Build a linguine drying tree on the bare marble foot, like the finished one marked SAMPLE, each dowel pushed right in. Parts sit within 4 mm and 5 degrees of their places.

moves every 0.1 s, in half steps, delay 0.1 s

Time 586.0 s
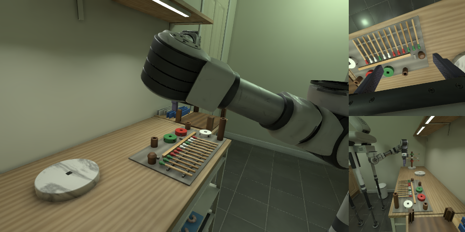C518 R512545413500600500441500419110e498505325

hold
R500494500
R500480500e500482500
R500464500e500464500
R500452500e500452500
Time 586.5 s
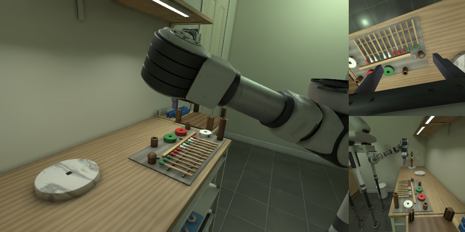C518 R511541413500600500441500419110e498501325

R500454500e500454500
R500462500e500458500
R500476500e498472499
hold
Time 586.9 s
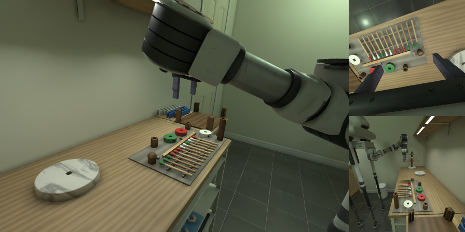C518 R512533413500600500441500419110e498493325

R500500500
hold
hold
hold
B502498504
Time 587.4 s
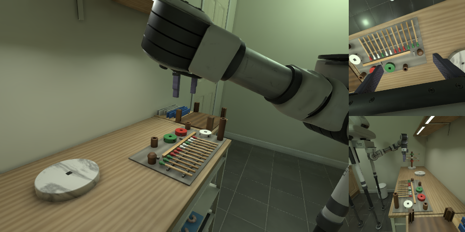C518 R512533413500600500441500419110e498493325

B509491516
B518481533
B527473548
B532469556
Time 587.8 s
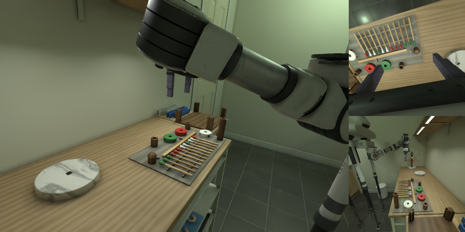C518 R501532412500600500448500414110e495493323

B532468557
B528472551
B521479538
B511489521
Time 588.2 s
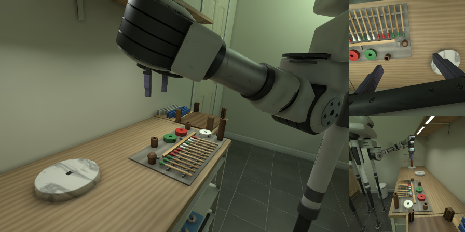C518 R482533408500600500461500408110e489493319

hold
hold
hold
hold
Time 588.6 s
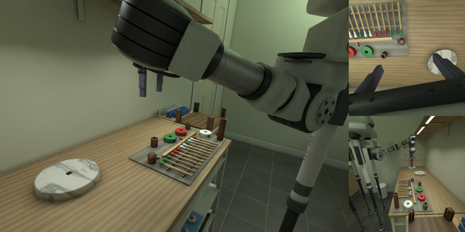C518 R482532407500600500462500407110e489493318

hold
hold
R501498502502500499500
R509496514507500497500
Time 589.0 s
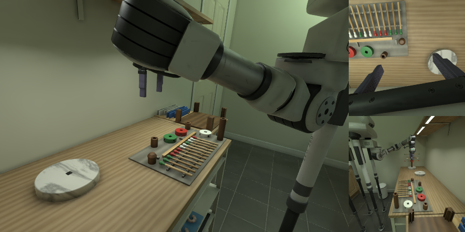C518 R481532407500600501462501407110e489493318

R515492529515502493500
R522490536519504492500
R523486538521502491500
R531480547525502490500
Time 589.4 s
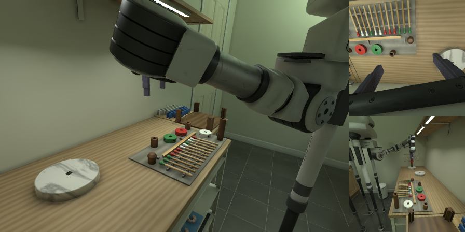C518 R485530414506599513461514409110e488496319

R539470561534504485500
R559448583550506475500
R575420596562506465500
R583394593567506462500
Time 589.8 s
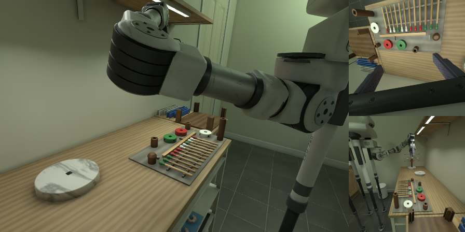C518 R497520430522587543464549421110e485506321

R581378578567506459500
R575364558566506454500e489564522
R570354539565506453500e490564523
R561344518561506451500
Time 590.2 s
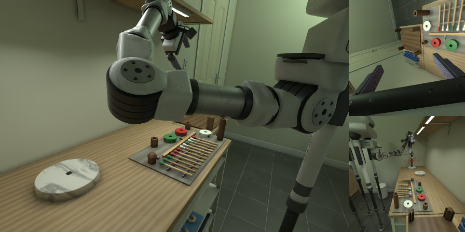C518 R513492442546548574483587454110e482519326

R553340498559508449500
R540340476555510448500
R529342459554512446500
R516346441553516444500
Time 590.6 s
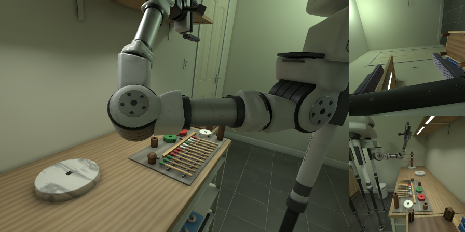C518 R522459438560497580516598491110e481531334

R506352425550518444500e503556539
R493362408549520443500
R481370394546524442500
R468384384545528441500
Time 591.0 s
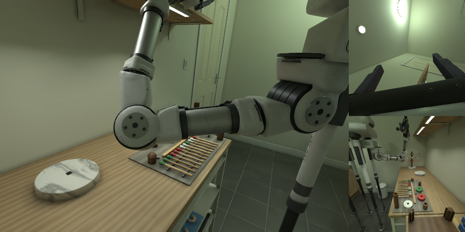C518 R521430420559448562555582518110e482542342

R459398376545530441500
R447416368543536442500
R438434363542542443500
R429454365540546444500
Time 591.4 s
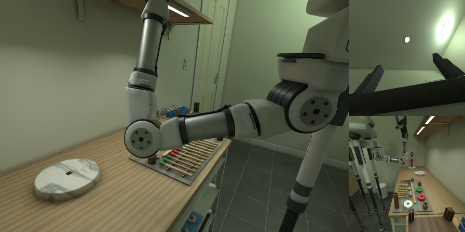C518 R510412393540413529587546519110e486552355

R426470367538550446500
R421490374539556450500
R423506382539560456500
R423520395538564461500
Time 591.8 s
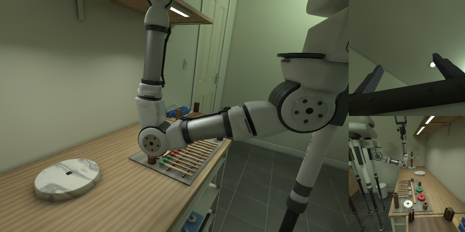C518 R494410367510401494599511489110e492558373

R428530404540566467500
R432542416541568474500
R438550427543568480500
R442556434547568488500
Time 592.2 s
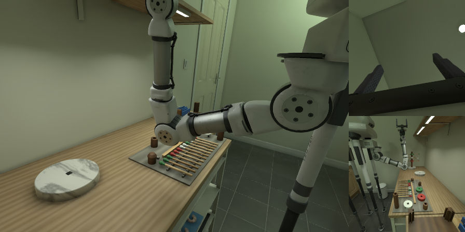C518 R479418349482407469584502445110e503558395

R443562443551568493500
R441570450553564498500
R441578455557560500500
R436590462559556503500
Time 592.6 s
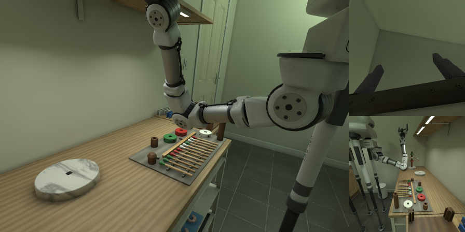C518 R467432339461422451551526418110e518549415

R431602469563554505500
R426616478569546506500
R423626488571540505500
R423634500571532505500
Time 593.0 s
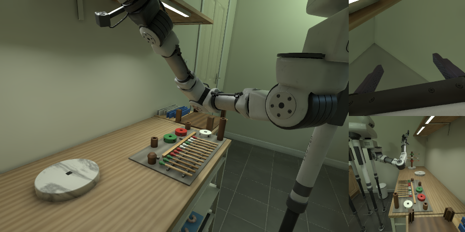C518 R451456334444447436521565427110e535535429

R425638509569526503500
R428642519567518500500
R435642527563512498500
R441642535560506498500e515444503
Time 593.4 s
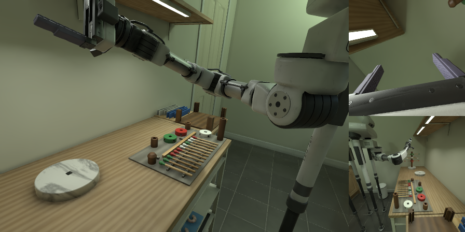C518 R437485338435479427512592463110e544520433

R445642540559504496500e504454499
R448642544559500493500e497456497
R454642548559496493500e487460493
R457640552559490493500e474458487
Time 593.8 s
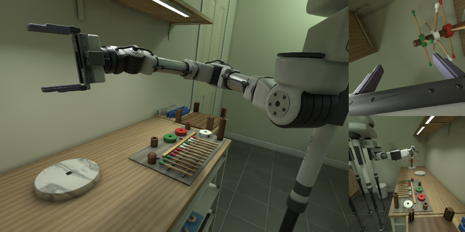C518 R426515347435513425515599504110e544513433

R458640557558488492500e466460484
R461640560559484491500e454466478
R462642561562482488500e442474473
R462640564564478487500e426474462
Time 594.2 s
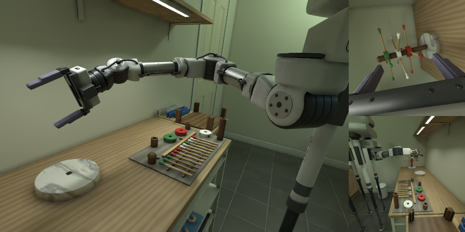C518 R418545360446548431517587547110e535507429

R458638565567474487500
R455630562570468485500
R451620557571466483500
R446602544571466483500
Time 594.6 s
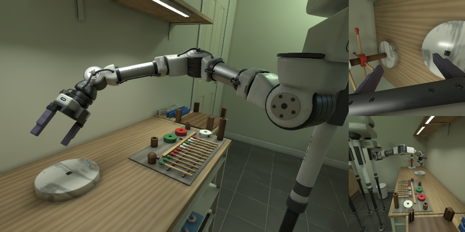C518 R409572374466582454510552585110e515504417

R443586531571466486500
R446560516562468488500
R454540504551474490500
R467522494536482494500
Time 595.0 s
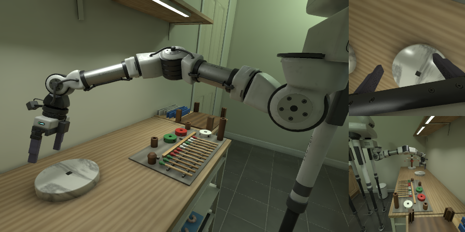C518 R398585379481598488492511599110e496506396

R478512492523490497500
R488504494510496500500
R496502495503498500500
hold
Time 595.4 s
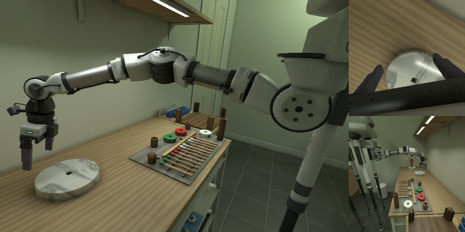C518 R395586378483599497487500599110e492507389

hold
hold
R491526502501502502500
R484552505501504502500
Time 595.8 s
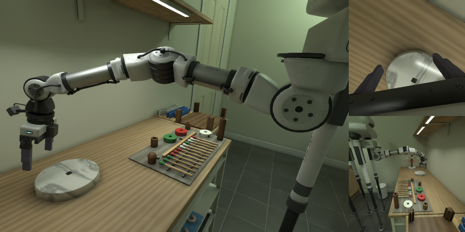C518 R394588378483598498487500599110e491508389

R483572504500504500500
R483574504
R491568502500502500500
R498556501
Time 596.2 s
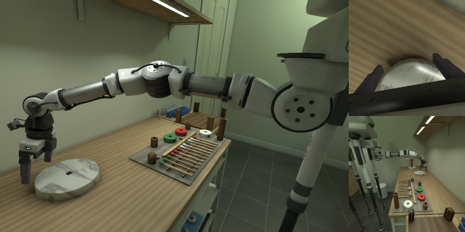C518 R391603379483599498489500599110e488520384

R508534501
R520514502
R532500505
R546498506
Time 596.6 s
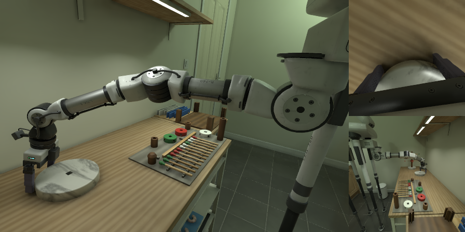C518 R394607379482598498489500599110e489520387

R562500509
R572502509
R573502511
R573502511
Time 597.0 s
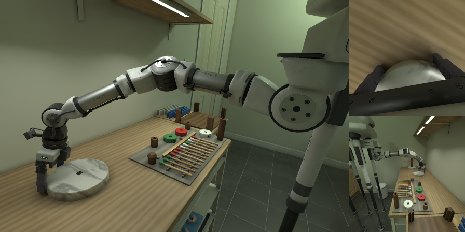C518 R404607380481598498489500599110e496511397

R573502511
R574502509e538474544
R573502511e541480544
R574504509
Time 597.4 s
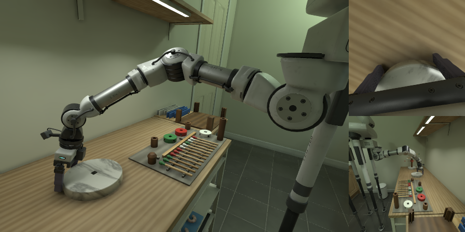C518 R416607381481598498489499599110e503505405

R567504510
R562504509e534484529
R553504508e530496527
R543504506e523502522
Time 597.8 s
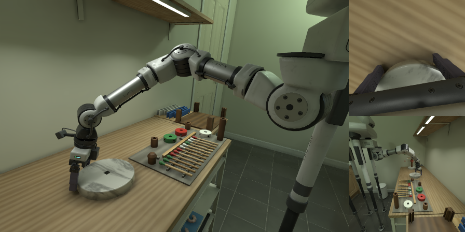C518 R426607382481598498489500599110e509502411

R529504505e514504514
hold
hold
hold
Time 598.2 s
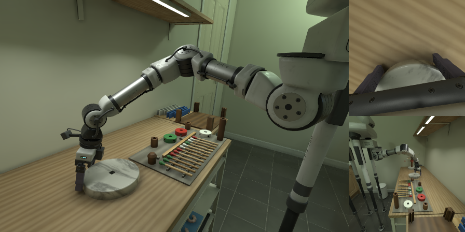C518 R429607383482598498489500599110e511503413

hold
R496490501500500497460
R484472500500500497460
R483440498500500500460
R497418505500496500460
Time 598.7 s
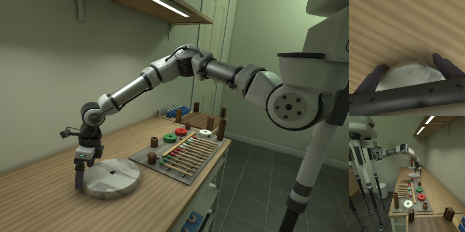C518 R427603383483599498489500599096e511500412

R527414530499490498460
R554424557497482497460e577476551
R574446582497478497468e594492563
R583466593499478496500e601492558
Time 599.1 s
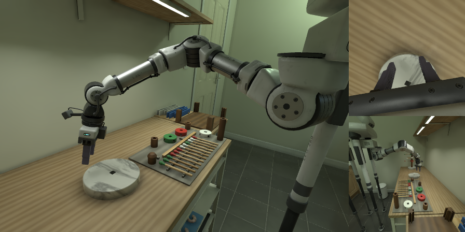C518 R434586390484599496480501598039e525494420

R586480597500480497500
R589486598502480496500
R592490598502480496500
R594492597503478495500e596508530
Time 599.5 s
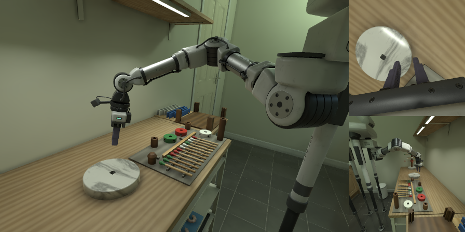C518 R452582411487599495466501594028e545492429

R595494595509474492500e594518527
R598498593514468489500
R600502594521462485500e568496507
R600506599528460480500e558500505
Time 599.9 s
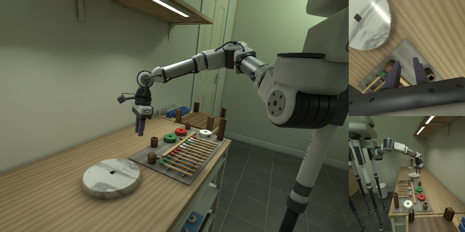C518 R473581430494600500447497585028e563494433

R597512601533464474500e547494501
R594516604534470472500e541508503
R596514603533476474500e540506501
R600514599528480475500e539494497
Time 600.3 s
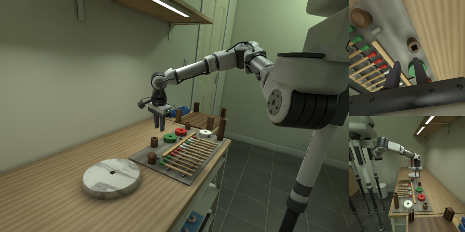C518 R493584451509597522427491568028e573495433

R604512593525484474500e547504498
R606512589522488477500e553514498
R605514585521490478500e550506495
R601514580521490478500e541496493
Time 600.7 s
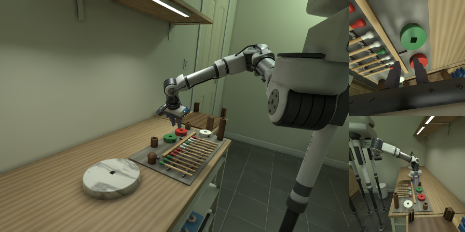C518 R515586471522589540419494558028e584495432

R582516563518490478500e527510499
R558516543515492480500e518524503
R529510523508496488500e511522504
hold
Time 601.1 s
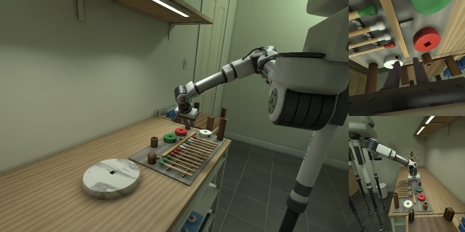C518 R531589482531580552415500552028e588499432

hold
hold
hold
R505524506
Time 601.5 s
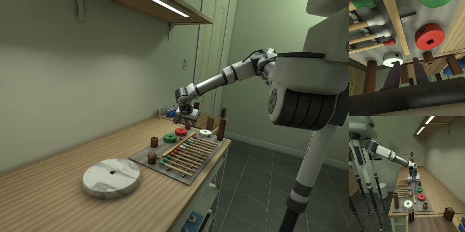C518 R531589483532579552415500552028e588499433

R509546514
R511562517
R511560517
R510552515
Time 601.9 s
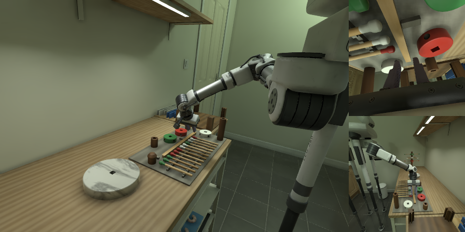C518 R533600486532579552415500552028e588506434

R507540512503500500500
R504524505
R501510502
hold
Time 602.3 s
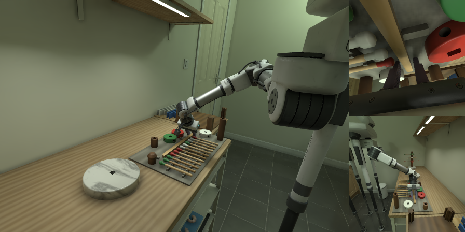C518 R534606488532579553415500552028e587509435

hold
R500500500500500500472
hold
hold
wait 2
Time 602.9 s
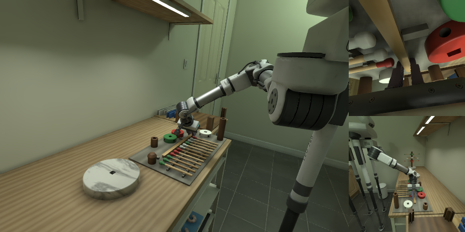C518 R534606488532579553415500552015e587509435

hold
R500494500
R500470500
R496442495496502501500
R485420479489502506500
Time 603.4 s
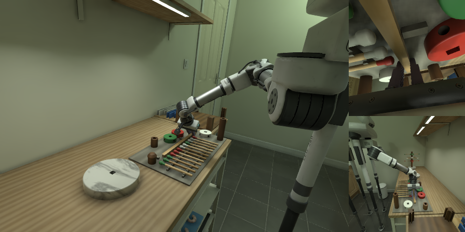C518 R534602487532579553415500552015e588505434

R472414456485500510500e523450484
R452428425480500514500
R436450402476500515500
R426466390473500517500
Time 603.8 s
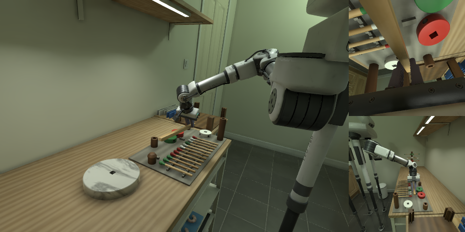C518 R527586476526587543415499553015e590497431

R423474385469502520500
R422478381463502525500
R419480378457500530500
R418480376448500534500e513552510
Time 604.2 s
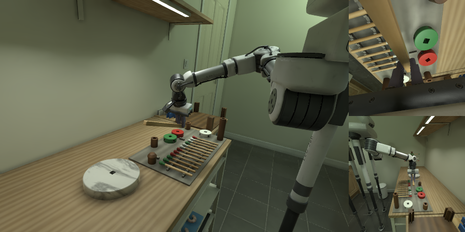C518 R511581452512597522416498554015e590498432

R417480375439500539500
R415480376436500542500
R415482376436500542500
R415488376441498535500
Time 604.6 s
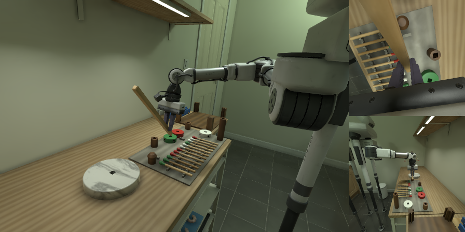C518 R493576427485597481416497554015e592514434

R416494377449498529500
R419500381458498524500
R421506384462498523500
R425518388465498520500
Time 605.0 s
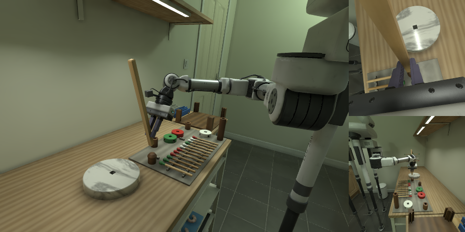C518 R476576402468580450416499554015e584531435

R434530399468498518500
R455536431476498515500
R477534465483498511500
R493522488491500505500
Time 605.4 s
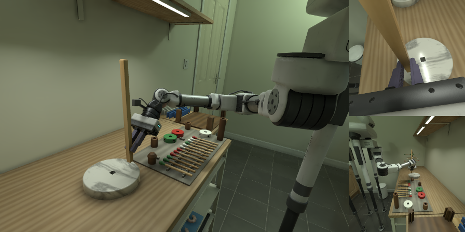C518 R465581384460564435415500552015e578547433

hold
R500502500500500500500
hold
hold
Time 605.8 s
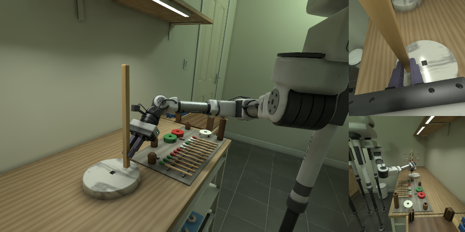C518 R464583383459562433414500552015e578548433

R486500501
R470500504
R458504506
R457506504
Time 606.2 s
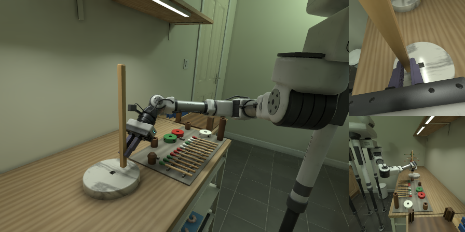C518 R459584384460562433414500552015e572548433

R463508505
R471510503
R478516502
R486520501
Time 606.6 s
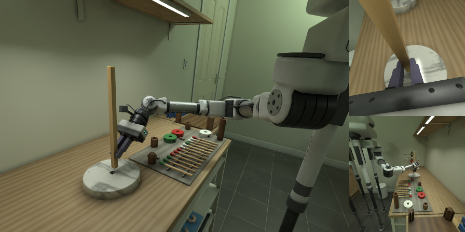C518 R452586384460562433414500552015e566549433

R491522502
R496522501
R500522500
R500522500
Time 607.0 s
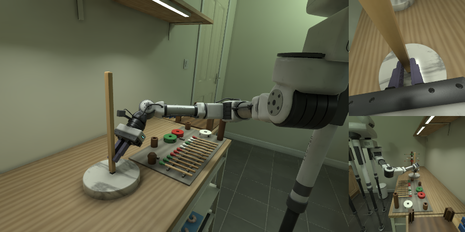C518 R451591385459562433414500552015e565551432

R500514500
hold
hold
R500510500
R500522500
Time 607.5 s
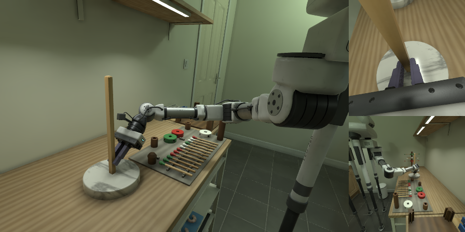C518 R451593385459562433414500552015e565553431

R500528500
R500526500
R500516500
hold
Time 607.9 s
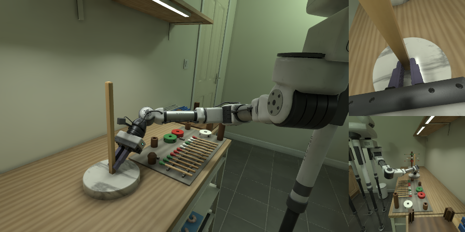C518 R451598385459562433414500552015e565555430

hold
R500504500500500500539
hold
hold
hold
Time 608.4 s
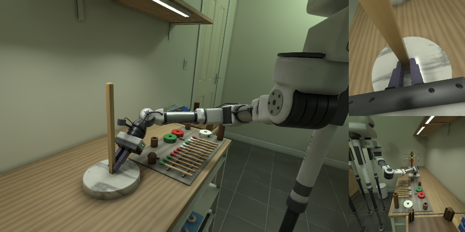C518 R451598385459562433414500552019e565555430

hold
hold
hold
hold
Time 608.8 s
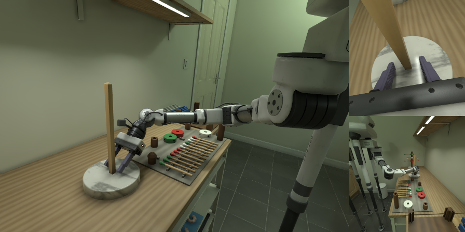C518 R451598385459562433414500552054e565555430

hold
hold
hold
hold
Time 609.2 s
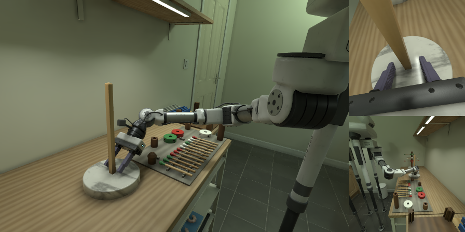C518 R451598385459562433414500552054e565555430

hold
hold
hold
hold
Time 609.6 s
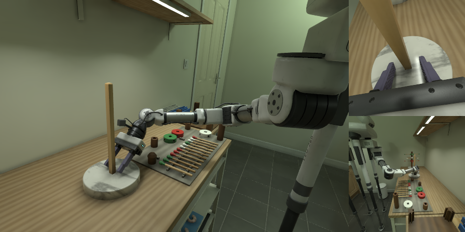C518 R451598385459562433414500552054e565555430

hold
hold
hold
R511482520
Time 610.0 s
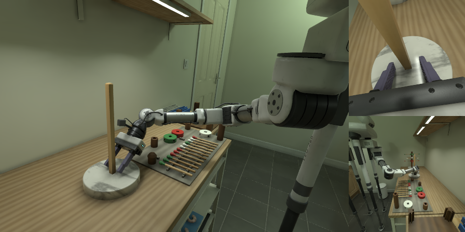C518 R451598385459562433414500552054e565555430

R526464541500502497500
R543452560505516483500
R557450567512530467500
R571458569516544456500
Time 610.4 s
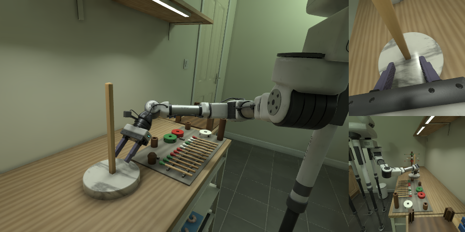C518 R460590396460569440421507561054e573544434

R583472564517554451500
R588482565519558451500
R590486566522560454500
R591490571523564458500
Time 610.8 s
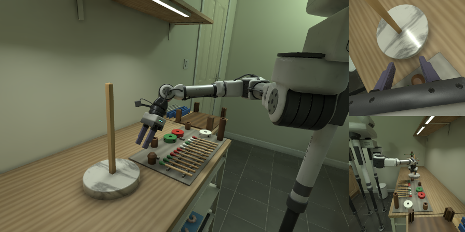C518 R477585409467588466457518589054e585518436

R590492576524566463500
R589492582524568466500
R589492585526570469500
R588492583527570473500e528444477
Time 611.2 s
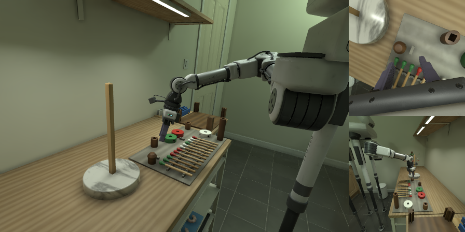C518 R497583426481598496508505600054e593496431

R587492582528570477500e534488485
R583492577530572483500e532502489
R581492571531572485500e529512495
R577490564534572488500e519504495
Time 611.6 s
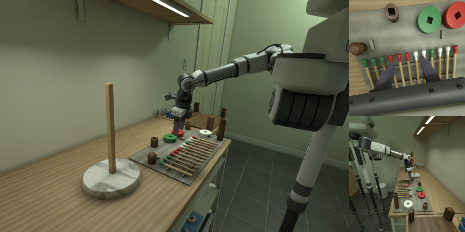C518 R514581442500597523555481582054e600494428

R574492556534572491500e506492495
R571490550535572495500e512506498
R573488546537572498500e516518500
R575486545538570503500e517510496
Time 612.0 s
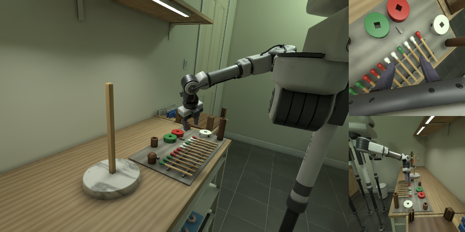C518 R530579453520589541585464537054e603496427

R577482548539568504500
R583474551539568507500
R589470556542568510500
R596466564543568512500
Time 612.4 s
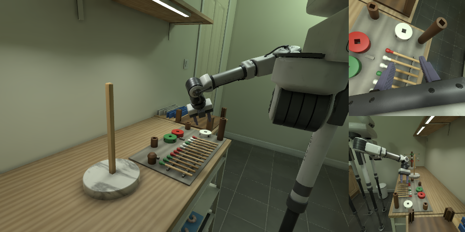C518 R547574464539577551592466482054e607494425

R599462569544566513500
R597462569544564516500
R589468562544560516500
R561482543536548512500e509500495
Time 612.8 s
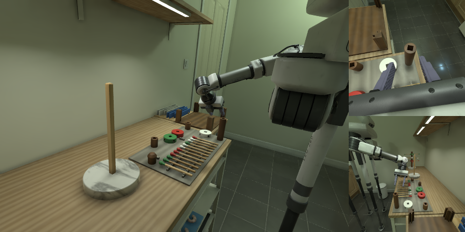C518 R567566477555566552575489434054e614494421

R532494523525534508500e493498503
R512498508514516504500
R504500502506506501500
hold
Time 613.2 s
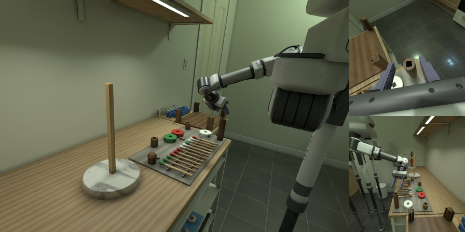C518 R572565480561562550563501423054e614494421

hold
hold
R503524503
R505548506
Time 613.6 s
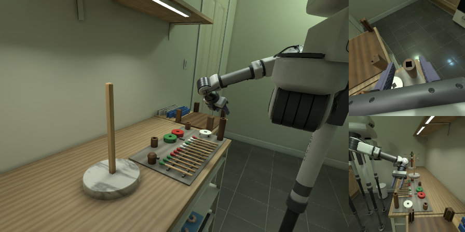C518 R572567481561561550563501423054e614495422

R508562507499498498500
R508562507
R507558505
R507556505
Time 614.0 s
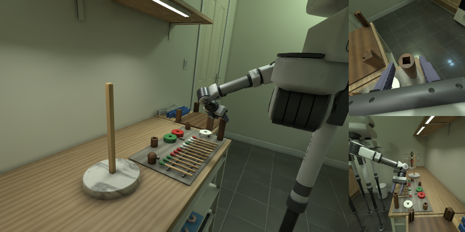C518 R574579482561561550564500423054e613502424

R508554507
R508552507
R507548505
R504538505
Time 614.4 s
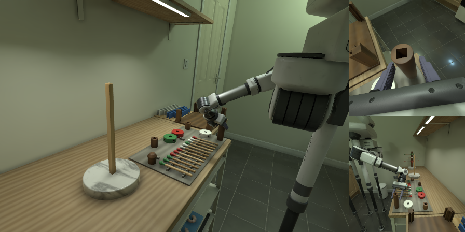C518 R575590483561561550564500423054e612509426

R501522502
hold
hold
R500500500
R500500500498500501460
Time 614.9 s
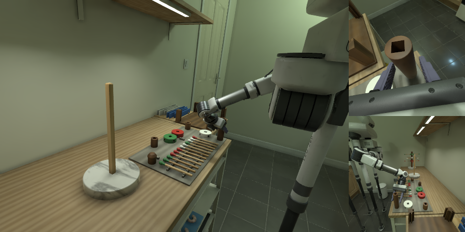C518 R575593484561561550564500423054e612511426

R500500500498500501460
R500500500500500500460
hold
R500500500500500500460
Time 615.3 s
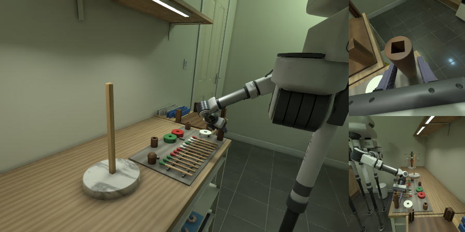C518 R575593484561562550564500423035e612511426

R500500500500500500490
R500496500500500500490
R500472500500500500490
R499442498497498500500
R484422493479482499500
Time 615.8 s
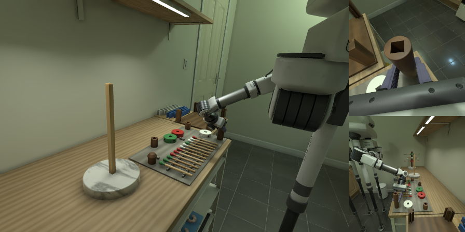C518 R575589484560562550564499423034e613507425

R462416482459462497500
R432420470451446496500
R411430456450440499500e497448484
R398440447452438501500e499488496
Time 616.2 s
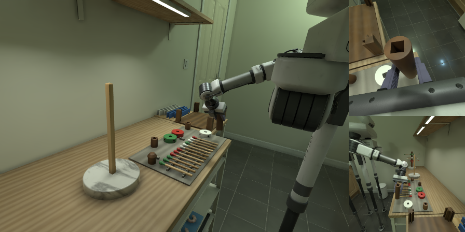C518 R565573479548574547583480448035e614493421

R395444443453436502500e498500501
R397446439456432502500e493496503
R398444438458430506500
R403444434461430509500
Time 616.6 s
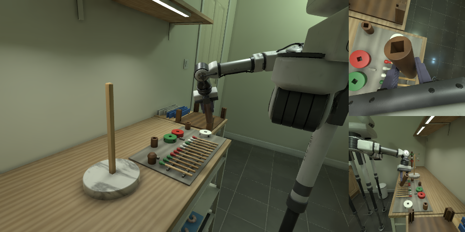C518 R544561467527589537596471500035e613492421

R409444435463430512500
R413442431466430515500
R417440429468428518500
R418440427471428521500
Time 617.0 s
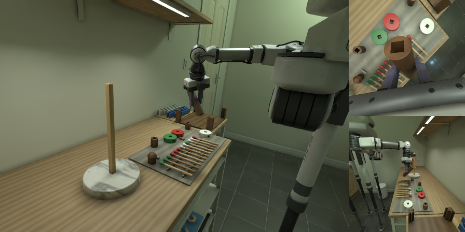C518 R525549453504598520584486552035e611493423

R422442426472428523500
R423442424475428523500e469524522
R421442422477428526500e460526524
R421440422480428529500
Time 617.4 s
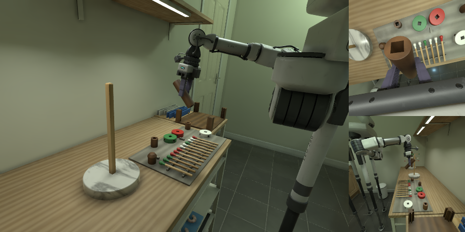C518 R508537437483599498547510588035e605498427

R425442420480430532500
R427442420482430535500
R429442419485430535500
R432440419487432538500
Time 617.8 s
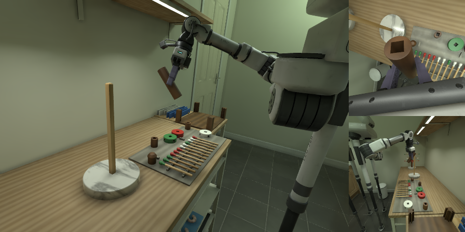C518 R492524420469591472493527596035e592507433

R435440419489432540500
R439438421488434543500
R443438423491436546500
R451440429492438548500
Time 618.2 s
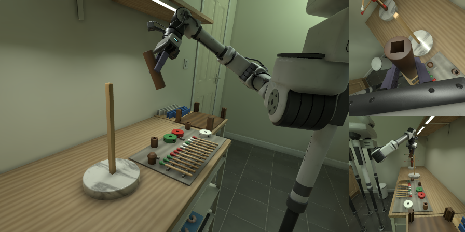C518 R479511404464577448442524577035e574516437

R461448439495440548500
R474464459496452539500
R487480477495468529500
R495492491497484515500
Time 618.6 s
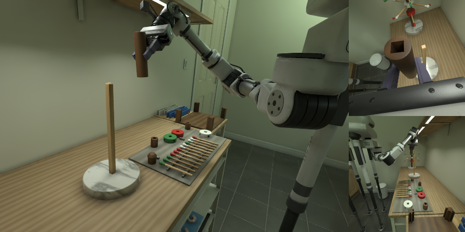C518 R471502393465564432412504548035e561522437

R500498497499494506500
hold
hold
hold
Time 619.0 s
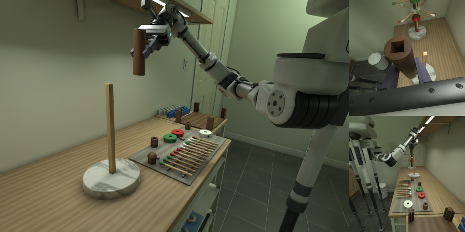C518 R471501392466562430410500544035e560523437

R476500489
R450500479
R432502470
R428506471
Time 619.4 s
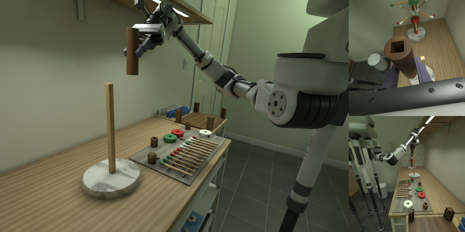C518 R463502388466562430410500543035e553521436

R435508473500500500500
R447512479
R465516485
R481518492500500500500
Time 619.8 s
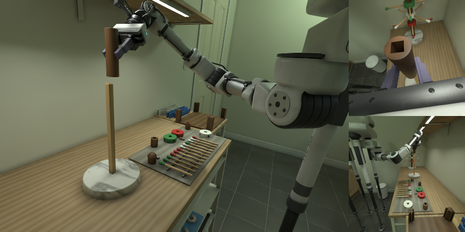C518 R451504384466562429410500543035e544520433

R493520498
R497520500
R500522500
R500520500
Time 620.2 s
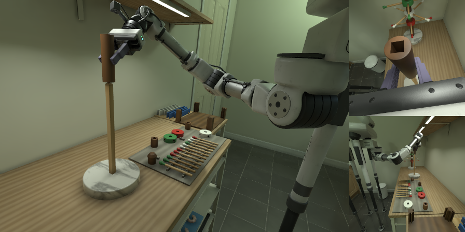C518 R450508383467563429410501543035e544523433

R500514500
hold
hold
hold
R501524502
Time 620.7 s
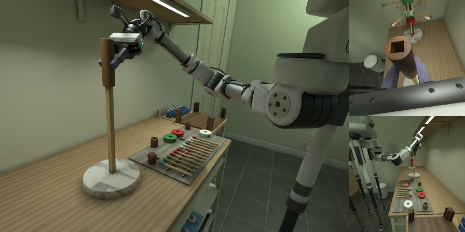C518 R450510383467562429410500543035e545524433

R501554502
R500584500
R500602500
R500612500
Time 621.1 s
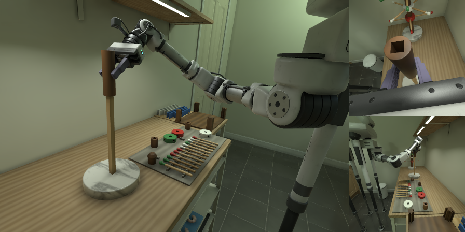C518 R450523383467562429410501543035e548534433

R500612503e526560494
R500612503e527558491
R501612502
R500612500
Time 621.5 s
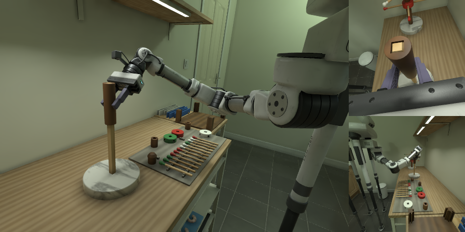C518 R451547384467562429410501543035e553548431

R500612500
R500612503
R501610502
R501602502
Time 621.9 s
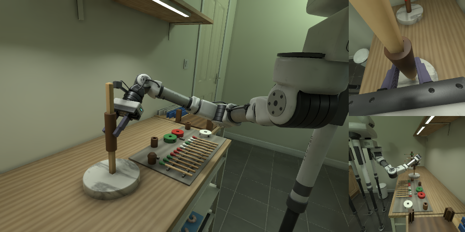C518 R451570384467562429410501543035e557560427

R500588500
R498564501
R500540500
R500520500
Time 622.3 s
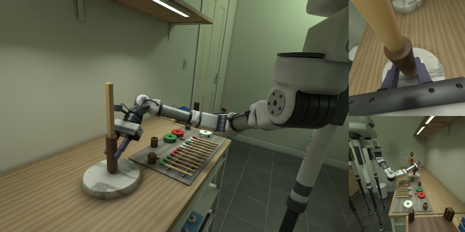C518 R451587384467562429410501543035e559567424

hold
R498508501
hold
R498508501502500499540
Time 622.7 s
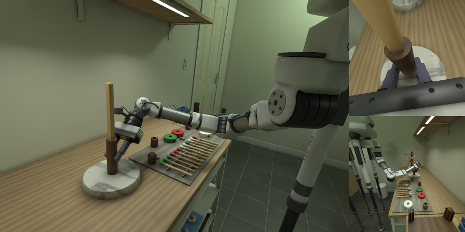C518 R451587384467562429410500543035e559567424

R498508501502502499540
R498506501502502499540
R498506501502500499540
R500502500500500500540
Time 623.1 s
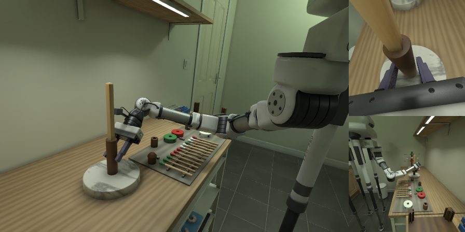C518 R451588384467563429410501543056e559567424

R500498500500500500534
hold
R500498500
hold
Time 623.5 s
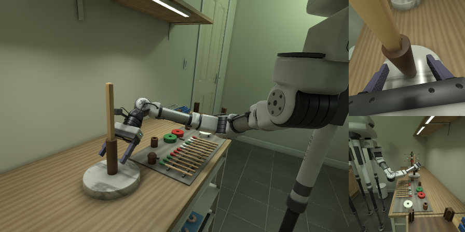C518 R451588384467563429410501543090e559567424

hold
hold
R509482521
R520464543500502497500
R530448566503518482500
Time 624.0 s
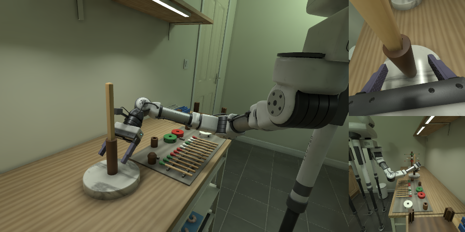C518 R452586387467563430410501543090e561565425

R534442578508534462500
R536440586512548452500
R538444588513554449500
R540452588514560450500
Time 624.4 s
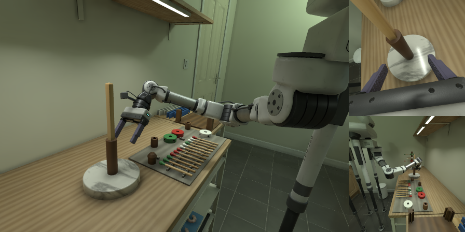C518 R459574403468576443427519566090e566547433

R540458588516564453500
R539468584520566458500
R541476580523566461500
R543486576525568467500e522430505
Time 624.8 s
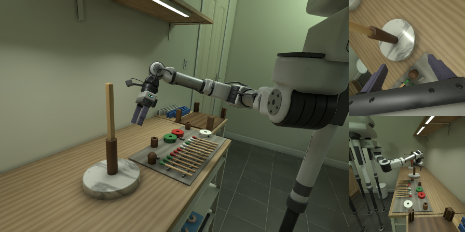C518 R468566421474591467473526593090e572528437

R544494573526570471500
R547504570528572477500
R548510569532572482500
R549518571534572488500
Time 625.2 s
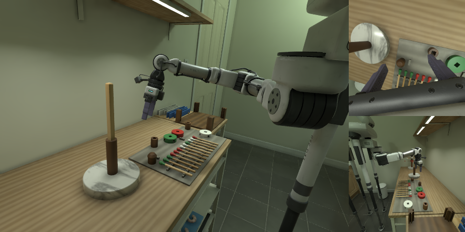C518 R477565436483598497526507596090e578516437

R554522572536572494500
R559528576538570500500
R563530581539568504500e529492495
R565532586542568510500e535506495
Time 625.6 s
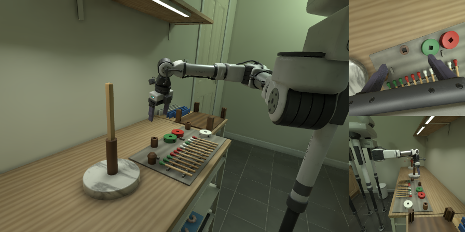C518 R489570452493595530570483570090e584511436

R568536594544566516500
R569542598546562522500
R568548597545560528500
R560558587545554533500
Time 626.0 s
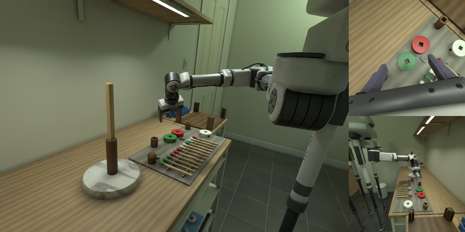C518 R503578471502580559595479524090e592517435

R551566572542546533500
R531560544531532526500
R514544520519520518500
R502524506
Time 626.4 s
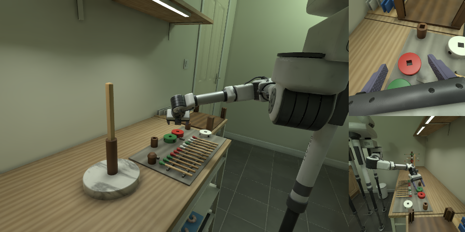C518 R512589484507564577600498493090e595529433

R500508500504502502500
hold
hold
hold
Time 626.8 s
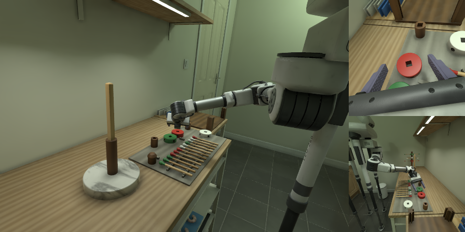C518 R512591484507561579600500490090e594530433

R501520507
R503538516
R502550522499500498500
R501550520
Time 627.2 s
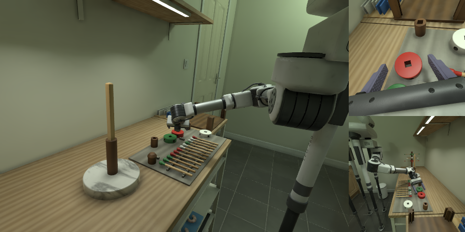C518 R513598487508562578600500490090e593533433

R501544514
R502534512
R501520507
hold
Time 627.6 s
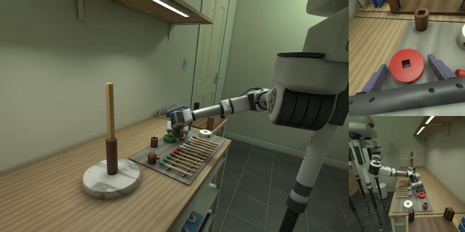C518 R513605490508562578600499490090e592537433

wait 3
R500500500498500501460
R500500500498500501460
R500500500500500500460
R500500500500500500460
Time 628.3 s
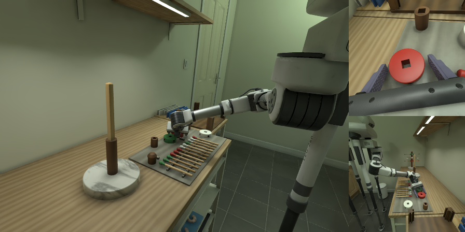C518 R513605490507562578600500491079e592537433

R500500500500500500460
R500500500500500500490
R500496500500500500490
R500474500500500500490
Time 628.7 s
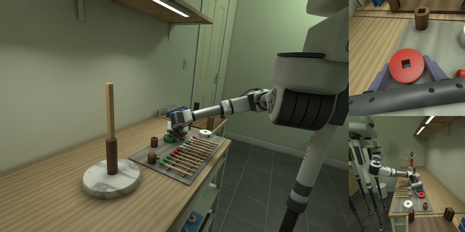C518 R513605489507562578600500491071e592537433

R499444498499498498500
R492418491491484492500
R484404477483466485500e528412500
R472402456476448480500
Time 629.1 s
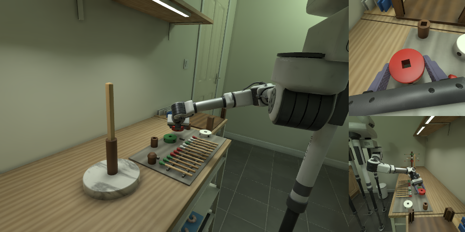C518 R511590487502567575600494502071e596526433

R460410435472438479500
R451420424471432480500
R447424419473430483500
R448422416474430487500
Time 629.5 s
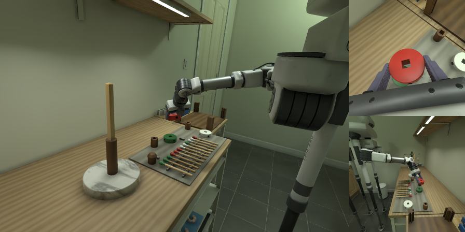C518 R502573473482581556586485549071e601508431

R446420415475428492500
R445420413477426498500
R448420413480426501500
R451420414480426504500
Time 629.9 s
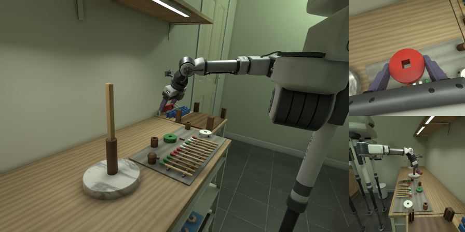C518 R491556455463589528550493587071e603501429

R451422414482424507500
R454424414483424511500
R458424413484426515500
R460426412484428518500
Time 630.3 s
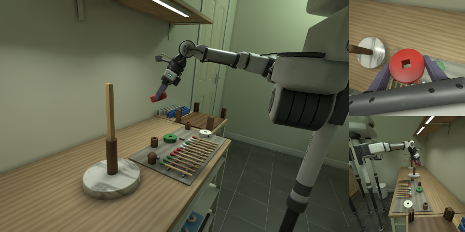C518 R482540437451587494498506600071e599506431

R461426411486428521500
R463426406486428524500
R463426404487430528500
R465428402488432530500
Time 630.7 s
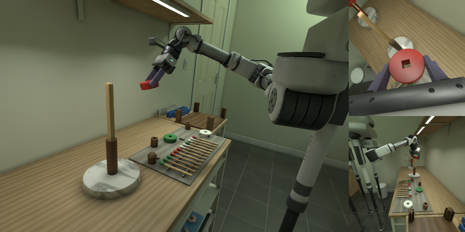C518 R474525417450576460448510585071e587514435

R469434407490434532500
R479452432490446529500
R489472460492462522500
R495488484494480512500
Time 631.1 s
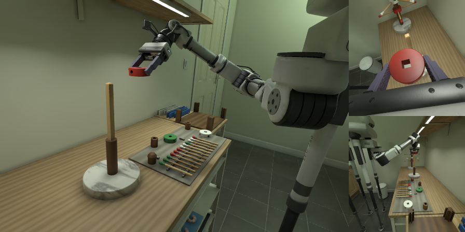C518 R469514402456564436418501557071e573522437

hold
hold
hold
hold
R480500478
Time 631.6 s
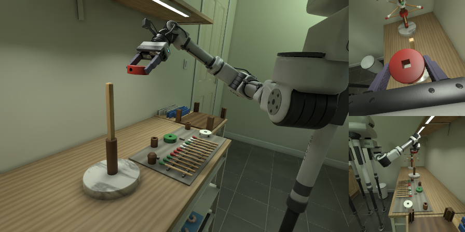C518 R469514402457562434416500555071e572523437

R456500456
R441502440502502499500
R437502438
R443506443
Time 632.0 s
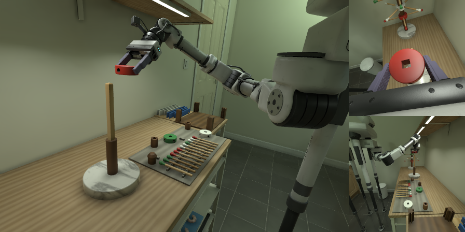C518 R458514391457563435417501555071e562520437

R454512452500502500500
R469516468
R483518483
R492520493
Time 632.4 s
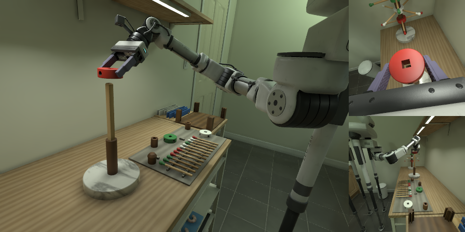C518 R451517384457563435417501556071e556519436

R499520498
R501522502
R501520502
R500512500
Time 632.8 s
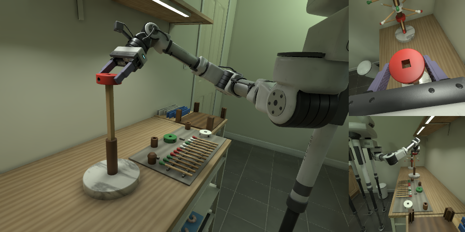C518 R450522384456563435417500556071e557522436

R500504500
hold
hold
R500528500
R500558500
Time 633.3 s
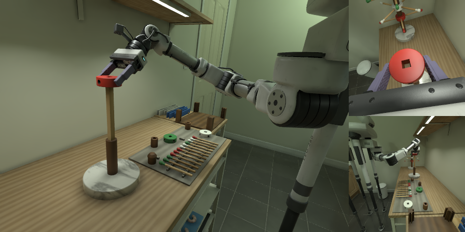C518 R450522384456563435417500556071e557523436

R498590501
R500608500
R500618500
R500616500
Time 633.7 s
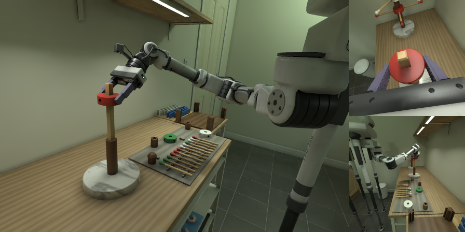C518 R450542384457563435417501556071e561536435

R501608502
R501596502
R500570500
R500544500
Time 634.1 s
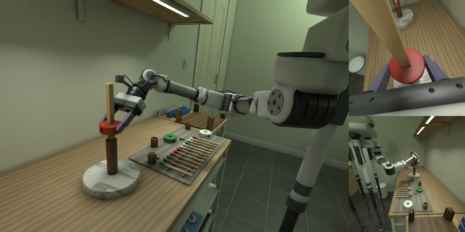C518 R450564384457562435417501556071e563547433

R501520502
hold
R498506501
hold
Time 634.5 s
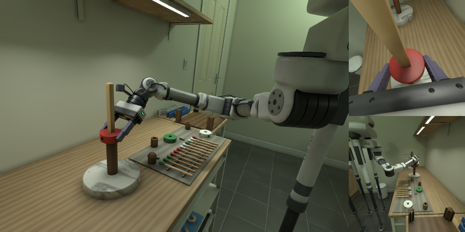C518 R451567384456562435417500556071e564548433

R500506500502500499519
R500506500
hold
hold
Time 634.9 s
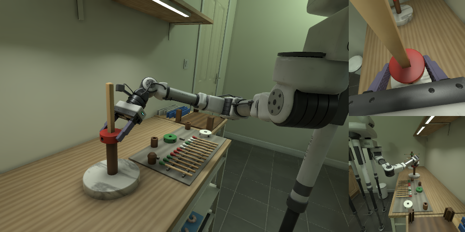C518 R450567384456562435417500556071e564548433

hold
hold
hold
hold
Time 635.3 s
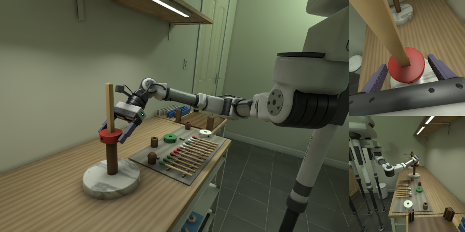C518 R450568384457563435417500556090e564548433

hold
R512482518
R527462540
R539450561
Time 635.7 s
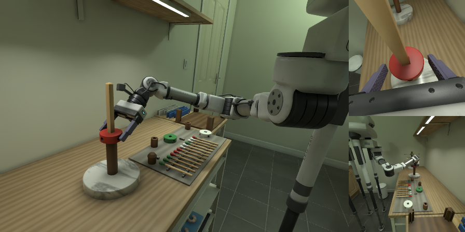C518 R453564387457563436417500556090e566547433

R544452573
R551472592
R557496608
R556520617502500499500
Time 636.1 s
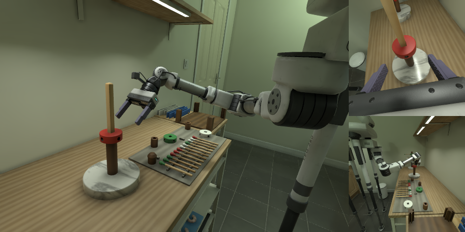C518 R464558406456563436417500556090e576544434

R553536617
R551546613e527506496
R551550613500502500500e523504497
R548552613
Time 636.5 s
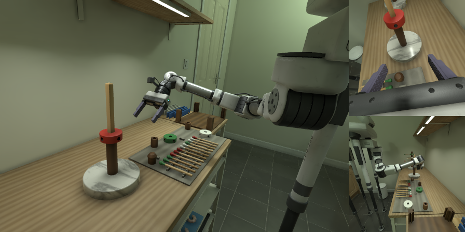C518 R475566430456563436418500557090e582546433

R547556609500502500500
R541568598498502501500
R533578582
R519570549500502500500
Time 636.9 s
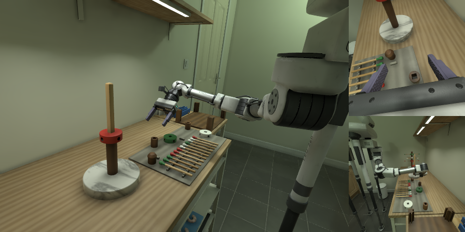C518 R484580451455562436418500558090e580549432

R509552521
R502528506
hold
hold
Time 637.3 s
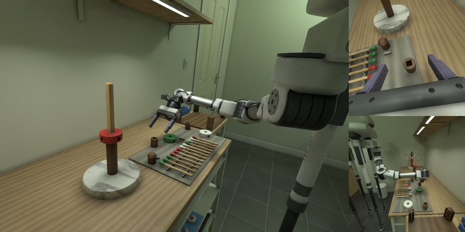C518 R485587454455562436419500558090e579551432

R499500498
hold
hold
hold
R495520494500500503464
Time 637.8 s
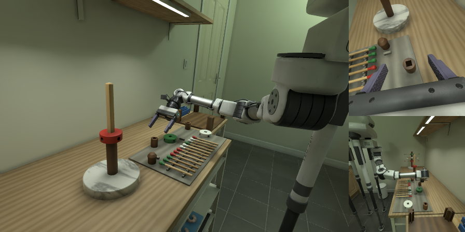C518 R485587453455562436419500558090e579551432

R490540488
R489554483
R487556484
R490548485
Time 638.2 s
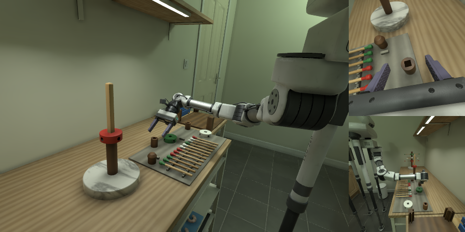C518 R483595451454562436419499558064e578556430

R493538488
R496520495
R499508498
hold
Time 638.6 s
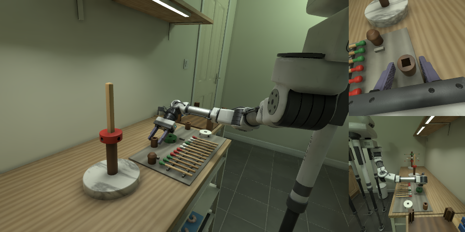C518 R482601449454561436419499558054e577559429

hold
R500500500500500500460
R500500500500500500460
R500500500500500500460
R500500500500500500460
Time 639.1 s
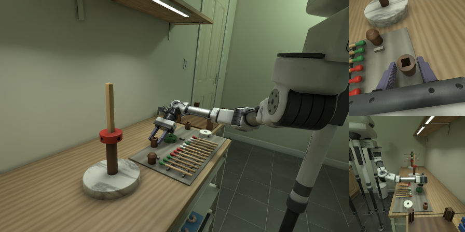C518 R482602449454562436419499558036e578559429

R500500500500500500465
hold
R500484500
R500456500499500498500
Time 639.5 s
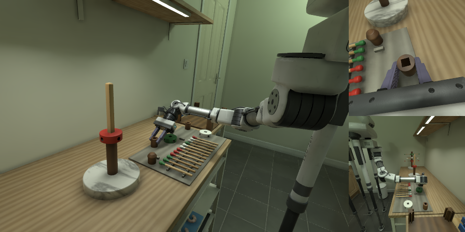C518 R482601449454562436419499558035e578558429

R498422491
R495396478497500500500
R493384459
R491384441496498501500
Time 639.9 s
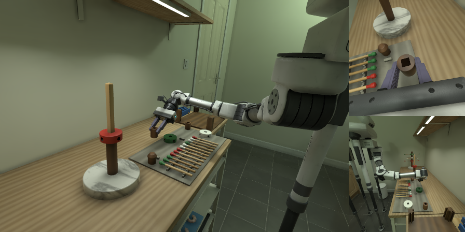C518 R481581445454561436419501558035e581552431

R488388425
R487392420
R486394416
R486396416500498503500e508460509
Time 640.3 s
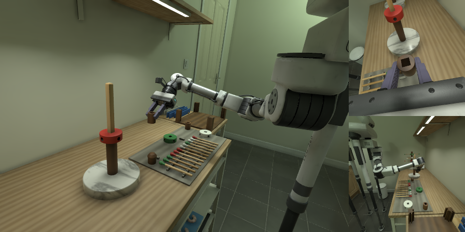C518 R478558428454560435418501558035e585545433

R486396416e503454510
R486396416
R486396416
R489396416500500500500
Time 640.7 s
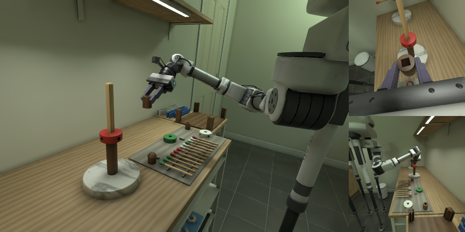C518 R475537411454560435418500557035e584535435

R490396418
R490396418501498502500
R491406425
R492428439500498500500
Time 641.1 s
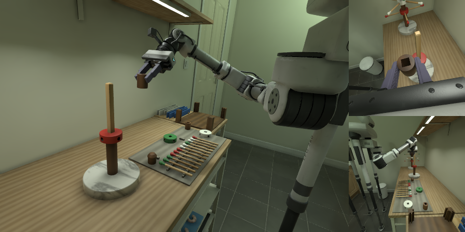C518 R473516394455561435418499557035e579522437

R496454460
R498480481
hold
R498500501500500500500
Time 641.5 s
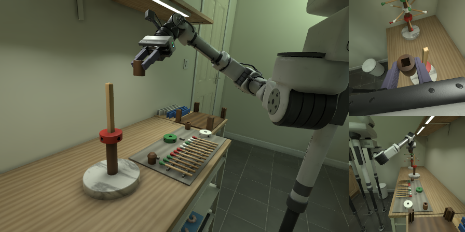C518 R472510389455561435417499556035e577518437

hold
R487500497
R462500492e470486501
R440502487500502500500e453476499
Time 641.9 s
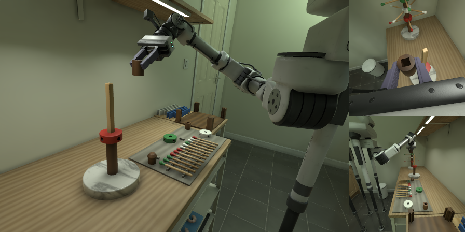C518 R469510388455561435417499556035e574516437

R428504484e442478498
R428506484500502500500e438484496
R437508486500502500500e445488496
R454514491e461496496
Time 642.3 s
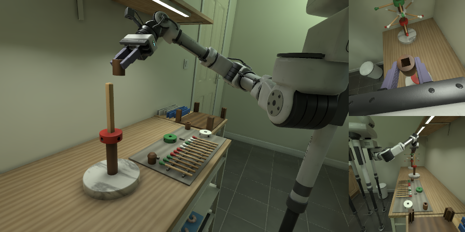C518 R454511385455561435418500557035e562513436

R472516494500502500500e477502498
R486520496e490512500
R496522498e501516502
R500522500e504514502
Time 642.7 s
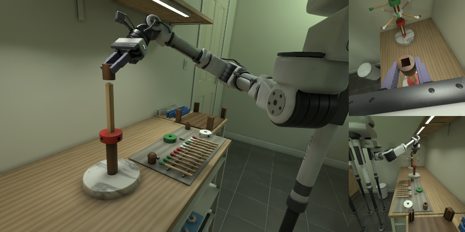C518 R450515384454561436418500558035e559514436

R501522502e506510501
R500516500e503504500
R500510500e500504500
Re500500500
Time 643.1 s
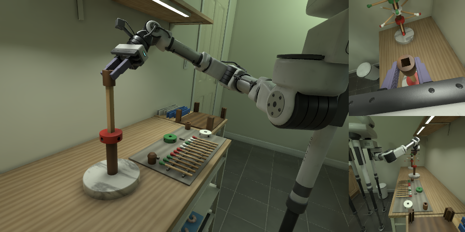C518 R450518384454561436418500558035e559516436

hold
hold
R500522500
R500550500
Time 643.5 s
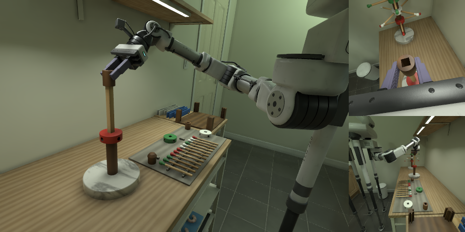C518 R450520384454562436418500558035e560517436

R500578500
R500594503
R501604502
R500604500
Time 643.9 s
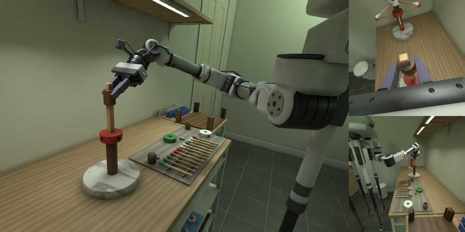C518 R450538384454561435418500558035e563528437

R500594500
R500578500
R500556500
R500536500
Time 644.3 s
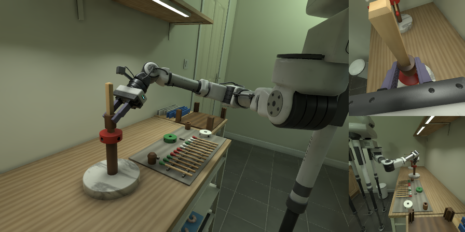C518 R450555384454561435418500558035e564537436

R501518502
hold
hold
hold
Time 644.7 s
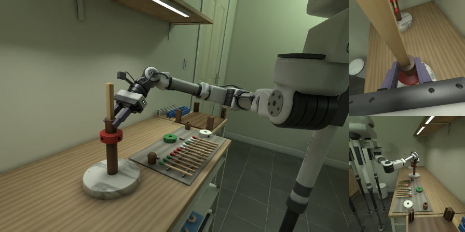C518 R451556384454561435418500558035e565538435

R499508498502500499540
R499506498502500499540
R498506501502500499540
R498506501502500499540
R499502498500500500540
R502498499500500500533
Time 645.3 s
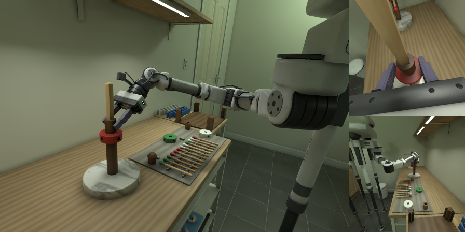C518 R450557384454561436418500558064e565538435

hold
hold
hold
hold
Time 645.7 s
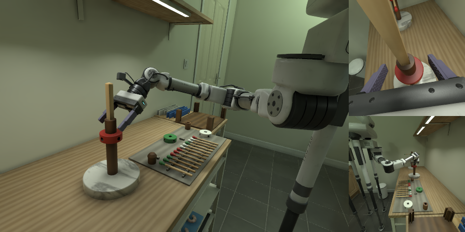C518 R451557384454561436418500558090e565538435

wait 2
R511484517
R526466538500502497500
R544458564504518489500
R556462578509534480500
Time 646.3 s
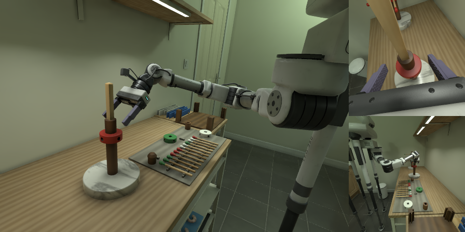C518 R455552391453563439421502562090e571534436

R565486589513552472500
R570510593514562466500
R574528597512568464500
R576536598511570466500
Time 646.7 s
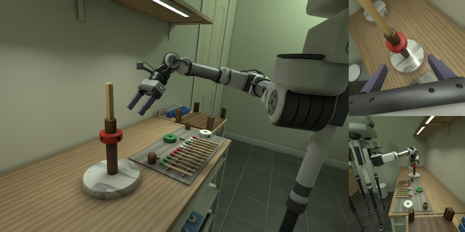C518 R470552411449579466455509589090e589517435

R578538599509572470500
R580538602510574471500
R583538603510574474500
R586536600510574477500
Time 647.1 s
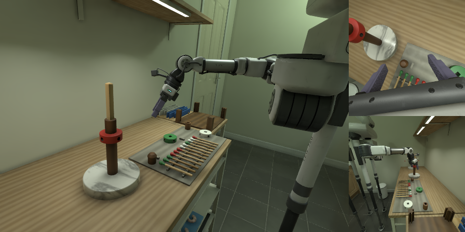C518 R487560432457590498508506599090e602501429

R586536597512576480500
R587538594513576481500e520472484
R587540589516576485500e517494492
R589540588520576489500e512494493
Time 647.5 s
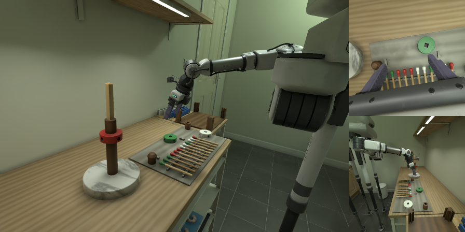C518 R505568451475594525559494581090e607494425

R591538584522576492500
R594538581526574497500
R597538581530574502500
R599538582532572505500
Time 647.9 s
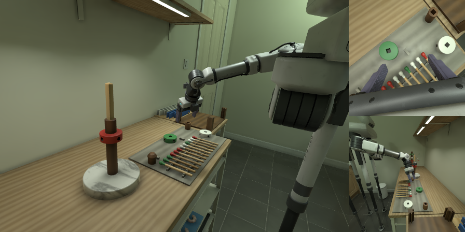C518 R525575469498587549591481537090e609493423

R601538580534570511500
R601540578537566514500
R592548569539562517500
R579554560541556519500e506560511
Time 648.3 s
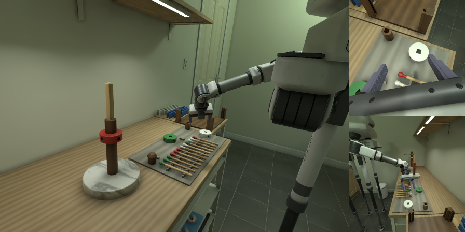C518 R546584485518572566598488486090e614503424

R550552537533540515500e493554513
R524540517523524510500
R505524503512512506500
hold
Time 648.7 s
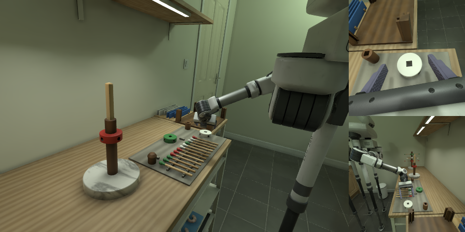C518 R553592490527562574594500465090e613512426

hold
hold
hold
R503518507
R506536513497500500500
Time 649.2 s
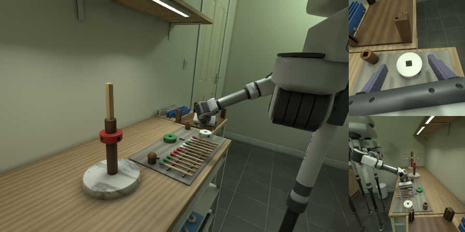C518 R553593490528561574594500465090e613513426

R507548518
R505548516
R506542513
R504532512
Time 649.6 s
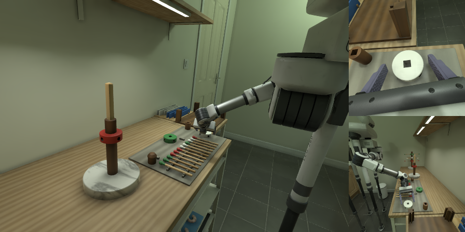C518 R555603493528562573594500465090e612519427

R503518507
hold
R500500500
hold
R500500500500500500460
R500500500500500500460
R500500500500500500460
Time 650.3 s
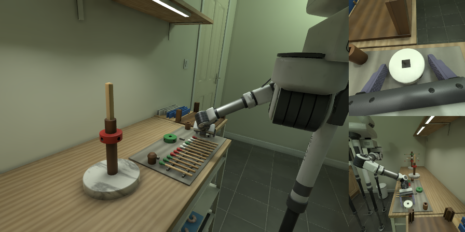C518 R555605494528562573594500465090e611521427

hold
R500500500500500500460
R500500500500500500490
R500494500500500500490
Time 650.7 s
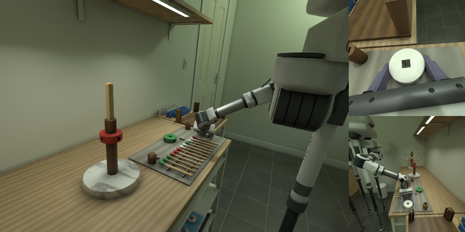C518 R555605494528562573594500465071e611521427

R500470500502500499490
R497442497497496497500e506450495
R483420485483480488500
R463408471466462476500
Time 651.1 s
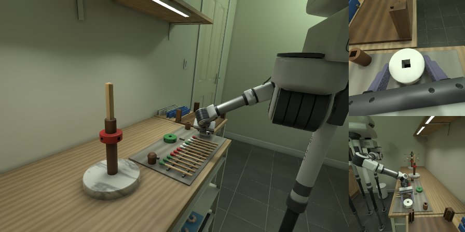C518 R555597494527563573594498467071e612511426

R441414450455448472500
R423426434451442475500e484422487
R413436424452438479500e492456491
R410438421453434484500e502492496
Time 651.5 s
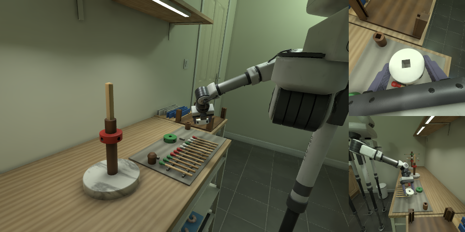C518 R542580483516580558597475508071e610495424

R413434418457430488500e503498497
R416432416458428493500e499492498
R421428415460426499500
R422428416463426505500
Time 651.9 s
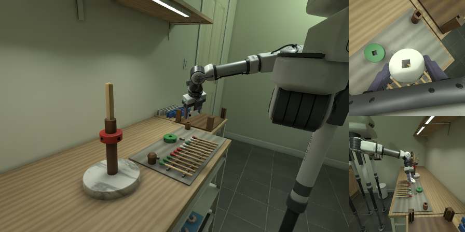C518 R524567466499594535577479560071e610493423

R425428417465426510500
R425428417467426514500
R425430417468426518500
R426430418472426523500
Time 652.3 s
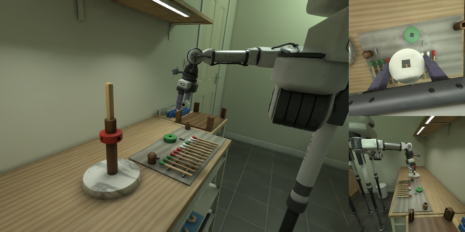C518 R508551449481598506536501593071e606496426

R426434418476426527500
R427434420477426532500
R426434418478428533500
R423434418481430536500
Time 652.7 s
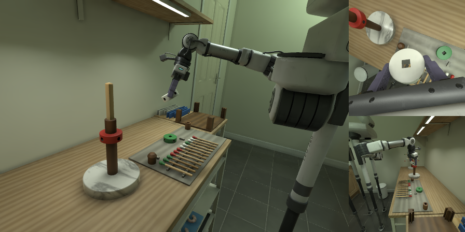C518 R493537432468591475481520596071e597506432

R421430415483432539500
R418428415486434543500
R419428416487434547500
R427432423487438547500
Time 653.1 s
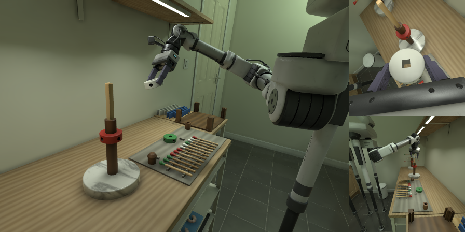C518 R476523414463576447433517572071e577516437

R449450443489450540500
R471470467493464529500
R489486486497482518500
R497496497
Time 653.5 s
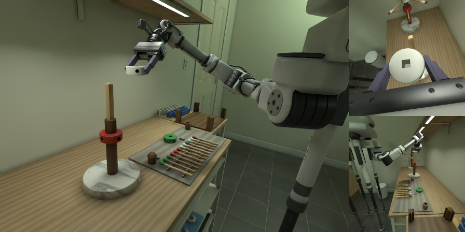C518 R466514404466563430411501545071e565521437

hold
hold
hold
R481500477
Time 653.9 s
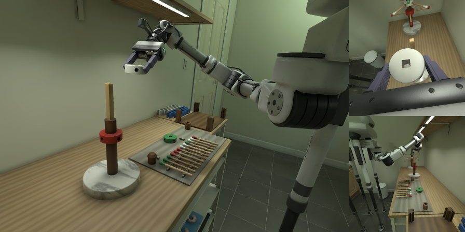C518 R466513404465562430410499545071e565522437

R462500453499500498500
R447502435
R445504432500502497500
R450508438
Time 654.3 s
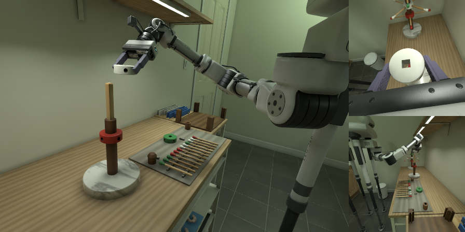C518 R457514392466563430411501545071e556520436

R458512449500502500500
R472516466
R485518481
R495520494
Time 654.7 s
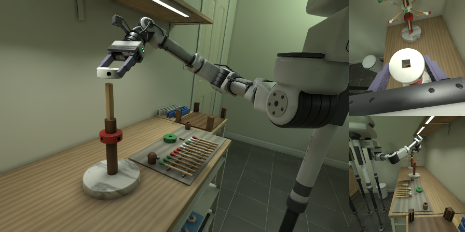C518 R450517384465563430411501545071e551520435

R499522498
R500522500
R500520500
R500512500
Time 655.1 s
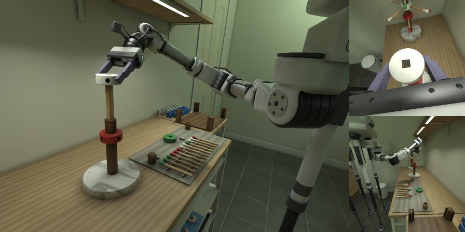C518 R450522384465563430411501546071e552523435

hold
hold
R501524502
R501550502
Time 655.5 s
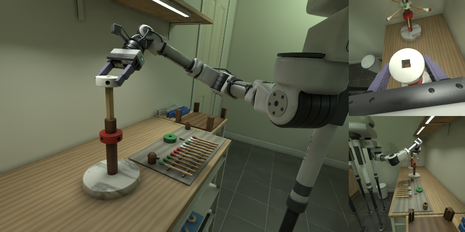C518 R450524384465563430411501545071e552524435

R500576500e518540501
R500590500
R500590500
R500578500
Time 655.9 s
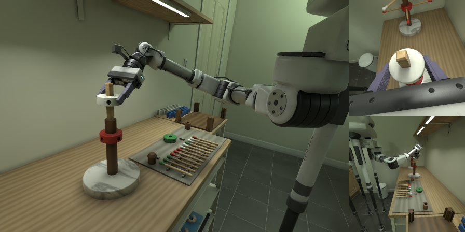C518 R450541384465562430411501545071e555534435

R501556502
R501538502
R500518500
hold
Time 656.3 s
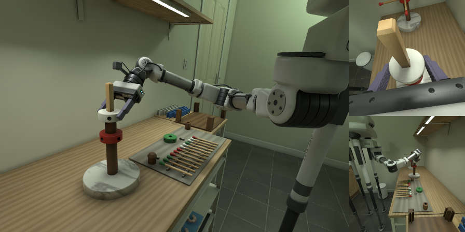C518 R451549384465562430411500546071e557539434

hold
R499508498500500497519
hold
R499506498
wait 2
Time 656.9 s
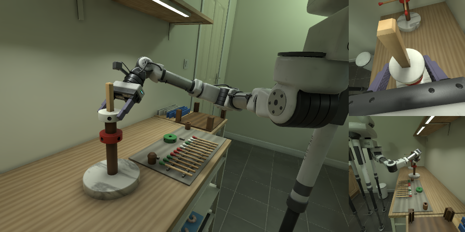C518 R450550384465563430411501546084e557539434

hold
hold
hold
hold
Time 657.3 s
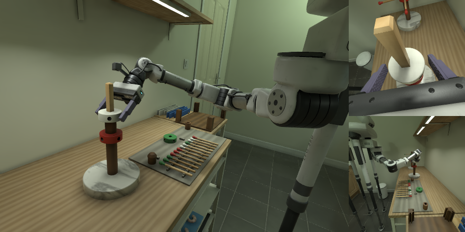C518 R450550384465563430411501546090e557539434

R511482520
R523464541500502500500
R531452560501508494500
R535452572501516486500
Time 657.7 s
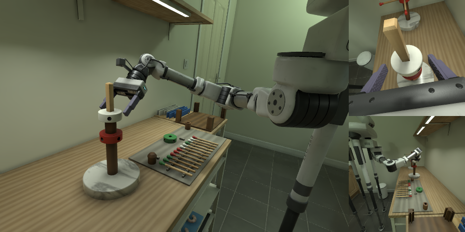C518 R454544391464563431412503548090e560535435

R543466588505534471500
R551486605507552458500
R557508611508562455500
R557524611510564458500
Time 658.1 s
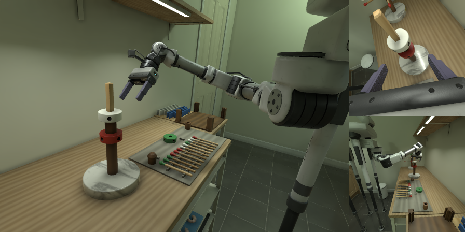C518 R464540412462575446436520574090e573522437

R557534608511566463500e569436493
R558538610512570464500
R558538610513572469500
R560538609517572473500
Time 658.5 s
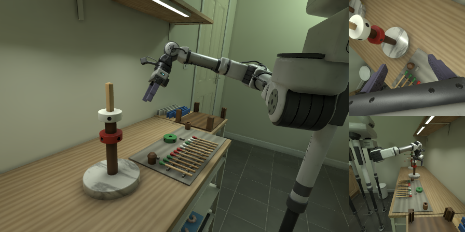C518 R477547435462589473485523596090e586510435

R561540607518572478500
R561540607519574482500
R561542605520574484500
R563544603523574487500
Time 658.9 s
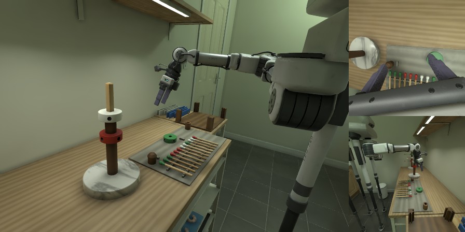C518 R490556457469595504539509592090e595500431

R565544602525574490500
R565544602526574494500
R565542599529574497500e499484496
R566542598530574499500e493494501
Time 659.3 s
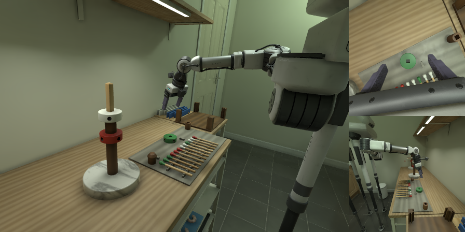C518 R504565478484593534580492559090e597495429

R566542598532572502500e489506506
R569542598535570505500
R571542597538570508500
R567544592542568510500
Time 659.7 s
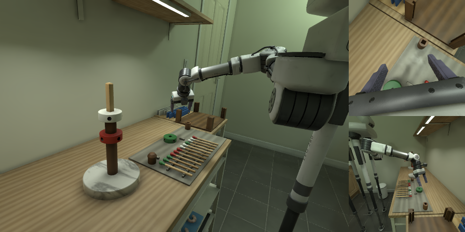C518 R519573499506581559599487509090e594498431

R559554579543562512500
R548562562540554514500
R529556536529538510500
R511540514518522506500
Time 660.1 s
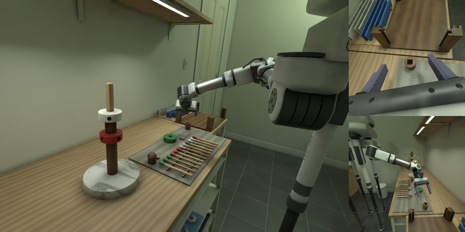C518 R529584512524564573595498470090e589509435

R501520502510510502500
R499508498503504500500
hold
hold
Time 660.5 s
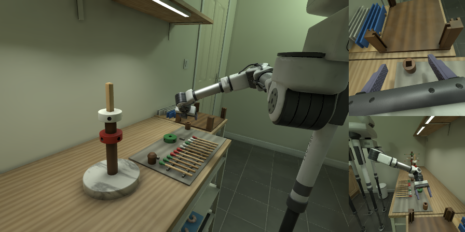C518 R529587512527562574594500465090e587512435

hold
R502520506500500500464
R506540513
R507554518
R505554516
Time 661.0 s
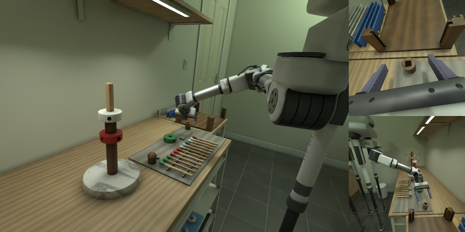C518 R530592514527562574594500465085e586517436

R504548515
R504536512
R502520506
R501506502
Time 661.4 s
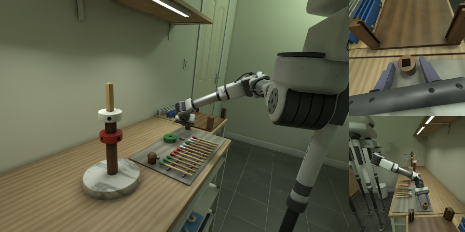C518 R531601517527562574594500465054e584522436

hold
hold
R500500500499500498460
R500500500499500498460
R500500500500500500460
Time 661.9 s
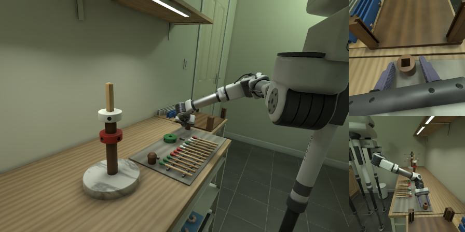C518 R531601517528562574594500465047e584522436

R500500500500500500460
R500500500500500500465
hold
R500484500
R502456499
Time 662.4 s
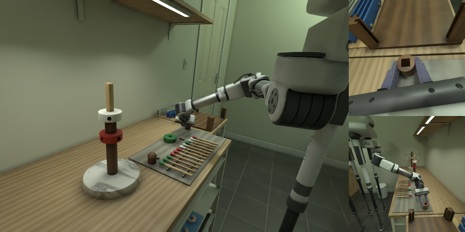C518 R531601517528562574594500465034e584522436

R497426490489490493500
R486408470472470484500
R472404443457452478500
R463414416453442477500
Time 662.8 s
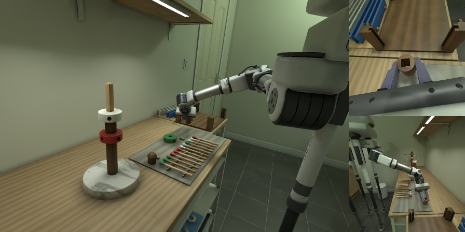C518 R529586513523569569597489479034e590507434

R454424398452436479500
R451432388453432484500
R448432385456430490500e539470479
R447432383459428494500e539492484
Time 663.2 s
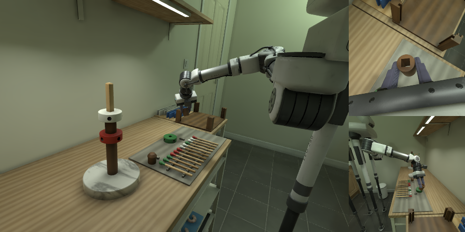C518 R520570492506587549593477530034e597494429

R448432385462426497500e527496489
R447432383464424501500e519496492
R444432383465424505500
R444430383468424511500
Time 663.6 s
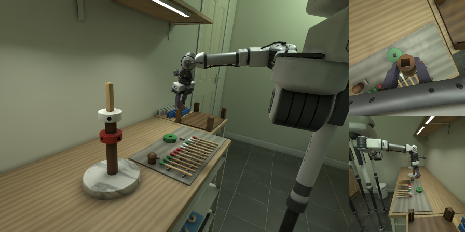C518 R509556468488597523563489577034e601493427

R443432384469422515500
R441434386472422520500
R438434385475424523500
R438434385476424527500
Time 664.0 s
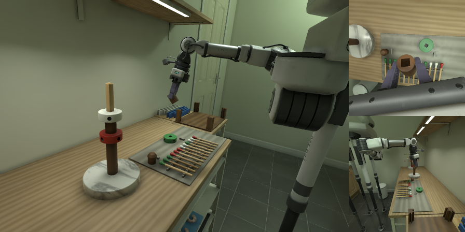C518 R497542444473596492514512598034e599499430

R438434385477424529500
R439434387480426532500
R441432386481430536500
R444430386483434539500
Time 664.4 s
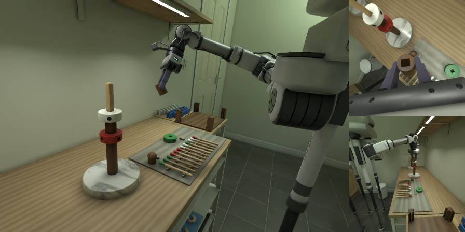C518 R484528420466586462458523588034e587508435

R448428388486436543500
R452430393485436545500
R462442412486444543500
R478464444488458536500
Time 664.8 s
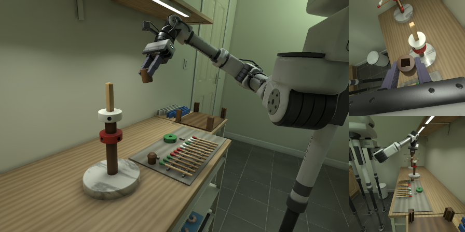C518 R473513397466570437418511556034e570517437

R490482475492474525500
R497494493
R499498498500498503500
R502500499500500500500
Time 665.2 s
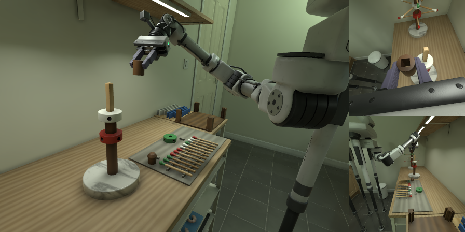C518 R471510392467562428409500542034e566522437

hold
hold
hold
R474500490
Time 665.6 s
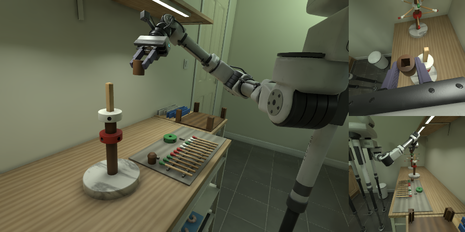C518 R471510392467562428409500542034e566522437

R451502481
R432504473502502499500
R429504473
R436506475500502500500
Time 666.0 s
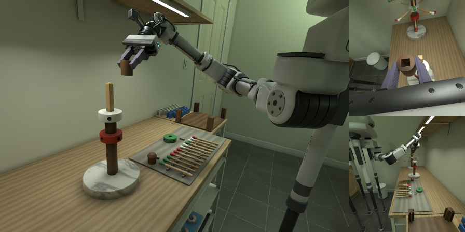C518 R459510387468562429409501542034e556519436

R448512480500502500500
R466516486
R481520492500502500500
R492522496
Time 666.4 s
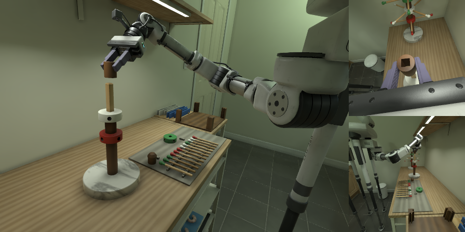C518 R451513384467563429410501543034e549519435

R499522498
R500522500
R500520500
R500512500
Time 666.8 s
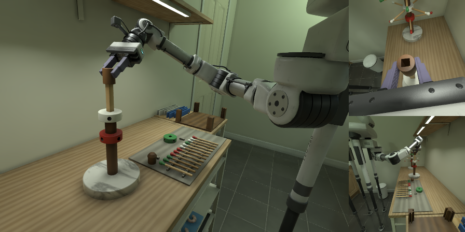C518 R450518384467562429410501543034e550522435

hold
hold
R501530502e513510503
R501560502e514528501
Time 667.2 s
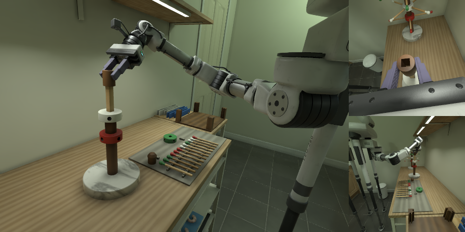C518 R450521384467563429410501543034e551523435

R498582501
R499584498
R502574499
R501546502
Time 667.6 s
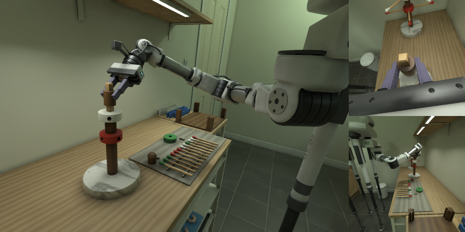C518 R450537384467562429410501543034e554532435

R501522502
hold
hold
hold
R499508498500500497540
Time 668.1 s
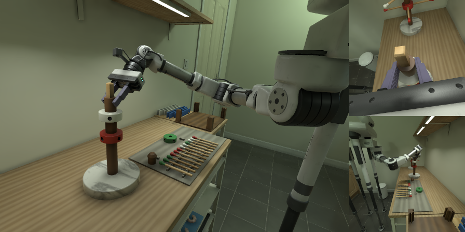C518 R451539384466562429410500543034e555534435

R499508498500500497540
R499508498502500499540
R500506500502500499540
R500506500500500497540
R499500498499500498540
R500500500500500500530
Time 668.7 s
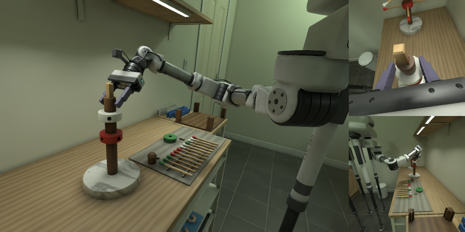C518 R451540384467562429410501543067e554534435

R500500500
hold
hold
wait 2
R509482521
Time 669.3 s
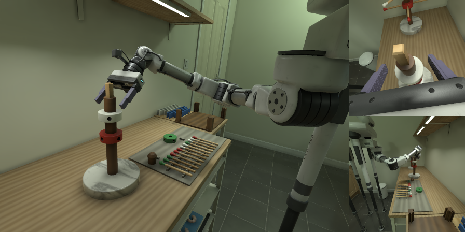C518 R451540384467562429410501543090e554534435

R521466545
R539468574504506502500
R553486591507510502500
R563516601508514501500
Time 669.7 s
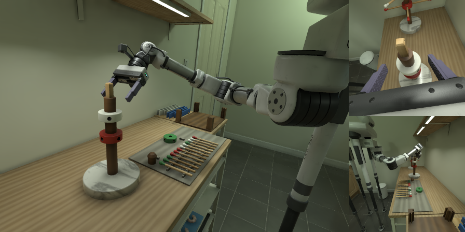C518 R456535395464563431411499546090e563531436

R568542600507516502500
R570562596507516502500
R570568593507516502500
R569574591507518502500
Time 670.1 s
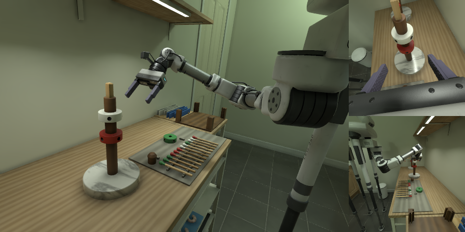C518 R470544416456566439417496555090e581539435

R566576591508524504500
R563578591507534505500e590544465
R561578592504544505500
R562574596500552503500
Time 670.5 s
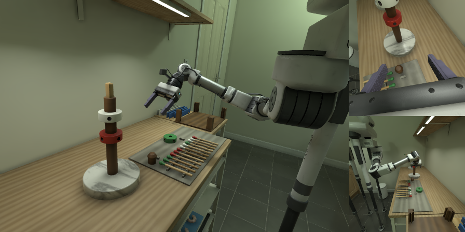C518 R484560435443567452430490571090e599549427

R561570600494554502500
R559568602490550500500
R558572600490544500500
R554576592490538500500
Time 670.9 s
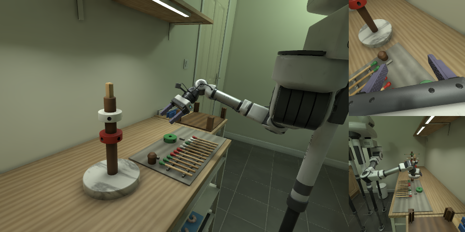C518 R497574455428564473460494592090e611558418

R546580579490534500500
R529568551493526501500
R515552524496518501500
R503528507
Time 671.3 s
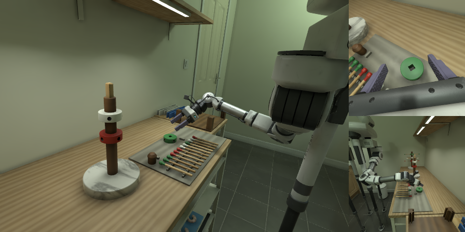C518 R505589469423562486481499598090e613565413

hold
hold
hold
hold
R493518498
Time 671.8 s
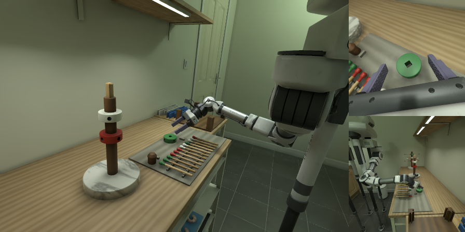C518 R505592470422562487484500599090e613565412

R486538496
R481552495
R482552497
R483546495
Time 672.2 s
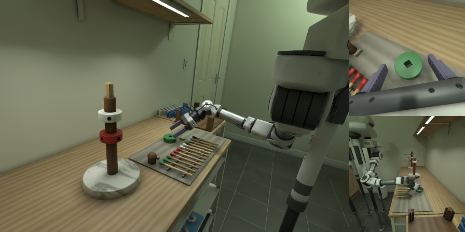C518 R503599469422562487483500599090e610569411

R487536497
R492520499
hold
hold
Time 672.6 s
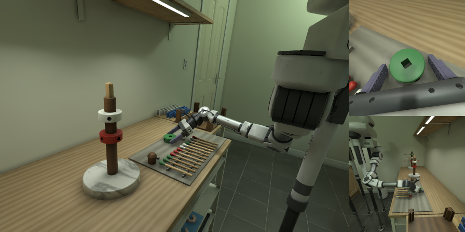C518 R500606468422562487483500599090e608571411

hold
hold
R500500500500500500460
R500500500500500500460
R500500500500500500460
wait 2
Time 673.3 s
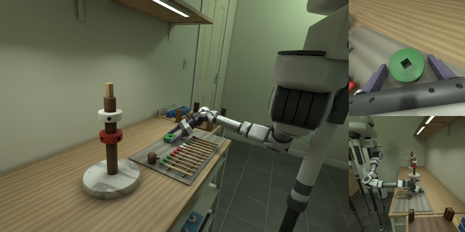C518 R500606468422562487483500599076e608571411

R500500500500500500460
R500500500500500500490
R500500500500500500490
R500496500500500500490
R500470500
R502438499498500501500
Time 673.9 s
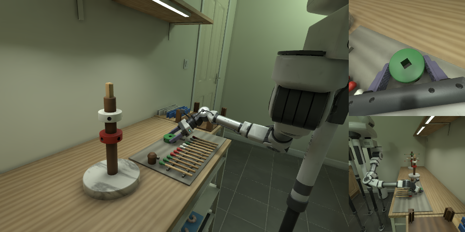C518 R500605468423562487483500599071e609570411

R497406487498494501500
R490390469500486503500
R478388444501480504500
R469396420499478506500
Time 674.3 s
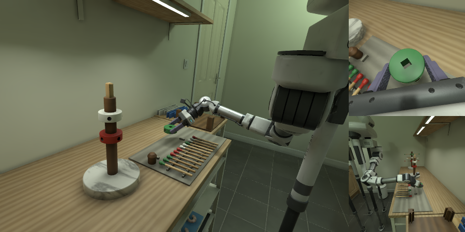C518 R499585464423561482478500597071e611562416

R466400407499476506500
R467402406501474504500
R467404406501476502500
R467406406502478499500
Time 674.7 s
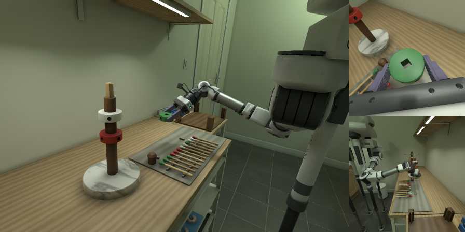C518 R492564445425559470461498592071e610555420

R469406407502482499500
R468404410500486500500
R470402411499490498500
R468402410499492498500
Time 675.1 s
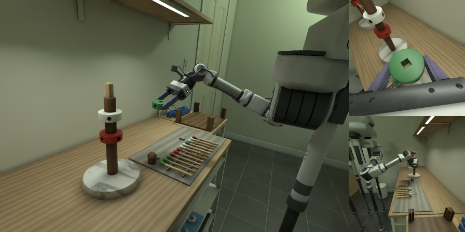C518 R485545426430560462451498587071e605544427

R470402411499494498500
R470404411499494498500
R468406410499494498500
R468414413498494501500
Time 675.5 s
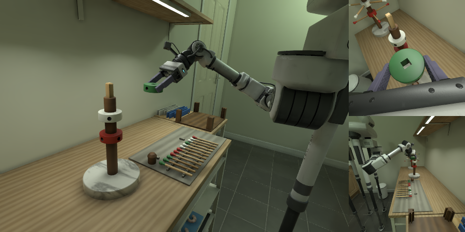C518 R479524408433562459447499585071e596528433

R475440428498494501500
R484468449499494498500
R491488473
hold
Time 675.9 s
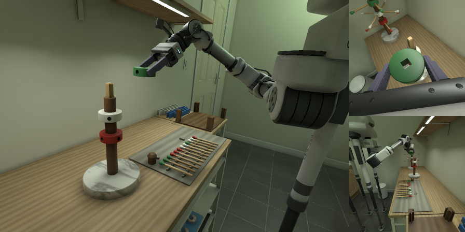C518 R474513394435562456444500583071e589520435

hold
hold
hold
R471500490
R444500478
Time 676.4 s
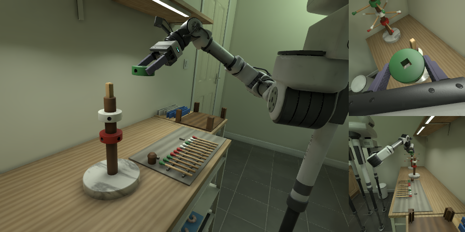C518 R473513394435562456444500583071e588520435

R422504470498502501500
R418506469
R425508471
R437510476
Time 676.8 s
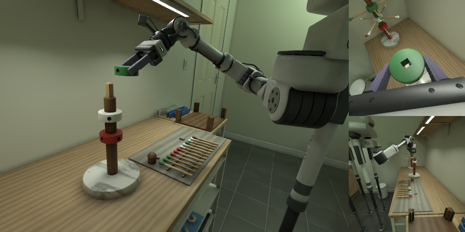C518 R458514388435561455444501583071e573515437

R459516484498502501500
R478518492
R493520498
R499520498
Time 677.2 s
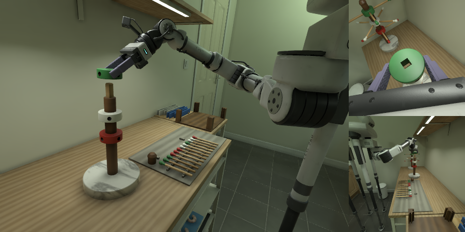C518 R450518385434561456445501583071e568516437

R500522500
R500522500
hold
hold
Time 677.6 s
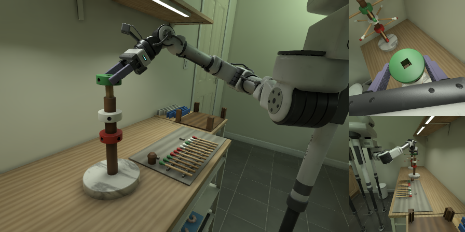C518 R450522385434560456445501583071e569518437

R500500500
hold
R500504500
R501524502
R501544502
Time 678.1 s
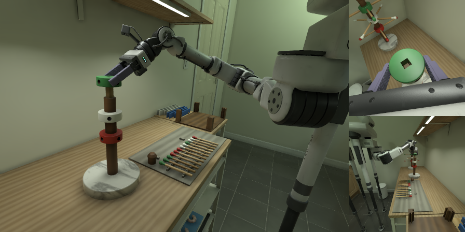C518 R450523385434560456445501583071e569519437

R500548500
R500538500
R500522500
hold
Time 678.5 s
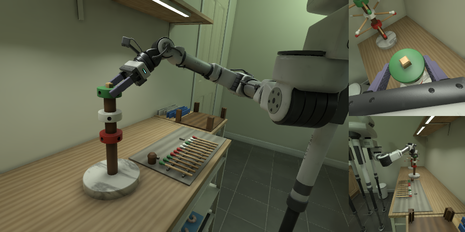C518 R450531385434560456445501583071e571523437

hold
hold
R499506498502500499519
hold
hold
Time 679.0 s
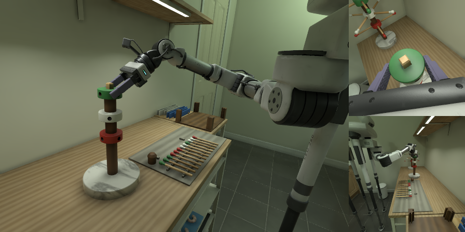C518 R450531385433561456445500584071e571523437

R499506498499500498500
hold
hold
hold
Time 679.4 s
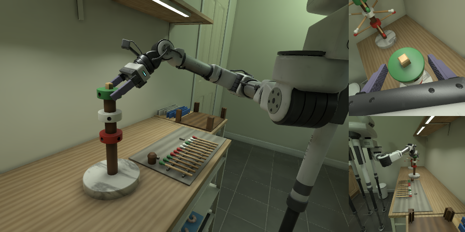C518 R450532385434561456445501584090e571523437

hold
R520482515
R541464529
R562456542502494499500
R570468549502488499500
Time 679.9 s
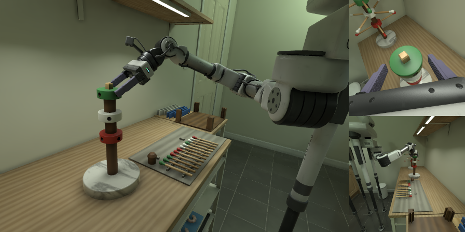C518 R455527388434561456445500583090e577522437

R570514561503478497500
R564564566506470495500
R554600564505466493500
R547616558503462495500
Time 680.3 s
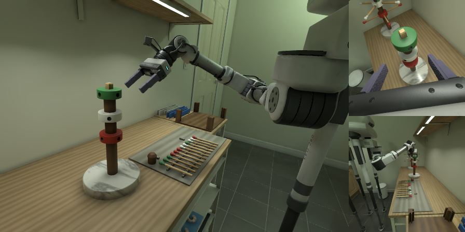C518 R469533401444564448432500573090e586534435

R540622553505454496500
R537624549504444499500
R536624545502436499500
R536624541497434500500
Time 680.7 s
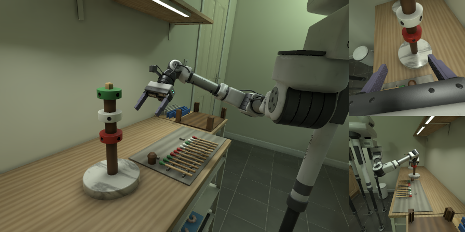C518 R478558412466566433411499545090e581546433

R528620531493446501500
R520614522493464501500
R510586512496480501500
R504554505500490500500
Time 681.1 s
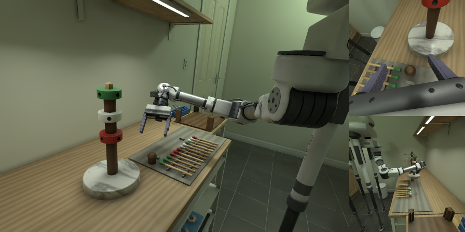C518 R484582418491561422401500512090e572554430

R500526500
hold
hold
R500498500500500500500
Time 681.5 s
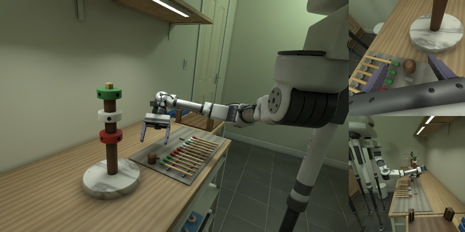C518 R484587418493562422400500509090e571555430

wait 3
R500500500500500500460
R500500500500500500460
R500500500500500500460
hold
R500500500500500500461
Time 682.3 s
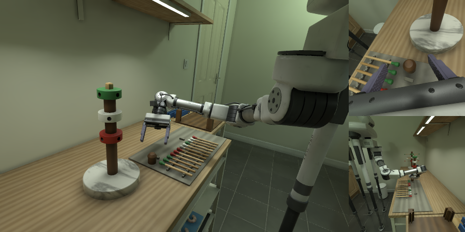C518 R484587418493562422400500509079e571555430

hold
hold
hold
R500514497
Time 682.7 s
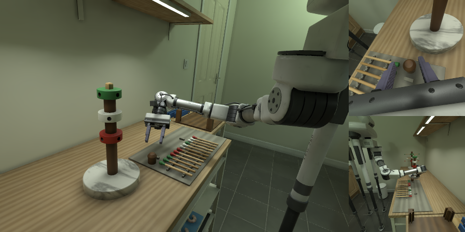C518 R484587418493562422400500509047e571555430

R498540491
R499562486
R497568484
R499564486
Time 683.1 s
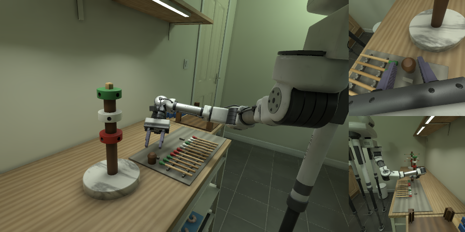C518 R484596416493561421400500509047e571560428

R499554486
R500536490
R499516496
hold
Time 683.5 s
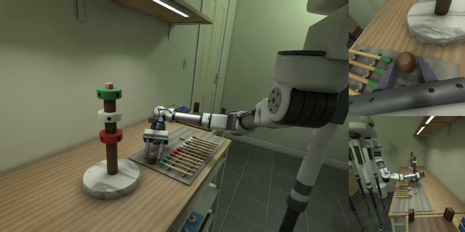C518 R483605413493561421400500509047e571564426

R500500500
hold
R500500500500500500460
R500498500500500500460
R500498500500500500460
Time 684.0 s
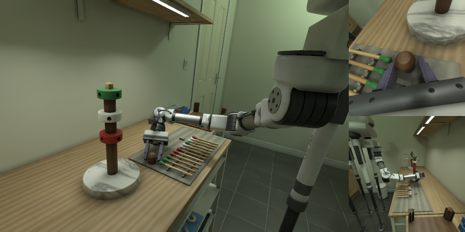C518 R483606413493562421400500509043e571564426

R500500500500500500460
R500500500500500500490
R500500500500500500490
R500486500500502500490
R500458500
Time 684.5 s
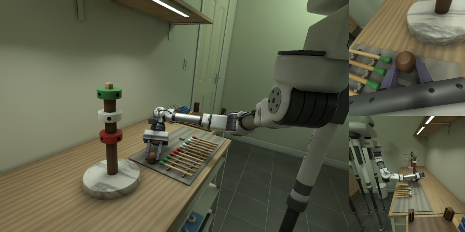C518 R483605413493561421400500510036e571563426

R502424499498504494500
R505398493496508483500
R507380489490516469500
R509372482489522458500e501434527
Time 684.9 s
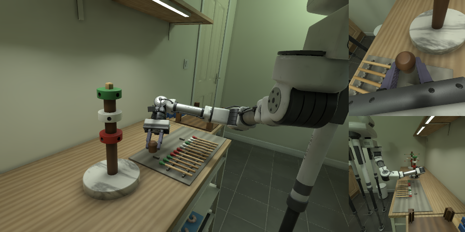C518 R484585412494560420402512516036e573555430

R510370477488526450500e503426526
R511370473488528448500e502422524
R511370473488528448500
R511370473490528446500
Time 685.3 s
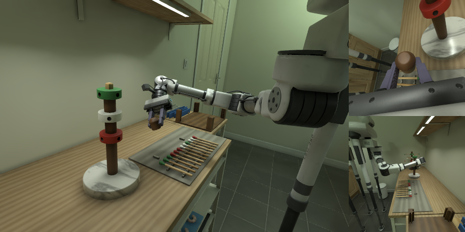C518 R486558407499555417418547532036e573539435

R511370473491526448500
R511370476490524449500
R511374478489522455500e502416506
R511380481488518463500e506420501
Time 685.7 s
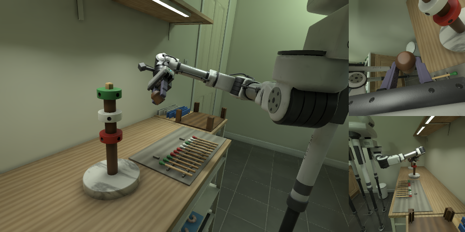C518 R489531402503550413447574541036e573522437

R509400485491512473500
R504432492495506484500
R502464496
R502486499499502498500
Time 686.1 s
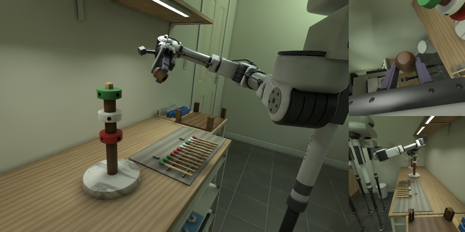C518 R490515400504546411460582540036e573512437

hold
hold
hold
hold
R486492480512508511500
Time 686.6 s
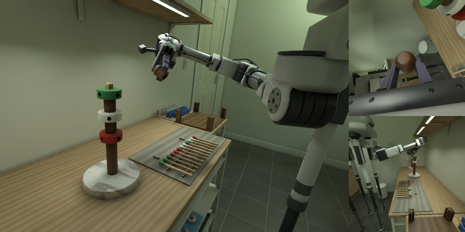C518 R490515400503545411460582541036e574512437

R474484462526518525500
R467480450536528538500
R461480449541532544500
R456482446545534549500
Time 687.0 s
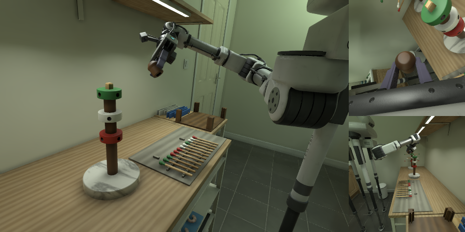C518 R483512390477562425452560565036e582505435

R453486442546534550500
R453494445546534550500e559432471
R458504452545532549500
R470516465536526541500
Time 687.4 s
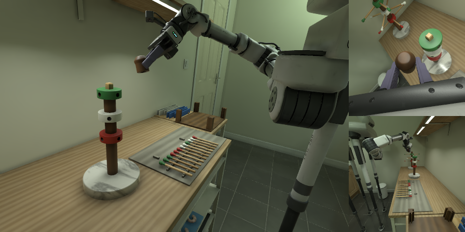C518 R474510379440567458457517589036e593491429

R482526481527518530500e533460474
R491520495514510517500e518486488
hold
R500500500501500502500
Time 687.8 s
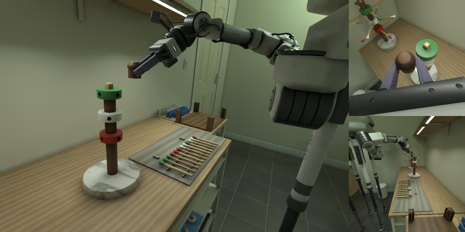C518 R471514377427562471463500593036e598486426

hold
hold
hold
R476500512
R451500522500502500500e450506517
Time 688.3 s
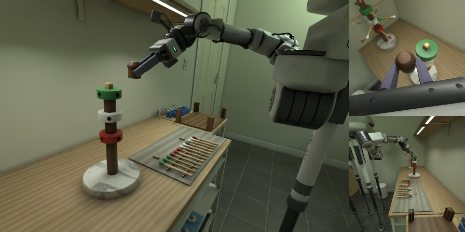C518 R471514377427562471463500593036e597486426

R433502528e430518525
R429504529502504499500e430512521
R435506527e438502512
R448510522e453498505
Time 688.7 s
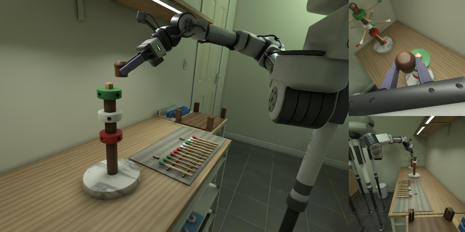C518 R457514383427563472464500593036e582488431

R464514513500502500500
R481518508
R493520503
R498520501
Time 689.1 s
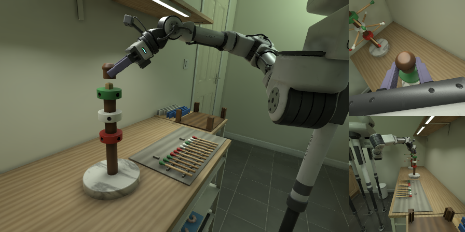C518 R451518386427563473465499594036e578489431

R500522500
R500522500
R500514500
hold
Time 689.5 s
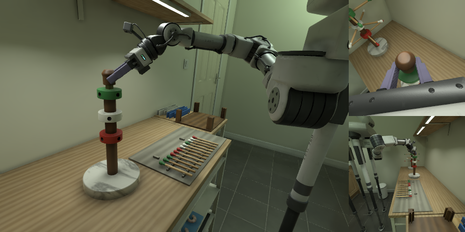C518 R451522386427563473465499594036e578490432

hold
hold
R500512500
R500522500
R500518500
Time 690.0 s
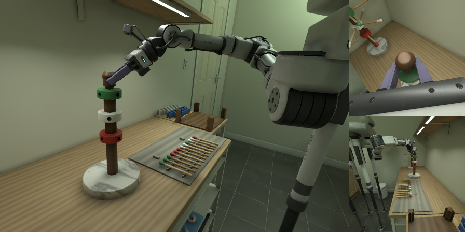C518 R451524386427563473465499594036e578490432

R500508500
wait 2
R500508500500500497520
hold
R500506500
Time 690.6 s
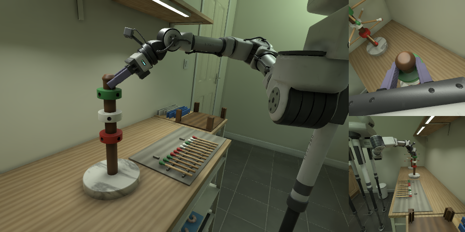C518 R451525386427563473465499594036e578491432

hold
hold
hold
hold
hold
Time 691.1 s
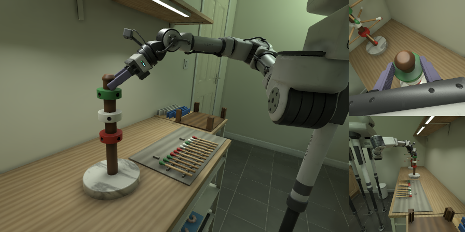C518 R451525386427563473465500594056e578490432

R521482506
R547468516499500498500
R576476534493506485500
R593500545489512470500
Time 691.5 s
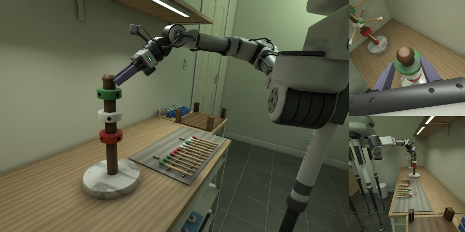C518 R459521389429566473467503594056e587492431

R599540549490518462500
R594576550489520460500
R590598551491520461500
R584604550491522461500
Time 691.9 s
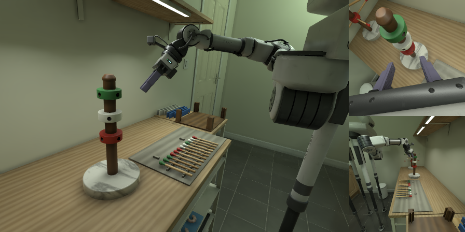C518 R479534399446580476483517597056e600492427

R582608547493526459500
R582610544495530455500
R585610545498538447500e497486497
R585608545501544440500e477510513
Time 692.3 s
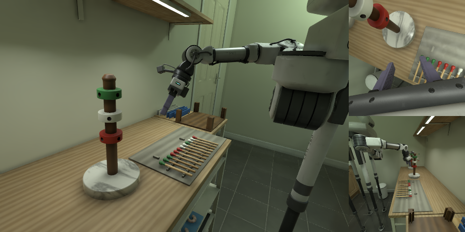C518 R497557409469593482511523597056e604490425

R582608544502544439500e464510519
R576608544505538442500e453498518
R566608537505532449500
R552606530506526457500
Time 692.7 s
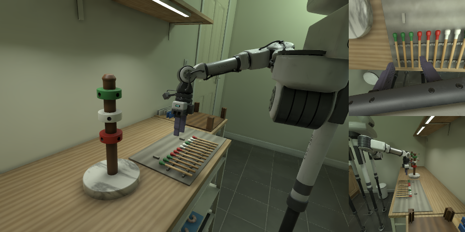C518 R513579417504599487545509589056e596492429

R531582519505516471500
R513554507505508483500
R504526502502504493500
hold
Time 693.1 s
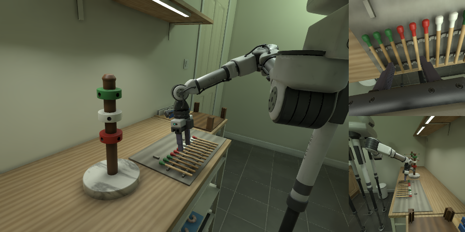C518 R517592420518598489553500585056e587495432

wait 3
R499500498500500500463
hold
R500500500
hold
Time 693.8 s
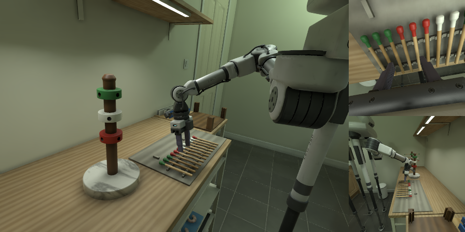C518 R517592420518598489553500585054e587495432

hold
hold
hold
hold
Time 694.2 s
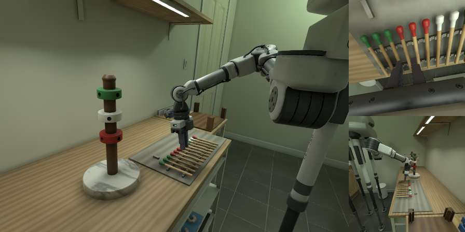C518 R517592420518598489553500585019e587495432

R502510499
R505528496
R508546494500498500500
R511552494
R511550494
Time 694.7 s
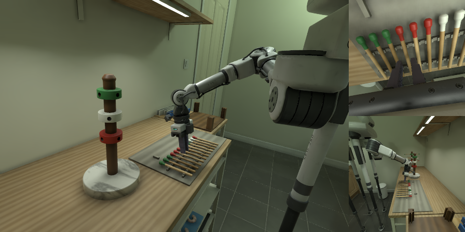C518 R518599419518598489552500585019e587499433

R509542495
R505528496
R502512499
hold
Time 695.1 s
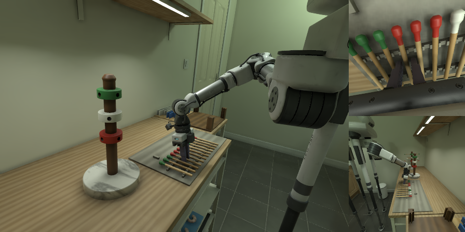C518 R520606418518598489552500585019e586503434

hold
R500500500501500502481
hold
R500500500500500500500
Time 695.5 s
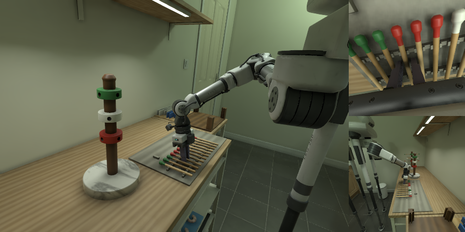C518 R520607418517598489552500585019e586503434

hold
hold
hold
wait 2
R500470500
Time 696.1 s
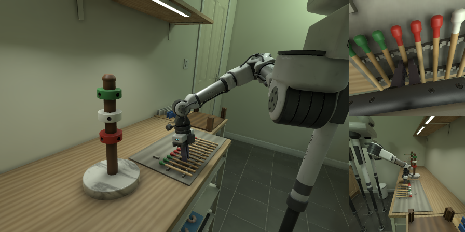C518 R520607418518598489552500585009e586503434

R496438501
R467418501499500498500
R435416499497500497500
R401426498496498495500
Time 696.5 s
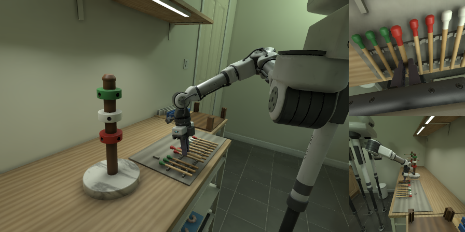C518 R516594418518598489552500585009e583495433

R384440496
R374452497499498498500
R372458498499498498500
R372462498499498498500
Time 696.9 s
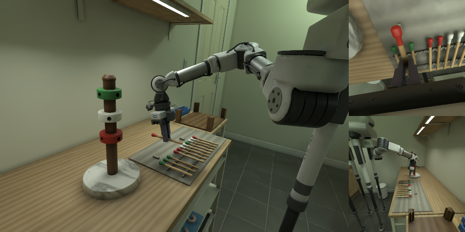C518 R491581418521597487551500586009e561495433

R372466498499498498500
R369466498500496500500
R369466498500496500500
R371466494500496500500
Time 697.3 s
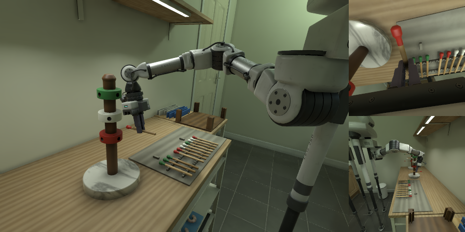C518 R464574418522597487549501587009e536498427

R373468487501496502500
R377466469
R384464449504498505500
R398462428505500506500
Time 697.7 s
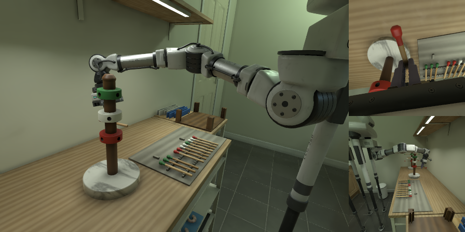C518 R438566413522597487548501588009e512501414

R412462417505504506500
R431468422504506505500
R454476440501508504500
R476488468
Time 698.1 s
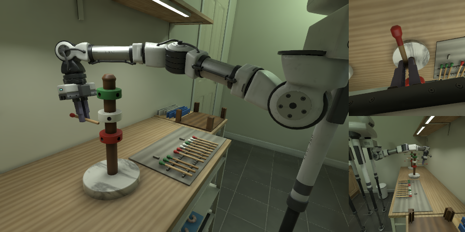C518 R421559397519598489550500587009e500501400

R491494489
R500500500
hold
hold
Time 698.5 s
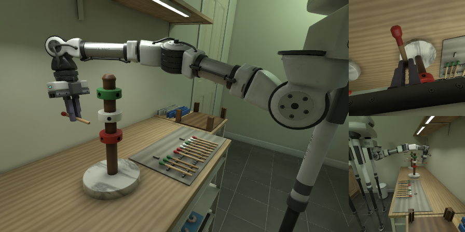C518 R419558394517598489551501586009e499501400

hold
R512516511
R523530522
R531540529500502500500
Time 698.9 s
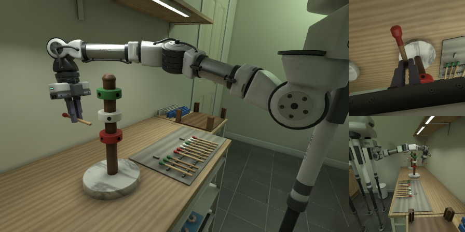C518 R422561396517598489551501586009e502501403

R529536526
R522528518500502500500
R516518510
R513510503
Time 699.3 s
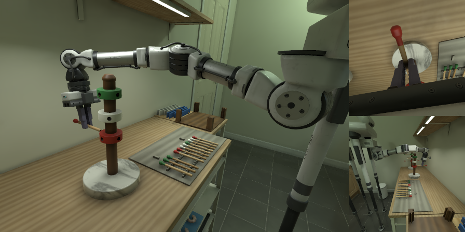C518 R427567400517598489552501585009e506502408

R510504497
R511500494
R511498494
R512492493504500505500
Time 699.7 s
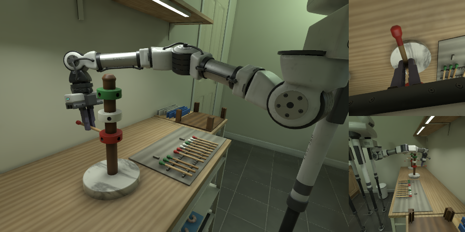C518 R429568400517598489552501585009e508502410

R514488491506500508500
R514488491503500507500
R512494493
R507498497
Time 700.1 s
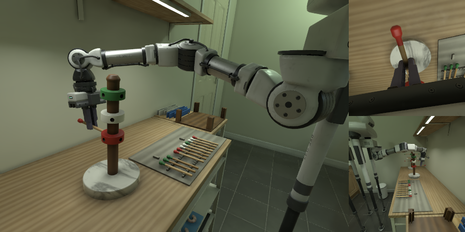C518 R431566398512599492552501585009e513498413

hold
R502498499
hold
hold
R508500494502498499500
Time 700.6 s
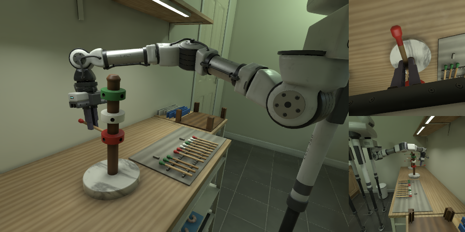C518 R432566398512599491552501585009e513498414

R514502489
R516500487499498498500
R514500491
R509500495
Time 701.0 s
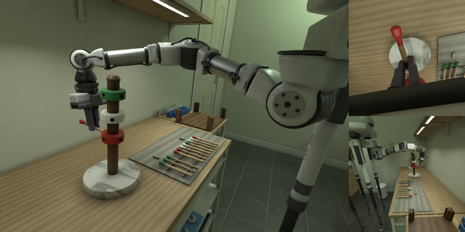C518 R434566396513599492551500586009e515497415

hold
R496502501497500497500
R493506503497500493500
R491508505494500489500
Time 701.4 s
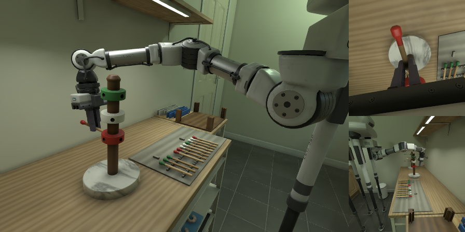C518 R434567396514599491551501586009e514498414

R493508503494498489500
R495506504
R498502501
hold
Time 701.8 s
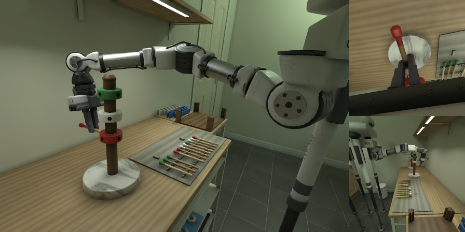C518 R433568396520597488551500586009e511501412

hold
R500500500500500500510
hold
hold
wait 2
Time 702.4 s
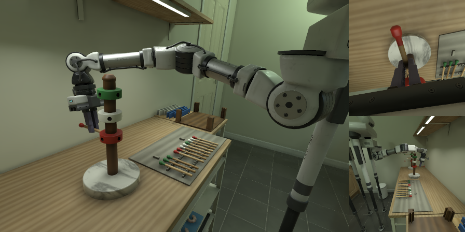C518 R433568396520597488551500586018e511501412

hold
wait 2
R495474504
R496448511
R524442527496500498500
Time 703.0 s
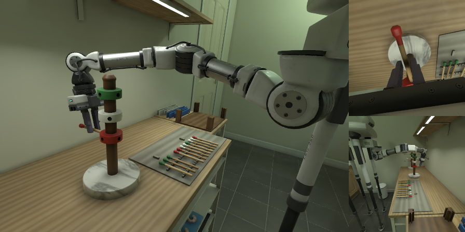C518 R432565397520597488551500586019e510499411

R562456542492500493500
R592482554492500493500
R607506555493498495500
R611522554495498497500
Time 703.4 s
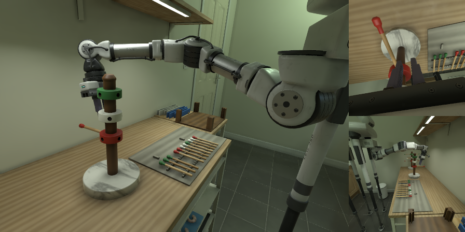C518 R446558406523596484551502586019e525495421

R611528554495498497500
R611534552
R611536552497500500500
R611538544501500502500
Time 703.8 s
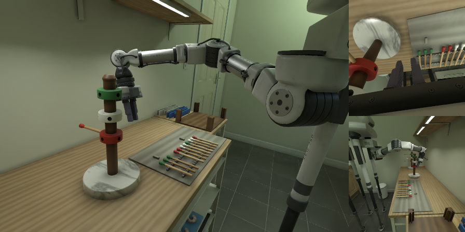C518 R470564417524595481550504587019e547495431

R610542537504500505500
R613544525508500507500
R616544517508502507500
R617544511508502504500
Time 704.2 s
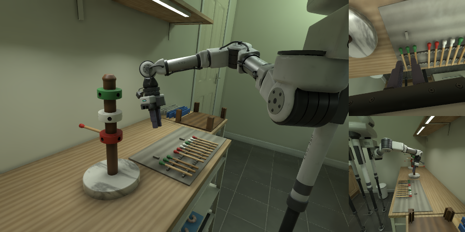C518 R493573423521597485550503587019e572493433

R613548512507502502500
R601558511504504502500
R586564510504504502500
R556558506
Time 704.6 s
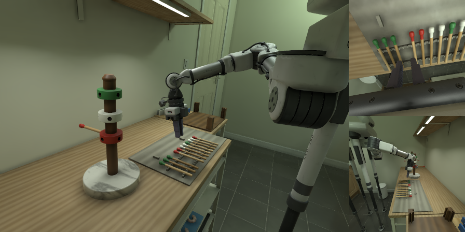C518 R516584425518598488552501586019e591495431

R525544503
R507524502
R501508502
hold
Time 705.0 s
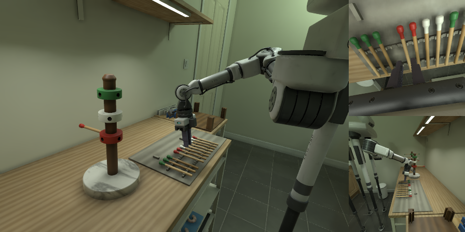C518 R521592426518598489552500585019e593497431

hold
R503520497
R506540495500502500500
R509552492
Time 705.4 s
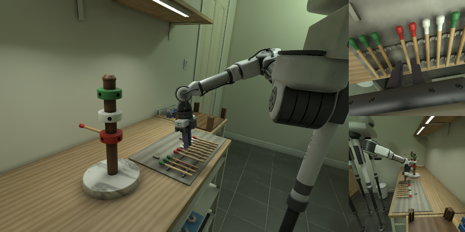C518 R522596425518598489552500585019e593499432

R511552494
R508548494
R507536497
R503520497
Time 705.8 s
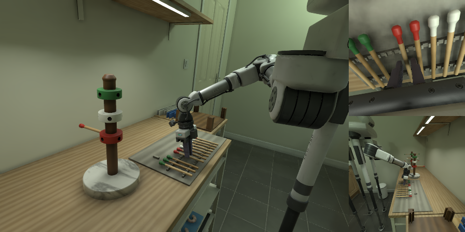C518 R524606424518598489553500585019e592505433

hold
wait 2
R501500502500500500481
hold
R500500500
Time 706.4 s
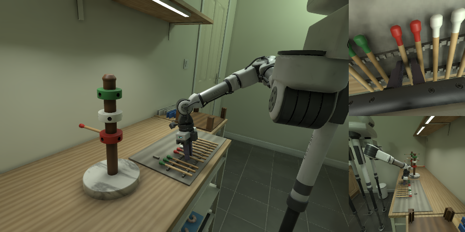C518 R524607424518598489553500585019e592505433

hold
hold
hold
hold
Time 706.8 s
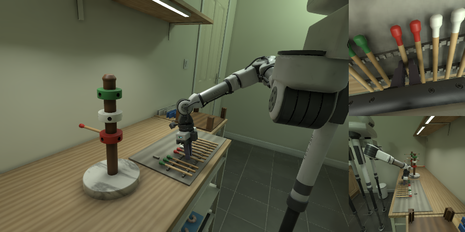C518 R524607424518598489553500585009e592505433

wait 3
R501472502
R499444498500498500500
R487418487500490500500
R472410469497480500500
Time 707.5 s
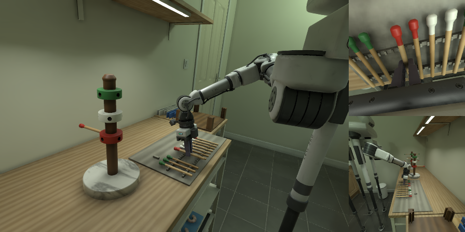C518 R524599424518598489552500586009e593499432

R452418447497470503500
R436436424495462504500
R430452410498454507500
R432460406500446510500
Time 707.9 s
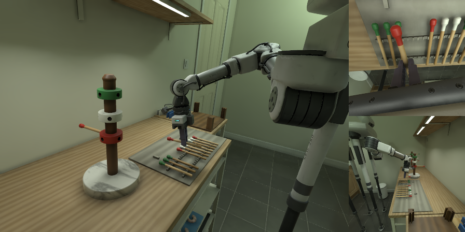C518 R513583412518598492530503595009e583492432

R435462401502440512500e424496505
R437464399504436512500e419526511
R435466401509432514500e407524506
R430468404511430514500e393502492
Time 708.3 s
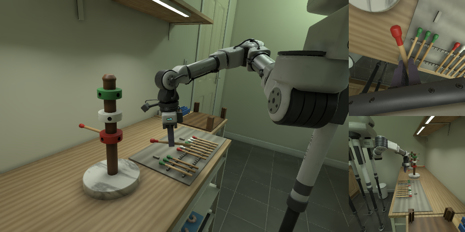C518 R499575391512599501486500599009e565494433

R426468408514434511500e379480474
R420470410516440507500e369478462
R411470418516448507500e371494458
R402472427515454506500e377518456
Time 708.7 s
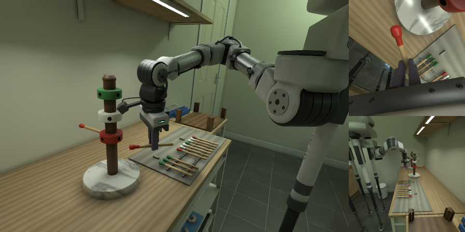C518 R483569372501599515444488582009e539491426

R398474434514464504500e383520448
R394474439513470503500e393502435
R392474446513474503500
R394478452511476501500
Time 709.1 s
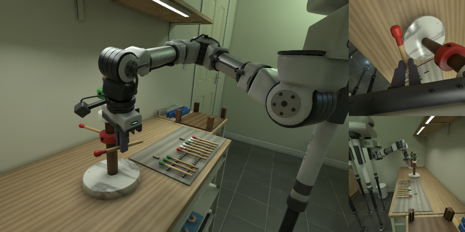C518 R461563359494597524425479563009e516492414

R413486465511480501500
R435492480510484502500
R465496492
R489498499501496502500
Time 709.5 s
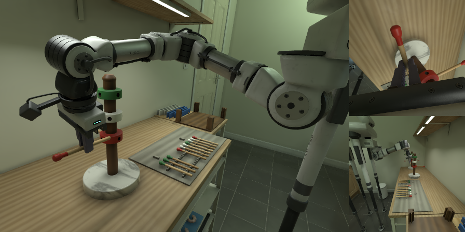C518 R444560352490595530417475551009e506492404

R498500501
hold
hold
hold
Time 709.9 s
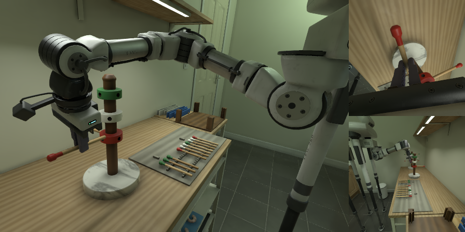C518 R444560352489595530417474550009e506492404

R489512514
R476524527500502500500
R468532536
R469530535
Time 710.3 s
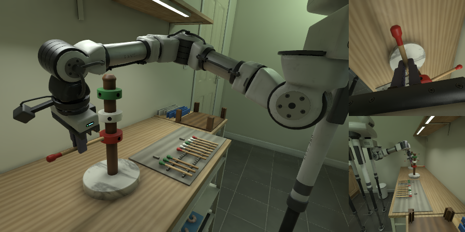C518 R440564357490595530418475551009e506494405

R477522529
R488514520500500500500
R496506514
R503502510
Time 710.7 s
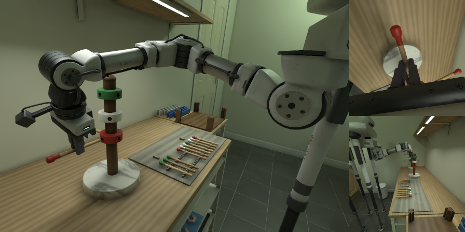C518 R436567361490595530418475551009e506497406

R505500509
R506498511
R507494512495500504500
R509488514491500505500
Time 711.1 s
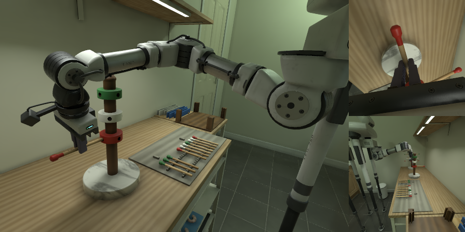C518 R438567363489595529418475551009e508496408

R509490514
R507496512
hold
hold
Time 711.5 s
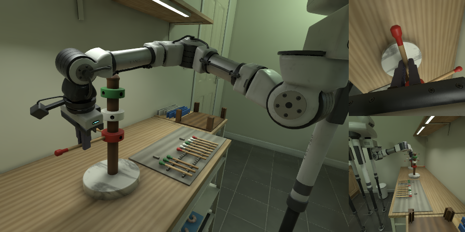C518 R439566366487596526418475552009e511496411

R501498502500500500500
hold
hold
R505500506
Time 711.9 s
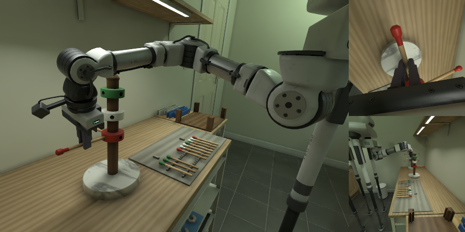C518 R439566366487596526418475552009e512496412

R509502514502502499500
R509500518
R510500515
hold
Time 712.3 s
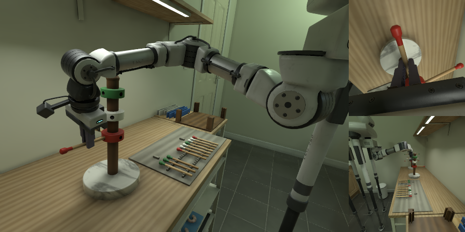C518 R441566369488596526418475552009e514496413

hold
R497502497504500499500
R495506494507500497500
R494508492509500495500
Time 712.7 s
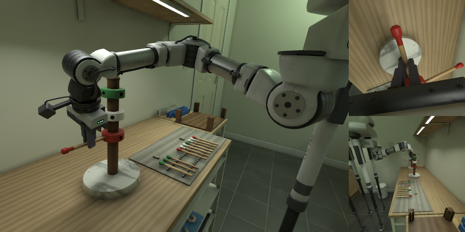C518 R441567369489595529418475552009e512496412

R495508491511502494500
hold
hold
hold
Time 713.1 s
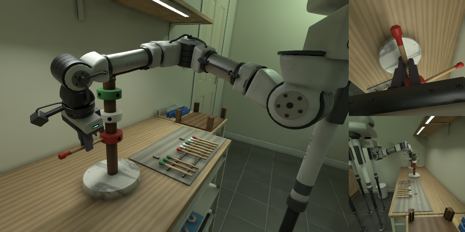C518 R440568367491594533418474551009e509496409

hold
R500500500
hold
hold
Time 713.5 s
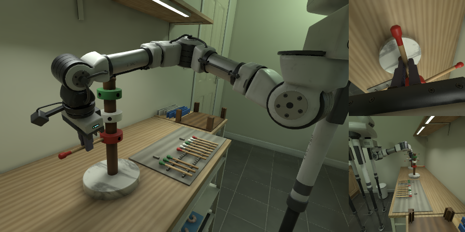C518 R440568367491594533418474551009e509496409

R500500500500500500510
hold
hold
hold
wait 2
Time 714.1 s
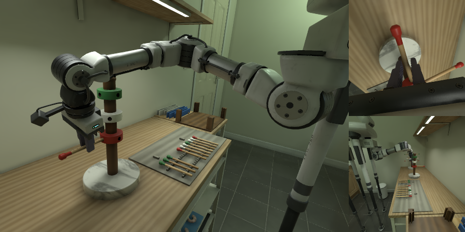C518 R440568368491594533418474551019e509496409

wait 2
R502474490
R511446481500502500500
R538430474499514506500
R571436473499528511500
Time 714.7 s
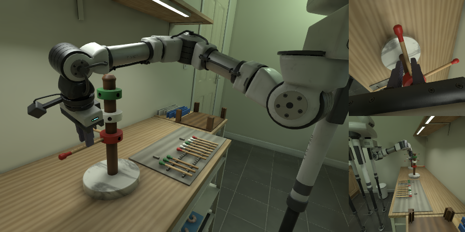C518 R443559364491594533420473554019e511490408

R601460485497536513500e551466528
R620488498496542511500e555508548
R629508516492548506500e565526561
R628516531490552500500e577520561
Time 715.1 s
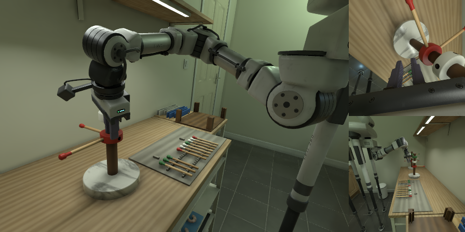C518 R466555363493594532442469575019e522489417

R623520547488560494500e592514559
R617522559485566491500
R608526573483570488500
R598530580482572484500
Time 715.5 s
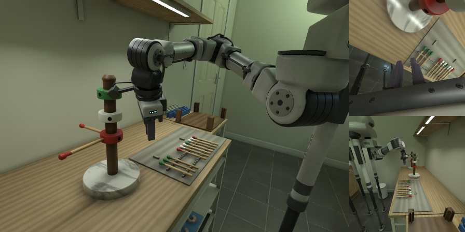C518 R490559375509597522480480596019e544492429

R585536589483566485500e632516532
R572540596486556489500e630514521
R565540602489546493500
R559542604492536496500
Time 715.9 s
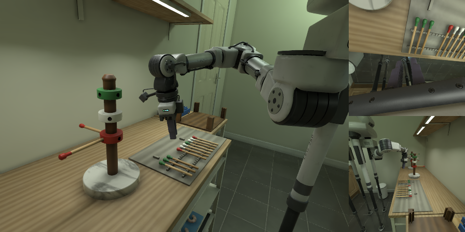C518 R507567394523597504520491598019e572497434

R553544607494528499500
R550546606496526501500
R549550605496524501500
R548556600495522504500
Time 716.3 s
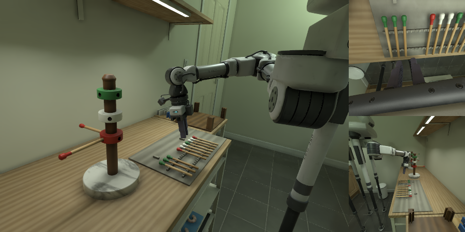C518 R518577416523597495539495592019e592503433

R540564591495520504500
R533566576497518505500
R519556546498514504500
R509538521500510503500
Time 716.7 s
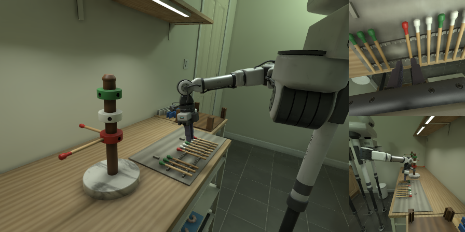C518 R525590432519598489551500586019e601511431

R499520506
hold
R499500498500500500500
hold
hold
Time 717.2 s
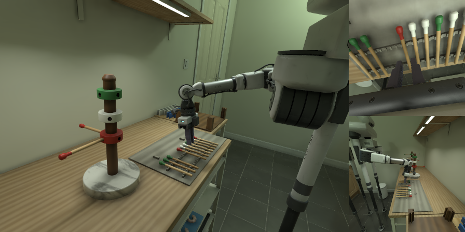C518 R525592432518598489553500585019e601512431

hold
R503520497e503520500
R507540497e503528500
R509554492
R511552494
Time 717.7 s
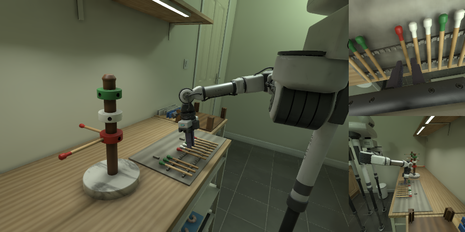C518 R526599432518598489553500585019e602517431

R509546492
R506536495
R503520497
R502508499
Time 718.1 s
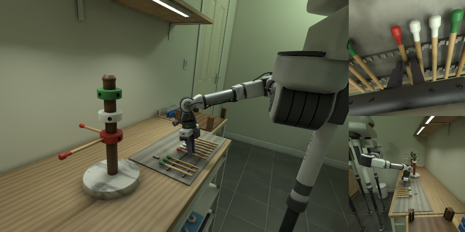C518 R528606430518598489553500585019e602520431

hold
hold
R500500500500498500481
hold
hold
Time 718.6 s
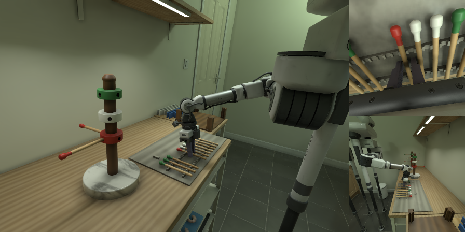C518 R528607430518598489552500585015e602520431

hold
hold
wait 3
R498472501
R496444501501504502500
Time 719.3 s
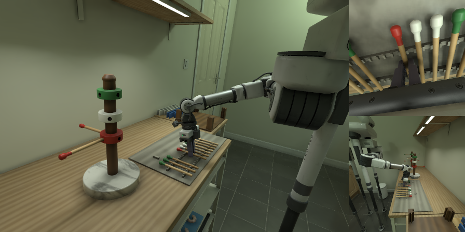C518 R528606430518598489552500585009e602519431

R483418498503520500500
R464408493504540502500
R433410487504556502500
R411424482503564503500e446476516
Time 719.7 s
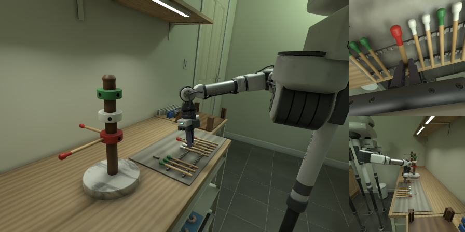C518 R522589430514598488568499574009e600510432

R394436477501568504500e433484518
R390442478501572504500e426482516
R387444478499574506500
R387446478497574505500
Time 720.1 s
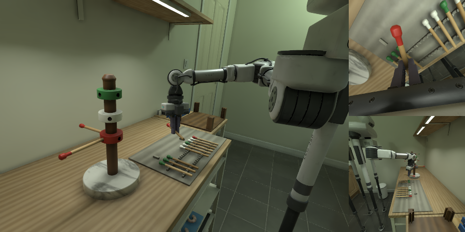C518 R500576425505599485595500532009e585506435

R387448475495572504500
R386448477495570504500
R389450477496564501500
R394452477494560499500
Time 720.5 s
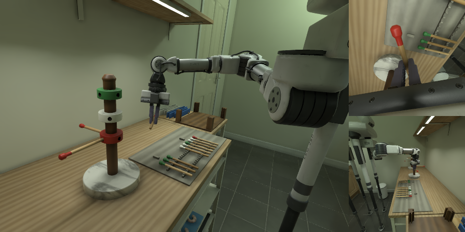C518 R477565421494598483598503481009e568500435

R418464481496552498500
R447476489496542498500
R475488495496524498500
hold
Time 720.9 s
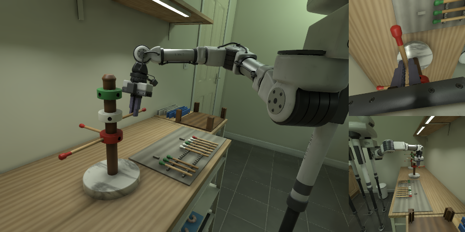C518 R461558417489598482586501449009e557496433

hold
hold
hold
R510518490
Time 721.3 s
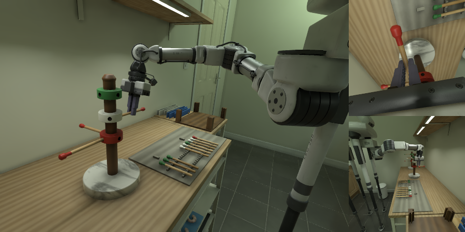C518 R461557417489598482586500448009e557496433

R520536476
R525546470
R523542471
R517534476
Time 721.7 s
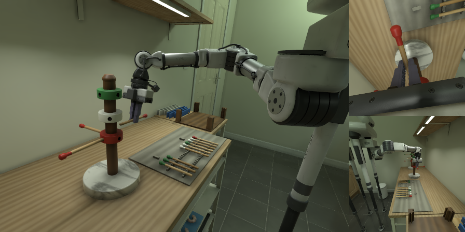C518 R465566412489598482586500449009e560498434

R509522482e505512503
R501510489e498508501
R495502491e494502499
R494500489e492500499
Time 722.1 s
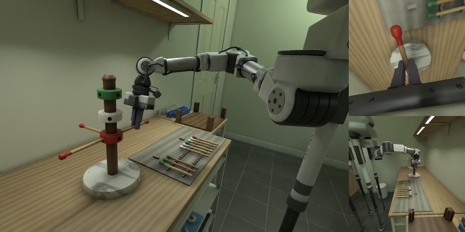C518 R466569409489598482586500449009e561500434

R494498489503500500500e492498499
R493494488506500498500
R490488485509500495500
R492490483
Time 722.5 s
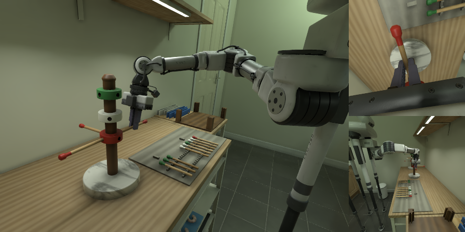C518 R464567407491599486586501449009e557498434

R494496487
R497498493
hold
hold
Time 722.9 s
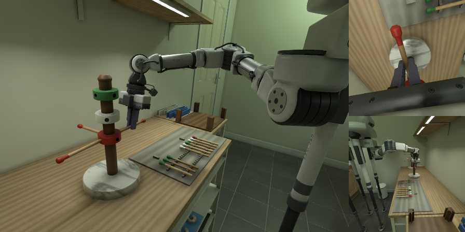C518 R463567405491599487586501449009e556497433

R500500500
R499500498
R497502493
R493502485
R492502483
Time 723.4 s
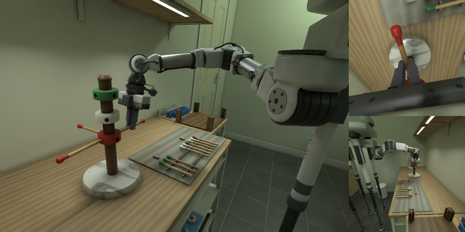C518 R463567403491599487586501448009e555497433

R491502486
R494500492
R497500497
R503504503497500503500
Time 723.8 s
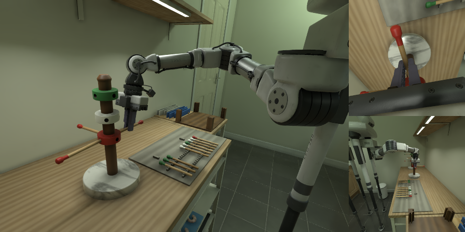C518 R462567402491599487586501449009e553497432

R505506506493502503500
R505508509491502505500
R503508507491500505500
R502506506
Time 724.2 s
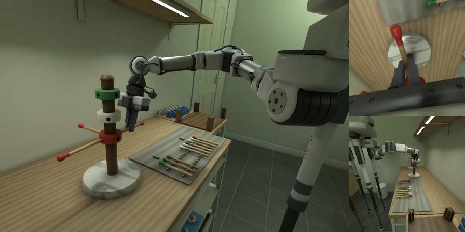C518 R463569403488597481585500448009e557500434

R501502502498500501500
hold
hold
R500502500500500500510
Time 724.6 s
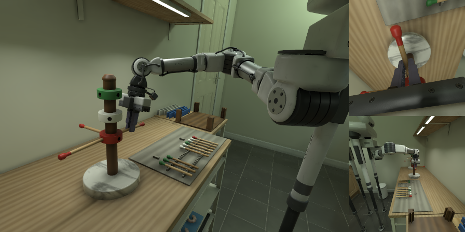C518 R463569403487597480585501448009e557501434

hold
hold
hold
hold
hold
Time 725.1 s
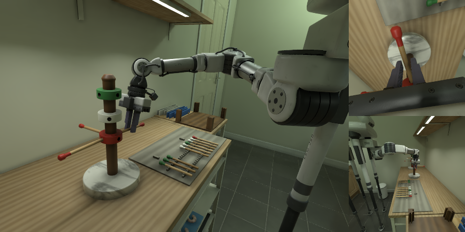C518 R463569403487597480585501448019e557501434

hold
hold
R503472507
R514444517500494500500
R543436540503478500500
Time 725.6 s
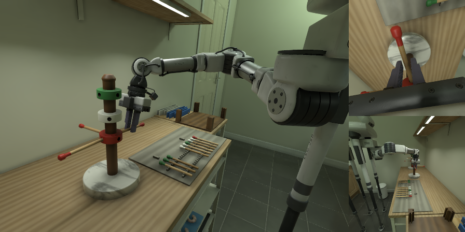C518 R463565404487597480586501448019e559498434

R572450560504460502500
R594476575504454502500
R605500579504454502500
R608518580506456501500
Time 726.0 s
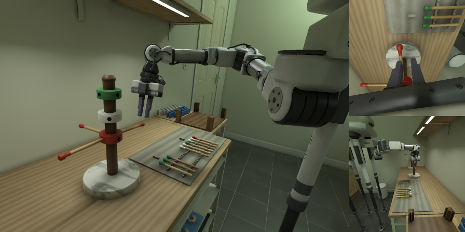C518 R479557417492598480596503473019e576498434

R607524581506456501500e590528494
R605530582507452499500e581532491
R605534582509444498500
R604540581509434498500
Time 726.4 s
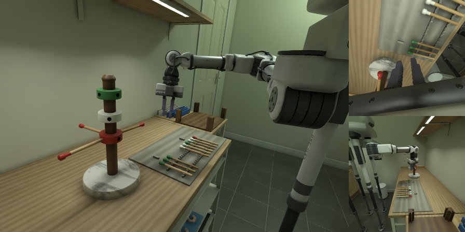C518 R501562433498598482600503507019e594505433

R602544582509430495500
R601548580506434495500
R599548582503440495500
R600550579501448494500
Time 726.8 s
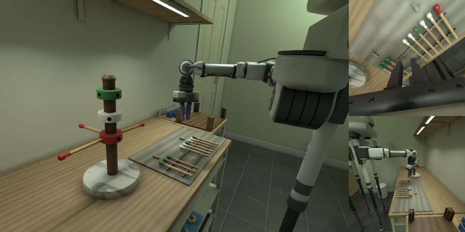C518 R523572450508599488586500552019e605509429

R597554576499454496500
R589564569496456495500
R576570559495456497500
R550562539495466497500
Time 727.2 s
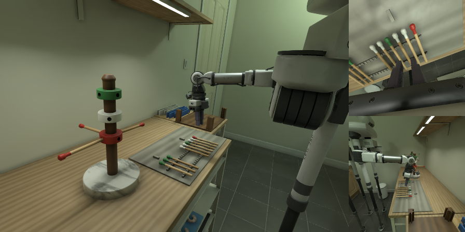C518 R543584465515598489564499577019e612515427

R525546518496478498500
R507526505499488498500
hold
hold
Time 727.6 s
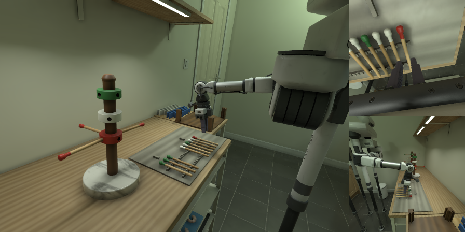C518 R548592469518598489552500585019e611518427

hold
hold
R503518497
R509540495
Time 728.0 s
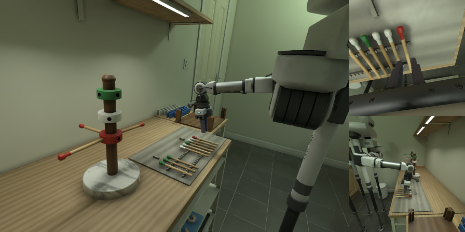C518 R548593469518598489552500585019e612518427

R511554494500502500500
R509552492
R508546494
R506536495
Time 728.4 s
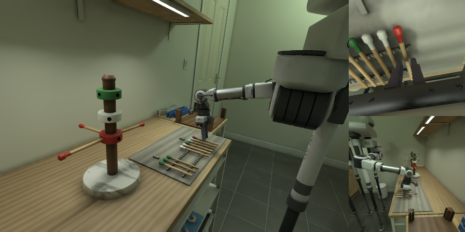C518 R550604467518598489553500585019e613524427

R504520499
hold
hold
R500500500
R500500500500500500481
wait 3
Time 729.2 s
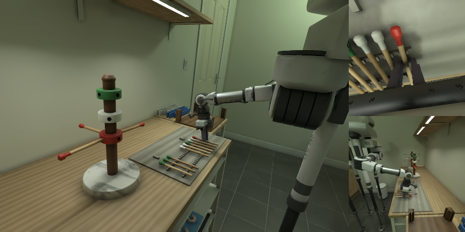C518 R551606467518598489553500585019e613525426

hold
hold
hold
hold
R500472500
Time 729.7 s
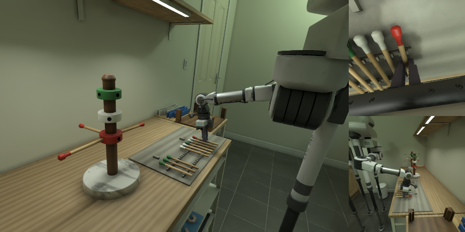C518 R550606467518598489553500585009e613525426

R499442498500494500500e506478498
R491416489501472502500
R478404476500446503500
R462406459500430503500
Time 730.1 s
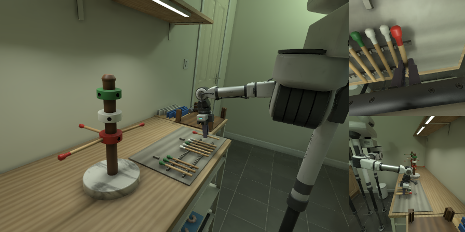C518 R549594466518598492541500591009e615517426

R448414445498426504500
R439426434497424503500
R434432428497422500500
R434438425497422500500
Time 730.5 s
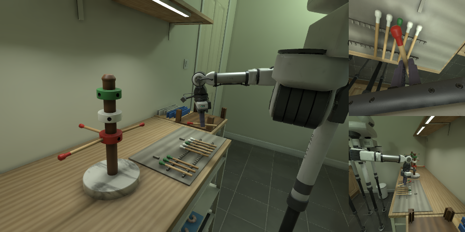C518 R538576454518598501488501599009e611507426

R434442422497424500500
R434448422497424500500
R433450420499424498500e453480515
R435454419497424497500e444484517
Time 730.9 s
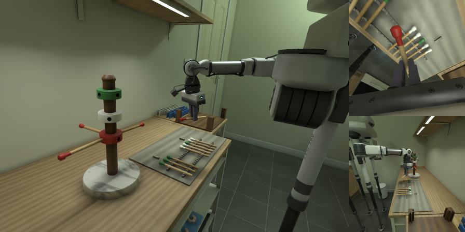C518 R524564438516598510437503577009e603501429

R436456421499424496500
R436462421499424496500
R437468419499424496500
R441472417499422493500
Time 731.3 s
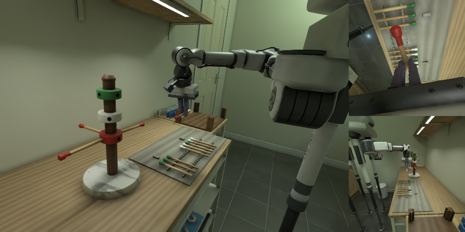C518 R510556421512598517405506532009e589497432

R442476416501422492500
R441484408502424493500
R444492402502426493500
R446500395504426492500
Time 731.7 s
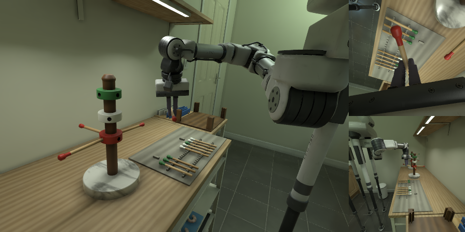C518 R498551403506597523403512477009e570494433

R448506391507428492500
R450516391508428491500
R455520400508430488500
R466520432507442489500
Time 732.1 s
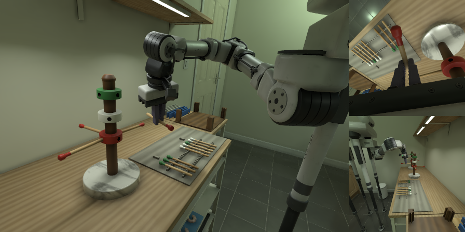C518 R487553380499596530429520432009e545492429

R477516465505458493500
R491510489503478497500
hold
R500500500
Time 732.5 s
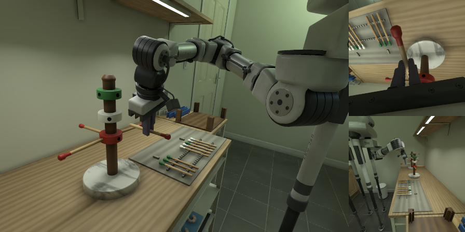C518 R483556373495594533450526417009e538493427

hold
hold
hold
R489518496
R480538491
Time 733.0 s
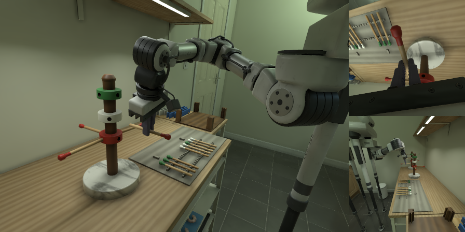C518 R482557373495594533450526418009e537493427

R473550486
R474548487499500498500
R480536491
R486522496
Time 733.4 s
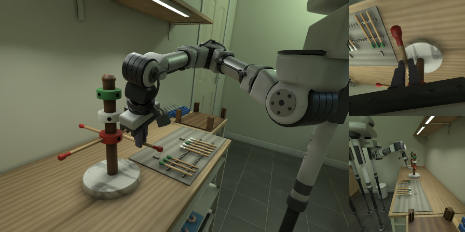C518 R477566371496595532450526418009e530497425

R490510500
R490502503
R489500506
R489498506
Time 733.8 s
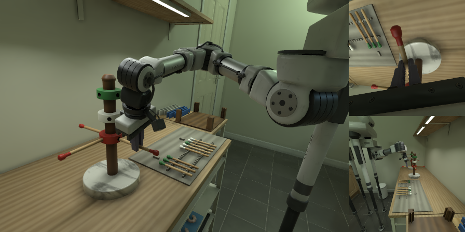C518 R475568371496595532450526417009e529498425

R488494507496500495500
R486488509495500491500
R485490510
R486494509
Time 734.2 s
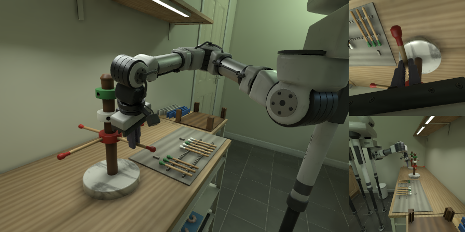C518 R472566373500595530451526417009e529498424

hold
hold
hold
R491500505
R485502510e497508500
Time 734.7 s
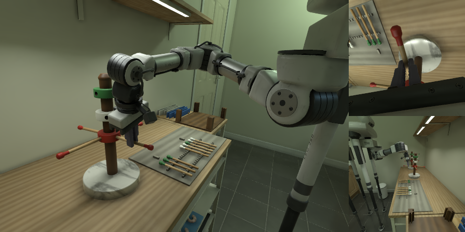C518 R471566374500595530451526417009e529498424

R482502509e494512499
R485502507e498504501
R491500505e496502498
hold
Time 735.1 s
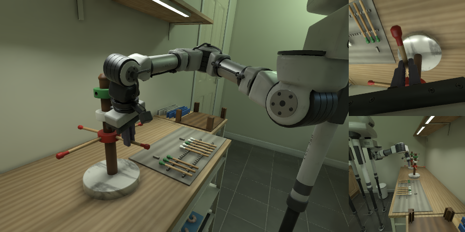C518 R468566375500595530451526417009e528500424

R502504499503500503500
R507506497503500507500
R511508494505500509500
R509508495505498509500
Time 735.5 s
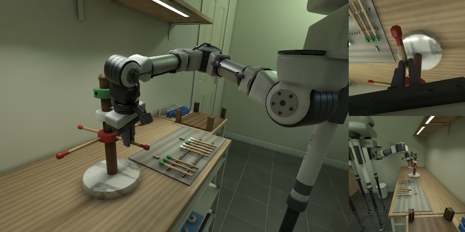C518 R469567375497595532450526417009e528500424

R506506498
R503502500501500502500
R500502500
hold
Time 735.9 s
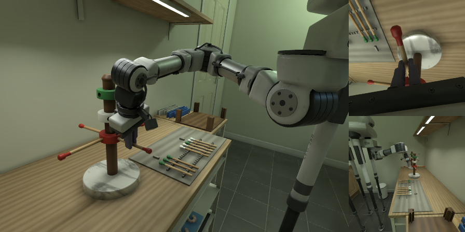C518 R470568374494594534450526418009e529500425

hold
hold
hold
R498502501500500500500
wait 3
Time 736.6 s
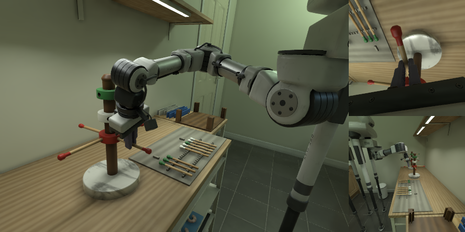C518 R470568374493594534450526418009e529499424

R500502500500500500510
hold
hold
hold
hold
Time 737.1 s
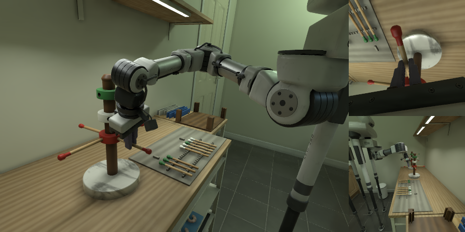C518 R470568374493594534450526418019e529500424

hold
hold
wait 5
R502472490
R509446485498506501500
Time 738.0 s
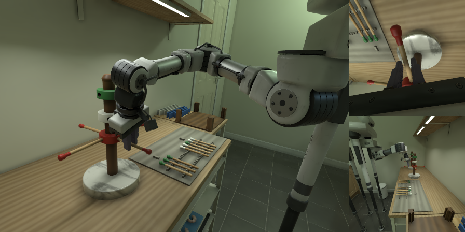C518 R470567374493594534450526418019e529499424

R527428499497530505500
R547428523496556511500
R567440554494572515500
R579460575493576516500
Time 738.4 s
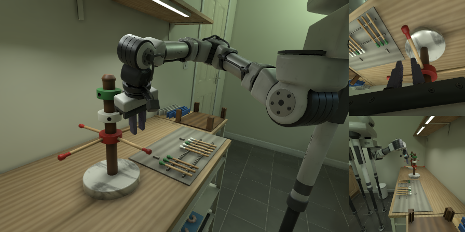C518 R479552378498595533423519439019e539491427

R585476586493578513500
R582488588492576512500
R575500583492576512500
R567508577493576511500
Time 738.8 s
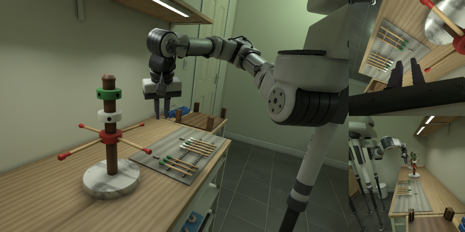C518 R496549396504596526401507488019e567492433

R557514567495578509500
R551520559493578508500
R544528554493576508500
R540534553493576508500
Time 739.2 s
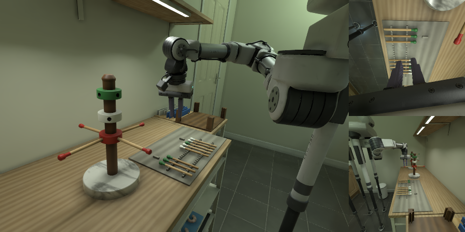C518 R507553409510598517410502543019e585494432

R537538549494578505500
R536540548494578502500
R537544549496578501500
R537548552497576500500e545530495
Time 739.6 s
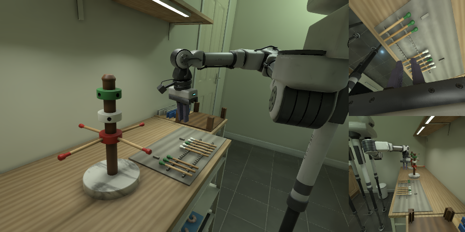C518 R515562419514599506447502585019e595498431

R538552554497576500500e541530493
R537556555499578498500e538526493
R537562555502578496500
R537568552501576494500
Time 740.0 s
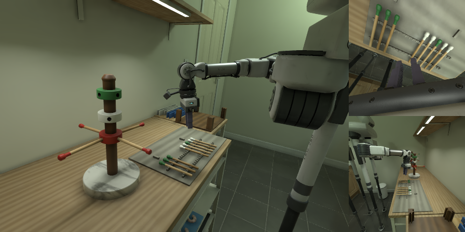C518 R523574430516599497500503600019e603504430

R532576546502574493500
R526578535502570493500
R515566521502552493500
R508544509502532496500
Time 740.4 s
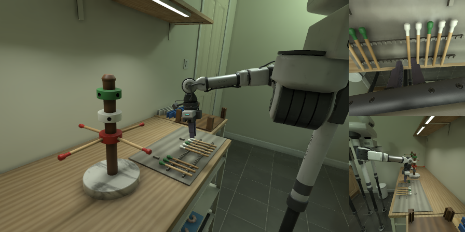C518 R529589438518598489547501588019e605511430

R501522502502514499500
hold
hold
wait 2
R504520499
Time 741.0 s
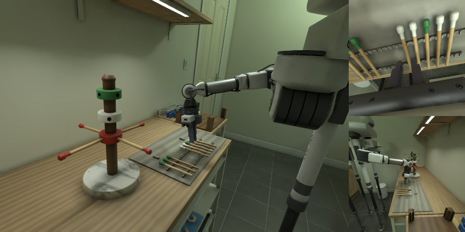C518 R529592438517598489552500585019e605512430

R507540497
R509552495
R508552494
R508546494e503532500
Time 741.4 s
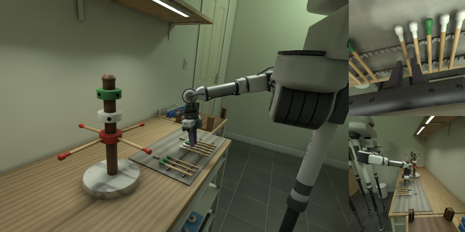C518 R530600437518598489552500585019e605517430

R506538495
R504522499
hold
hold
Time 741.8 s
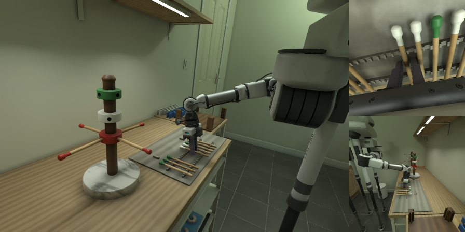C518 R531607437517598489552500585019e605520430

hold
R500500500502502499481
hold
R500500500500500500500
hold
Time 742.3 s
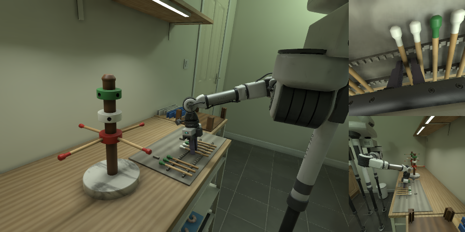C518 R531607437518598490553499585019e605520430

hold
hold
hold
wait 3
R502472499
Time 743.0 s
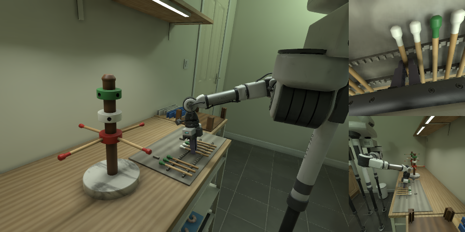C518 R531607437518598489552500585009e605520430

R499442496
R489418480501494504500
R476410460502488512500
R461412436501486514500
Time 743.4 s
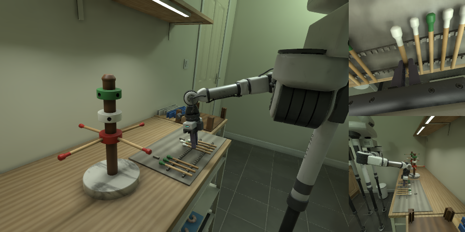C518 R530594434516598491550500587009e608512429

R453420420501486514500
R445430410499482514500
R441434408497480515500e469488510
R439434408493474516500e462494513
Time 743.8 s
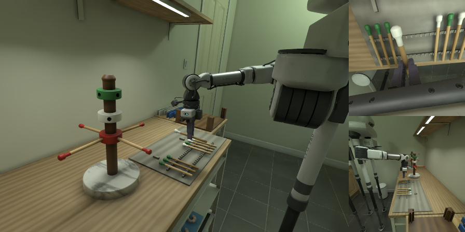C518 R520578417506600493539504592009e604506430

R438430411491466518500e456498515
R440426413484458515500
R441426411482454512500
R445432406482462507500
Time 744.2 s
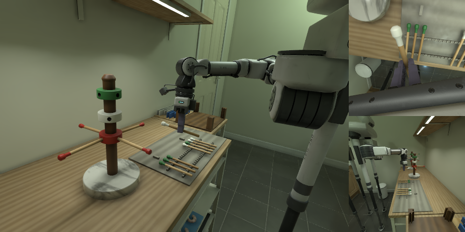C518 R507563399498599485513515598009e593506433

R448438401488472502500
R448444401494480499500
R442448403496484498500
R433450408497488497500
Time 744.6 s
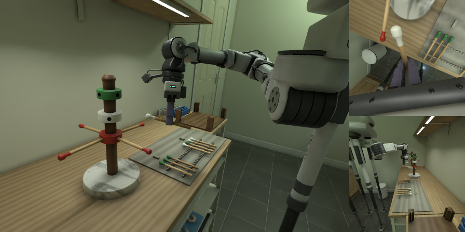C518 R495550379500598478494522597009e571499435

R427452413499488496500
R416456421502488496500
R407460433503490495500
R394468452506492495500
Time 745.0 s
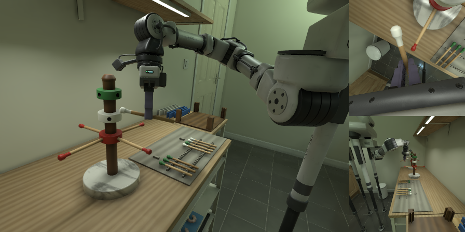C518 R479540361506598479486522597009e543490428

R385476472506492495500
R380484492509492495500
R377492507511494494500
R377500523513494494500
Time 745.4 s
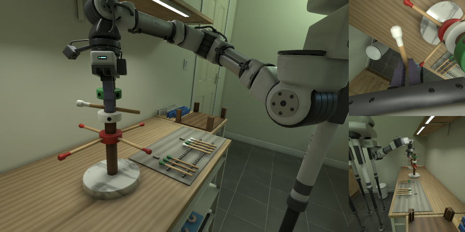C518 R455535356511598485481517597009e519487414

R378506534515494496500
R383512543516496495500
R393518548518496493500
R424524546519496495500
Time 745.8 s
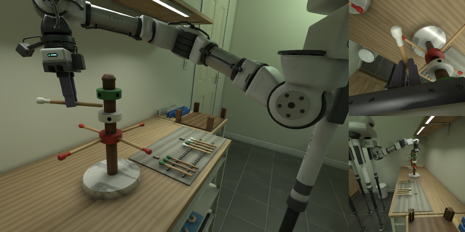C518 R430536363517598494478509597009e501490397

R456526538519498495500
R482516525
R495506509506500501500
R500502503
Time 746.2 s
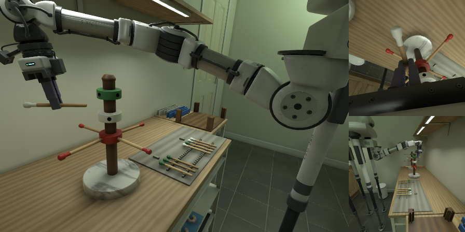C518 R422540369520598504477500597009e496492391

hold
hold
hold
hold
R503516516
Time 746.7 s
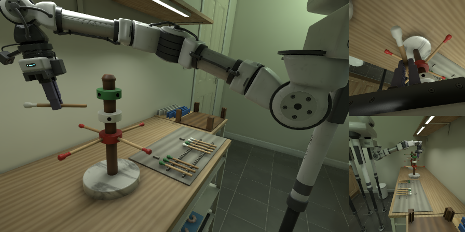C518 R422540369520598505477500597009e496492391

R504534530499498498500
R503544539
R503540536
R504530527
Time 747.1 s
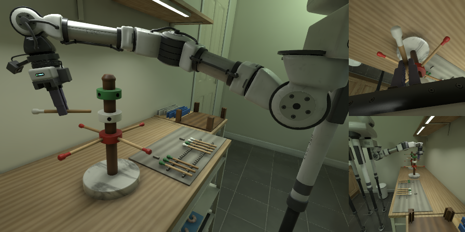C518 R423547376520598505476500597009e498495395

R505518519
R508510509
R511504507
R513500503500498500500
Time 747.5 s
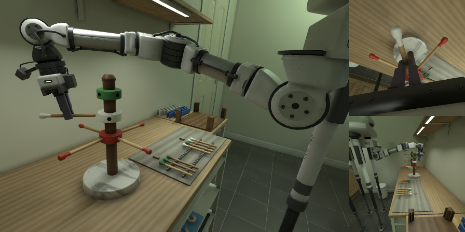C518 R424550378520598505476500597009e500496398

R513498503
R513494503498500504500
R517490505498502507500
R519488505498500510500
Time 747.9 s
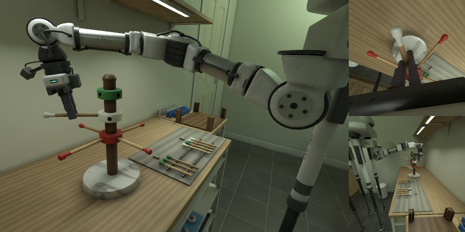C518 R427549379517598504476500597009e503495402

R519490505498500510500
R517492505
R513496503
R508498501
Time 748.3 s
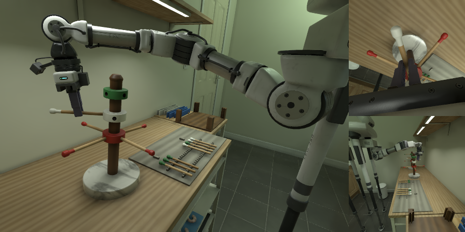C518 R430548380513599503476500597009e508493407

hold
hold
hold
R508500504
R517502505
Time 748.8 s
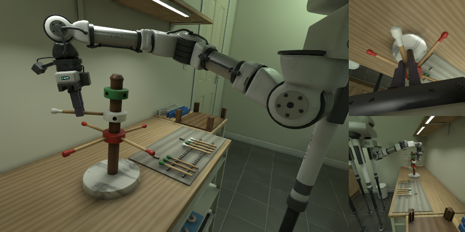C518 R431548380513599503476500597009e509493408

R521502506
R517500505
R510500502
hold
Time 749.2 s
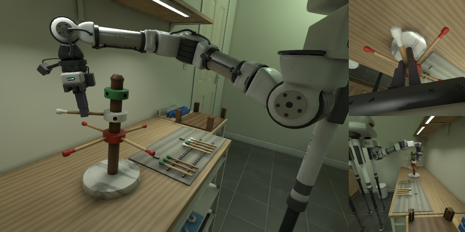C518 R434548381513599503476500597009e512493410

R496502498502500496500
R490504498502500493500
R486506496502500490500
R487506497502502490500
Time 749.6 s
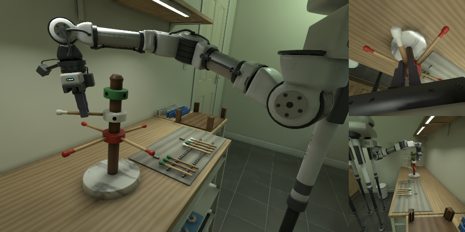C518 R433549381516599504476500597009e508493407

R487506497502500490500
R490506498502500490500
R493504498
hold
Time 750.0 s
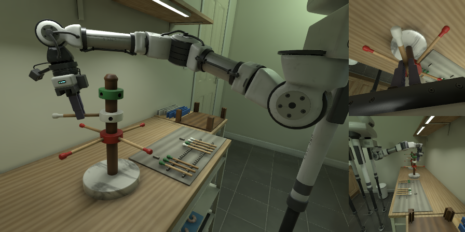C518 R431550380523597505477500597009e504495403

hold
hold
R500500500
R500500500500500500510
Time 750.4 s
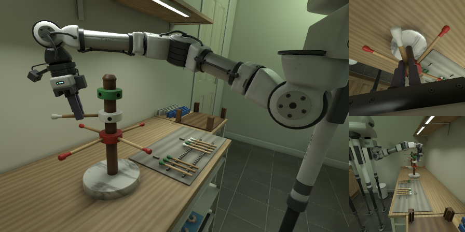C518 R431550380523597505477500597009e504495403

hold
hold
hold
hold
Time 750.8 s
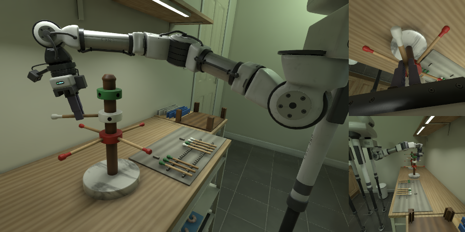C518 R431550380523597505477500597018e504495403

hold
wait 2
R494474499
R490450503500502500500
R499448534497508505500
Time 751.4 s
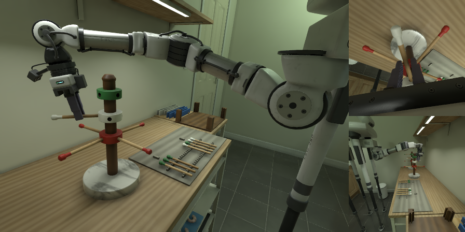C518 R430547380523597505477500597019e503493401

R518466573492514509500
R535496603492516509500
R544520608492516506500
R548536607494514505500
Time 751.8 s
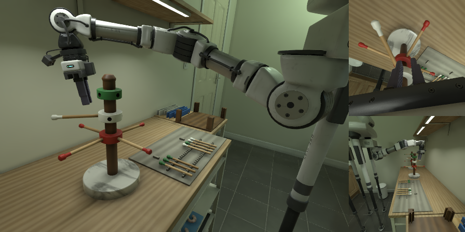C518 R434542396518598499486504599019e514492412

R554542605494514505500
R559546602494514505500
R562546599494514505500
R567548592495514504500
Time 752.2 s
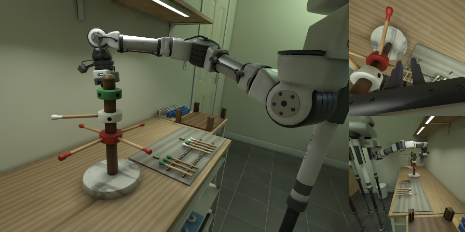C518 R446551417514599492496508600019e530497425

R576550585495516504500
R586554572494520502500
R596552559494522499500
R605550538496524498500
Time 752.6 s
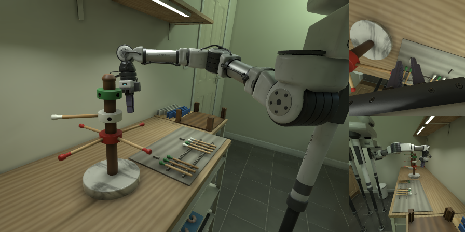C518 R463562434510599487509512599019e549502433

R613546525499528496500
R619542514501532492500
R621538510503534487500
R623536512506530488500
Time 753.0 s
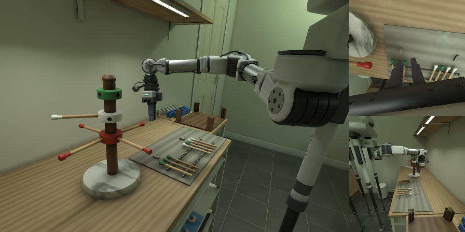C518 R487572439511598485530512595019e572503436

R622538514507524489500
R622542517507516489500
R618544518505512491500
R612548517505512493500
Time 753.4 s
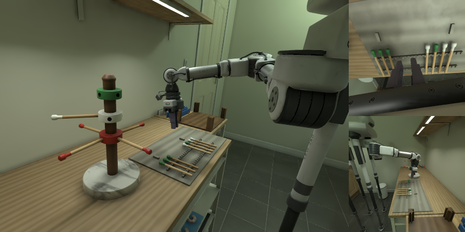C518 R512580441516598487545504589019e592502433

R602552515505512496500
R576548511503508497500
R545538508502506496500
R519522505
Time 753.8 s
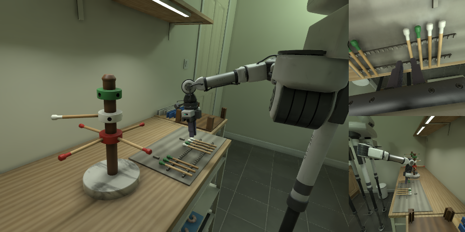C518 R531590444517598489551501586019e604504429

hold
hold
R500500500
hold
hold
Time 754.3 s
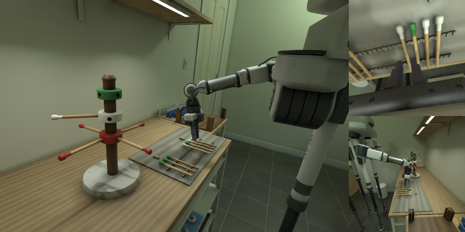C518 R533592445519598489552500585019e604505429

R503520497
R508540494501500502500
R509554492
R511554494
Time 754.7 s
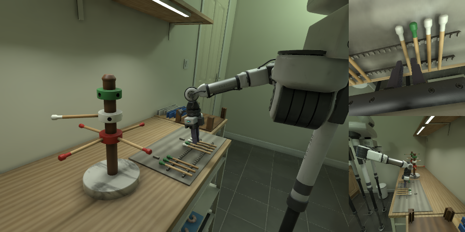C518 R534599444518598489552500585019e605508430

R509548495
R506538495
R503520497
hold
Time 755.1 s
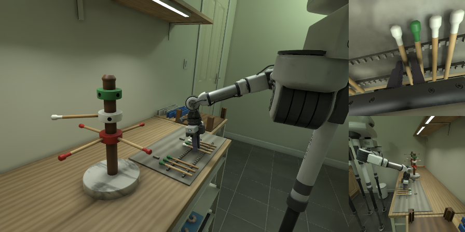C518 R535607443518598489552500585019e605512430

R500500500
hold
R500500500500500500481
hold
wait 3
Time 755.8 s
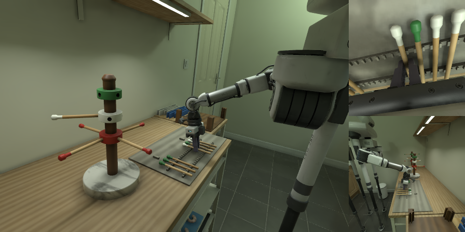C518 R535607443518598489552500585009e605512430

hold
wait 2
R500472500
R497442500500502500500
R483416495498508501500
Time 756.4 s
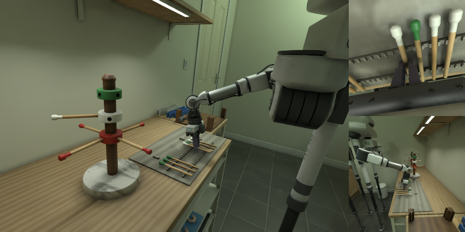C518 R535601443518598489552500585009e605509429

R462404492498514501500e490462498
R435406486498520501500e467464506
R412418481497524503500e444468514
R397426478496526501500e425474519
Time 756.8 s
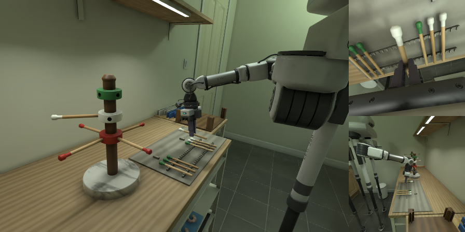C518 R523582440515598486563502577009e599501430

R394430477494530499500e420482519
R393432476494536499500
R393434476494540499500
R392436474495538497500
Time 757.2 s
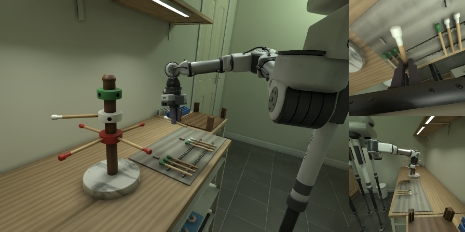C518 R500568435511597479581504559009e582496433

R391442473496536495500
R389446471500528497500
R390448468502522499500
R388450467502518499500
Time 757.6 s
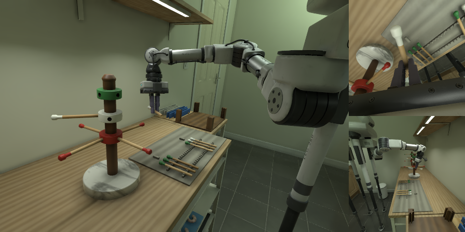C518 R477556429508597476591502541009e562492432

R388452467503514500500
R388452467503512500500
R389454464503512500500
R392456462503512500500
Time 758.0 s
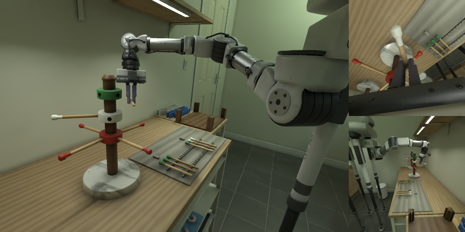C518 R454546422507597477595501531009e539490426

R396462461506510501500
R418476466506510501500
R446490472504510502500
R475498485
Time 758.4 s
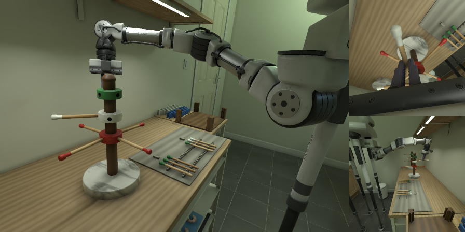C518 R436540415505598480597500524009e523489418

hold
hold
hold
hold
R514516499
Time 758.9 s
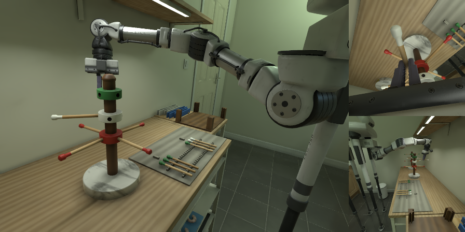C518 R435540414504598480597501523009e522489417

R532534498
R540542496
R537540495499500498500
R529530495
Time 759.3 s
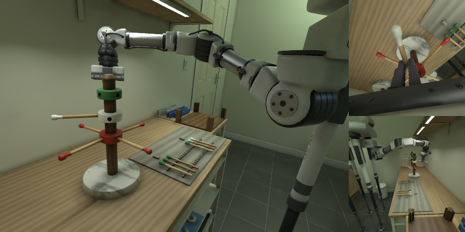C518 R442548414504598480597501523009e530490422

R519520495
R509510492
R505504491
R504500489
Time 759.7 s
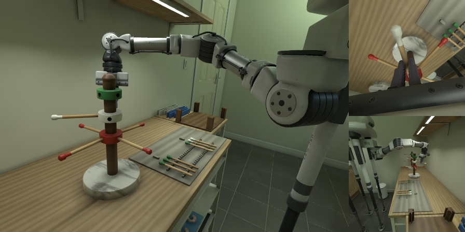C518 R445551412505598480597500524009e532490423

R504498489502500499500
R504496486506500501500
R505492483507500502500e507496502
R505488483510500502500e508500504
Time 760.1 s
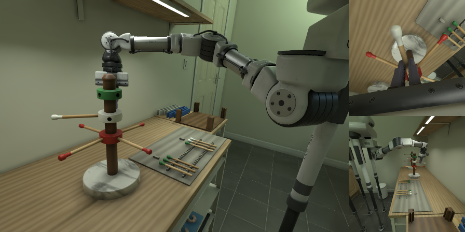C518 R446550409504598483597500523009e533489423

R503490482508500501500e507500502
R503492482504500502500e503496500
R503496485e503498500
R502498493500500500500
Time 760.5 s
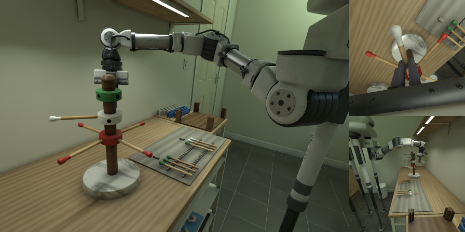C518 R447548406503599487597500523009e534489424

hold
hold
R502500490
R503502482499498498500
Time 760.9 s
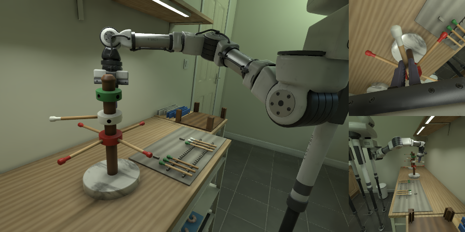C518 R447548405503599487597500523009e534488424

R504502479e500506503
R503500482e499514506
Re501518507
hold
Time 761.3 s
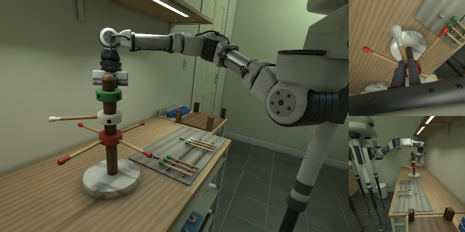C518 R447549402504599487597499524009e534490424

R499502506496500501500
R497504513494498499500
R497506515490498498500
R496508511490500498500
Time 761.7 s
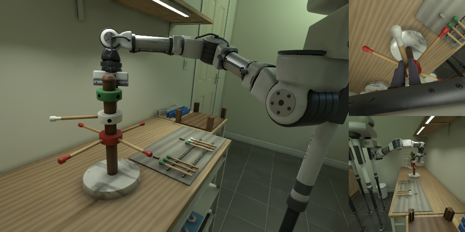C518 R447550404505598483597500525009e534493425

R498508510490500498500
R498506510490500498500
R498504507
hold
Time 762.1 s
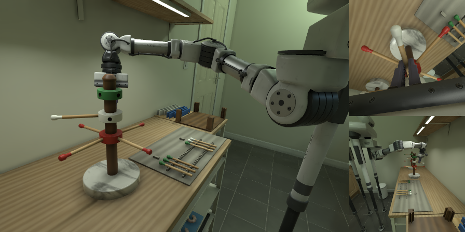C518 R446551406506597477597500525009e533496426

hold
R500500500500500500510
hold
hold
hold
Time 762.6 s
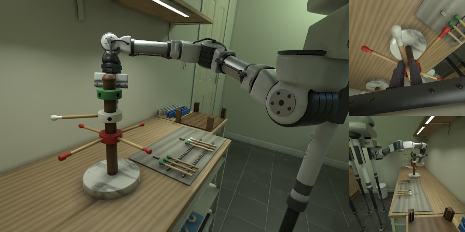C518 R446551406506597477597500525019e533496426

hold
hold
R498472507
R503448516500498500500
R535446534501492502500
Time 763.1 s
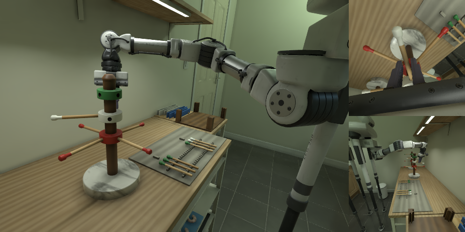C518 R446546407506597477597500525019e533494425

R569468550503488503500
R595496560504486505500e595500534
R606524558503486503500
R609540556503486500500
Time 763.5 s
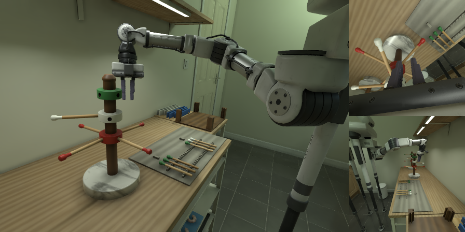C518 R464544418506598480594502534019e551493431

R610546553503486500500
R608548551503482500500
R610550553503478497500
R608550554503466495500
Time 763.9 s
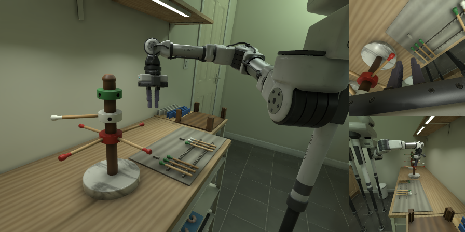C518 R487554429508598483589501546019e572497434

R607554555504454492500
R602560556504454492500
R599562556501460494500
R601562555499468496500
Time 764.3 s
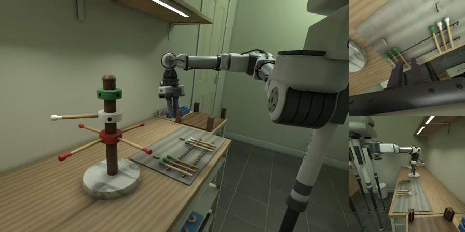C518 R509566441517598488570496571019e588503434

R602560553499474498500
R602560553497480500500
R598560552498484501500
R586568546498486501500
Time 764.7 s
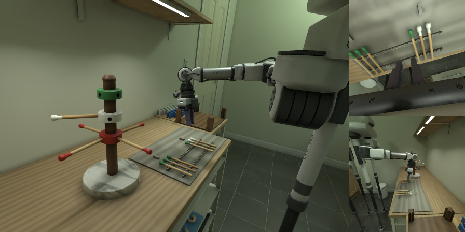C518 R530579451519598489558498581019e604509430

R569572537498486504500
R542562523
R519542511498496501500
R504520502500498500500
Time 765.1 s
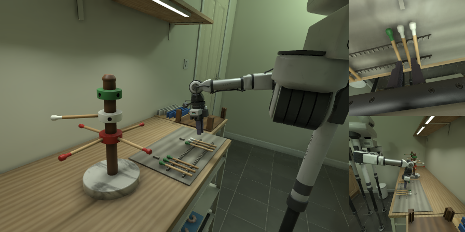C518 R540591457518598489553500585019e610515428

hold
hold
hold
R503520497
R506540495
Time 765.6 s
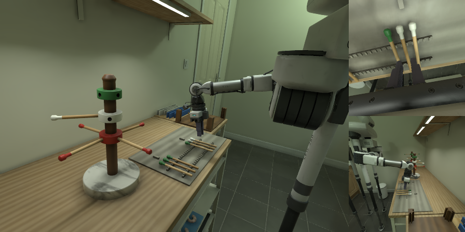C518 R540592457518598489552500585019e610516428

R508552494
R511554494
R509548495
R506536495e503528497
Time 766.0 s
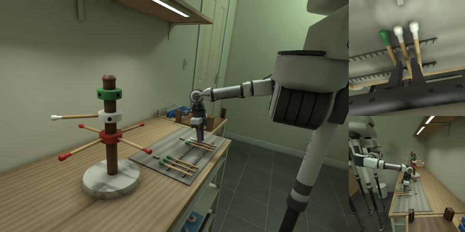C518 R542603455518598489552500585019e611521427

R503520497e502516499
Re502506499
hold
hold
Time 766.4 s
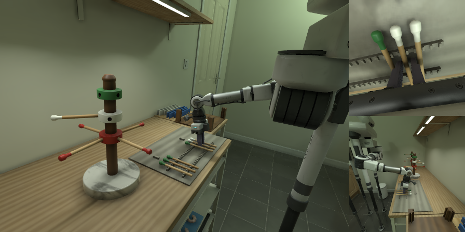C518 R543607455518598489552500585019e611523427

R500500500500500500481
hold
hold
hold
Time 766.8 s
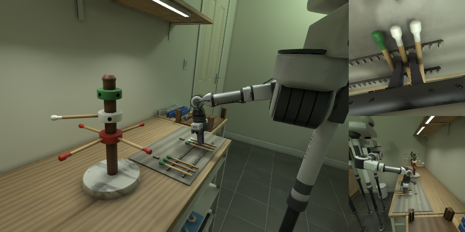C518 R543607455518598489552500585009e611523427

hold
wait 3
R500470500
R497438497500496503500
R486410480496478508500
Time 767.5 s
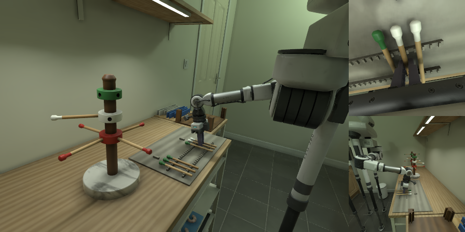C518 R543602455518598489552500585009e612520427

R471400461494460512500
R452406438494448515500
R436420421495442517500
R427432410498438517500e481486508
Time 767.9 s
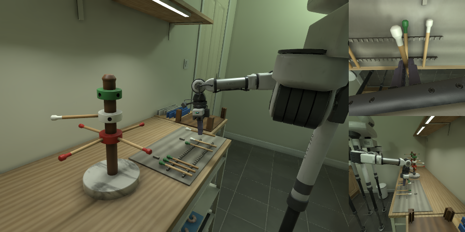C518 R535583445512599491525506597009e613511426

R426436408501436514500e470490514
R426438408503432513500e455484518
R424438410504430512500
R425442407508428509500
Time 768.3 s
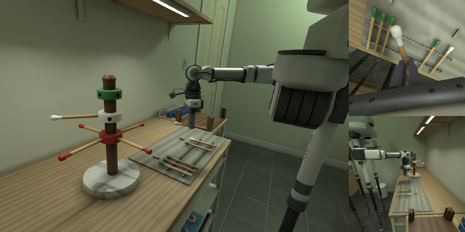C518 R520570427505600497476505597009e605507429

R425444407509424508500
R426446405511422504500
R425450404511424501500
R428454401512430498500
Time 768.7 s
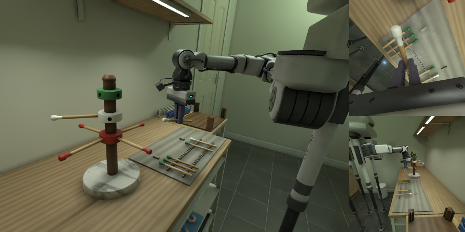C518 R504558407501600505429497570009e585500434

R428458399510436500500
R429460396509442498500
R430462394507448497500
R432462393507452497500
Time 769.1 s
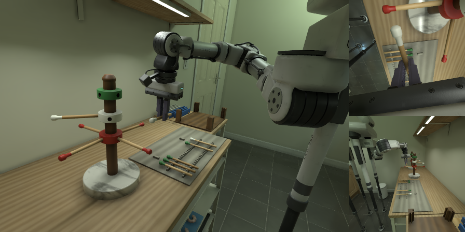C518 R489549386498599513405494531009e558492432

R432464393507454497500
R432466393507454497500
R435472401508452494500
R448482426506456495500
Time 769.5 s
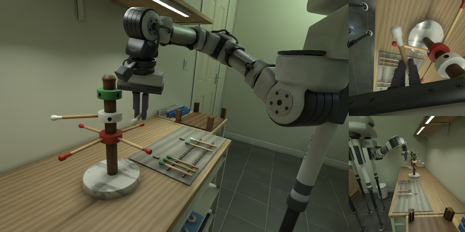C518 R474542364496598518400497498009e531486421

R465492456505464496500
R483498483503478497500
hold
hold
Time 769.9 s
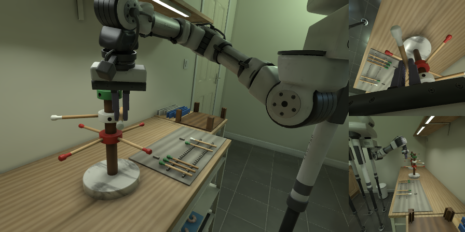C518 R468540355496598520403501476009e524486416

hold
R487516503
R470534504
R461544506500500503500
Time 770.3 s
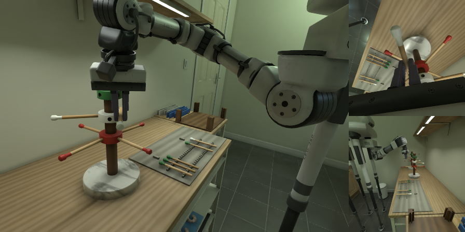C518 R466542356496598520403501476009e522487416

R463540505500500503500
R473530504
R481518505
R489510509
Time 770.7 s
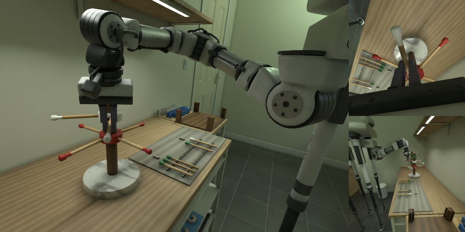C518 R459549357495598520403500476009e519491415

R494504512
R497500513
R497498513
R496494514496500498500
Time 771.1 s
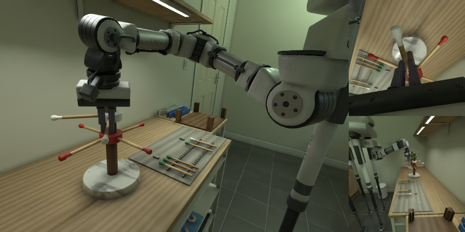C518 R458550359494598520403499476009e520491416

R495492517493500498500
R497490518490500498500
R497490518492500499500
R495492517494500499500
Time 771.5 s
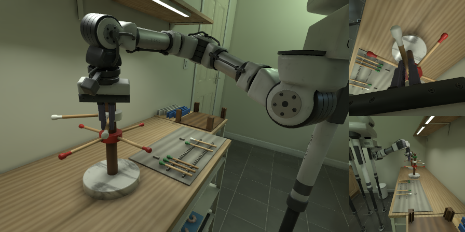C518 R457549362496599515403500476009e523493419

R496496514
R498498510
hold
hold
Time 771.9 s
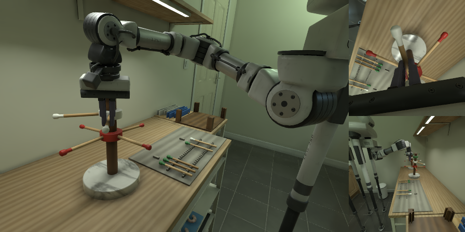C518 R457548365496599513403499476009e524493420

R500500500
hold
R498502507
R495502517500502500500
R495502519
R495502517
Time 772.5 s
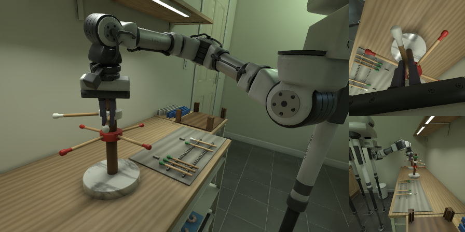C518 R456548367496599513403499476009e525494420

R498500510
hold
R502504496503500500500
R502506490507500502500
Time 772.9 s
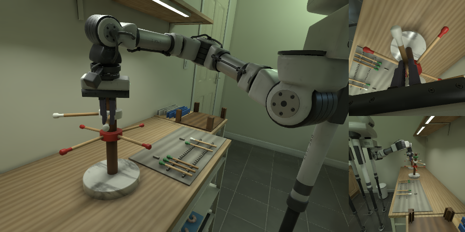C518 R456548368496599513403499477009e525494421

R503508485510500502500
R504506486508502501500
R503508487508502501500
R502508490510500502500
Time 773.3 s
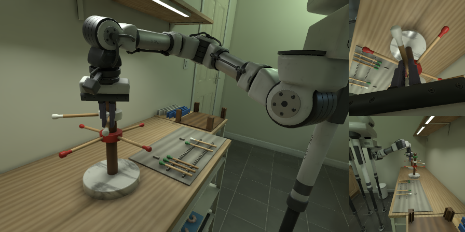C518 R456550366495598519403500477009e522492418

hold
R500502497
hold
hold
R500500500500500500510
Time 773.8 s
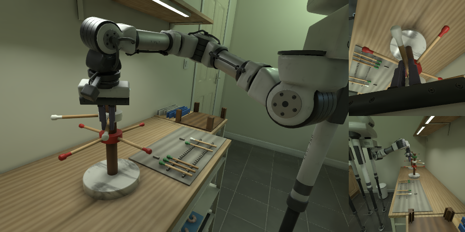C518 R456551364494597523403499477009e521491417

hold
hold
hold
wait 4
R502472493
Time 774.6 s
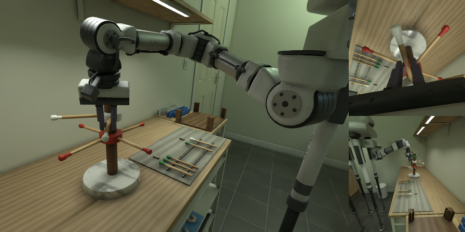C518 R456551365494597523403499477019e521491417

R509446492498504501500
R537440514494522505500
R566454544488540507500
R586480572488546507500e609506558
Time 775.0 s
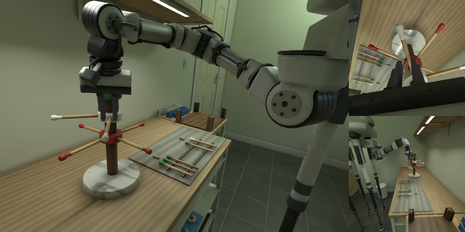C518 R461541366494598521401496487019e530486421

R592506585488544504500
R591524591490542503500
R590530592490542500500
R588532593490544500500
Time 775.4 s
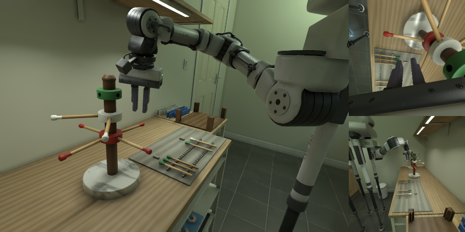C518 R480542383495599514402493519019e557492432

R585534596492548499500
R581536597492556496500
R579538598491564495500
R578540599492572493500
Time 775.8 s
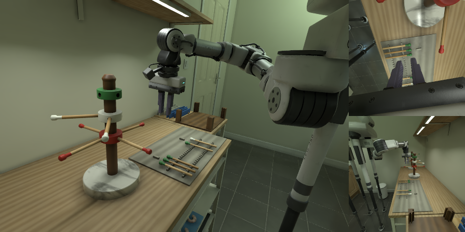C518 R498550403500600508416496554019e584499434

R575544599494576489500
R572546599497578487500
R572550599500576487500
R574552597501574489500
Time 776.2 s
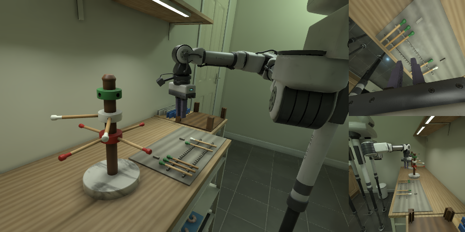C518 R514559424510600501457503590019e600502430

R572552596502570490500
R572552596502566490500
R572554596504562489500
R571558594504558492500
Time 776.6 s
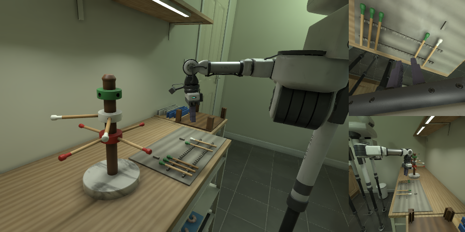C518 R530570444516599495506504600019e608505427

R565562589505554493500
R553574572503550495500
R537580552502542496500
R521566529502528499500e503542503
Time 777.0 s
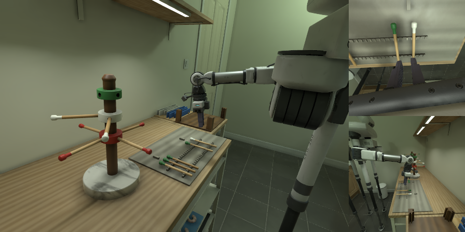C518 R543584460518598490544501590019e611512427

R507540512502514499500
R501518502502506499500
hold
R497500500
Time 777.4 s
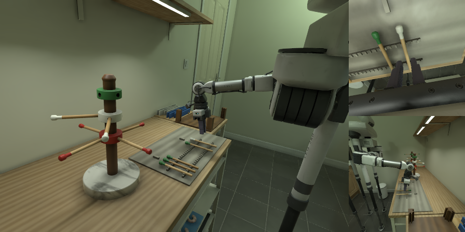C518 R544592463518598489553500585019e611516427

hold
hold
hold
R503520497
R508540494
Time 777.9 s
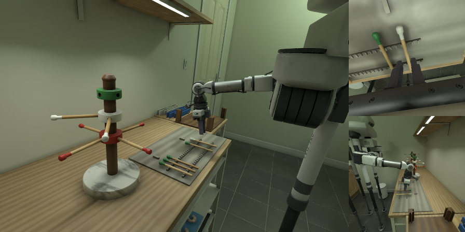C518 R544592463518598489552500585019e611516427

R511554494
R511554494
R508546494
R506536495
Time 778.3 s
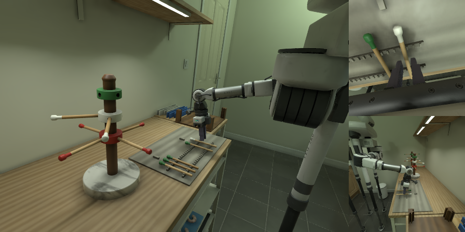C518 R546603462518598489552500585019e612521427

R503520497
hold
R500500500
hold
R500500500500500500481
hold
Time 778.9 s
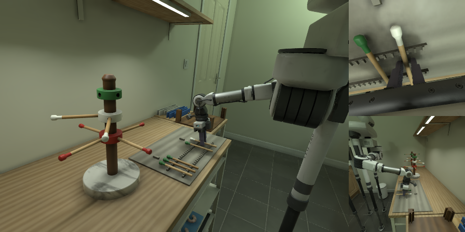C518 R547607461518598489552500585019e612523427

hold
hold
hold
hold
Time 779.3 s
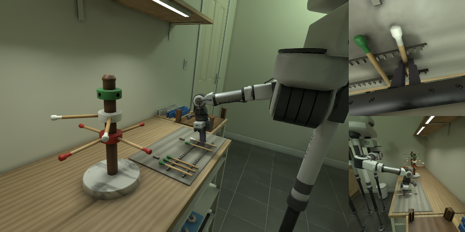C518 R547607461518598489552500585009e612523427

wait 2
R500470500
R499438498500494500500
R492410491498466501500
R484400480496438501500e500448497
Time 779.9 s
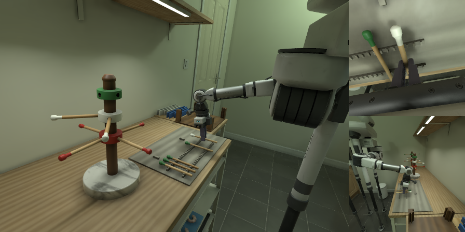C518 R546596460518598491544500590009e613516426

R473398470494422499500
R464404462494418499500
R459410459496418501500
R460420457496420501500
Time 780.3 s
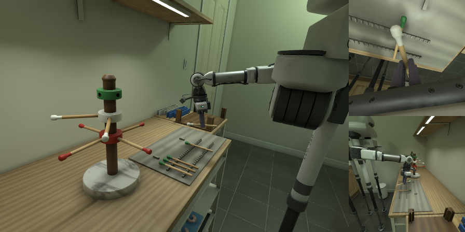C518 R539575453521598499488503599009e611505426

R464430462495420504500
R466442468495418504500
R471452474497418503500
R474462477498418504500
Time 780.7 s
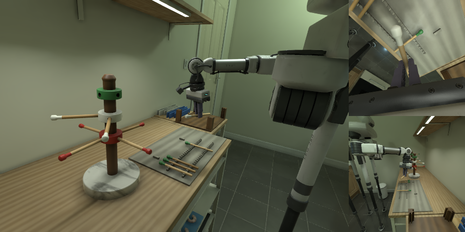C518 R532562446517598508435505576009e610499425

R478468479498418504500
R478472479500418503500
R476474476501420504500
R471476474503420503500
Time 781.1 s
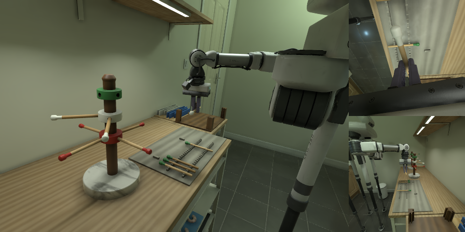C518 R527556442508599515404503526009e612499424

R468474467504418502500
R460472457504418502500
R452468447506418501500
R445464439507418499500
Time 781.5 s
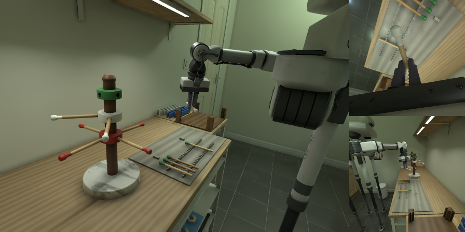C518 R519550433496598520405502468009e611500425

R440460433509420498500
R435458426510420497500
R430460423512420496500
R426462421512420496500
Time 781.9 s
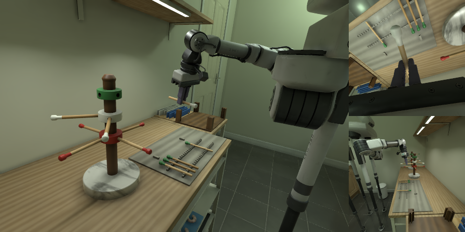C518 R505542418486597522439509421009e600496429

R424468422512420496500
R425474427513420494500
R427486438516420495500
R431498450516424495500
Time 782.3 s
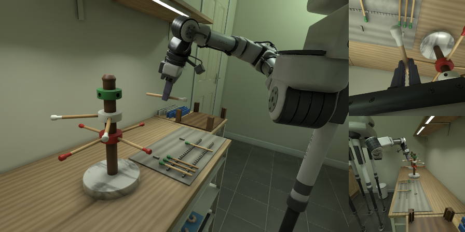C518 R489536403478595521492520402009e581494433

R449508469512442496500
R467512485509462498500
R486510496503482500500
hold
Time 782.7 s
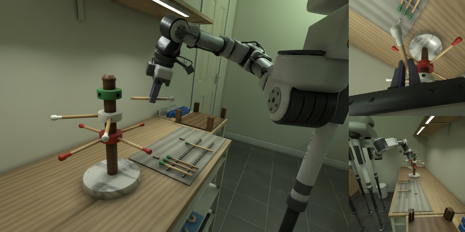C518 R482538399474595520523526406009e573495434

R500500500500500500500
hold
hold
hold
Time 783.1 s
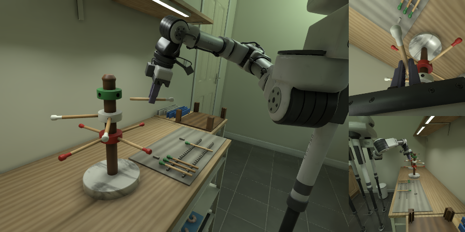C518 R482538399474595520523526406009e573495434

R498520491
R493540482
R490550475
R490548475
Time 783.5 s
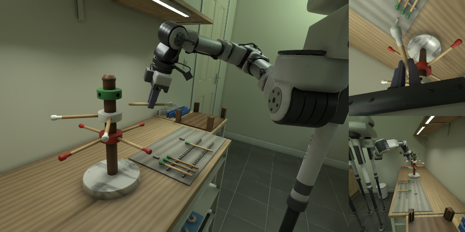C518 R480545396474595520523526406009e570497434

R494538479
R494524487
R492512493
R489504496
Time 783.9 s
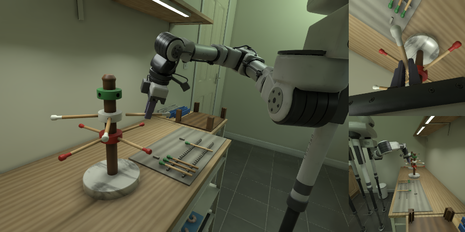C518 R479551393474595520523526406009e567499435

R487500497
R487498497
R486496496502500496500
R483492495501500492500
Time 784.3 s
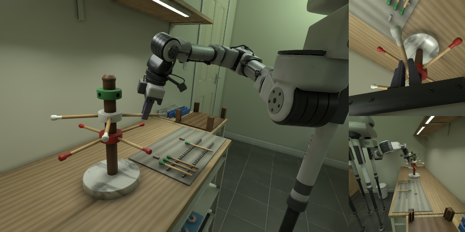C518 R476550392475595520523526406009e563498434

R482490497502500490500
R482490497502500490500
R483492495
R486496496
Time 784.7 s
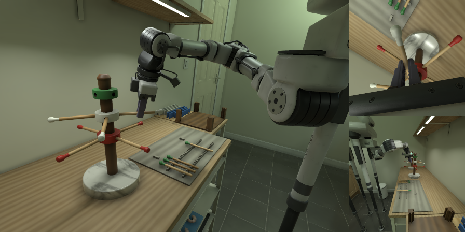C518 R473548391481596521525525407009e556495432

hold
hold
hold
R490500498
R483502495
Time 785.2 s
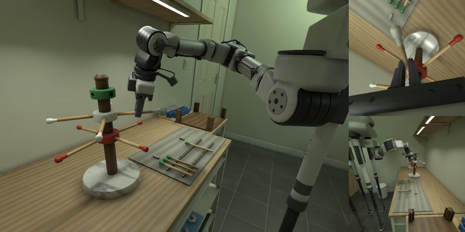C518 R471548391481596521525525407009e554495432

R479502494
R483502495
R490500498
R497500500
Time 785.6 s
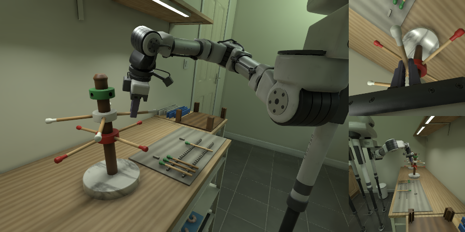C518 R468549390481596521525526407009e551495432

R506502501498500504500
R513506503498500507500
R515506503499500508500
R513506503499500508500
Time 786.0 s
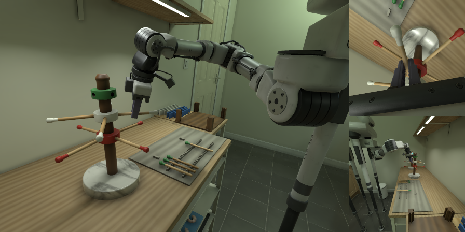C518 R470549390477595520524526406009e555496433

R511508504498500510500
R510508502498500510500
R507506502498500507500
hold
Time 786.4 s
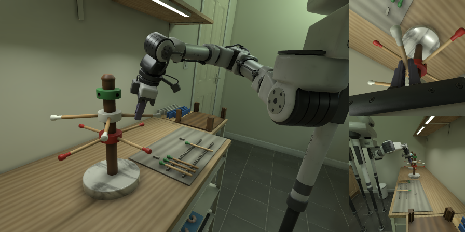C518 R472551391471594519522526406009e560499434

hold
hold
R500500500500500500510
hold
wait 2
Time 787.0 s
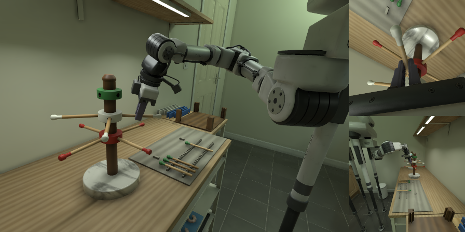C518 R472551391471594519522526406010e561499434

hold
hold
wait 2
R509472495499502498500
R518446491497508500500
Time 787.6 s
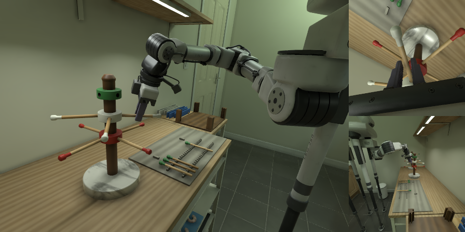C518 R472549390471594519522525406019e561498434

R527434491490534500500
R535438495482562499500
R537450501477576498500
R539462507477578498500
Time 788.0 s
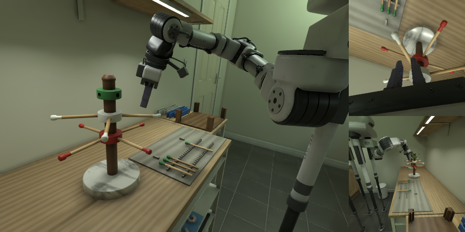C518 R479536389478596518486515402019e564490432

R544472513479580499500
R547480516480580498500
R549490519482580497500
R552500523482580497500
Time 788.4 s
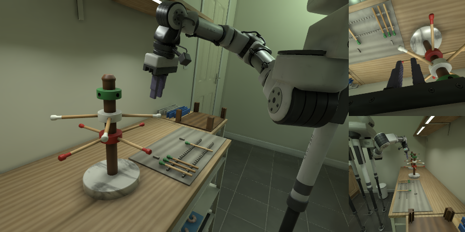C518 R488532392488598514434502425019e572486430

R556510524482580497500
R557518526482580494500
R557528526484580493500
R554536526485580491500e554518497
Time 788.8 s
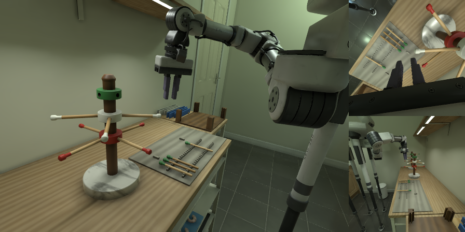C518 R500536398497600505404498473019e585485429

R550544524487580493500e549538504
R544550523488580492500
R538556521490580490500
R529560517488580489500
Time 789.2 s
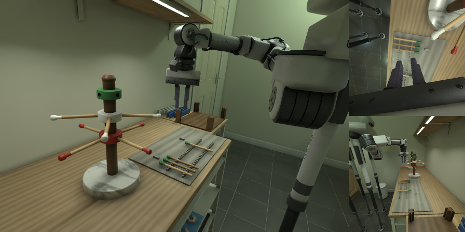C518 R510546402503600496405504531019e595490428

R520564512491580489500
R510566510493580488500
R501568504494580487500
R494570502496582485500
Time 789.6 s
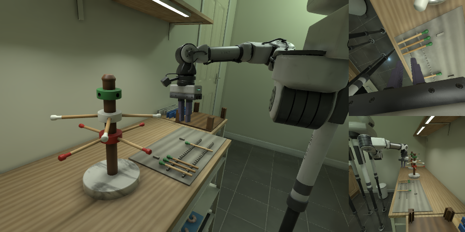C518 R513560404507599487438514577019e597491428

R489572499497580484500
R485572497500580484500
R481572495502580483500
R481572495502580483500
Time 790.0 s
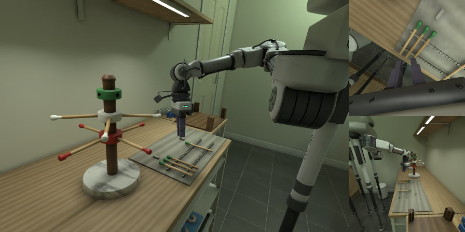C518 R510575404509598482493519598019e589491430

R483574495502580483500
R486572496503576482500
R492556496503558485500
R496536498502538490500
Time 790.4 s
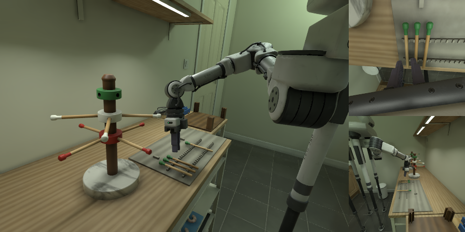C518 R507589403511597478544515588019e580494433

R499518498502520496500
hold
R500500500
hold
R500502500
R502518496498498501500
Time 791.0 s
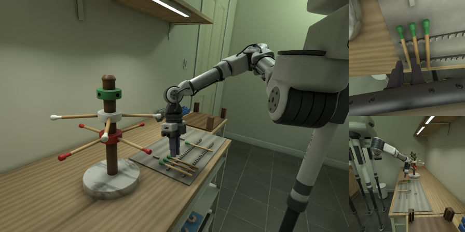C518 R507592403511597478552513584019e579495433

R504538492
R504550489
R506552488
R504546489
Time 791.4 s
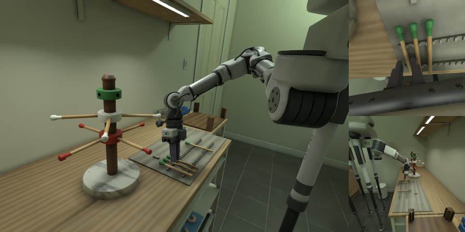C518 R508600401511597477551514585019e577500435

R504536492
R502520496
hold
hold
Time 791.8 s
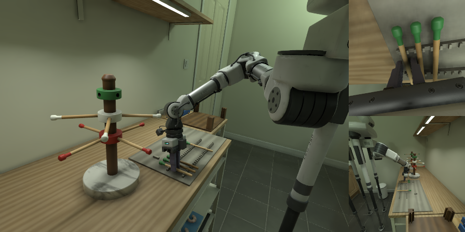C518 R508606400511597477551514585019e576503435

hold
R500500500500500500481
hold
hold
hold
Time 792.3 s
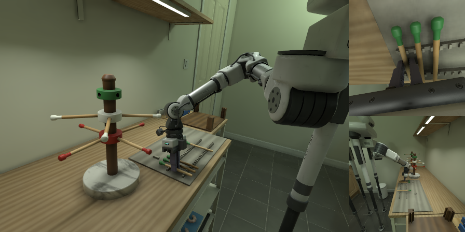C518 R508606400511597477551514585009e576503435

hold
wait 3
R503470503
R502438509
R493408523495504504500
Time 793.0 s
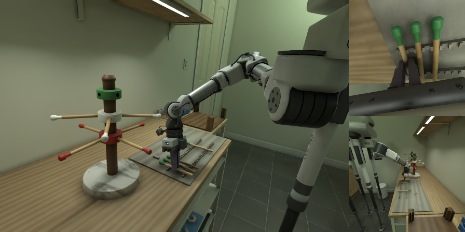C518 R509602400511597477551514585009e578499434

R477394539491508508500
R457392555488508510500
R442398562486506511500
R429402565487504513500
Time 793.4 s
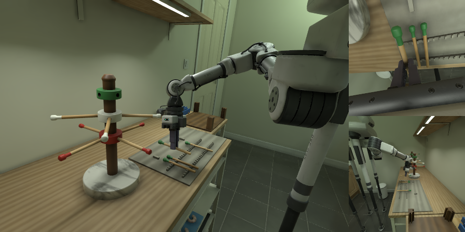C518 R503581409504596471554522581009e584493432

R420404560487504516500
R413402545487500519500
R409402530485496520500
R401408508484490521500
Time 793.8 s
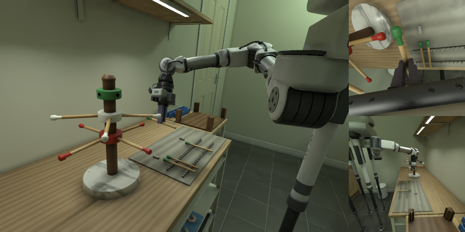C518 R486560420493592462552536578009e577493433

R393414492484486521500
R390422478489488514500
R390428468494494505500
R389430464496498498500
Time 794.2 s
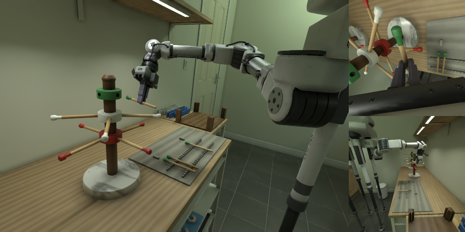C518 R464542418486587452540549577009e558494433

R389432464496500495500
R390432463496500495500
R392434462497500497500
R394438457496502495500
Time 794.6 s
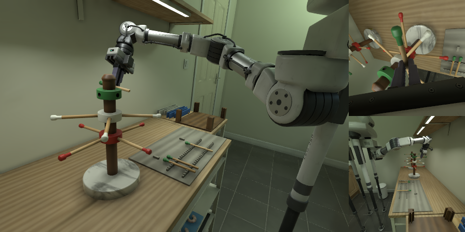C518 R441528410489586450541550576009e532491423

R401446454496502495500
R428468455498502494500
R460488463498502494500
R484500480
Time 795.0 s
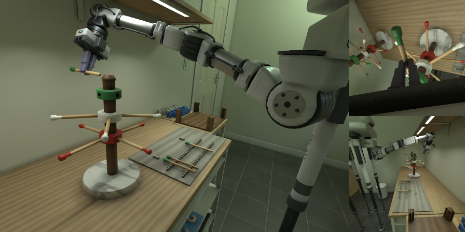C518 R423518401492585448544550575009e512490409

hold
hold
hold
hold
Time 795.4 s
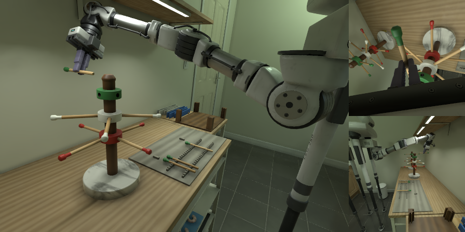C518 R422518399492585447545550574009e511490409

R507520499
R513542500
R516554500
R516550500
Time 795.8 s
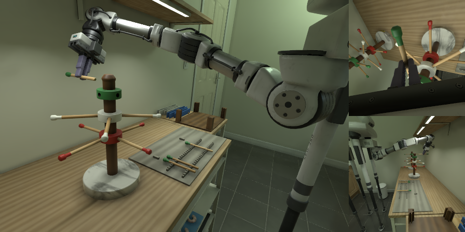C518 R424525399492585447545550574009e515493413

R514538499
R512524498
R510512497
R509506495
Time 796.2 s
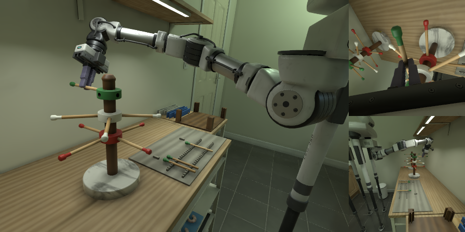C518 R427531399493585447545550574009e519495417

R509500495
R511498494
R512496493501502502500
R514494491502500506500
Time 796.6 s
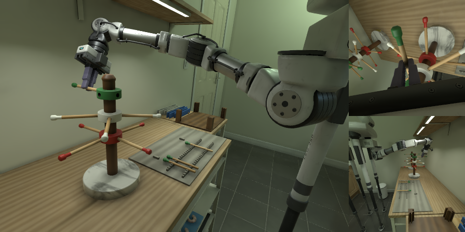C518 R429531398492585447545550574009e522494419

R514492491502500506500
R517492492502500506500
R514494491
R512496493
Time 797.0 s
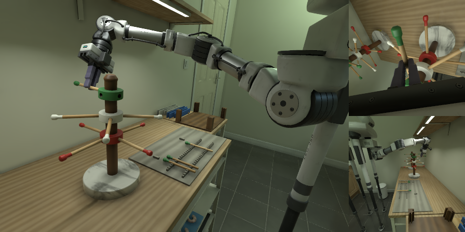C518 R432530396488585449543551575009e528492422

R507498497
hold
hold
hold
R508502494
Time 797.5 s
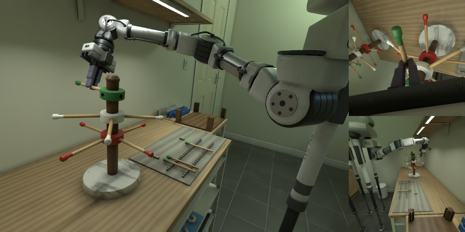C518 R433530395488585449543551575009e529492422

R515502490
R518500491
R515500493
R508500494
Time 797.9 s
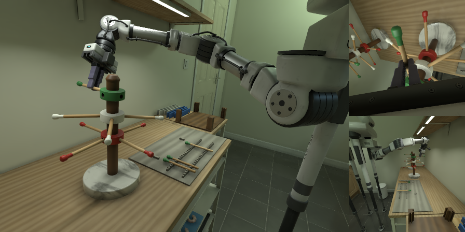C518 R435530394488585449543551575009e532491424

hold
R495500504500500497500
R491502508498500494500
R488506507495500494500
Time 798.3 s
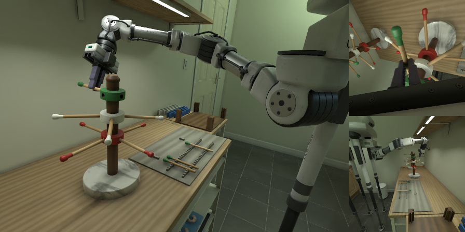C518 R435530394489585449543550575009e530491423

R489508506495502494500
R491506505497502493500
R493506503497500493500
hold
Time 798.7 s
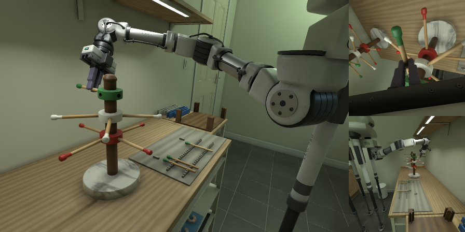C518 R433532395493584446546550573009e526494421

hold
hold
R500498503500502500511
R498500501
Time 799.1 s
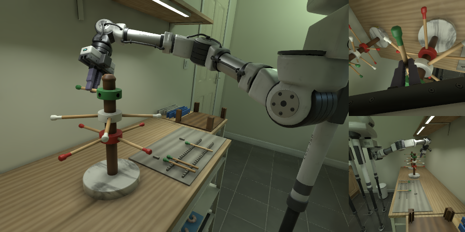C518 R433532395494584446547550573009e526494421

R500500500500500500500
hold
hold
hold
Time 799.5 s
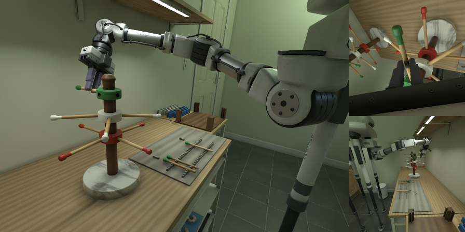C518 R433532395494584446547550573020e526494421

hold
hold
R501478514
R510460531
R540470543503504500500
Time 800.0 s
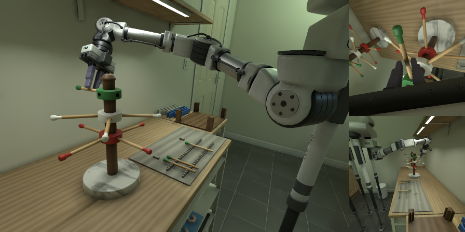C518 R433528398494584446547550573020e526492421

R572498547503506500500e579480534
R594532540503508500500e606490545
R601554529503506500500
R602568521503506497500
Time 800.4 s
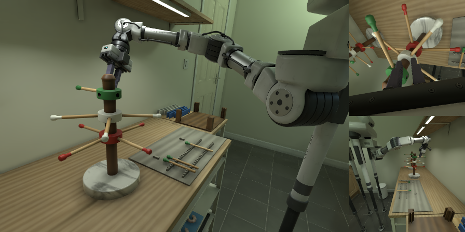C518 R451533406491585448550549571020e546490429

R602572518502504499500
R601576516503504500500
R599576515503504500500
R597576512
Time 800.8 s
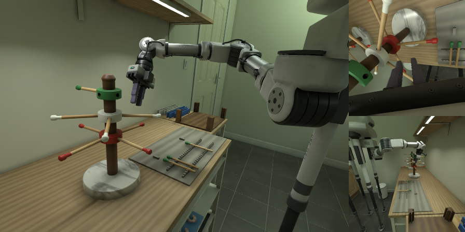C518 R472548410489586450553547571020e568495434

R596576510504502499500
R597578509507502497500
R597580506512502496500
R595588493526496484500
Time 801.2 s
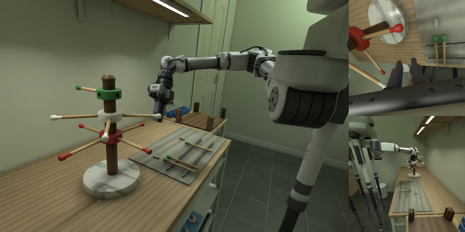C518 R492565411490589455555543572020e587498433

R587592484540490473500
R572598481544486469500e470474498
R553596486540488470500e448500509
R531578493528492477500
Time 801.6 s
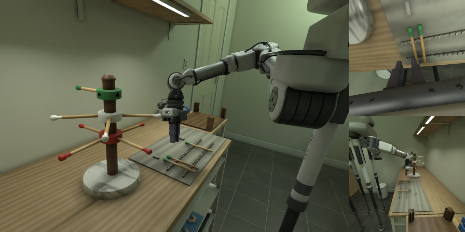C518 R508585407511598481554510584020e584494432

R513550500517496486500
R506524501508498494500
hold
R500500500
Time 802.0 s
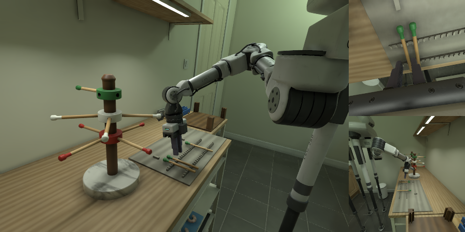C518 R510592407518598489552500585020e578494433

hold
hold
R503520497
R506540495
R508554494499500498500
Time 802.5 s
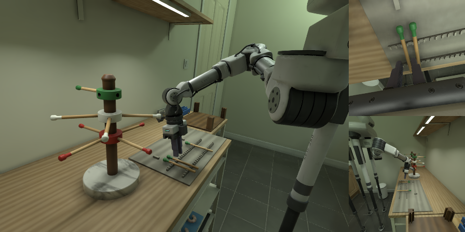C518 R510596407518598489552500585020e577496434

R508554494
R508548494
R507536497
R504520499
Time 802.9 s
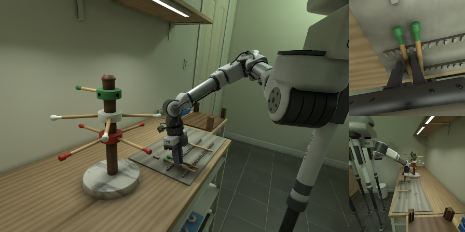C518 R512606406518598489552500585020e575502435

hold
hold
hold
R500500500500500500481
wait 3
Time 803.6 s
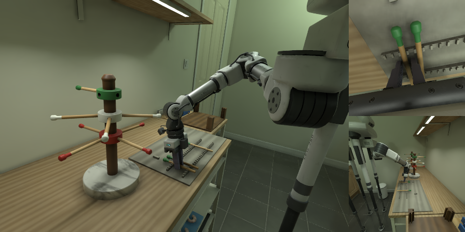C518 R512607406518598489552500585020e575503435

hold
hold
hold
hold
R502470499
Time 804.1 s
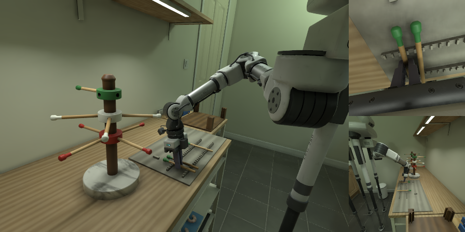C518 R512607406518598489552500585009e575503435

R502438496498498501500
R504408486495482504500
R504392473492464506500e537454483
R504384458491454508500e542482489
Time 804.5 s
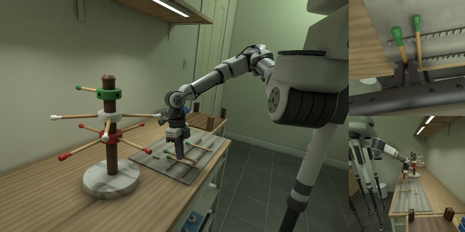C518 R513589403517598488541504591009e581493432

R503384443488452507500e535490492
R494388433489452509500e512494496
R483392429492450509500e485510504
R465402425492450509500e452508508
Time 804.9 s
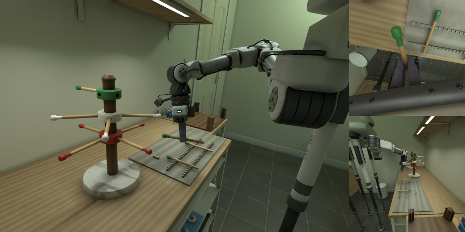C518 R511566390515598488507511599009e584492432

R445410426493450511500e425494506
R425420427496452511500e400482501
R412430430497454513500e386480492
R400442434501454514500
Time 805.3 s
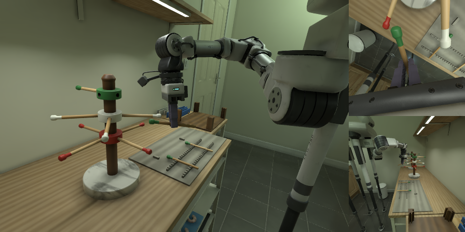C518 R497549375511599490472513595009e565489432

R394448439508452517500e370496479
R391452442518448519500e363502467
R389454446525446518500e369484449
R387452450531452516500
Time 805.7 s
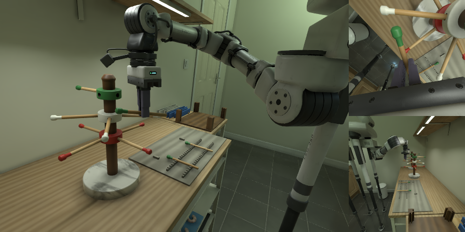C518 R475538363501600503439498579009e538487424

R389450451530462512500
R389450456528470509500
R393454460525474505500
R414464470524478504500
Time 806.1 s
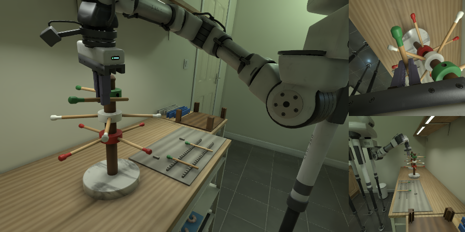C518 R452528354493597522422481560009e517478407

R439476482523482502500
R468488495514488501500
hold
hold
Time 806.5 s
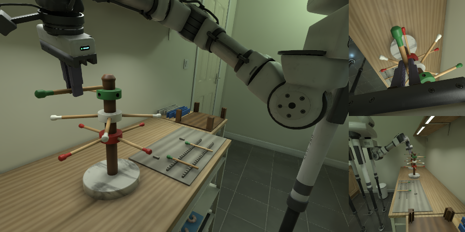C518 R443524351490594531417474550009e511476399

hold
hold
R486514514
R473526530
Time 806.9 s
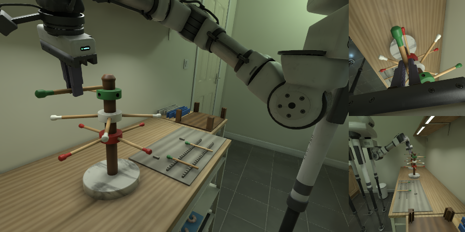C518 R443525352489594531417474550009e511476399

R468534536
R469530535500502500500
R477522529
R485514520
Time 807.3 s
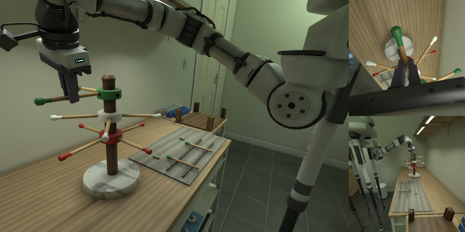C518 R437531359490595531418475551009e509480401

R496506514
R503502510
R508500509
R508500509
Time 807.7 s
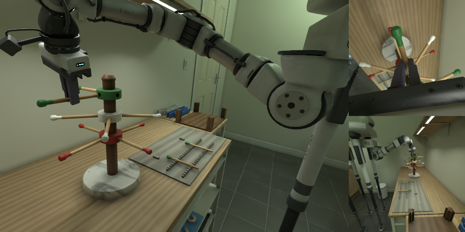C518 R436532362490594531418474551009e511481402

R507496512498500501500
R509494514494500502500
R510492515493500503500
R510494515494500502500
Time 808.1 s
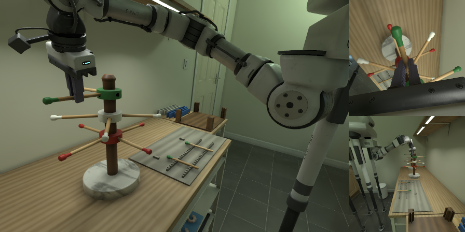C518 R438531364489595528418475551009e514481406

R507494515497500503500
R507498512
R505500509
R503500503
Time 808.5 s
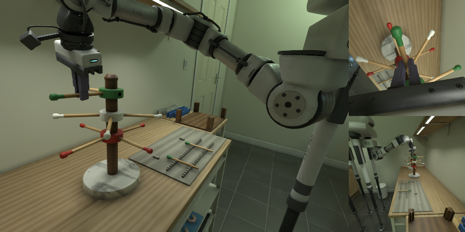C518 R440531367487595527418475552009e517481408

hold
hold
R503500507
R510502515
R511502517
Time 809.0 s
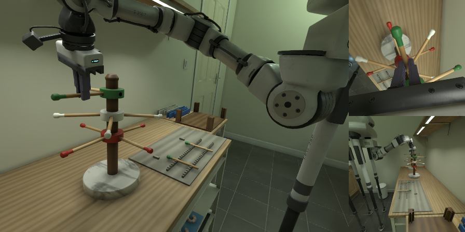C518 R441531369487595527418475552009e518481409

R509500514
hold
hold
R499502496503500497500
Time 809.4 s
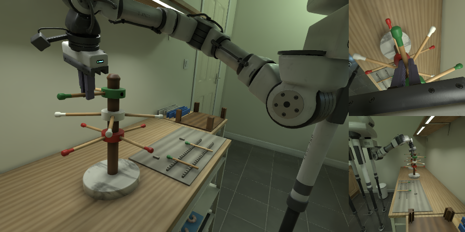C518 R442531370487595527418475552009e519481411

R494504489505500496500
R493506488506498498500
R494506489506498498500
R495506491507500497500
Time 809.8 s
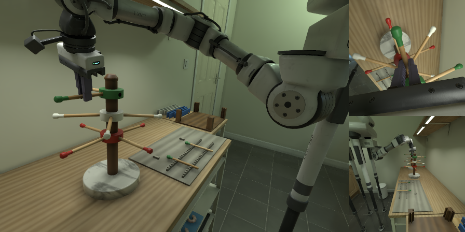C518 R441532368489595531417474550009e516480408

R495506491506500495500
hold
R499502498
hold
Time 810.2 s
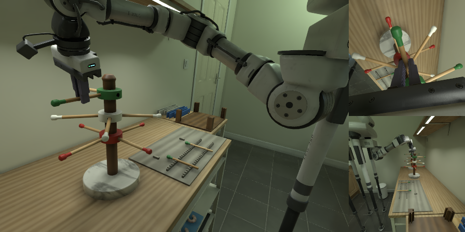C518 R440533367491594533417475549009e514480405

hold
hold
R500502500500500500510
hold
hold
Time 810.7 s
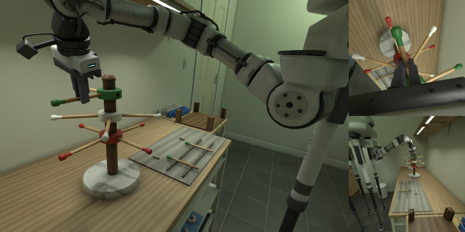C518 R440533367492594534417475549016e514480405

R500500500
hold
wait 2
R502472490
R513448481496504501500
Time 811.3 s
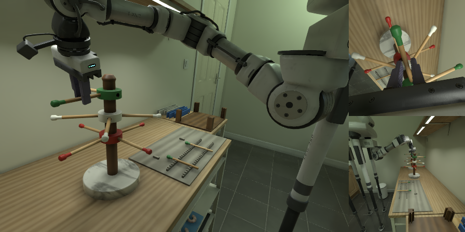C518 R440533367492594533417475549019e514479405

R551450484477516503500
R592472500460528504500
R616500519457534504500
R625524530462534500500
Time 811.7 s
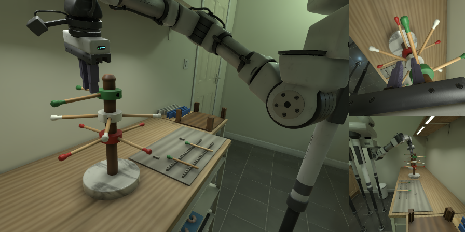C518 R453524365492598517425483564019e528479416

R623540534468534498500
R620546540471536495500
R617552547472540494500
R614558549475544492500
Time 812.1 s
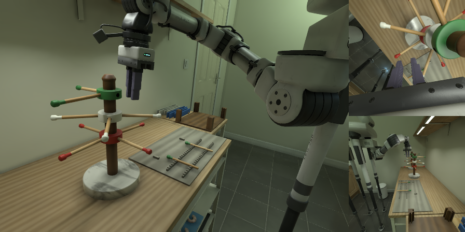C518 R478532372494600496443500582019e555490431

R608562554479550486500
R600568560481558482500
R587574569485566479500
R572582576493570475500
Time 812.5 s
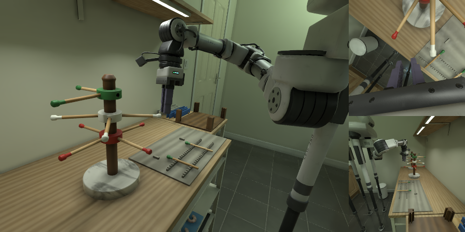C518 R500546384498598482479517596019e584500434

R554590582501570473500e566516490
R541598585509568472500e538510493
R527604584513558474500e512508498
R519608577515546477500e493512503
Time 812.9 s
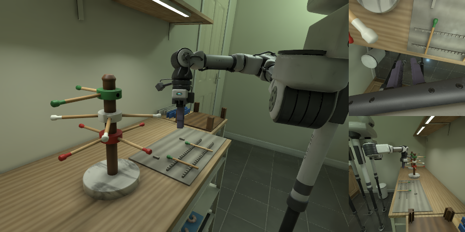C518 R511565401508598482531515594019e593503433

R512610562515532483500e483524508
R508606545511520486500e476534512
R503582526508510491500
R502552512505504496500
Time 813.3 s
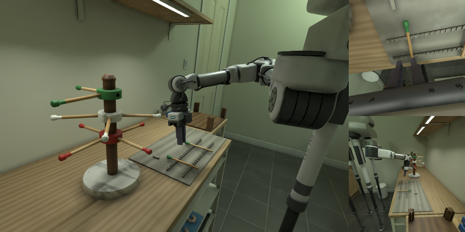C518 R513587413517598487552502586019e589509434

R500524503
hold
hold
hold
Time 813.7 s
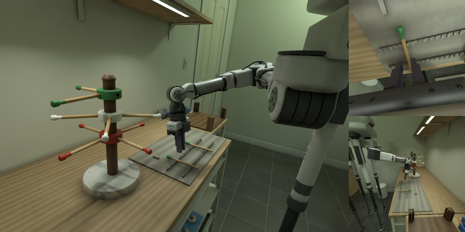C518 R513592414517598489552501585019e589510435

hold
R503520497
R509540495502500499500
R511552494
R511552494
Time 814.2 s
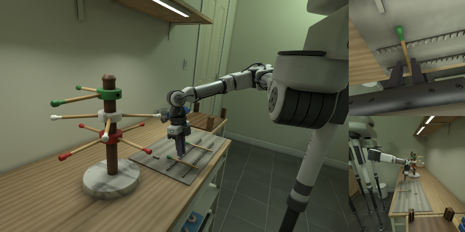C518 R515599413518598489552500585019e588514435

R508546494
R506536495
R503520497
R502508499
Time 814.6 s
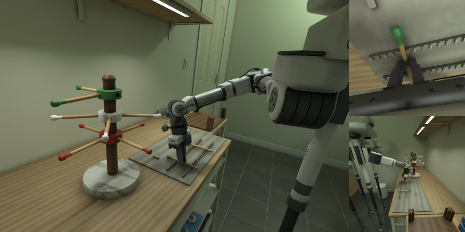C518 R516606412518598489552500585019e588517435

hold
hold
R500500500500500500481
hold
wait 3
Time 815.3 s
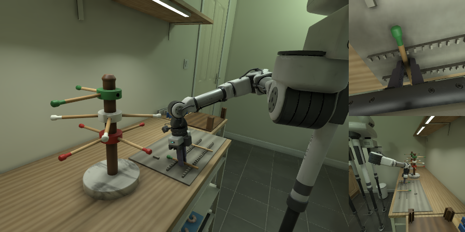C518 R516607412518598489552500585009e588517435

hold
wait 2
R500472500
R498444501500504500500
R489414509504520502500
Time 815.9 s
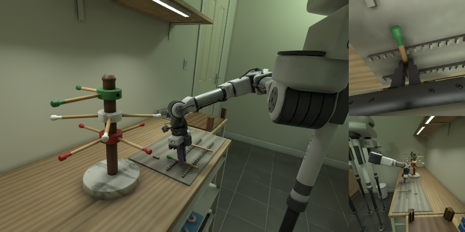C518 R516603412518598489552500585009e589514435

R476400515510540502500e511452494
R459392523513556507500e504446492
R444394530515562509500e492446493
R434398533512566511500e481444492
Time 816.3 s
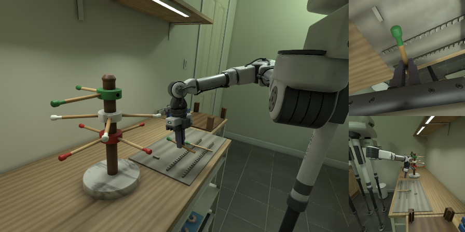C518 R510582416511599492576497565009e590503433

R426402532511568514500e477448493
R423402529509570518500
R421402523505570522500
R419400511500568523500
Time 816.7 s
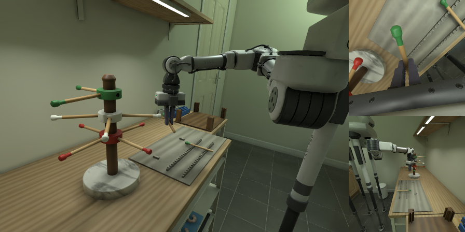C518 R494561422497600498598503521009e585492432

R420400503496566524500e473484499
R421400492493558523500e468494502
R423402485489548522500e462490500
R424400476487540519500e450494502
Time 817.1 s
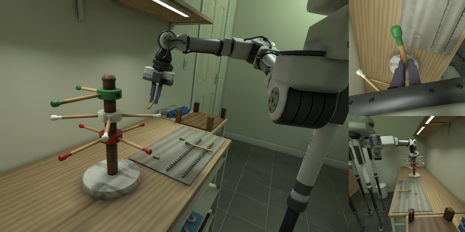C518 R478540422480598500595519477009e578488431

R431406471485534517500e449494500
R444426476486528514500e462490497
R462446482488522510500
R481472489
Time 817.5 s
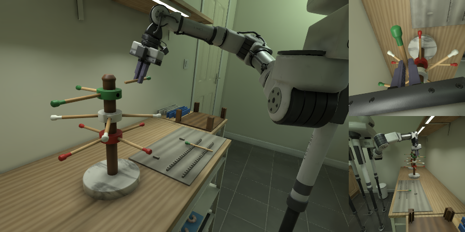C518 R465523417469595496584526453009e570486431

R493490495497504503500
hold
hold
hold
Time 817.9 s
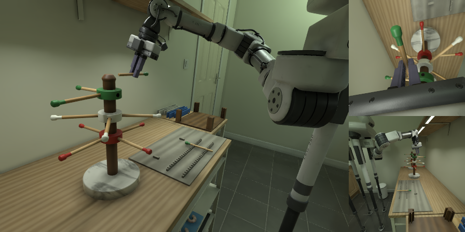C518 R463520416467594495582526449009e569486431

R504522492
R509542482
R512552477
R512548477
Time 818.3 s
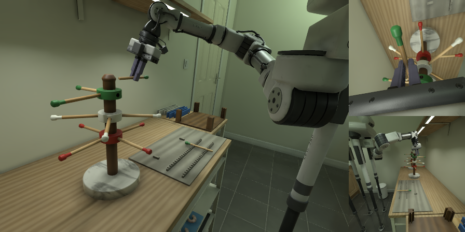C518 R464526414467594495582526450009e571488431

R511538481500498497500
R504524486
R498512488
R497504490
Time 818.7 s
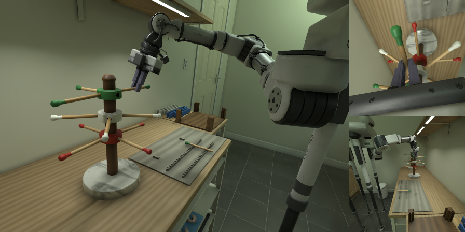C518 R466533410468595495583525450009e571489432

R495500491
R494500489
R493498488503500500500
R491494486506500498500
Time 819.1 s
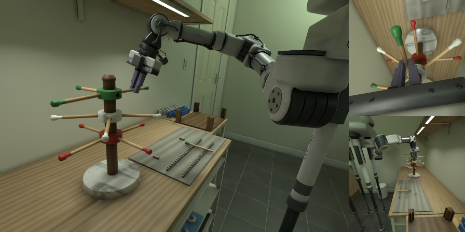C518 R465533408468595495583525450009e570489432

R490492485506500498500e476492496
R490492485505500496500e474504500
R493496488e477512503
R494498489502500499500e483514504
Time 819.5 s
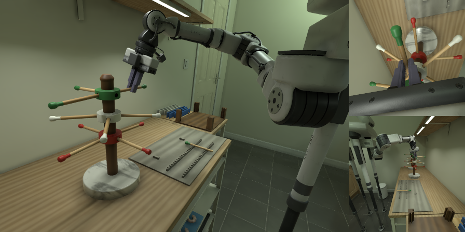C518 R463531405470595499584526451009e565488431

R497498493e490510503
hold
hold
hold
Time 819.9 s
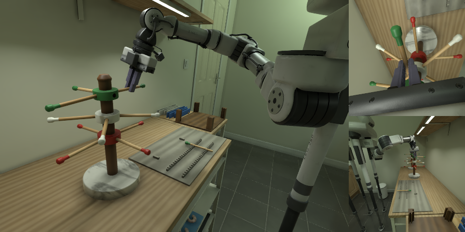C518 R462531404470596499584526451009e564490432

R494502492
R490502485
R489502483
R491502486
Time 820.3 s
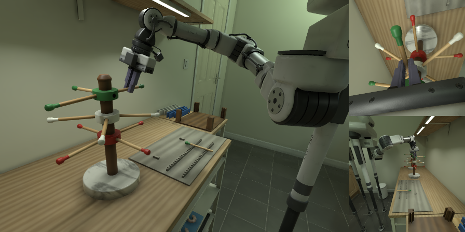C518 R461531402470596499584526451009e562489431

R495500491
hold
R504502505498500501500
R506504511495500504500
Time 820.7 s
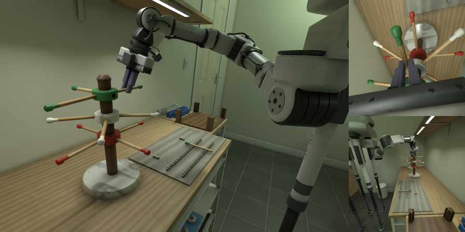C518 R460531400470595499584526451009e562489431

R507506512494500502500
R506506511494500502500
R505506509493500503500
R505506509494500505500
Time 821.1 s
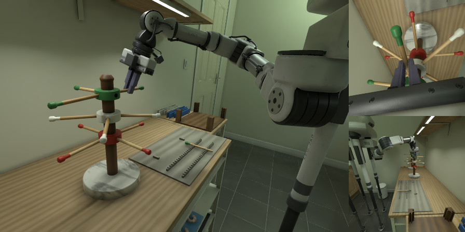C518 R461533403468595495583525450009e565493433

R504504505
R501502502498502501500
hold
hold
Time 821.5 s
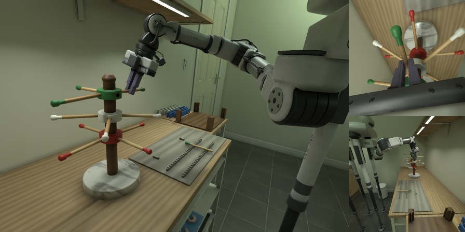C518 R462533403466594493582526449009e567494433

R501500502500500500510
hold
R500500500
hold
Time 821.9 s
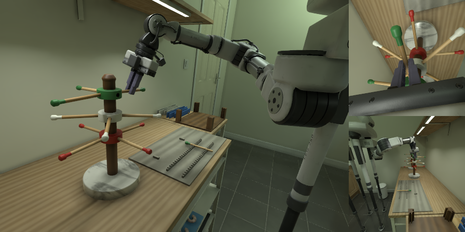C518 R462533404466594493582526449009e567494433

hold
hold
hold
hold
R510474502500498500500
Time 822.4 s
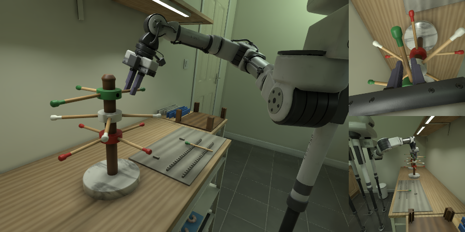C518 R462533403466594493582526449019e567494433

R526450507500494500500
R559454522502480499500
R589480536502464496500
R604516549503458495500
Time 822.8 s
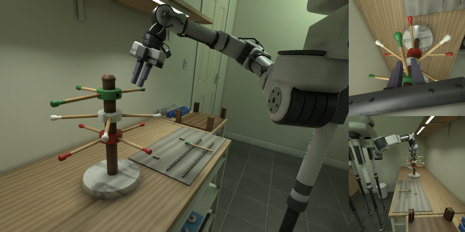C518 R473525408469594489589525461019e576494433

R605544554505458496500e589570505
R602564553505460496500
R600574553503460495500
R595580554505456493500
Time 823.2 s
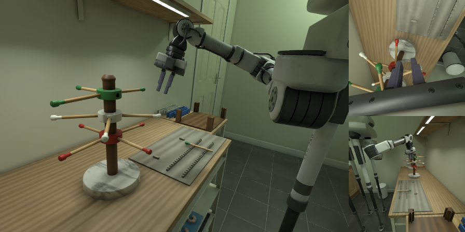C518 R495537419475596484597523489019e595509433

R591584555509452492500
R585590557511444488500
R579594560511436486500
R574594563511434486500e533506486
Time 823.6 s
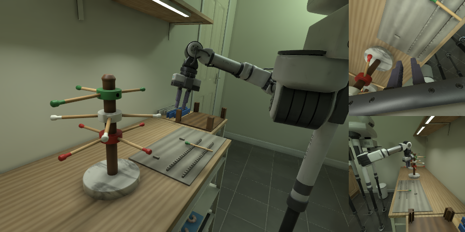C518 R513555430489598483594515529019e606521430

R574592566511436486500e530494489
R575590568510438484500
R571594566505442483500
R562596558501446486500
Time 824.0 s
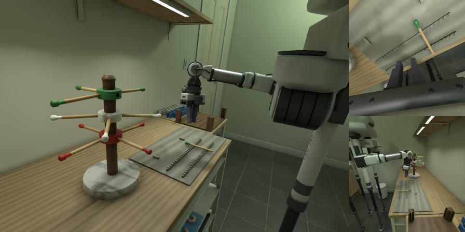C518 R528575444507599487574503568019e611522428

R552594545500452487500
R533574528500464490500
R513550513498478494500
R503526503499490498500
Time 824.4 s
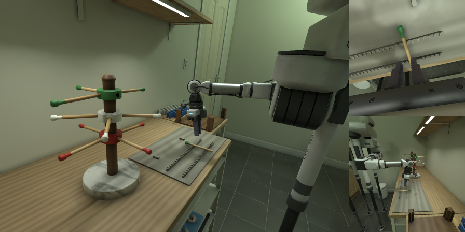C518 R536591451518598489553500585019e610527428

hold
hold
hold
hold
R503520497
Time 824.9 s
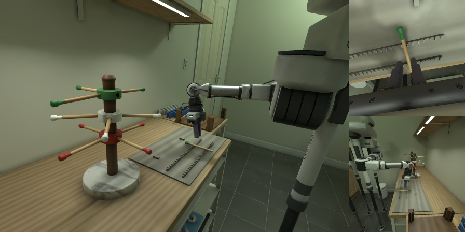C518 R536592451518598489552500585019e610527427

R509540495
R512554493
R511554494
R509548492
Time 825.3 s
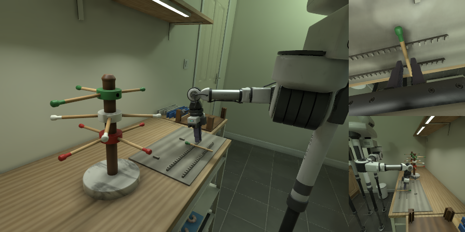C518 R538600450518598489552500585019e612532426

R506536495
R503520497e502516496
hold
hold
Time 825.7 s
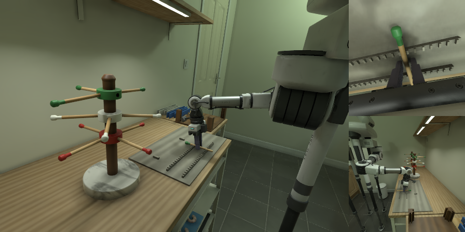C518 R539607449518598489552500585019e612535425

hold
R500500500502500499481
hold
hold
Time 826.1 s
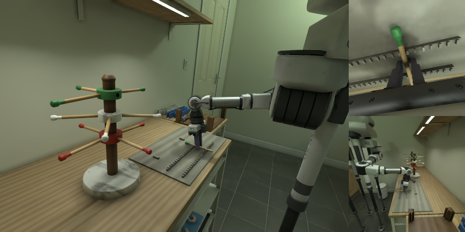C518 R539607449518598490552499585019e612535426

hold
hold
hold
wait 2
R502472499
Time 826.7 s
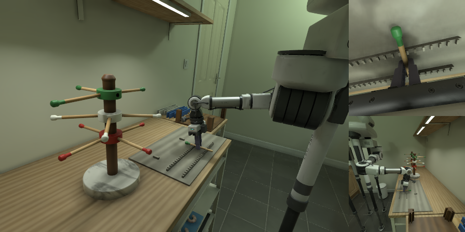C518 R539607449518598490552499585009e612535426

R502442499498494501500
R498416494498472504500
R490404485496446508500
R483402473496430508500e506456501
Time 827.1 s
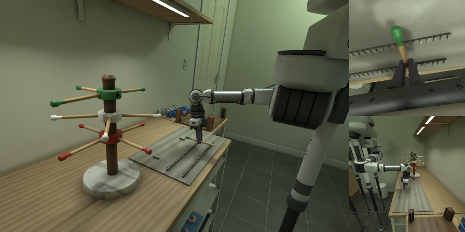C518 R539594448517598491541501591009e614526426

R475408463496424508500
R471414454496422508500e497436503
R467416450496422508500e491422502
R464414446498424510500
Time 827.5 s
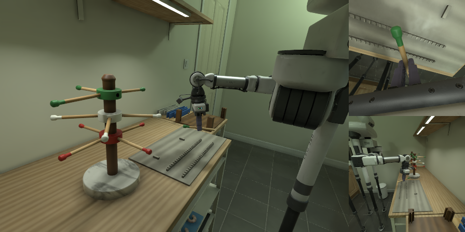C518 R533575440515599498486504599009e613513426

R462412443499424508500
R459410440499424508500e480440501
R458410436501422507500e476432499
R457414434501422507500e471450503
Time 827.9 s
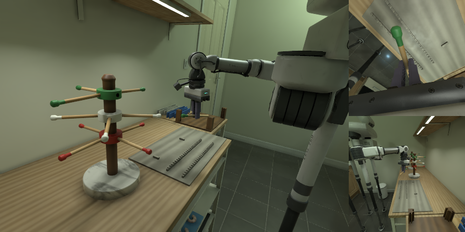C518 R525556428508600504436502577009e610501426

R457420432501424507500
R456426430501424507500
R456434427503424507500
R454440424505422506500e448474512
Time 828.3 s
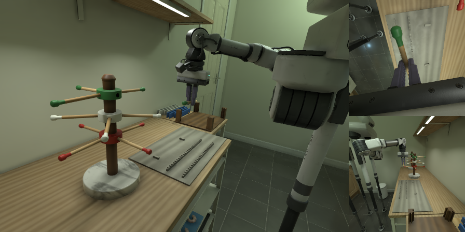C518 R516539413500600508405497531009e601497428

R450444419505424506500e446452503
R445446413507424505500e430454505
R440448407507424505500e409466509
R433452405508424504500
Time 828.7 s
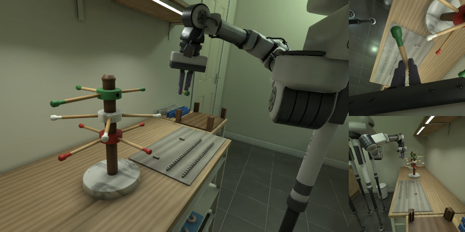C518 R505527396491599510403494476009e586488430

R430458407510426502500
R430474420510426502500
R431490437510428502500
R447508466508444501500
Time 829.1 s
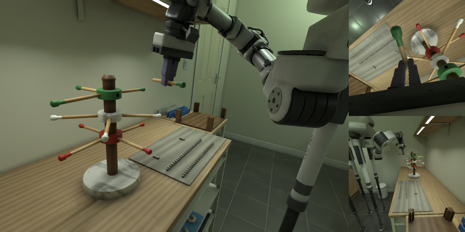C518 R490520378484598510430496429009e563485430

R466516489506464501500
R483514501503482500500
R494504502501494502500
hold
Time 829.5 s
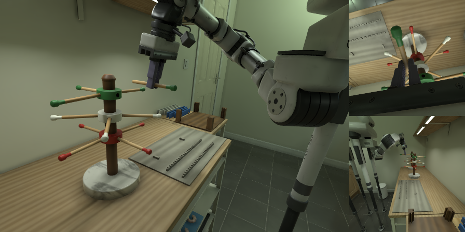C518 R484522375482598510449499414009e558487430

hold
R490518490
R476534480500502500500
R467542475
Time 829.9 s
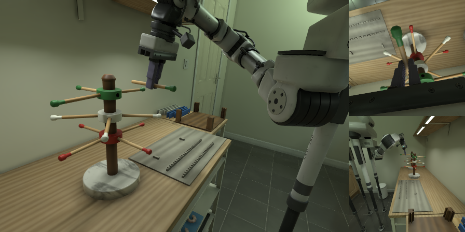C518 R483525374482598510449499414009e555488430

R468540477500502500500
R476530483
R482518491
R486508499500500500500
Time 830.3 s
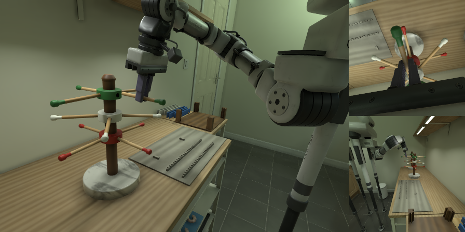C518 R477532370482598510448499415009e548488429

R490504503
R492500506
R491500508
R488496507497500497500
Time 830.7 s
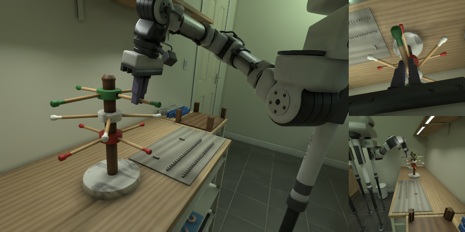C518 R474533371482598510448499415009e547489429

R485494507496500495500
R486492509498500494500
R486494509498500494500
R486494509
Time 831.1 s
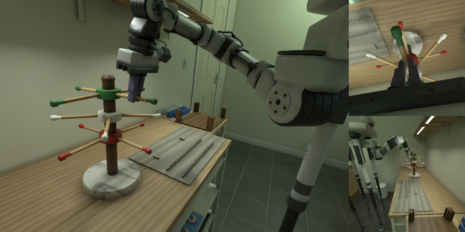C518 R472531372486599508448499415009e545489428

R488498507
hold
R497500503
hold
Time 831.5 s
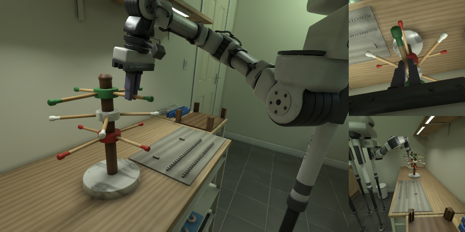C518 R470531374487599508448500415009e544489428

hold
R493500503
R486502509
R483502511500498500500
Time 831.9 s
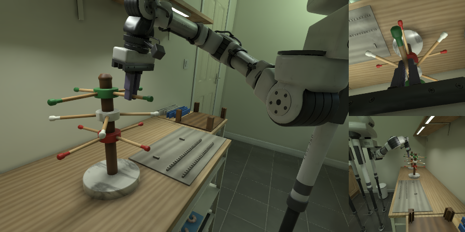C518 R469531374487599508448500415009e544489428

R485502510
hold
hold
R506502498501500502500
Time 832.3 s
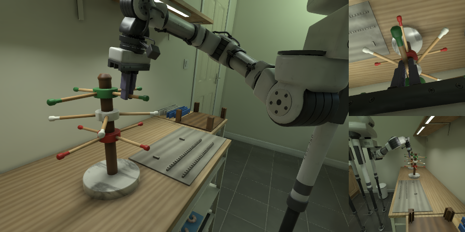C518 R466531376486599508448500414009e543490428

R511504494501500504500
R512504493502500506500
R511504494503500507500
R509506495505498506500
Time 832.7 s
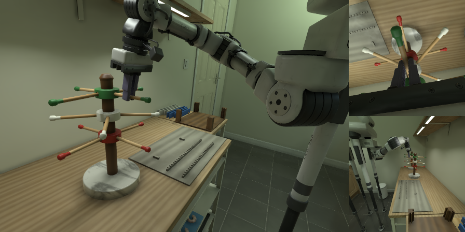C518 R468532375483598509448499414009e545490428

R509506495505498506500e513490500
R506504498
hold
hold
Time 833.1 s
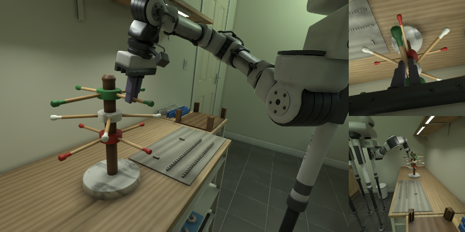C518 R470533374480597512449500414009e547489428

R500500500500500500510
hold
hold
hold
hold
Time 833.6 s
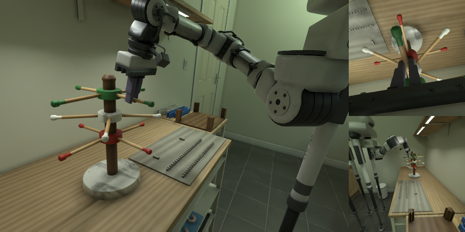C518 R470533374480597512449500414019e547489428

hold
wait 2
R500474490
R495446478
R477432452
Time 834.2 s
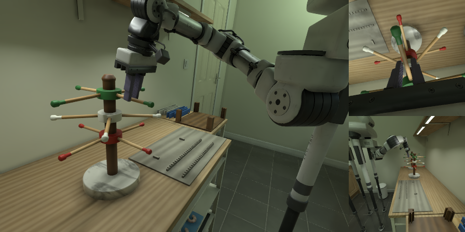C518 R469528372480597511449499414019e545486427

R455436428
R442440416e402480446
R445446419e403490444
R458460439
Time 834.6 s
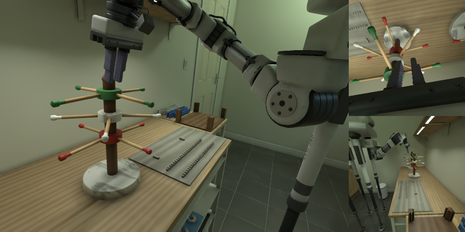C518 R459515356480597512449500414019e528480416

R472474459
R486486480
hold
hold
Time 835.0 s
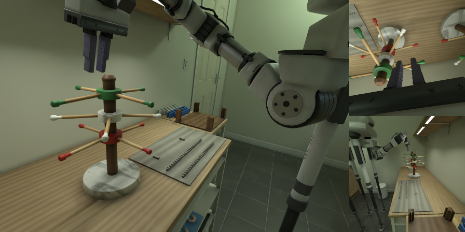C518 R455511351480597512449500414019e523478411

hold
hold
R483506508487518506500
R467512516473536509500
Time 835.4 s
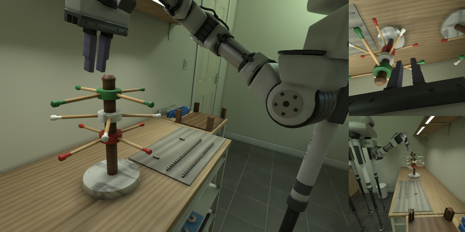C518 R454512351479597510445496416019e523478412

R455518524466552502500
R450520525467560494500
R456520525481564482500
R465518526497566474500
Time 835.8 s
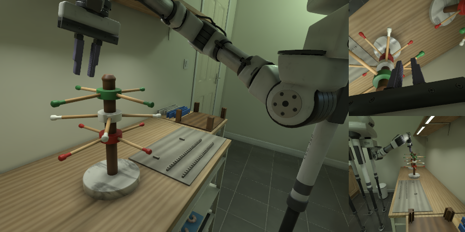C518 R445516356483599497416485448019e521483413

R472514523508570475500
R479512519514572479500
R485508517516572485500
R490506516520572489500
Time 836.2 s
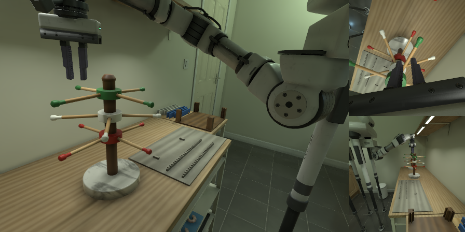C518 R440518361501600509400501496019e514478404

R493506513521572494500
R495504509520568496500
R495502507517554499500
R498500504513538500500
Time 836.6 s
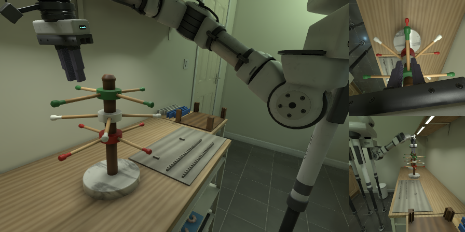C518 R439519363511597520409502542019e510474396

R501500502507520502500
hold
R500500500500500500500
hold
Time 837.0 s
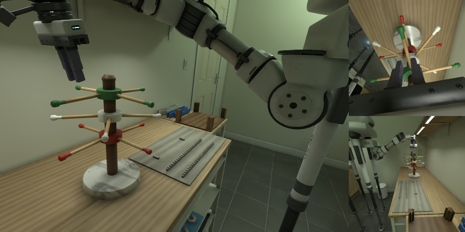C518 R439519363512597522414500550019e509473395

hold
R502520506
R503538510
R506552513
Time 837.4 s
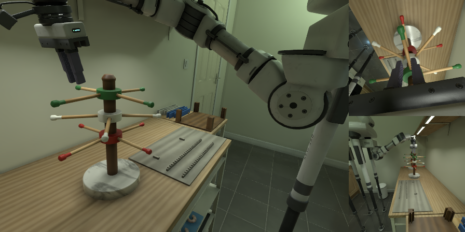C518 R439523364512597522413500550019e510475397

R506552513
R506546511500502500500
R503536507
R501520504
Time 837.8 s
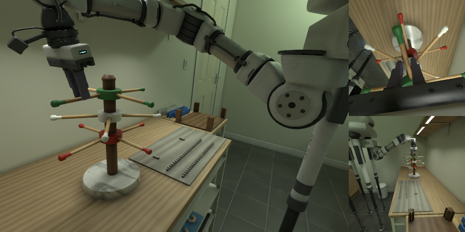C518 R440532366513597521414500551019e510478400

hold
hold
R500500500500500500481
hold
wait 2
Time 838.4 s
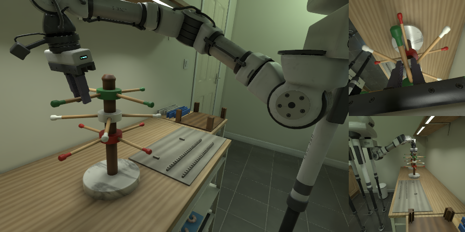C518 R440533367513597521414500551012e510479400

hold
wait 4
R500500500498502501500
hold
R500500503498502501500
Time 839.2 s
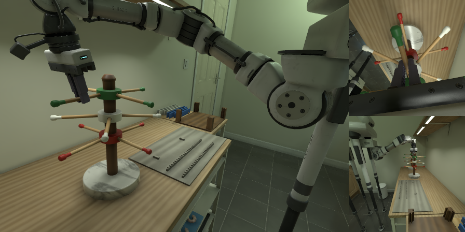C518 R440533367512597521414500551009e510479401

R498500501
R500500500
hold
hold
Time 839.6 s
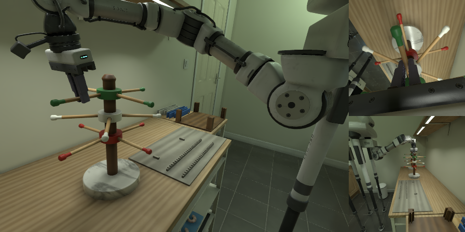C518 R440533367512597520414500552009e511479401

R500500500500500500510
hold
hold
hold
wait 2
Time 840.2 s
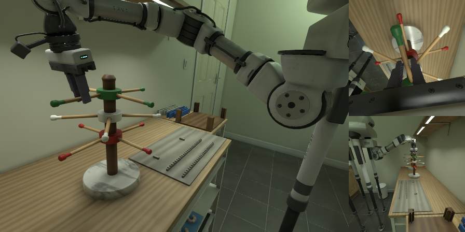C518 R440533367512597520414500552019e511479401

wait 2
R505472496
R516444495e511488501
R550430501e533486522
R583436513e560476539
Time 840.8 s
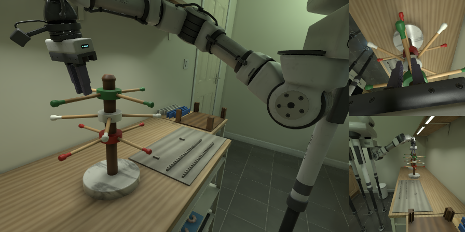C518 R445524366512597520414500552019e514476402

R598440519e574470543
R596446517e565490545
R577458512e547504536
R552474510
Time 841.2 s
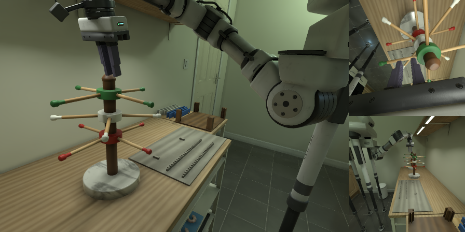C518 R463513369511597520414499552019e527473411

R525488505
R508496501
hold
hold
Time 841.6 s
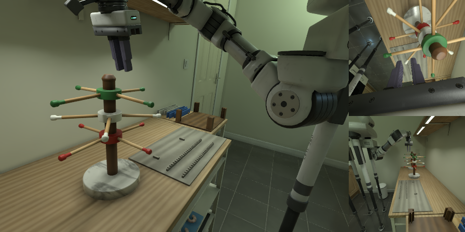C518 R467511370512597520414500552019e529473412

hold
hold
hold
hold
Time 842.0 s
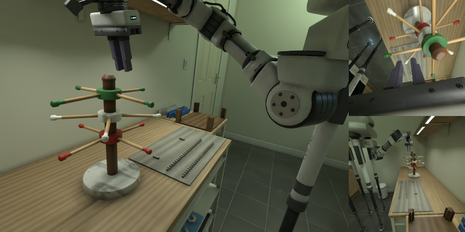C518 R467511370512597520415500552019e529473412

hold
hold
hold
hold
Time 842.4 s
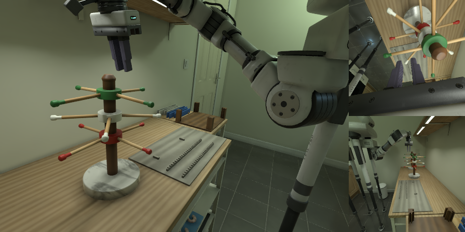C518 R467511370512597520415500552019e529473412

done
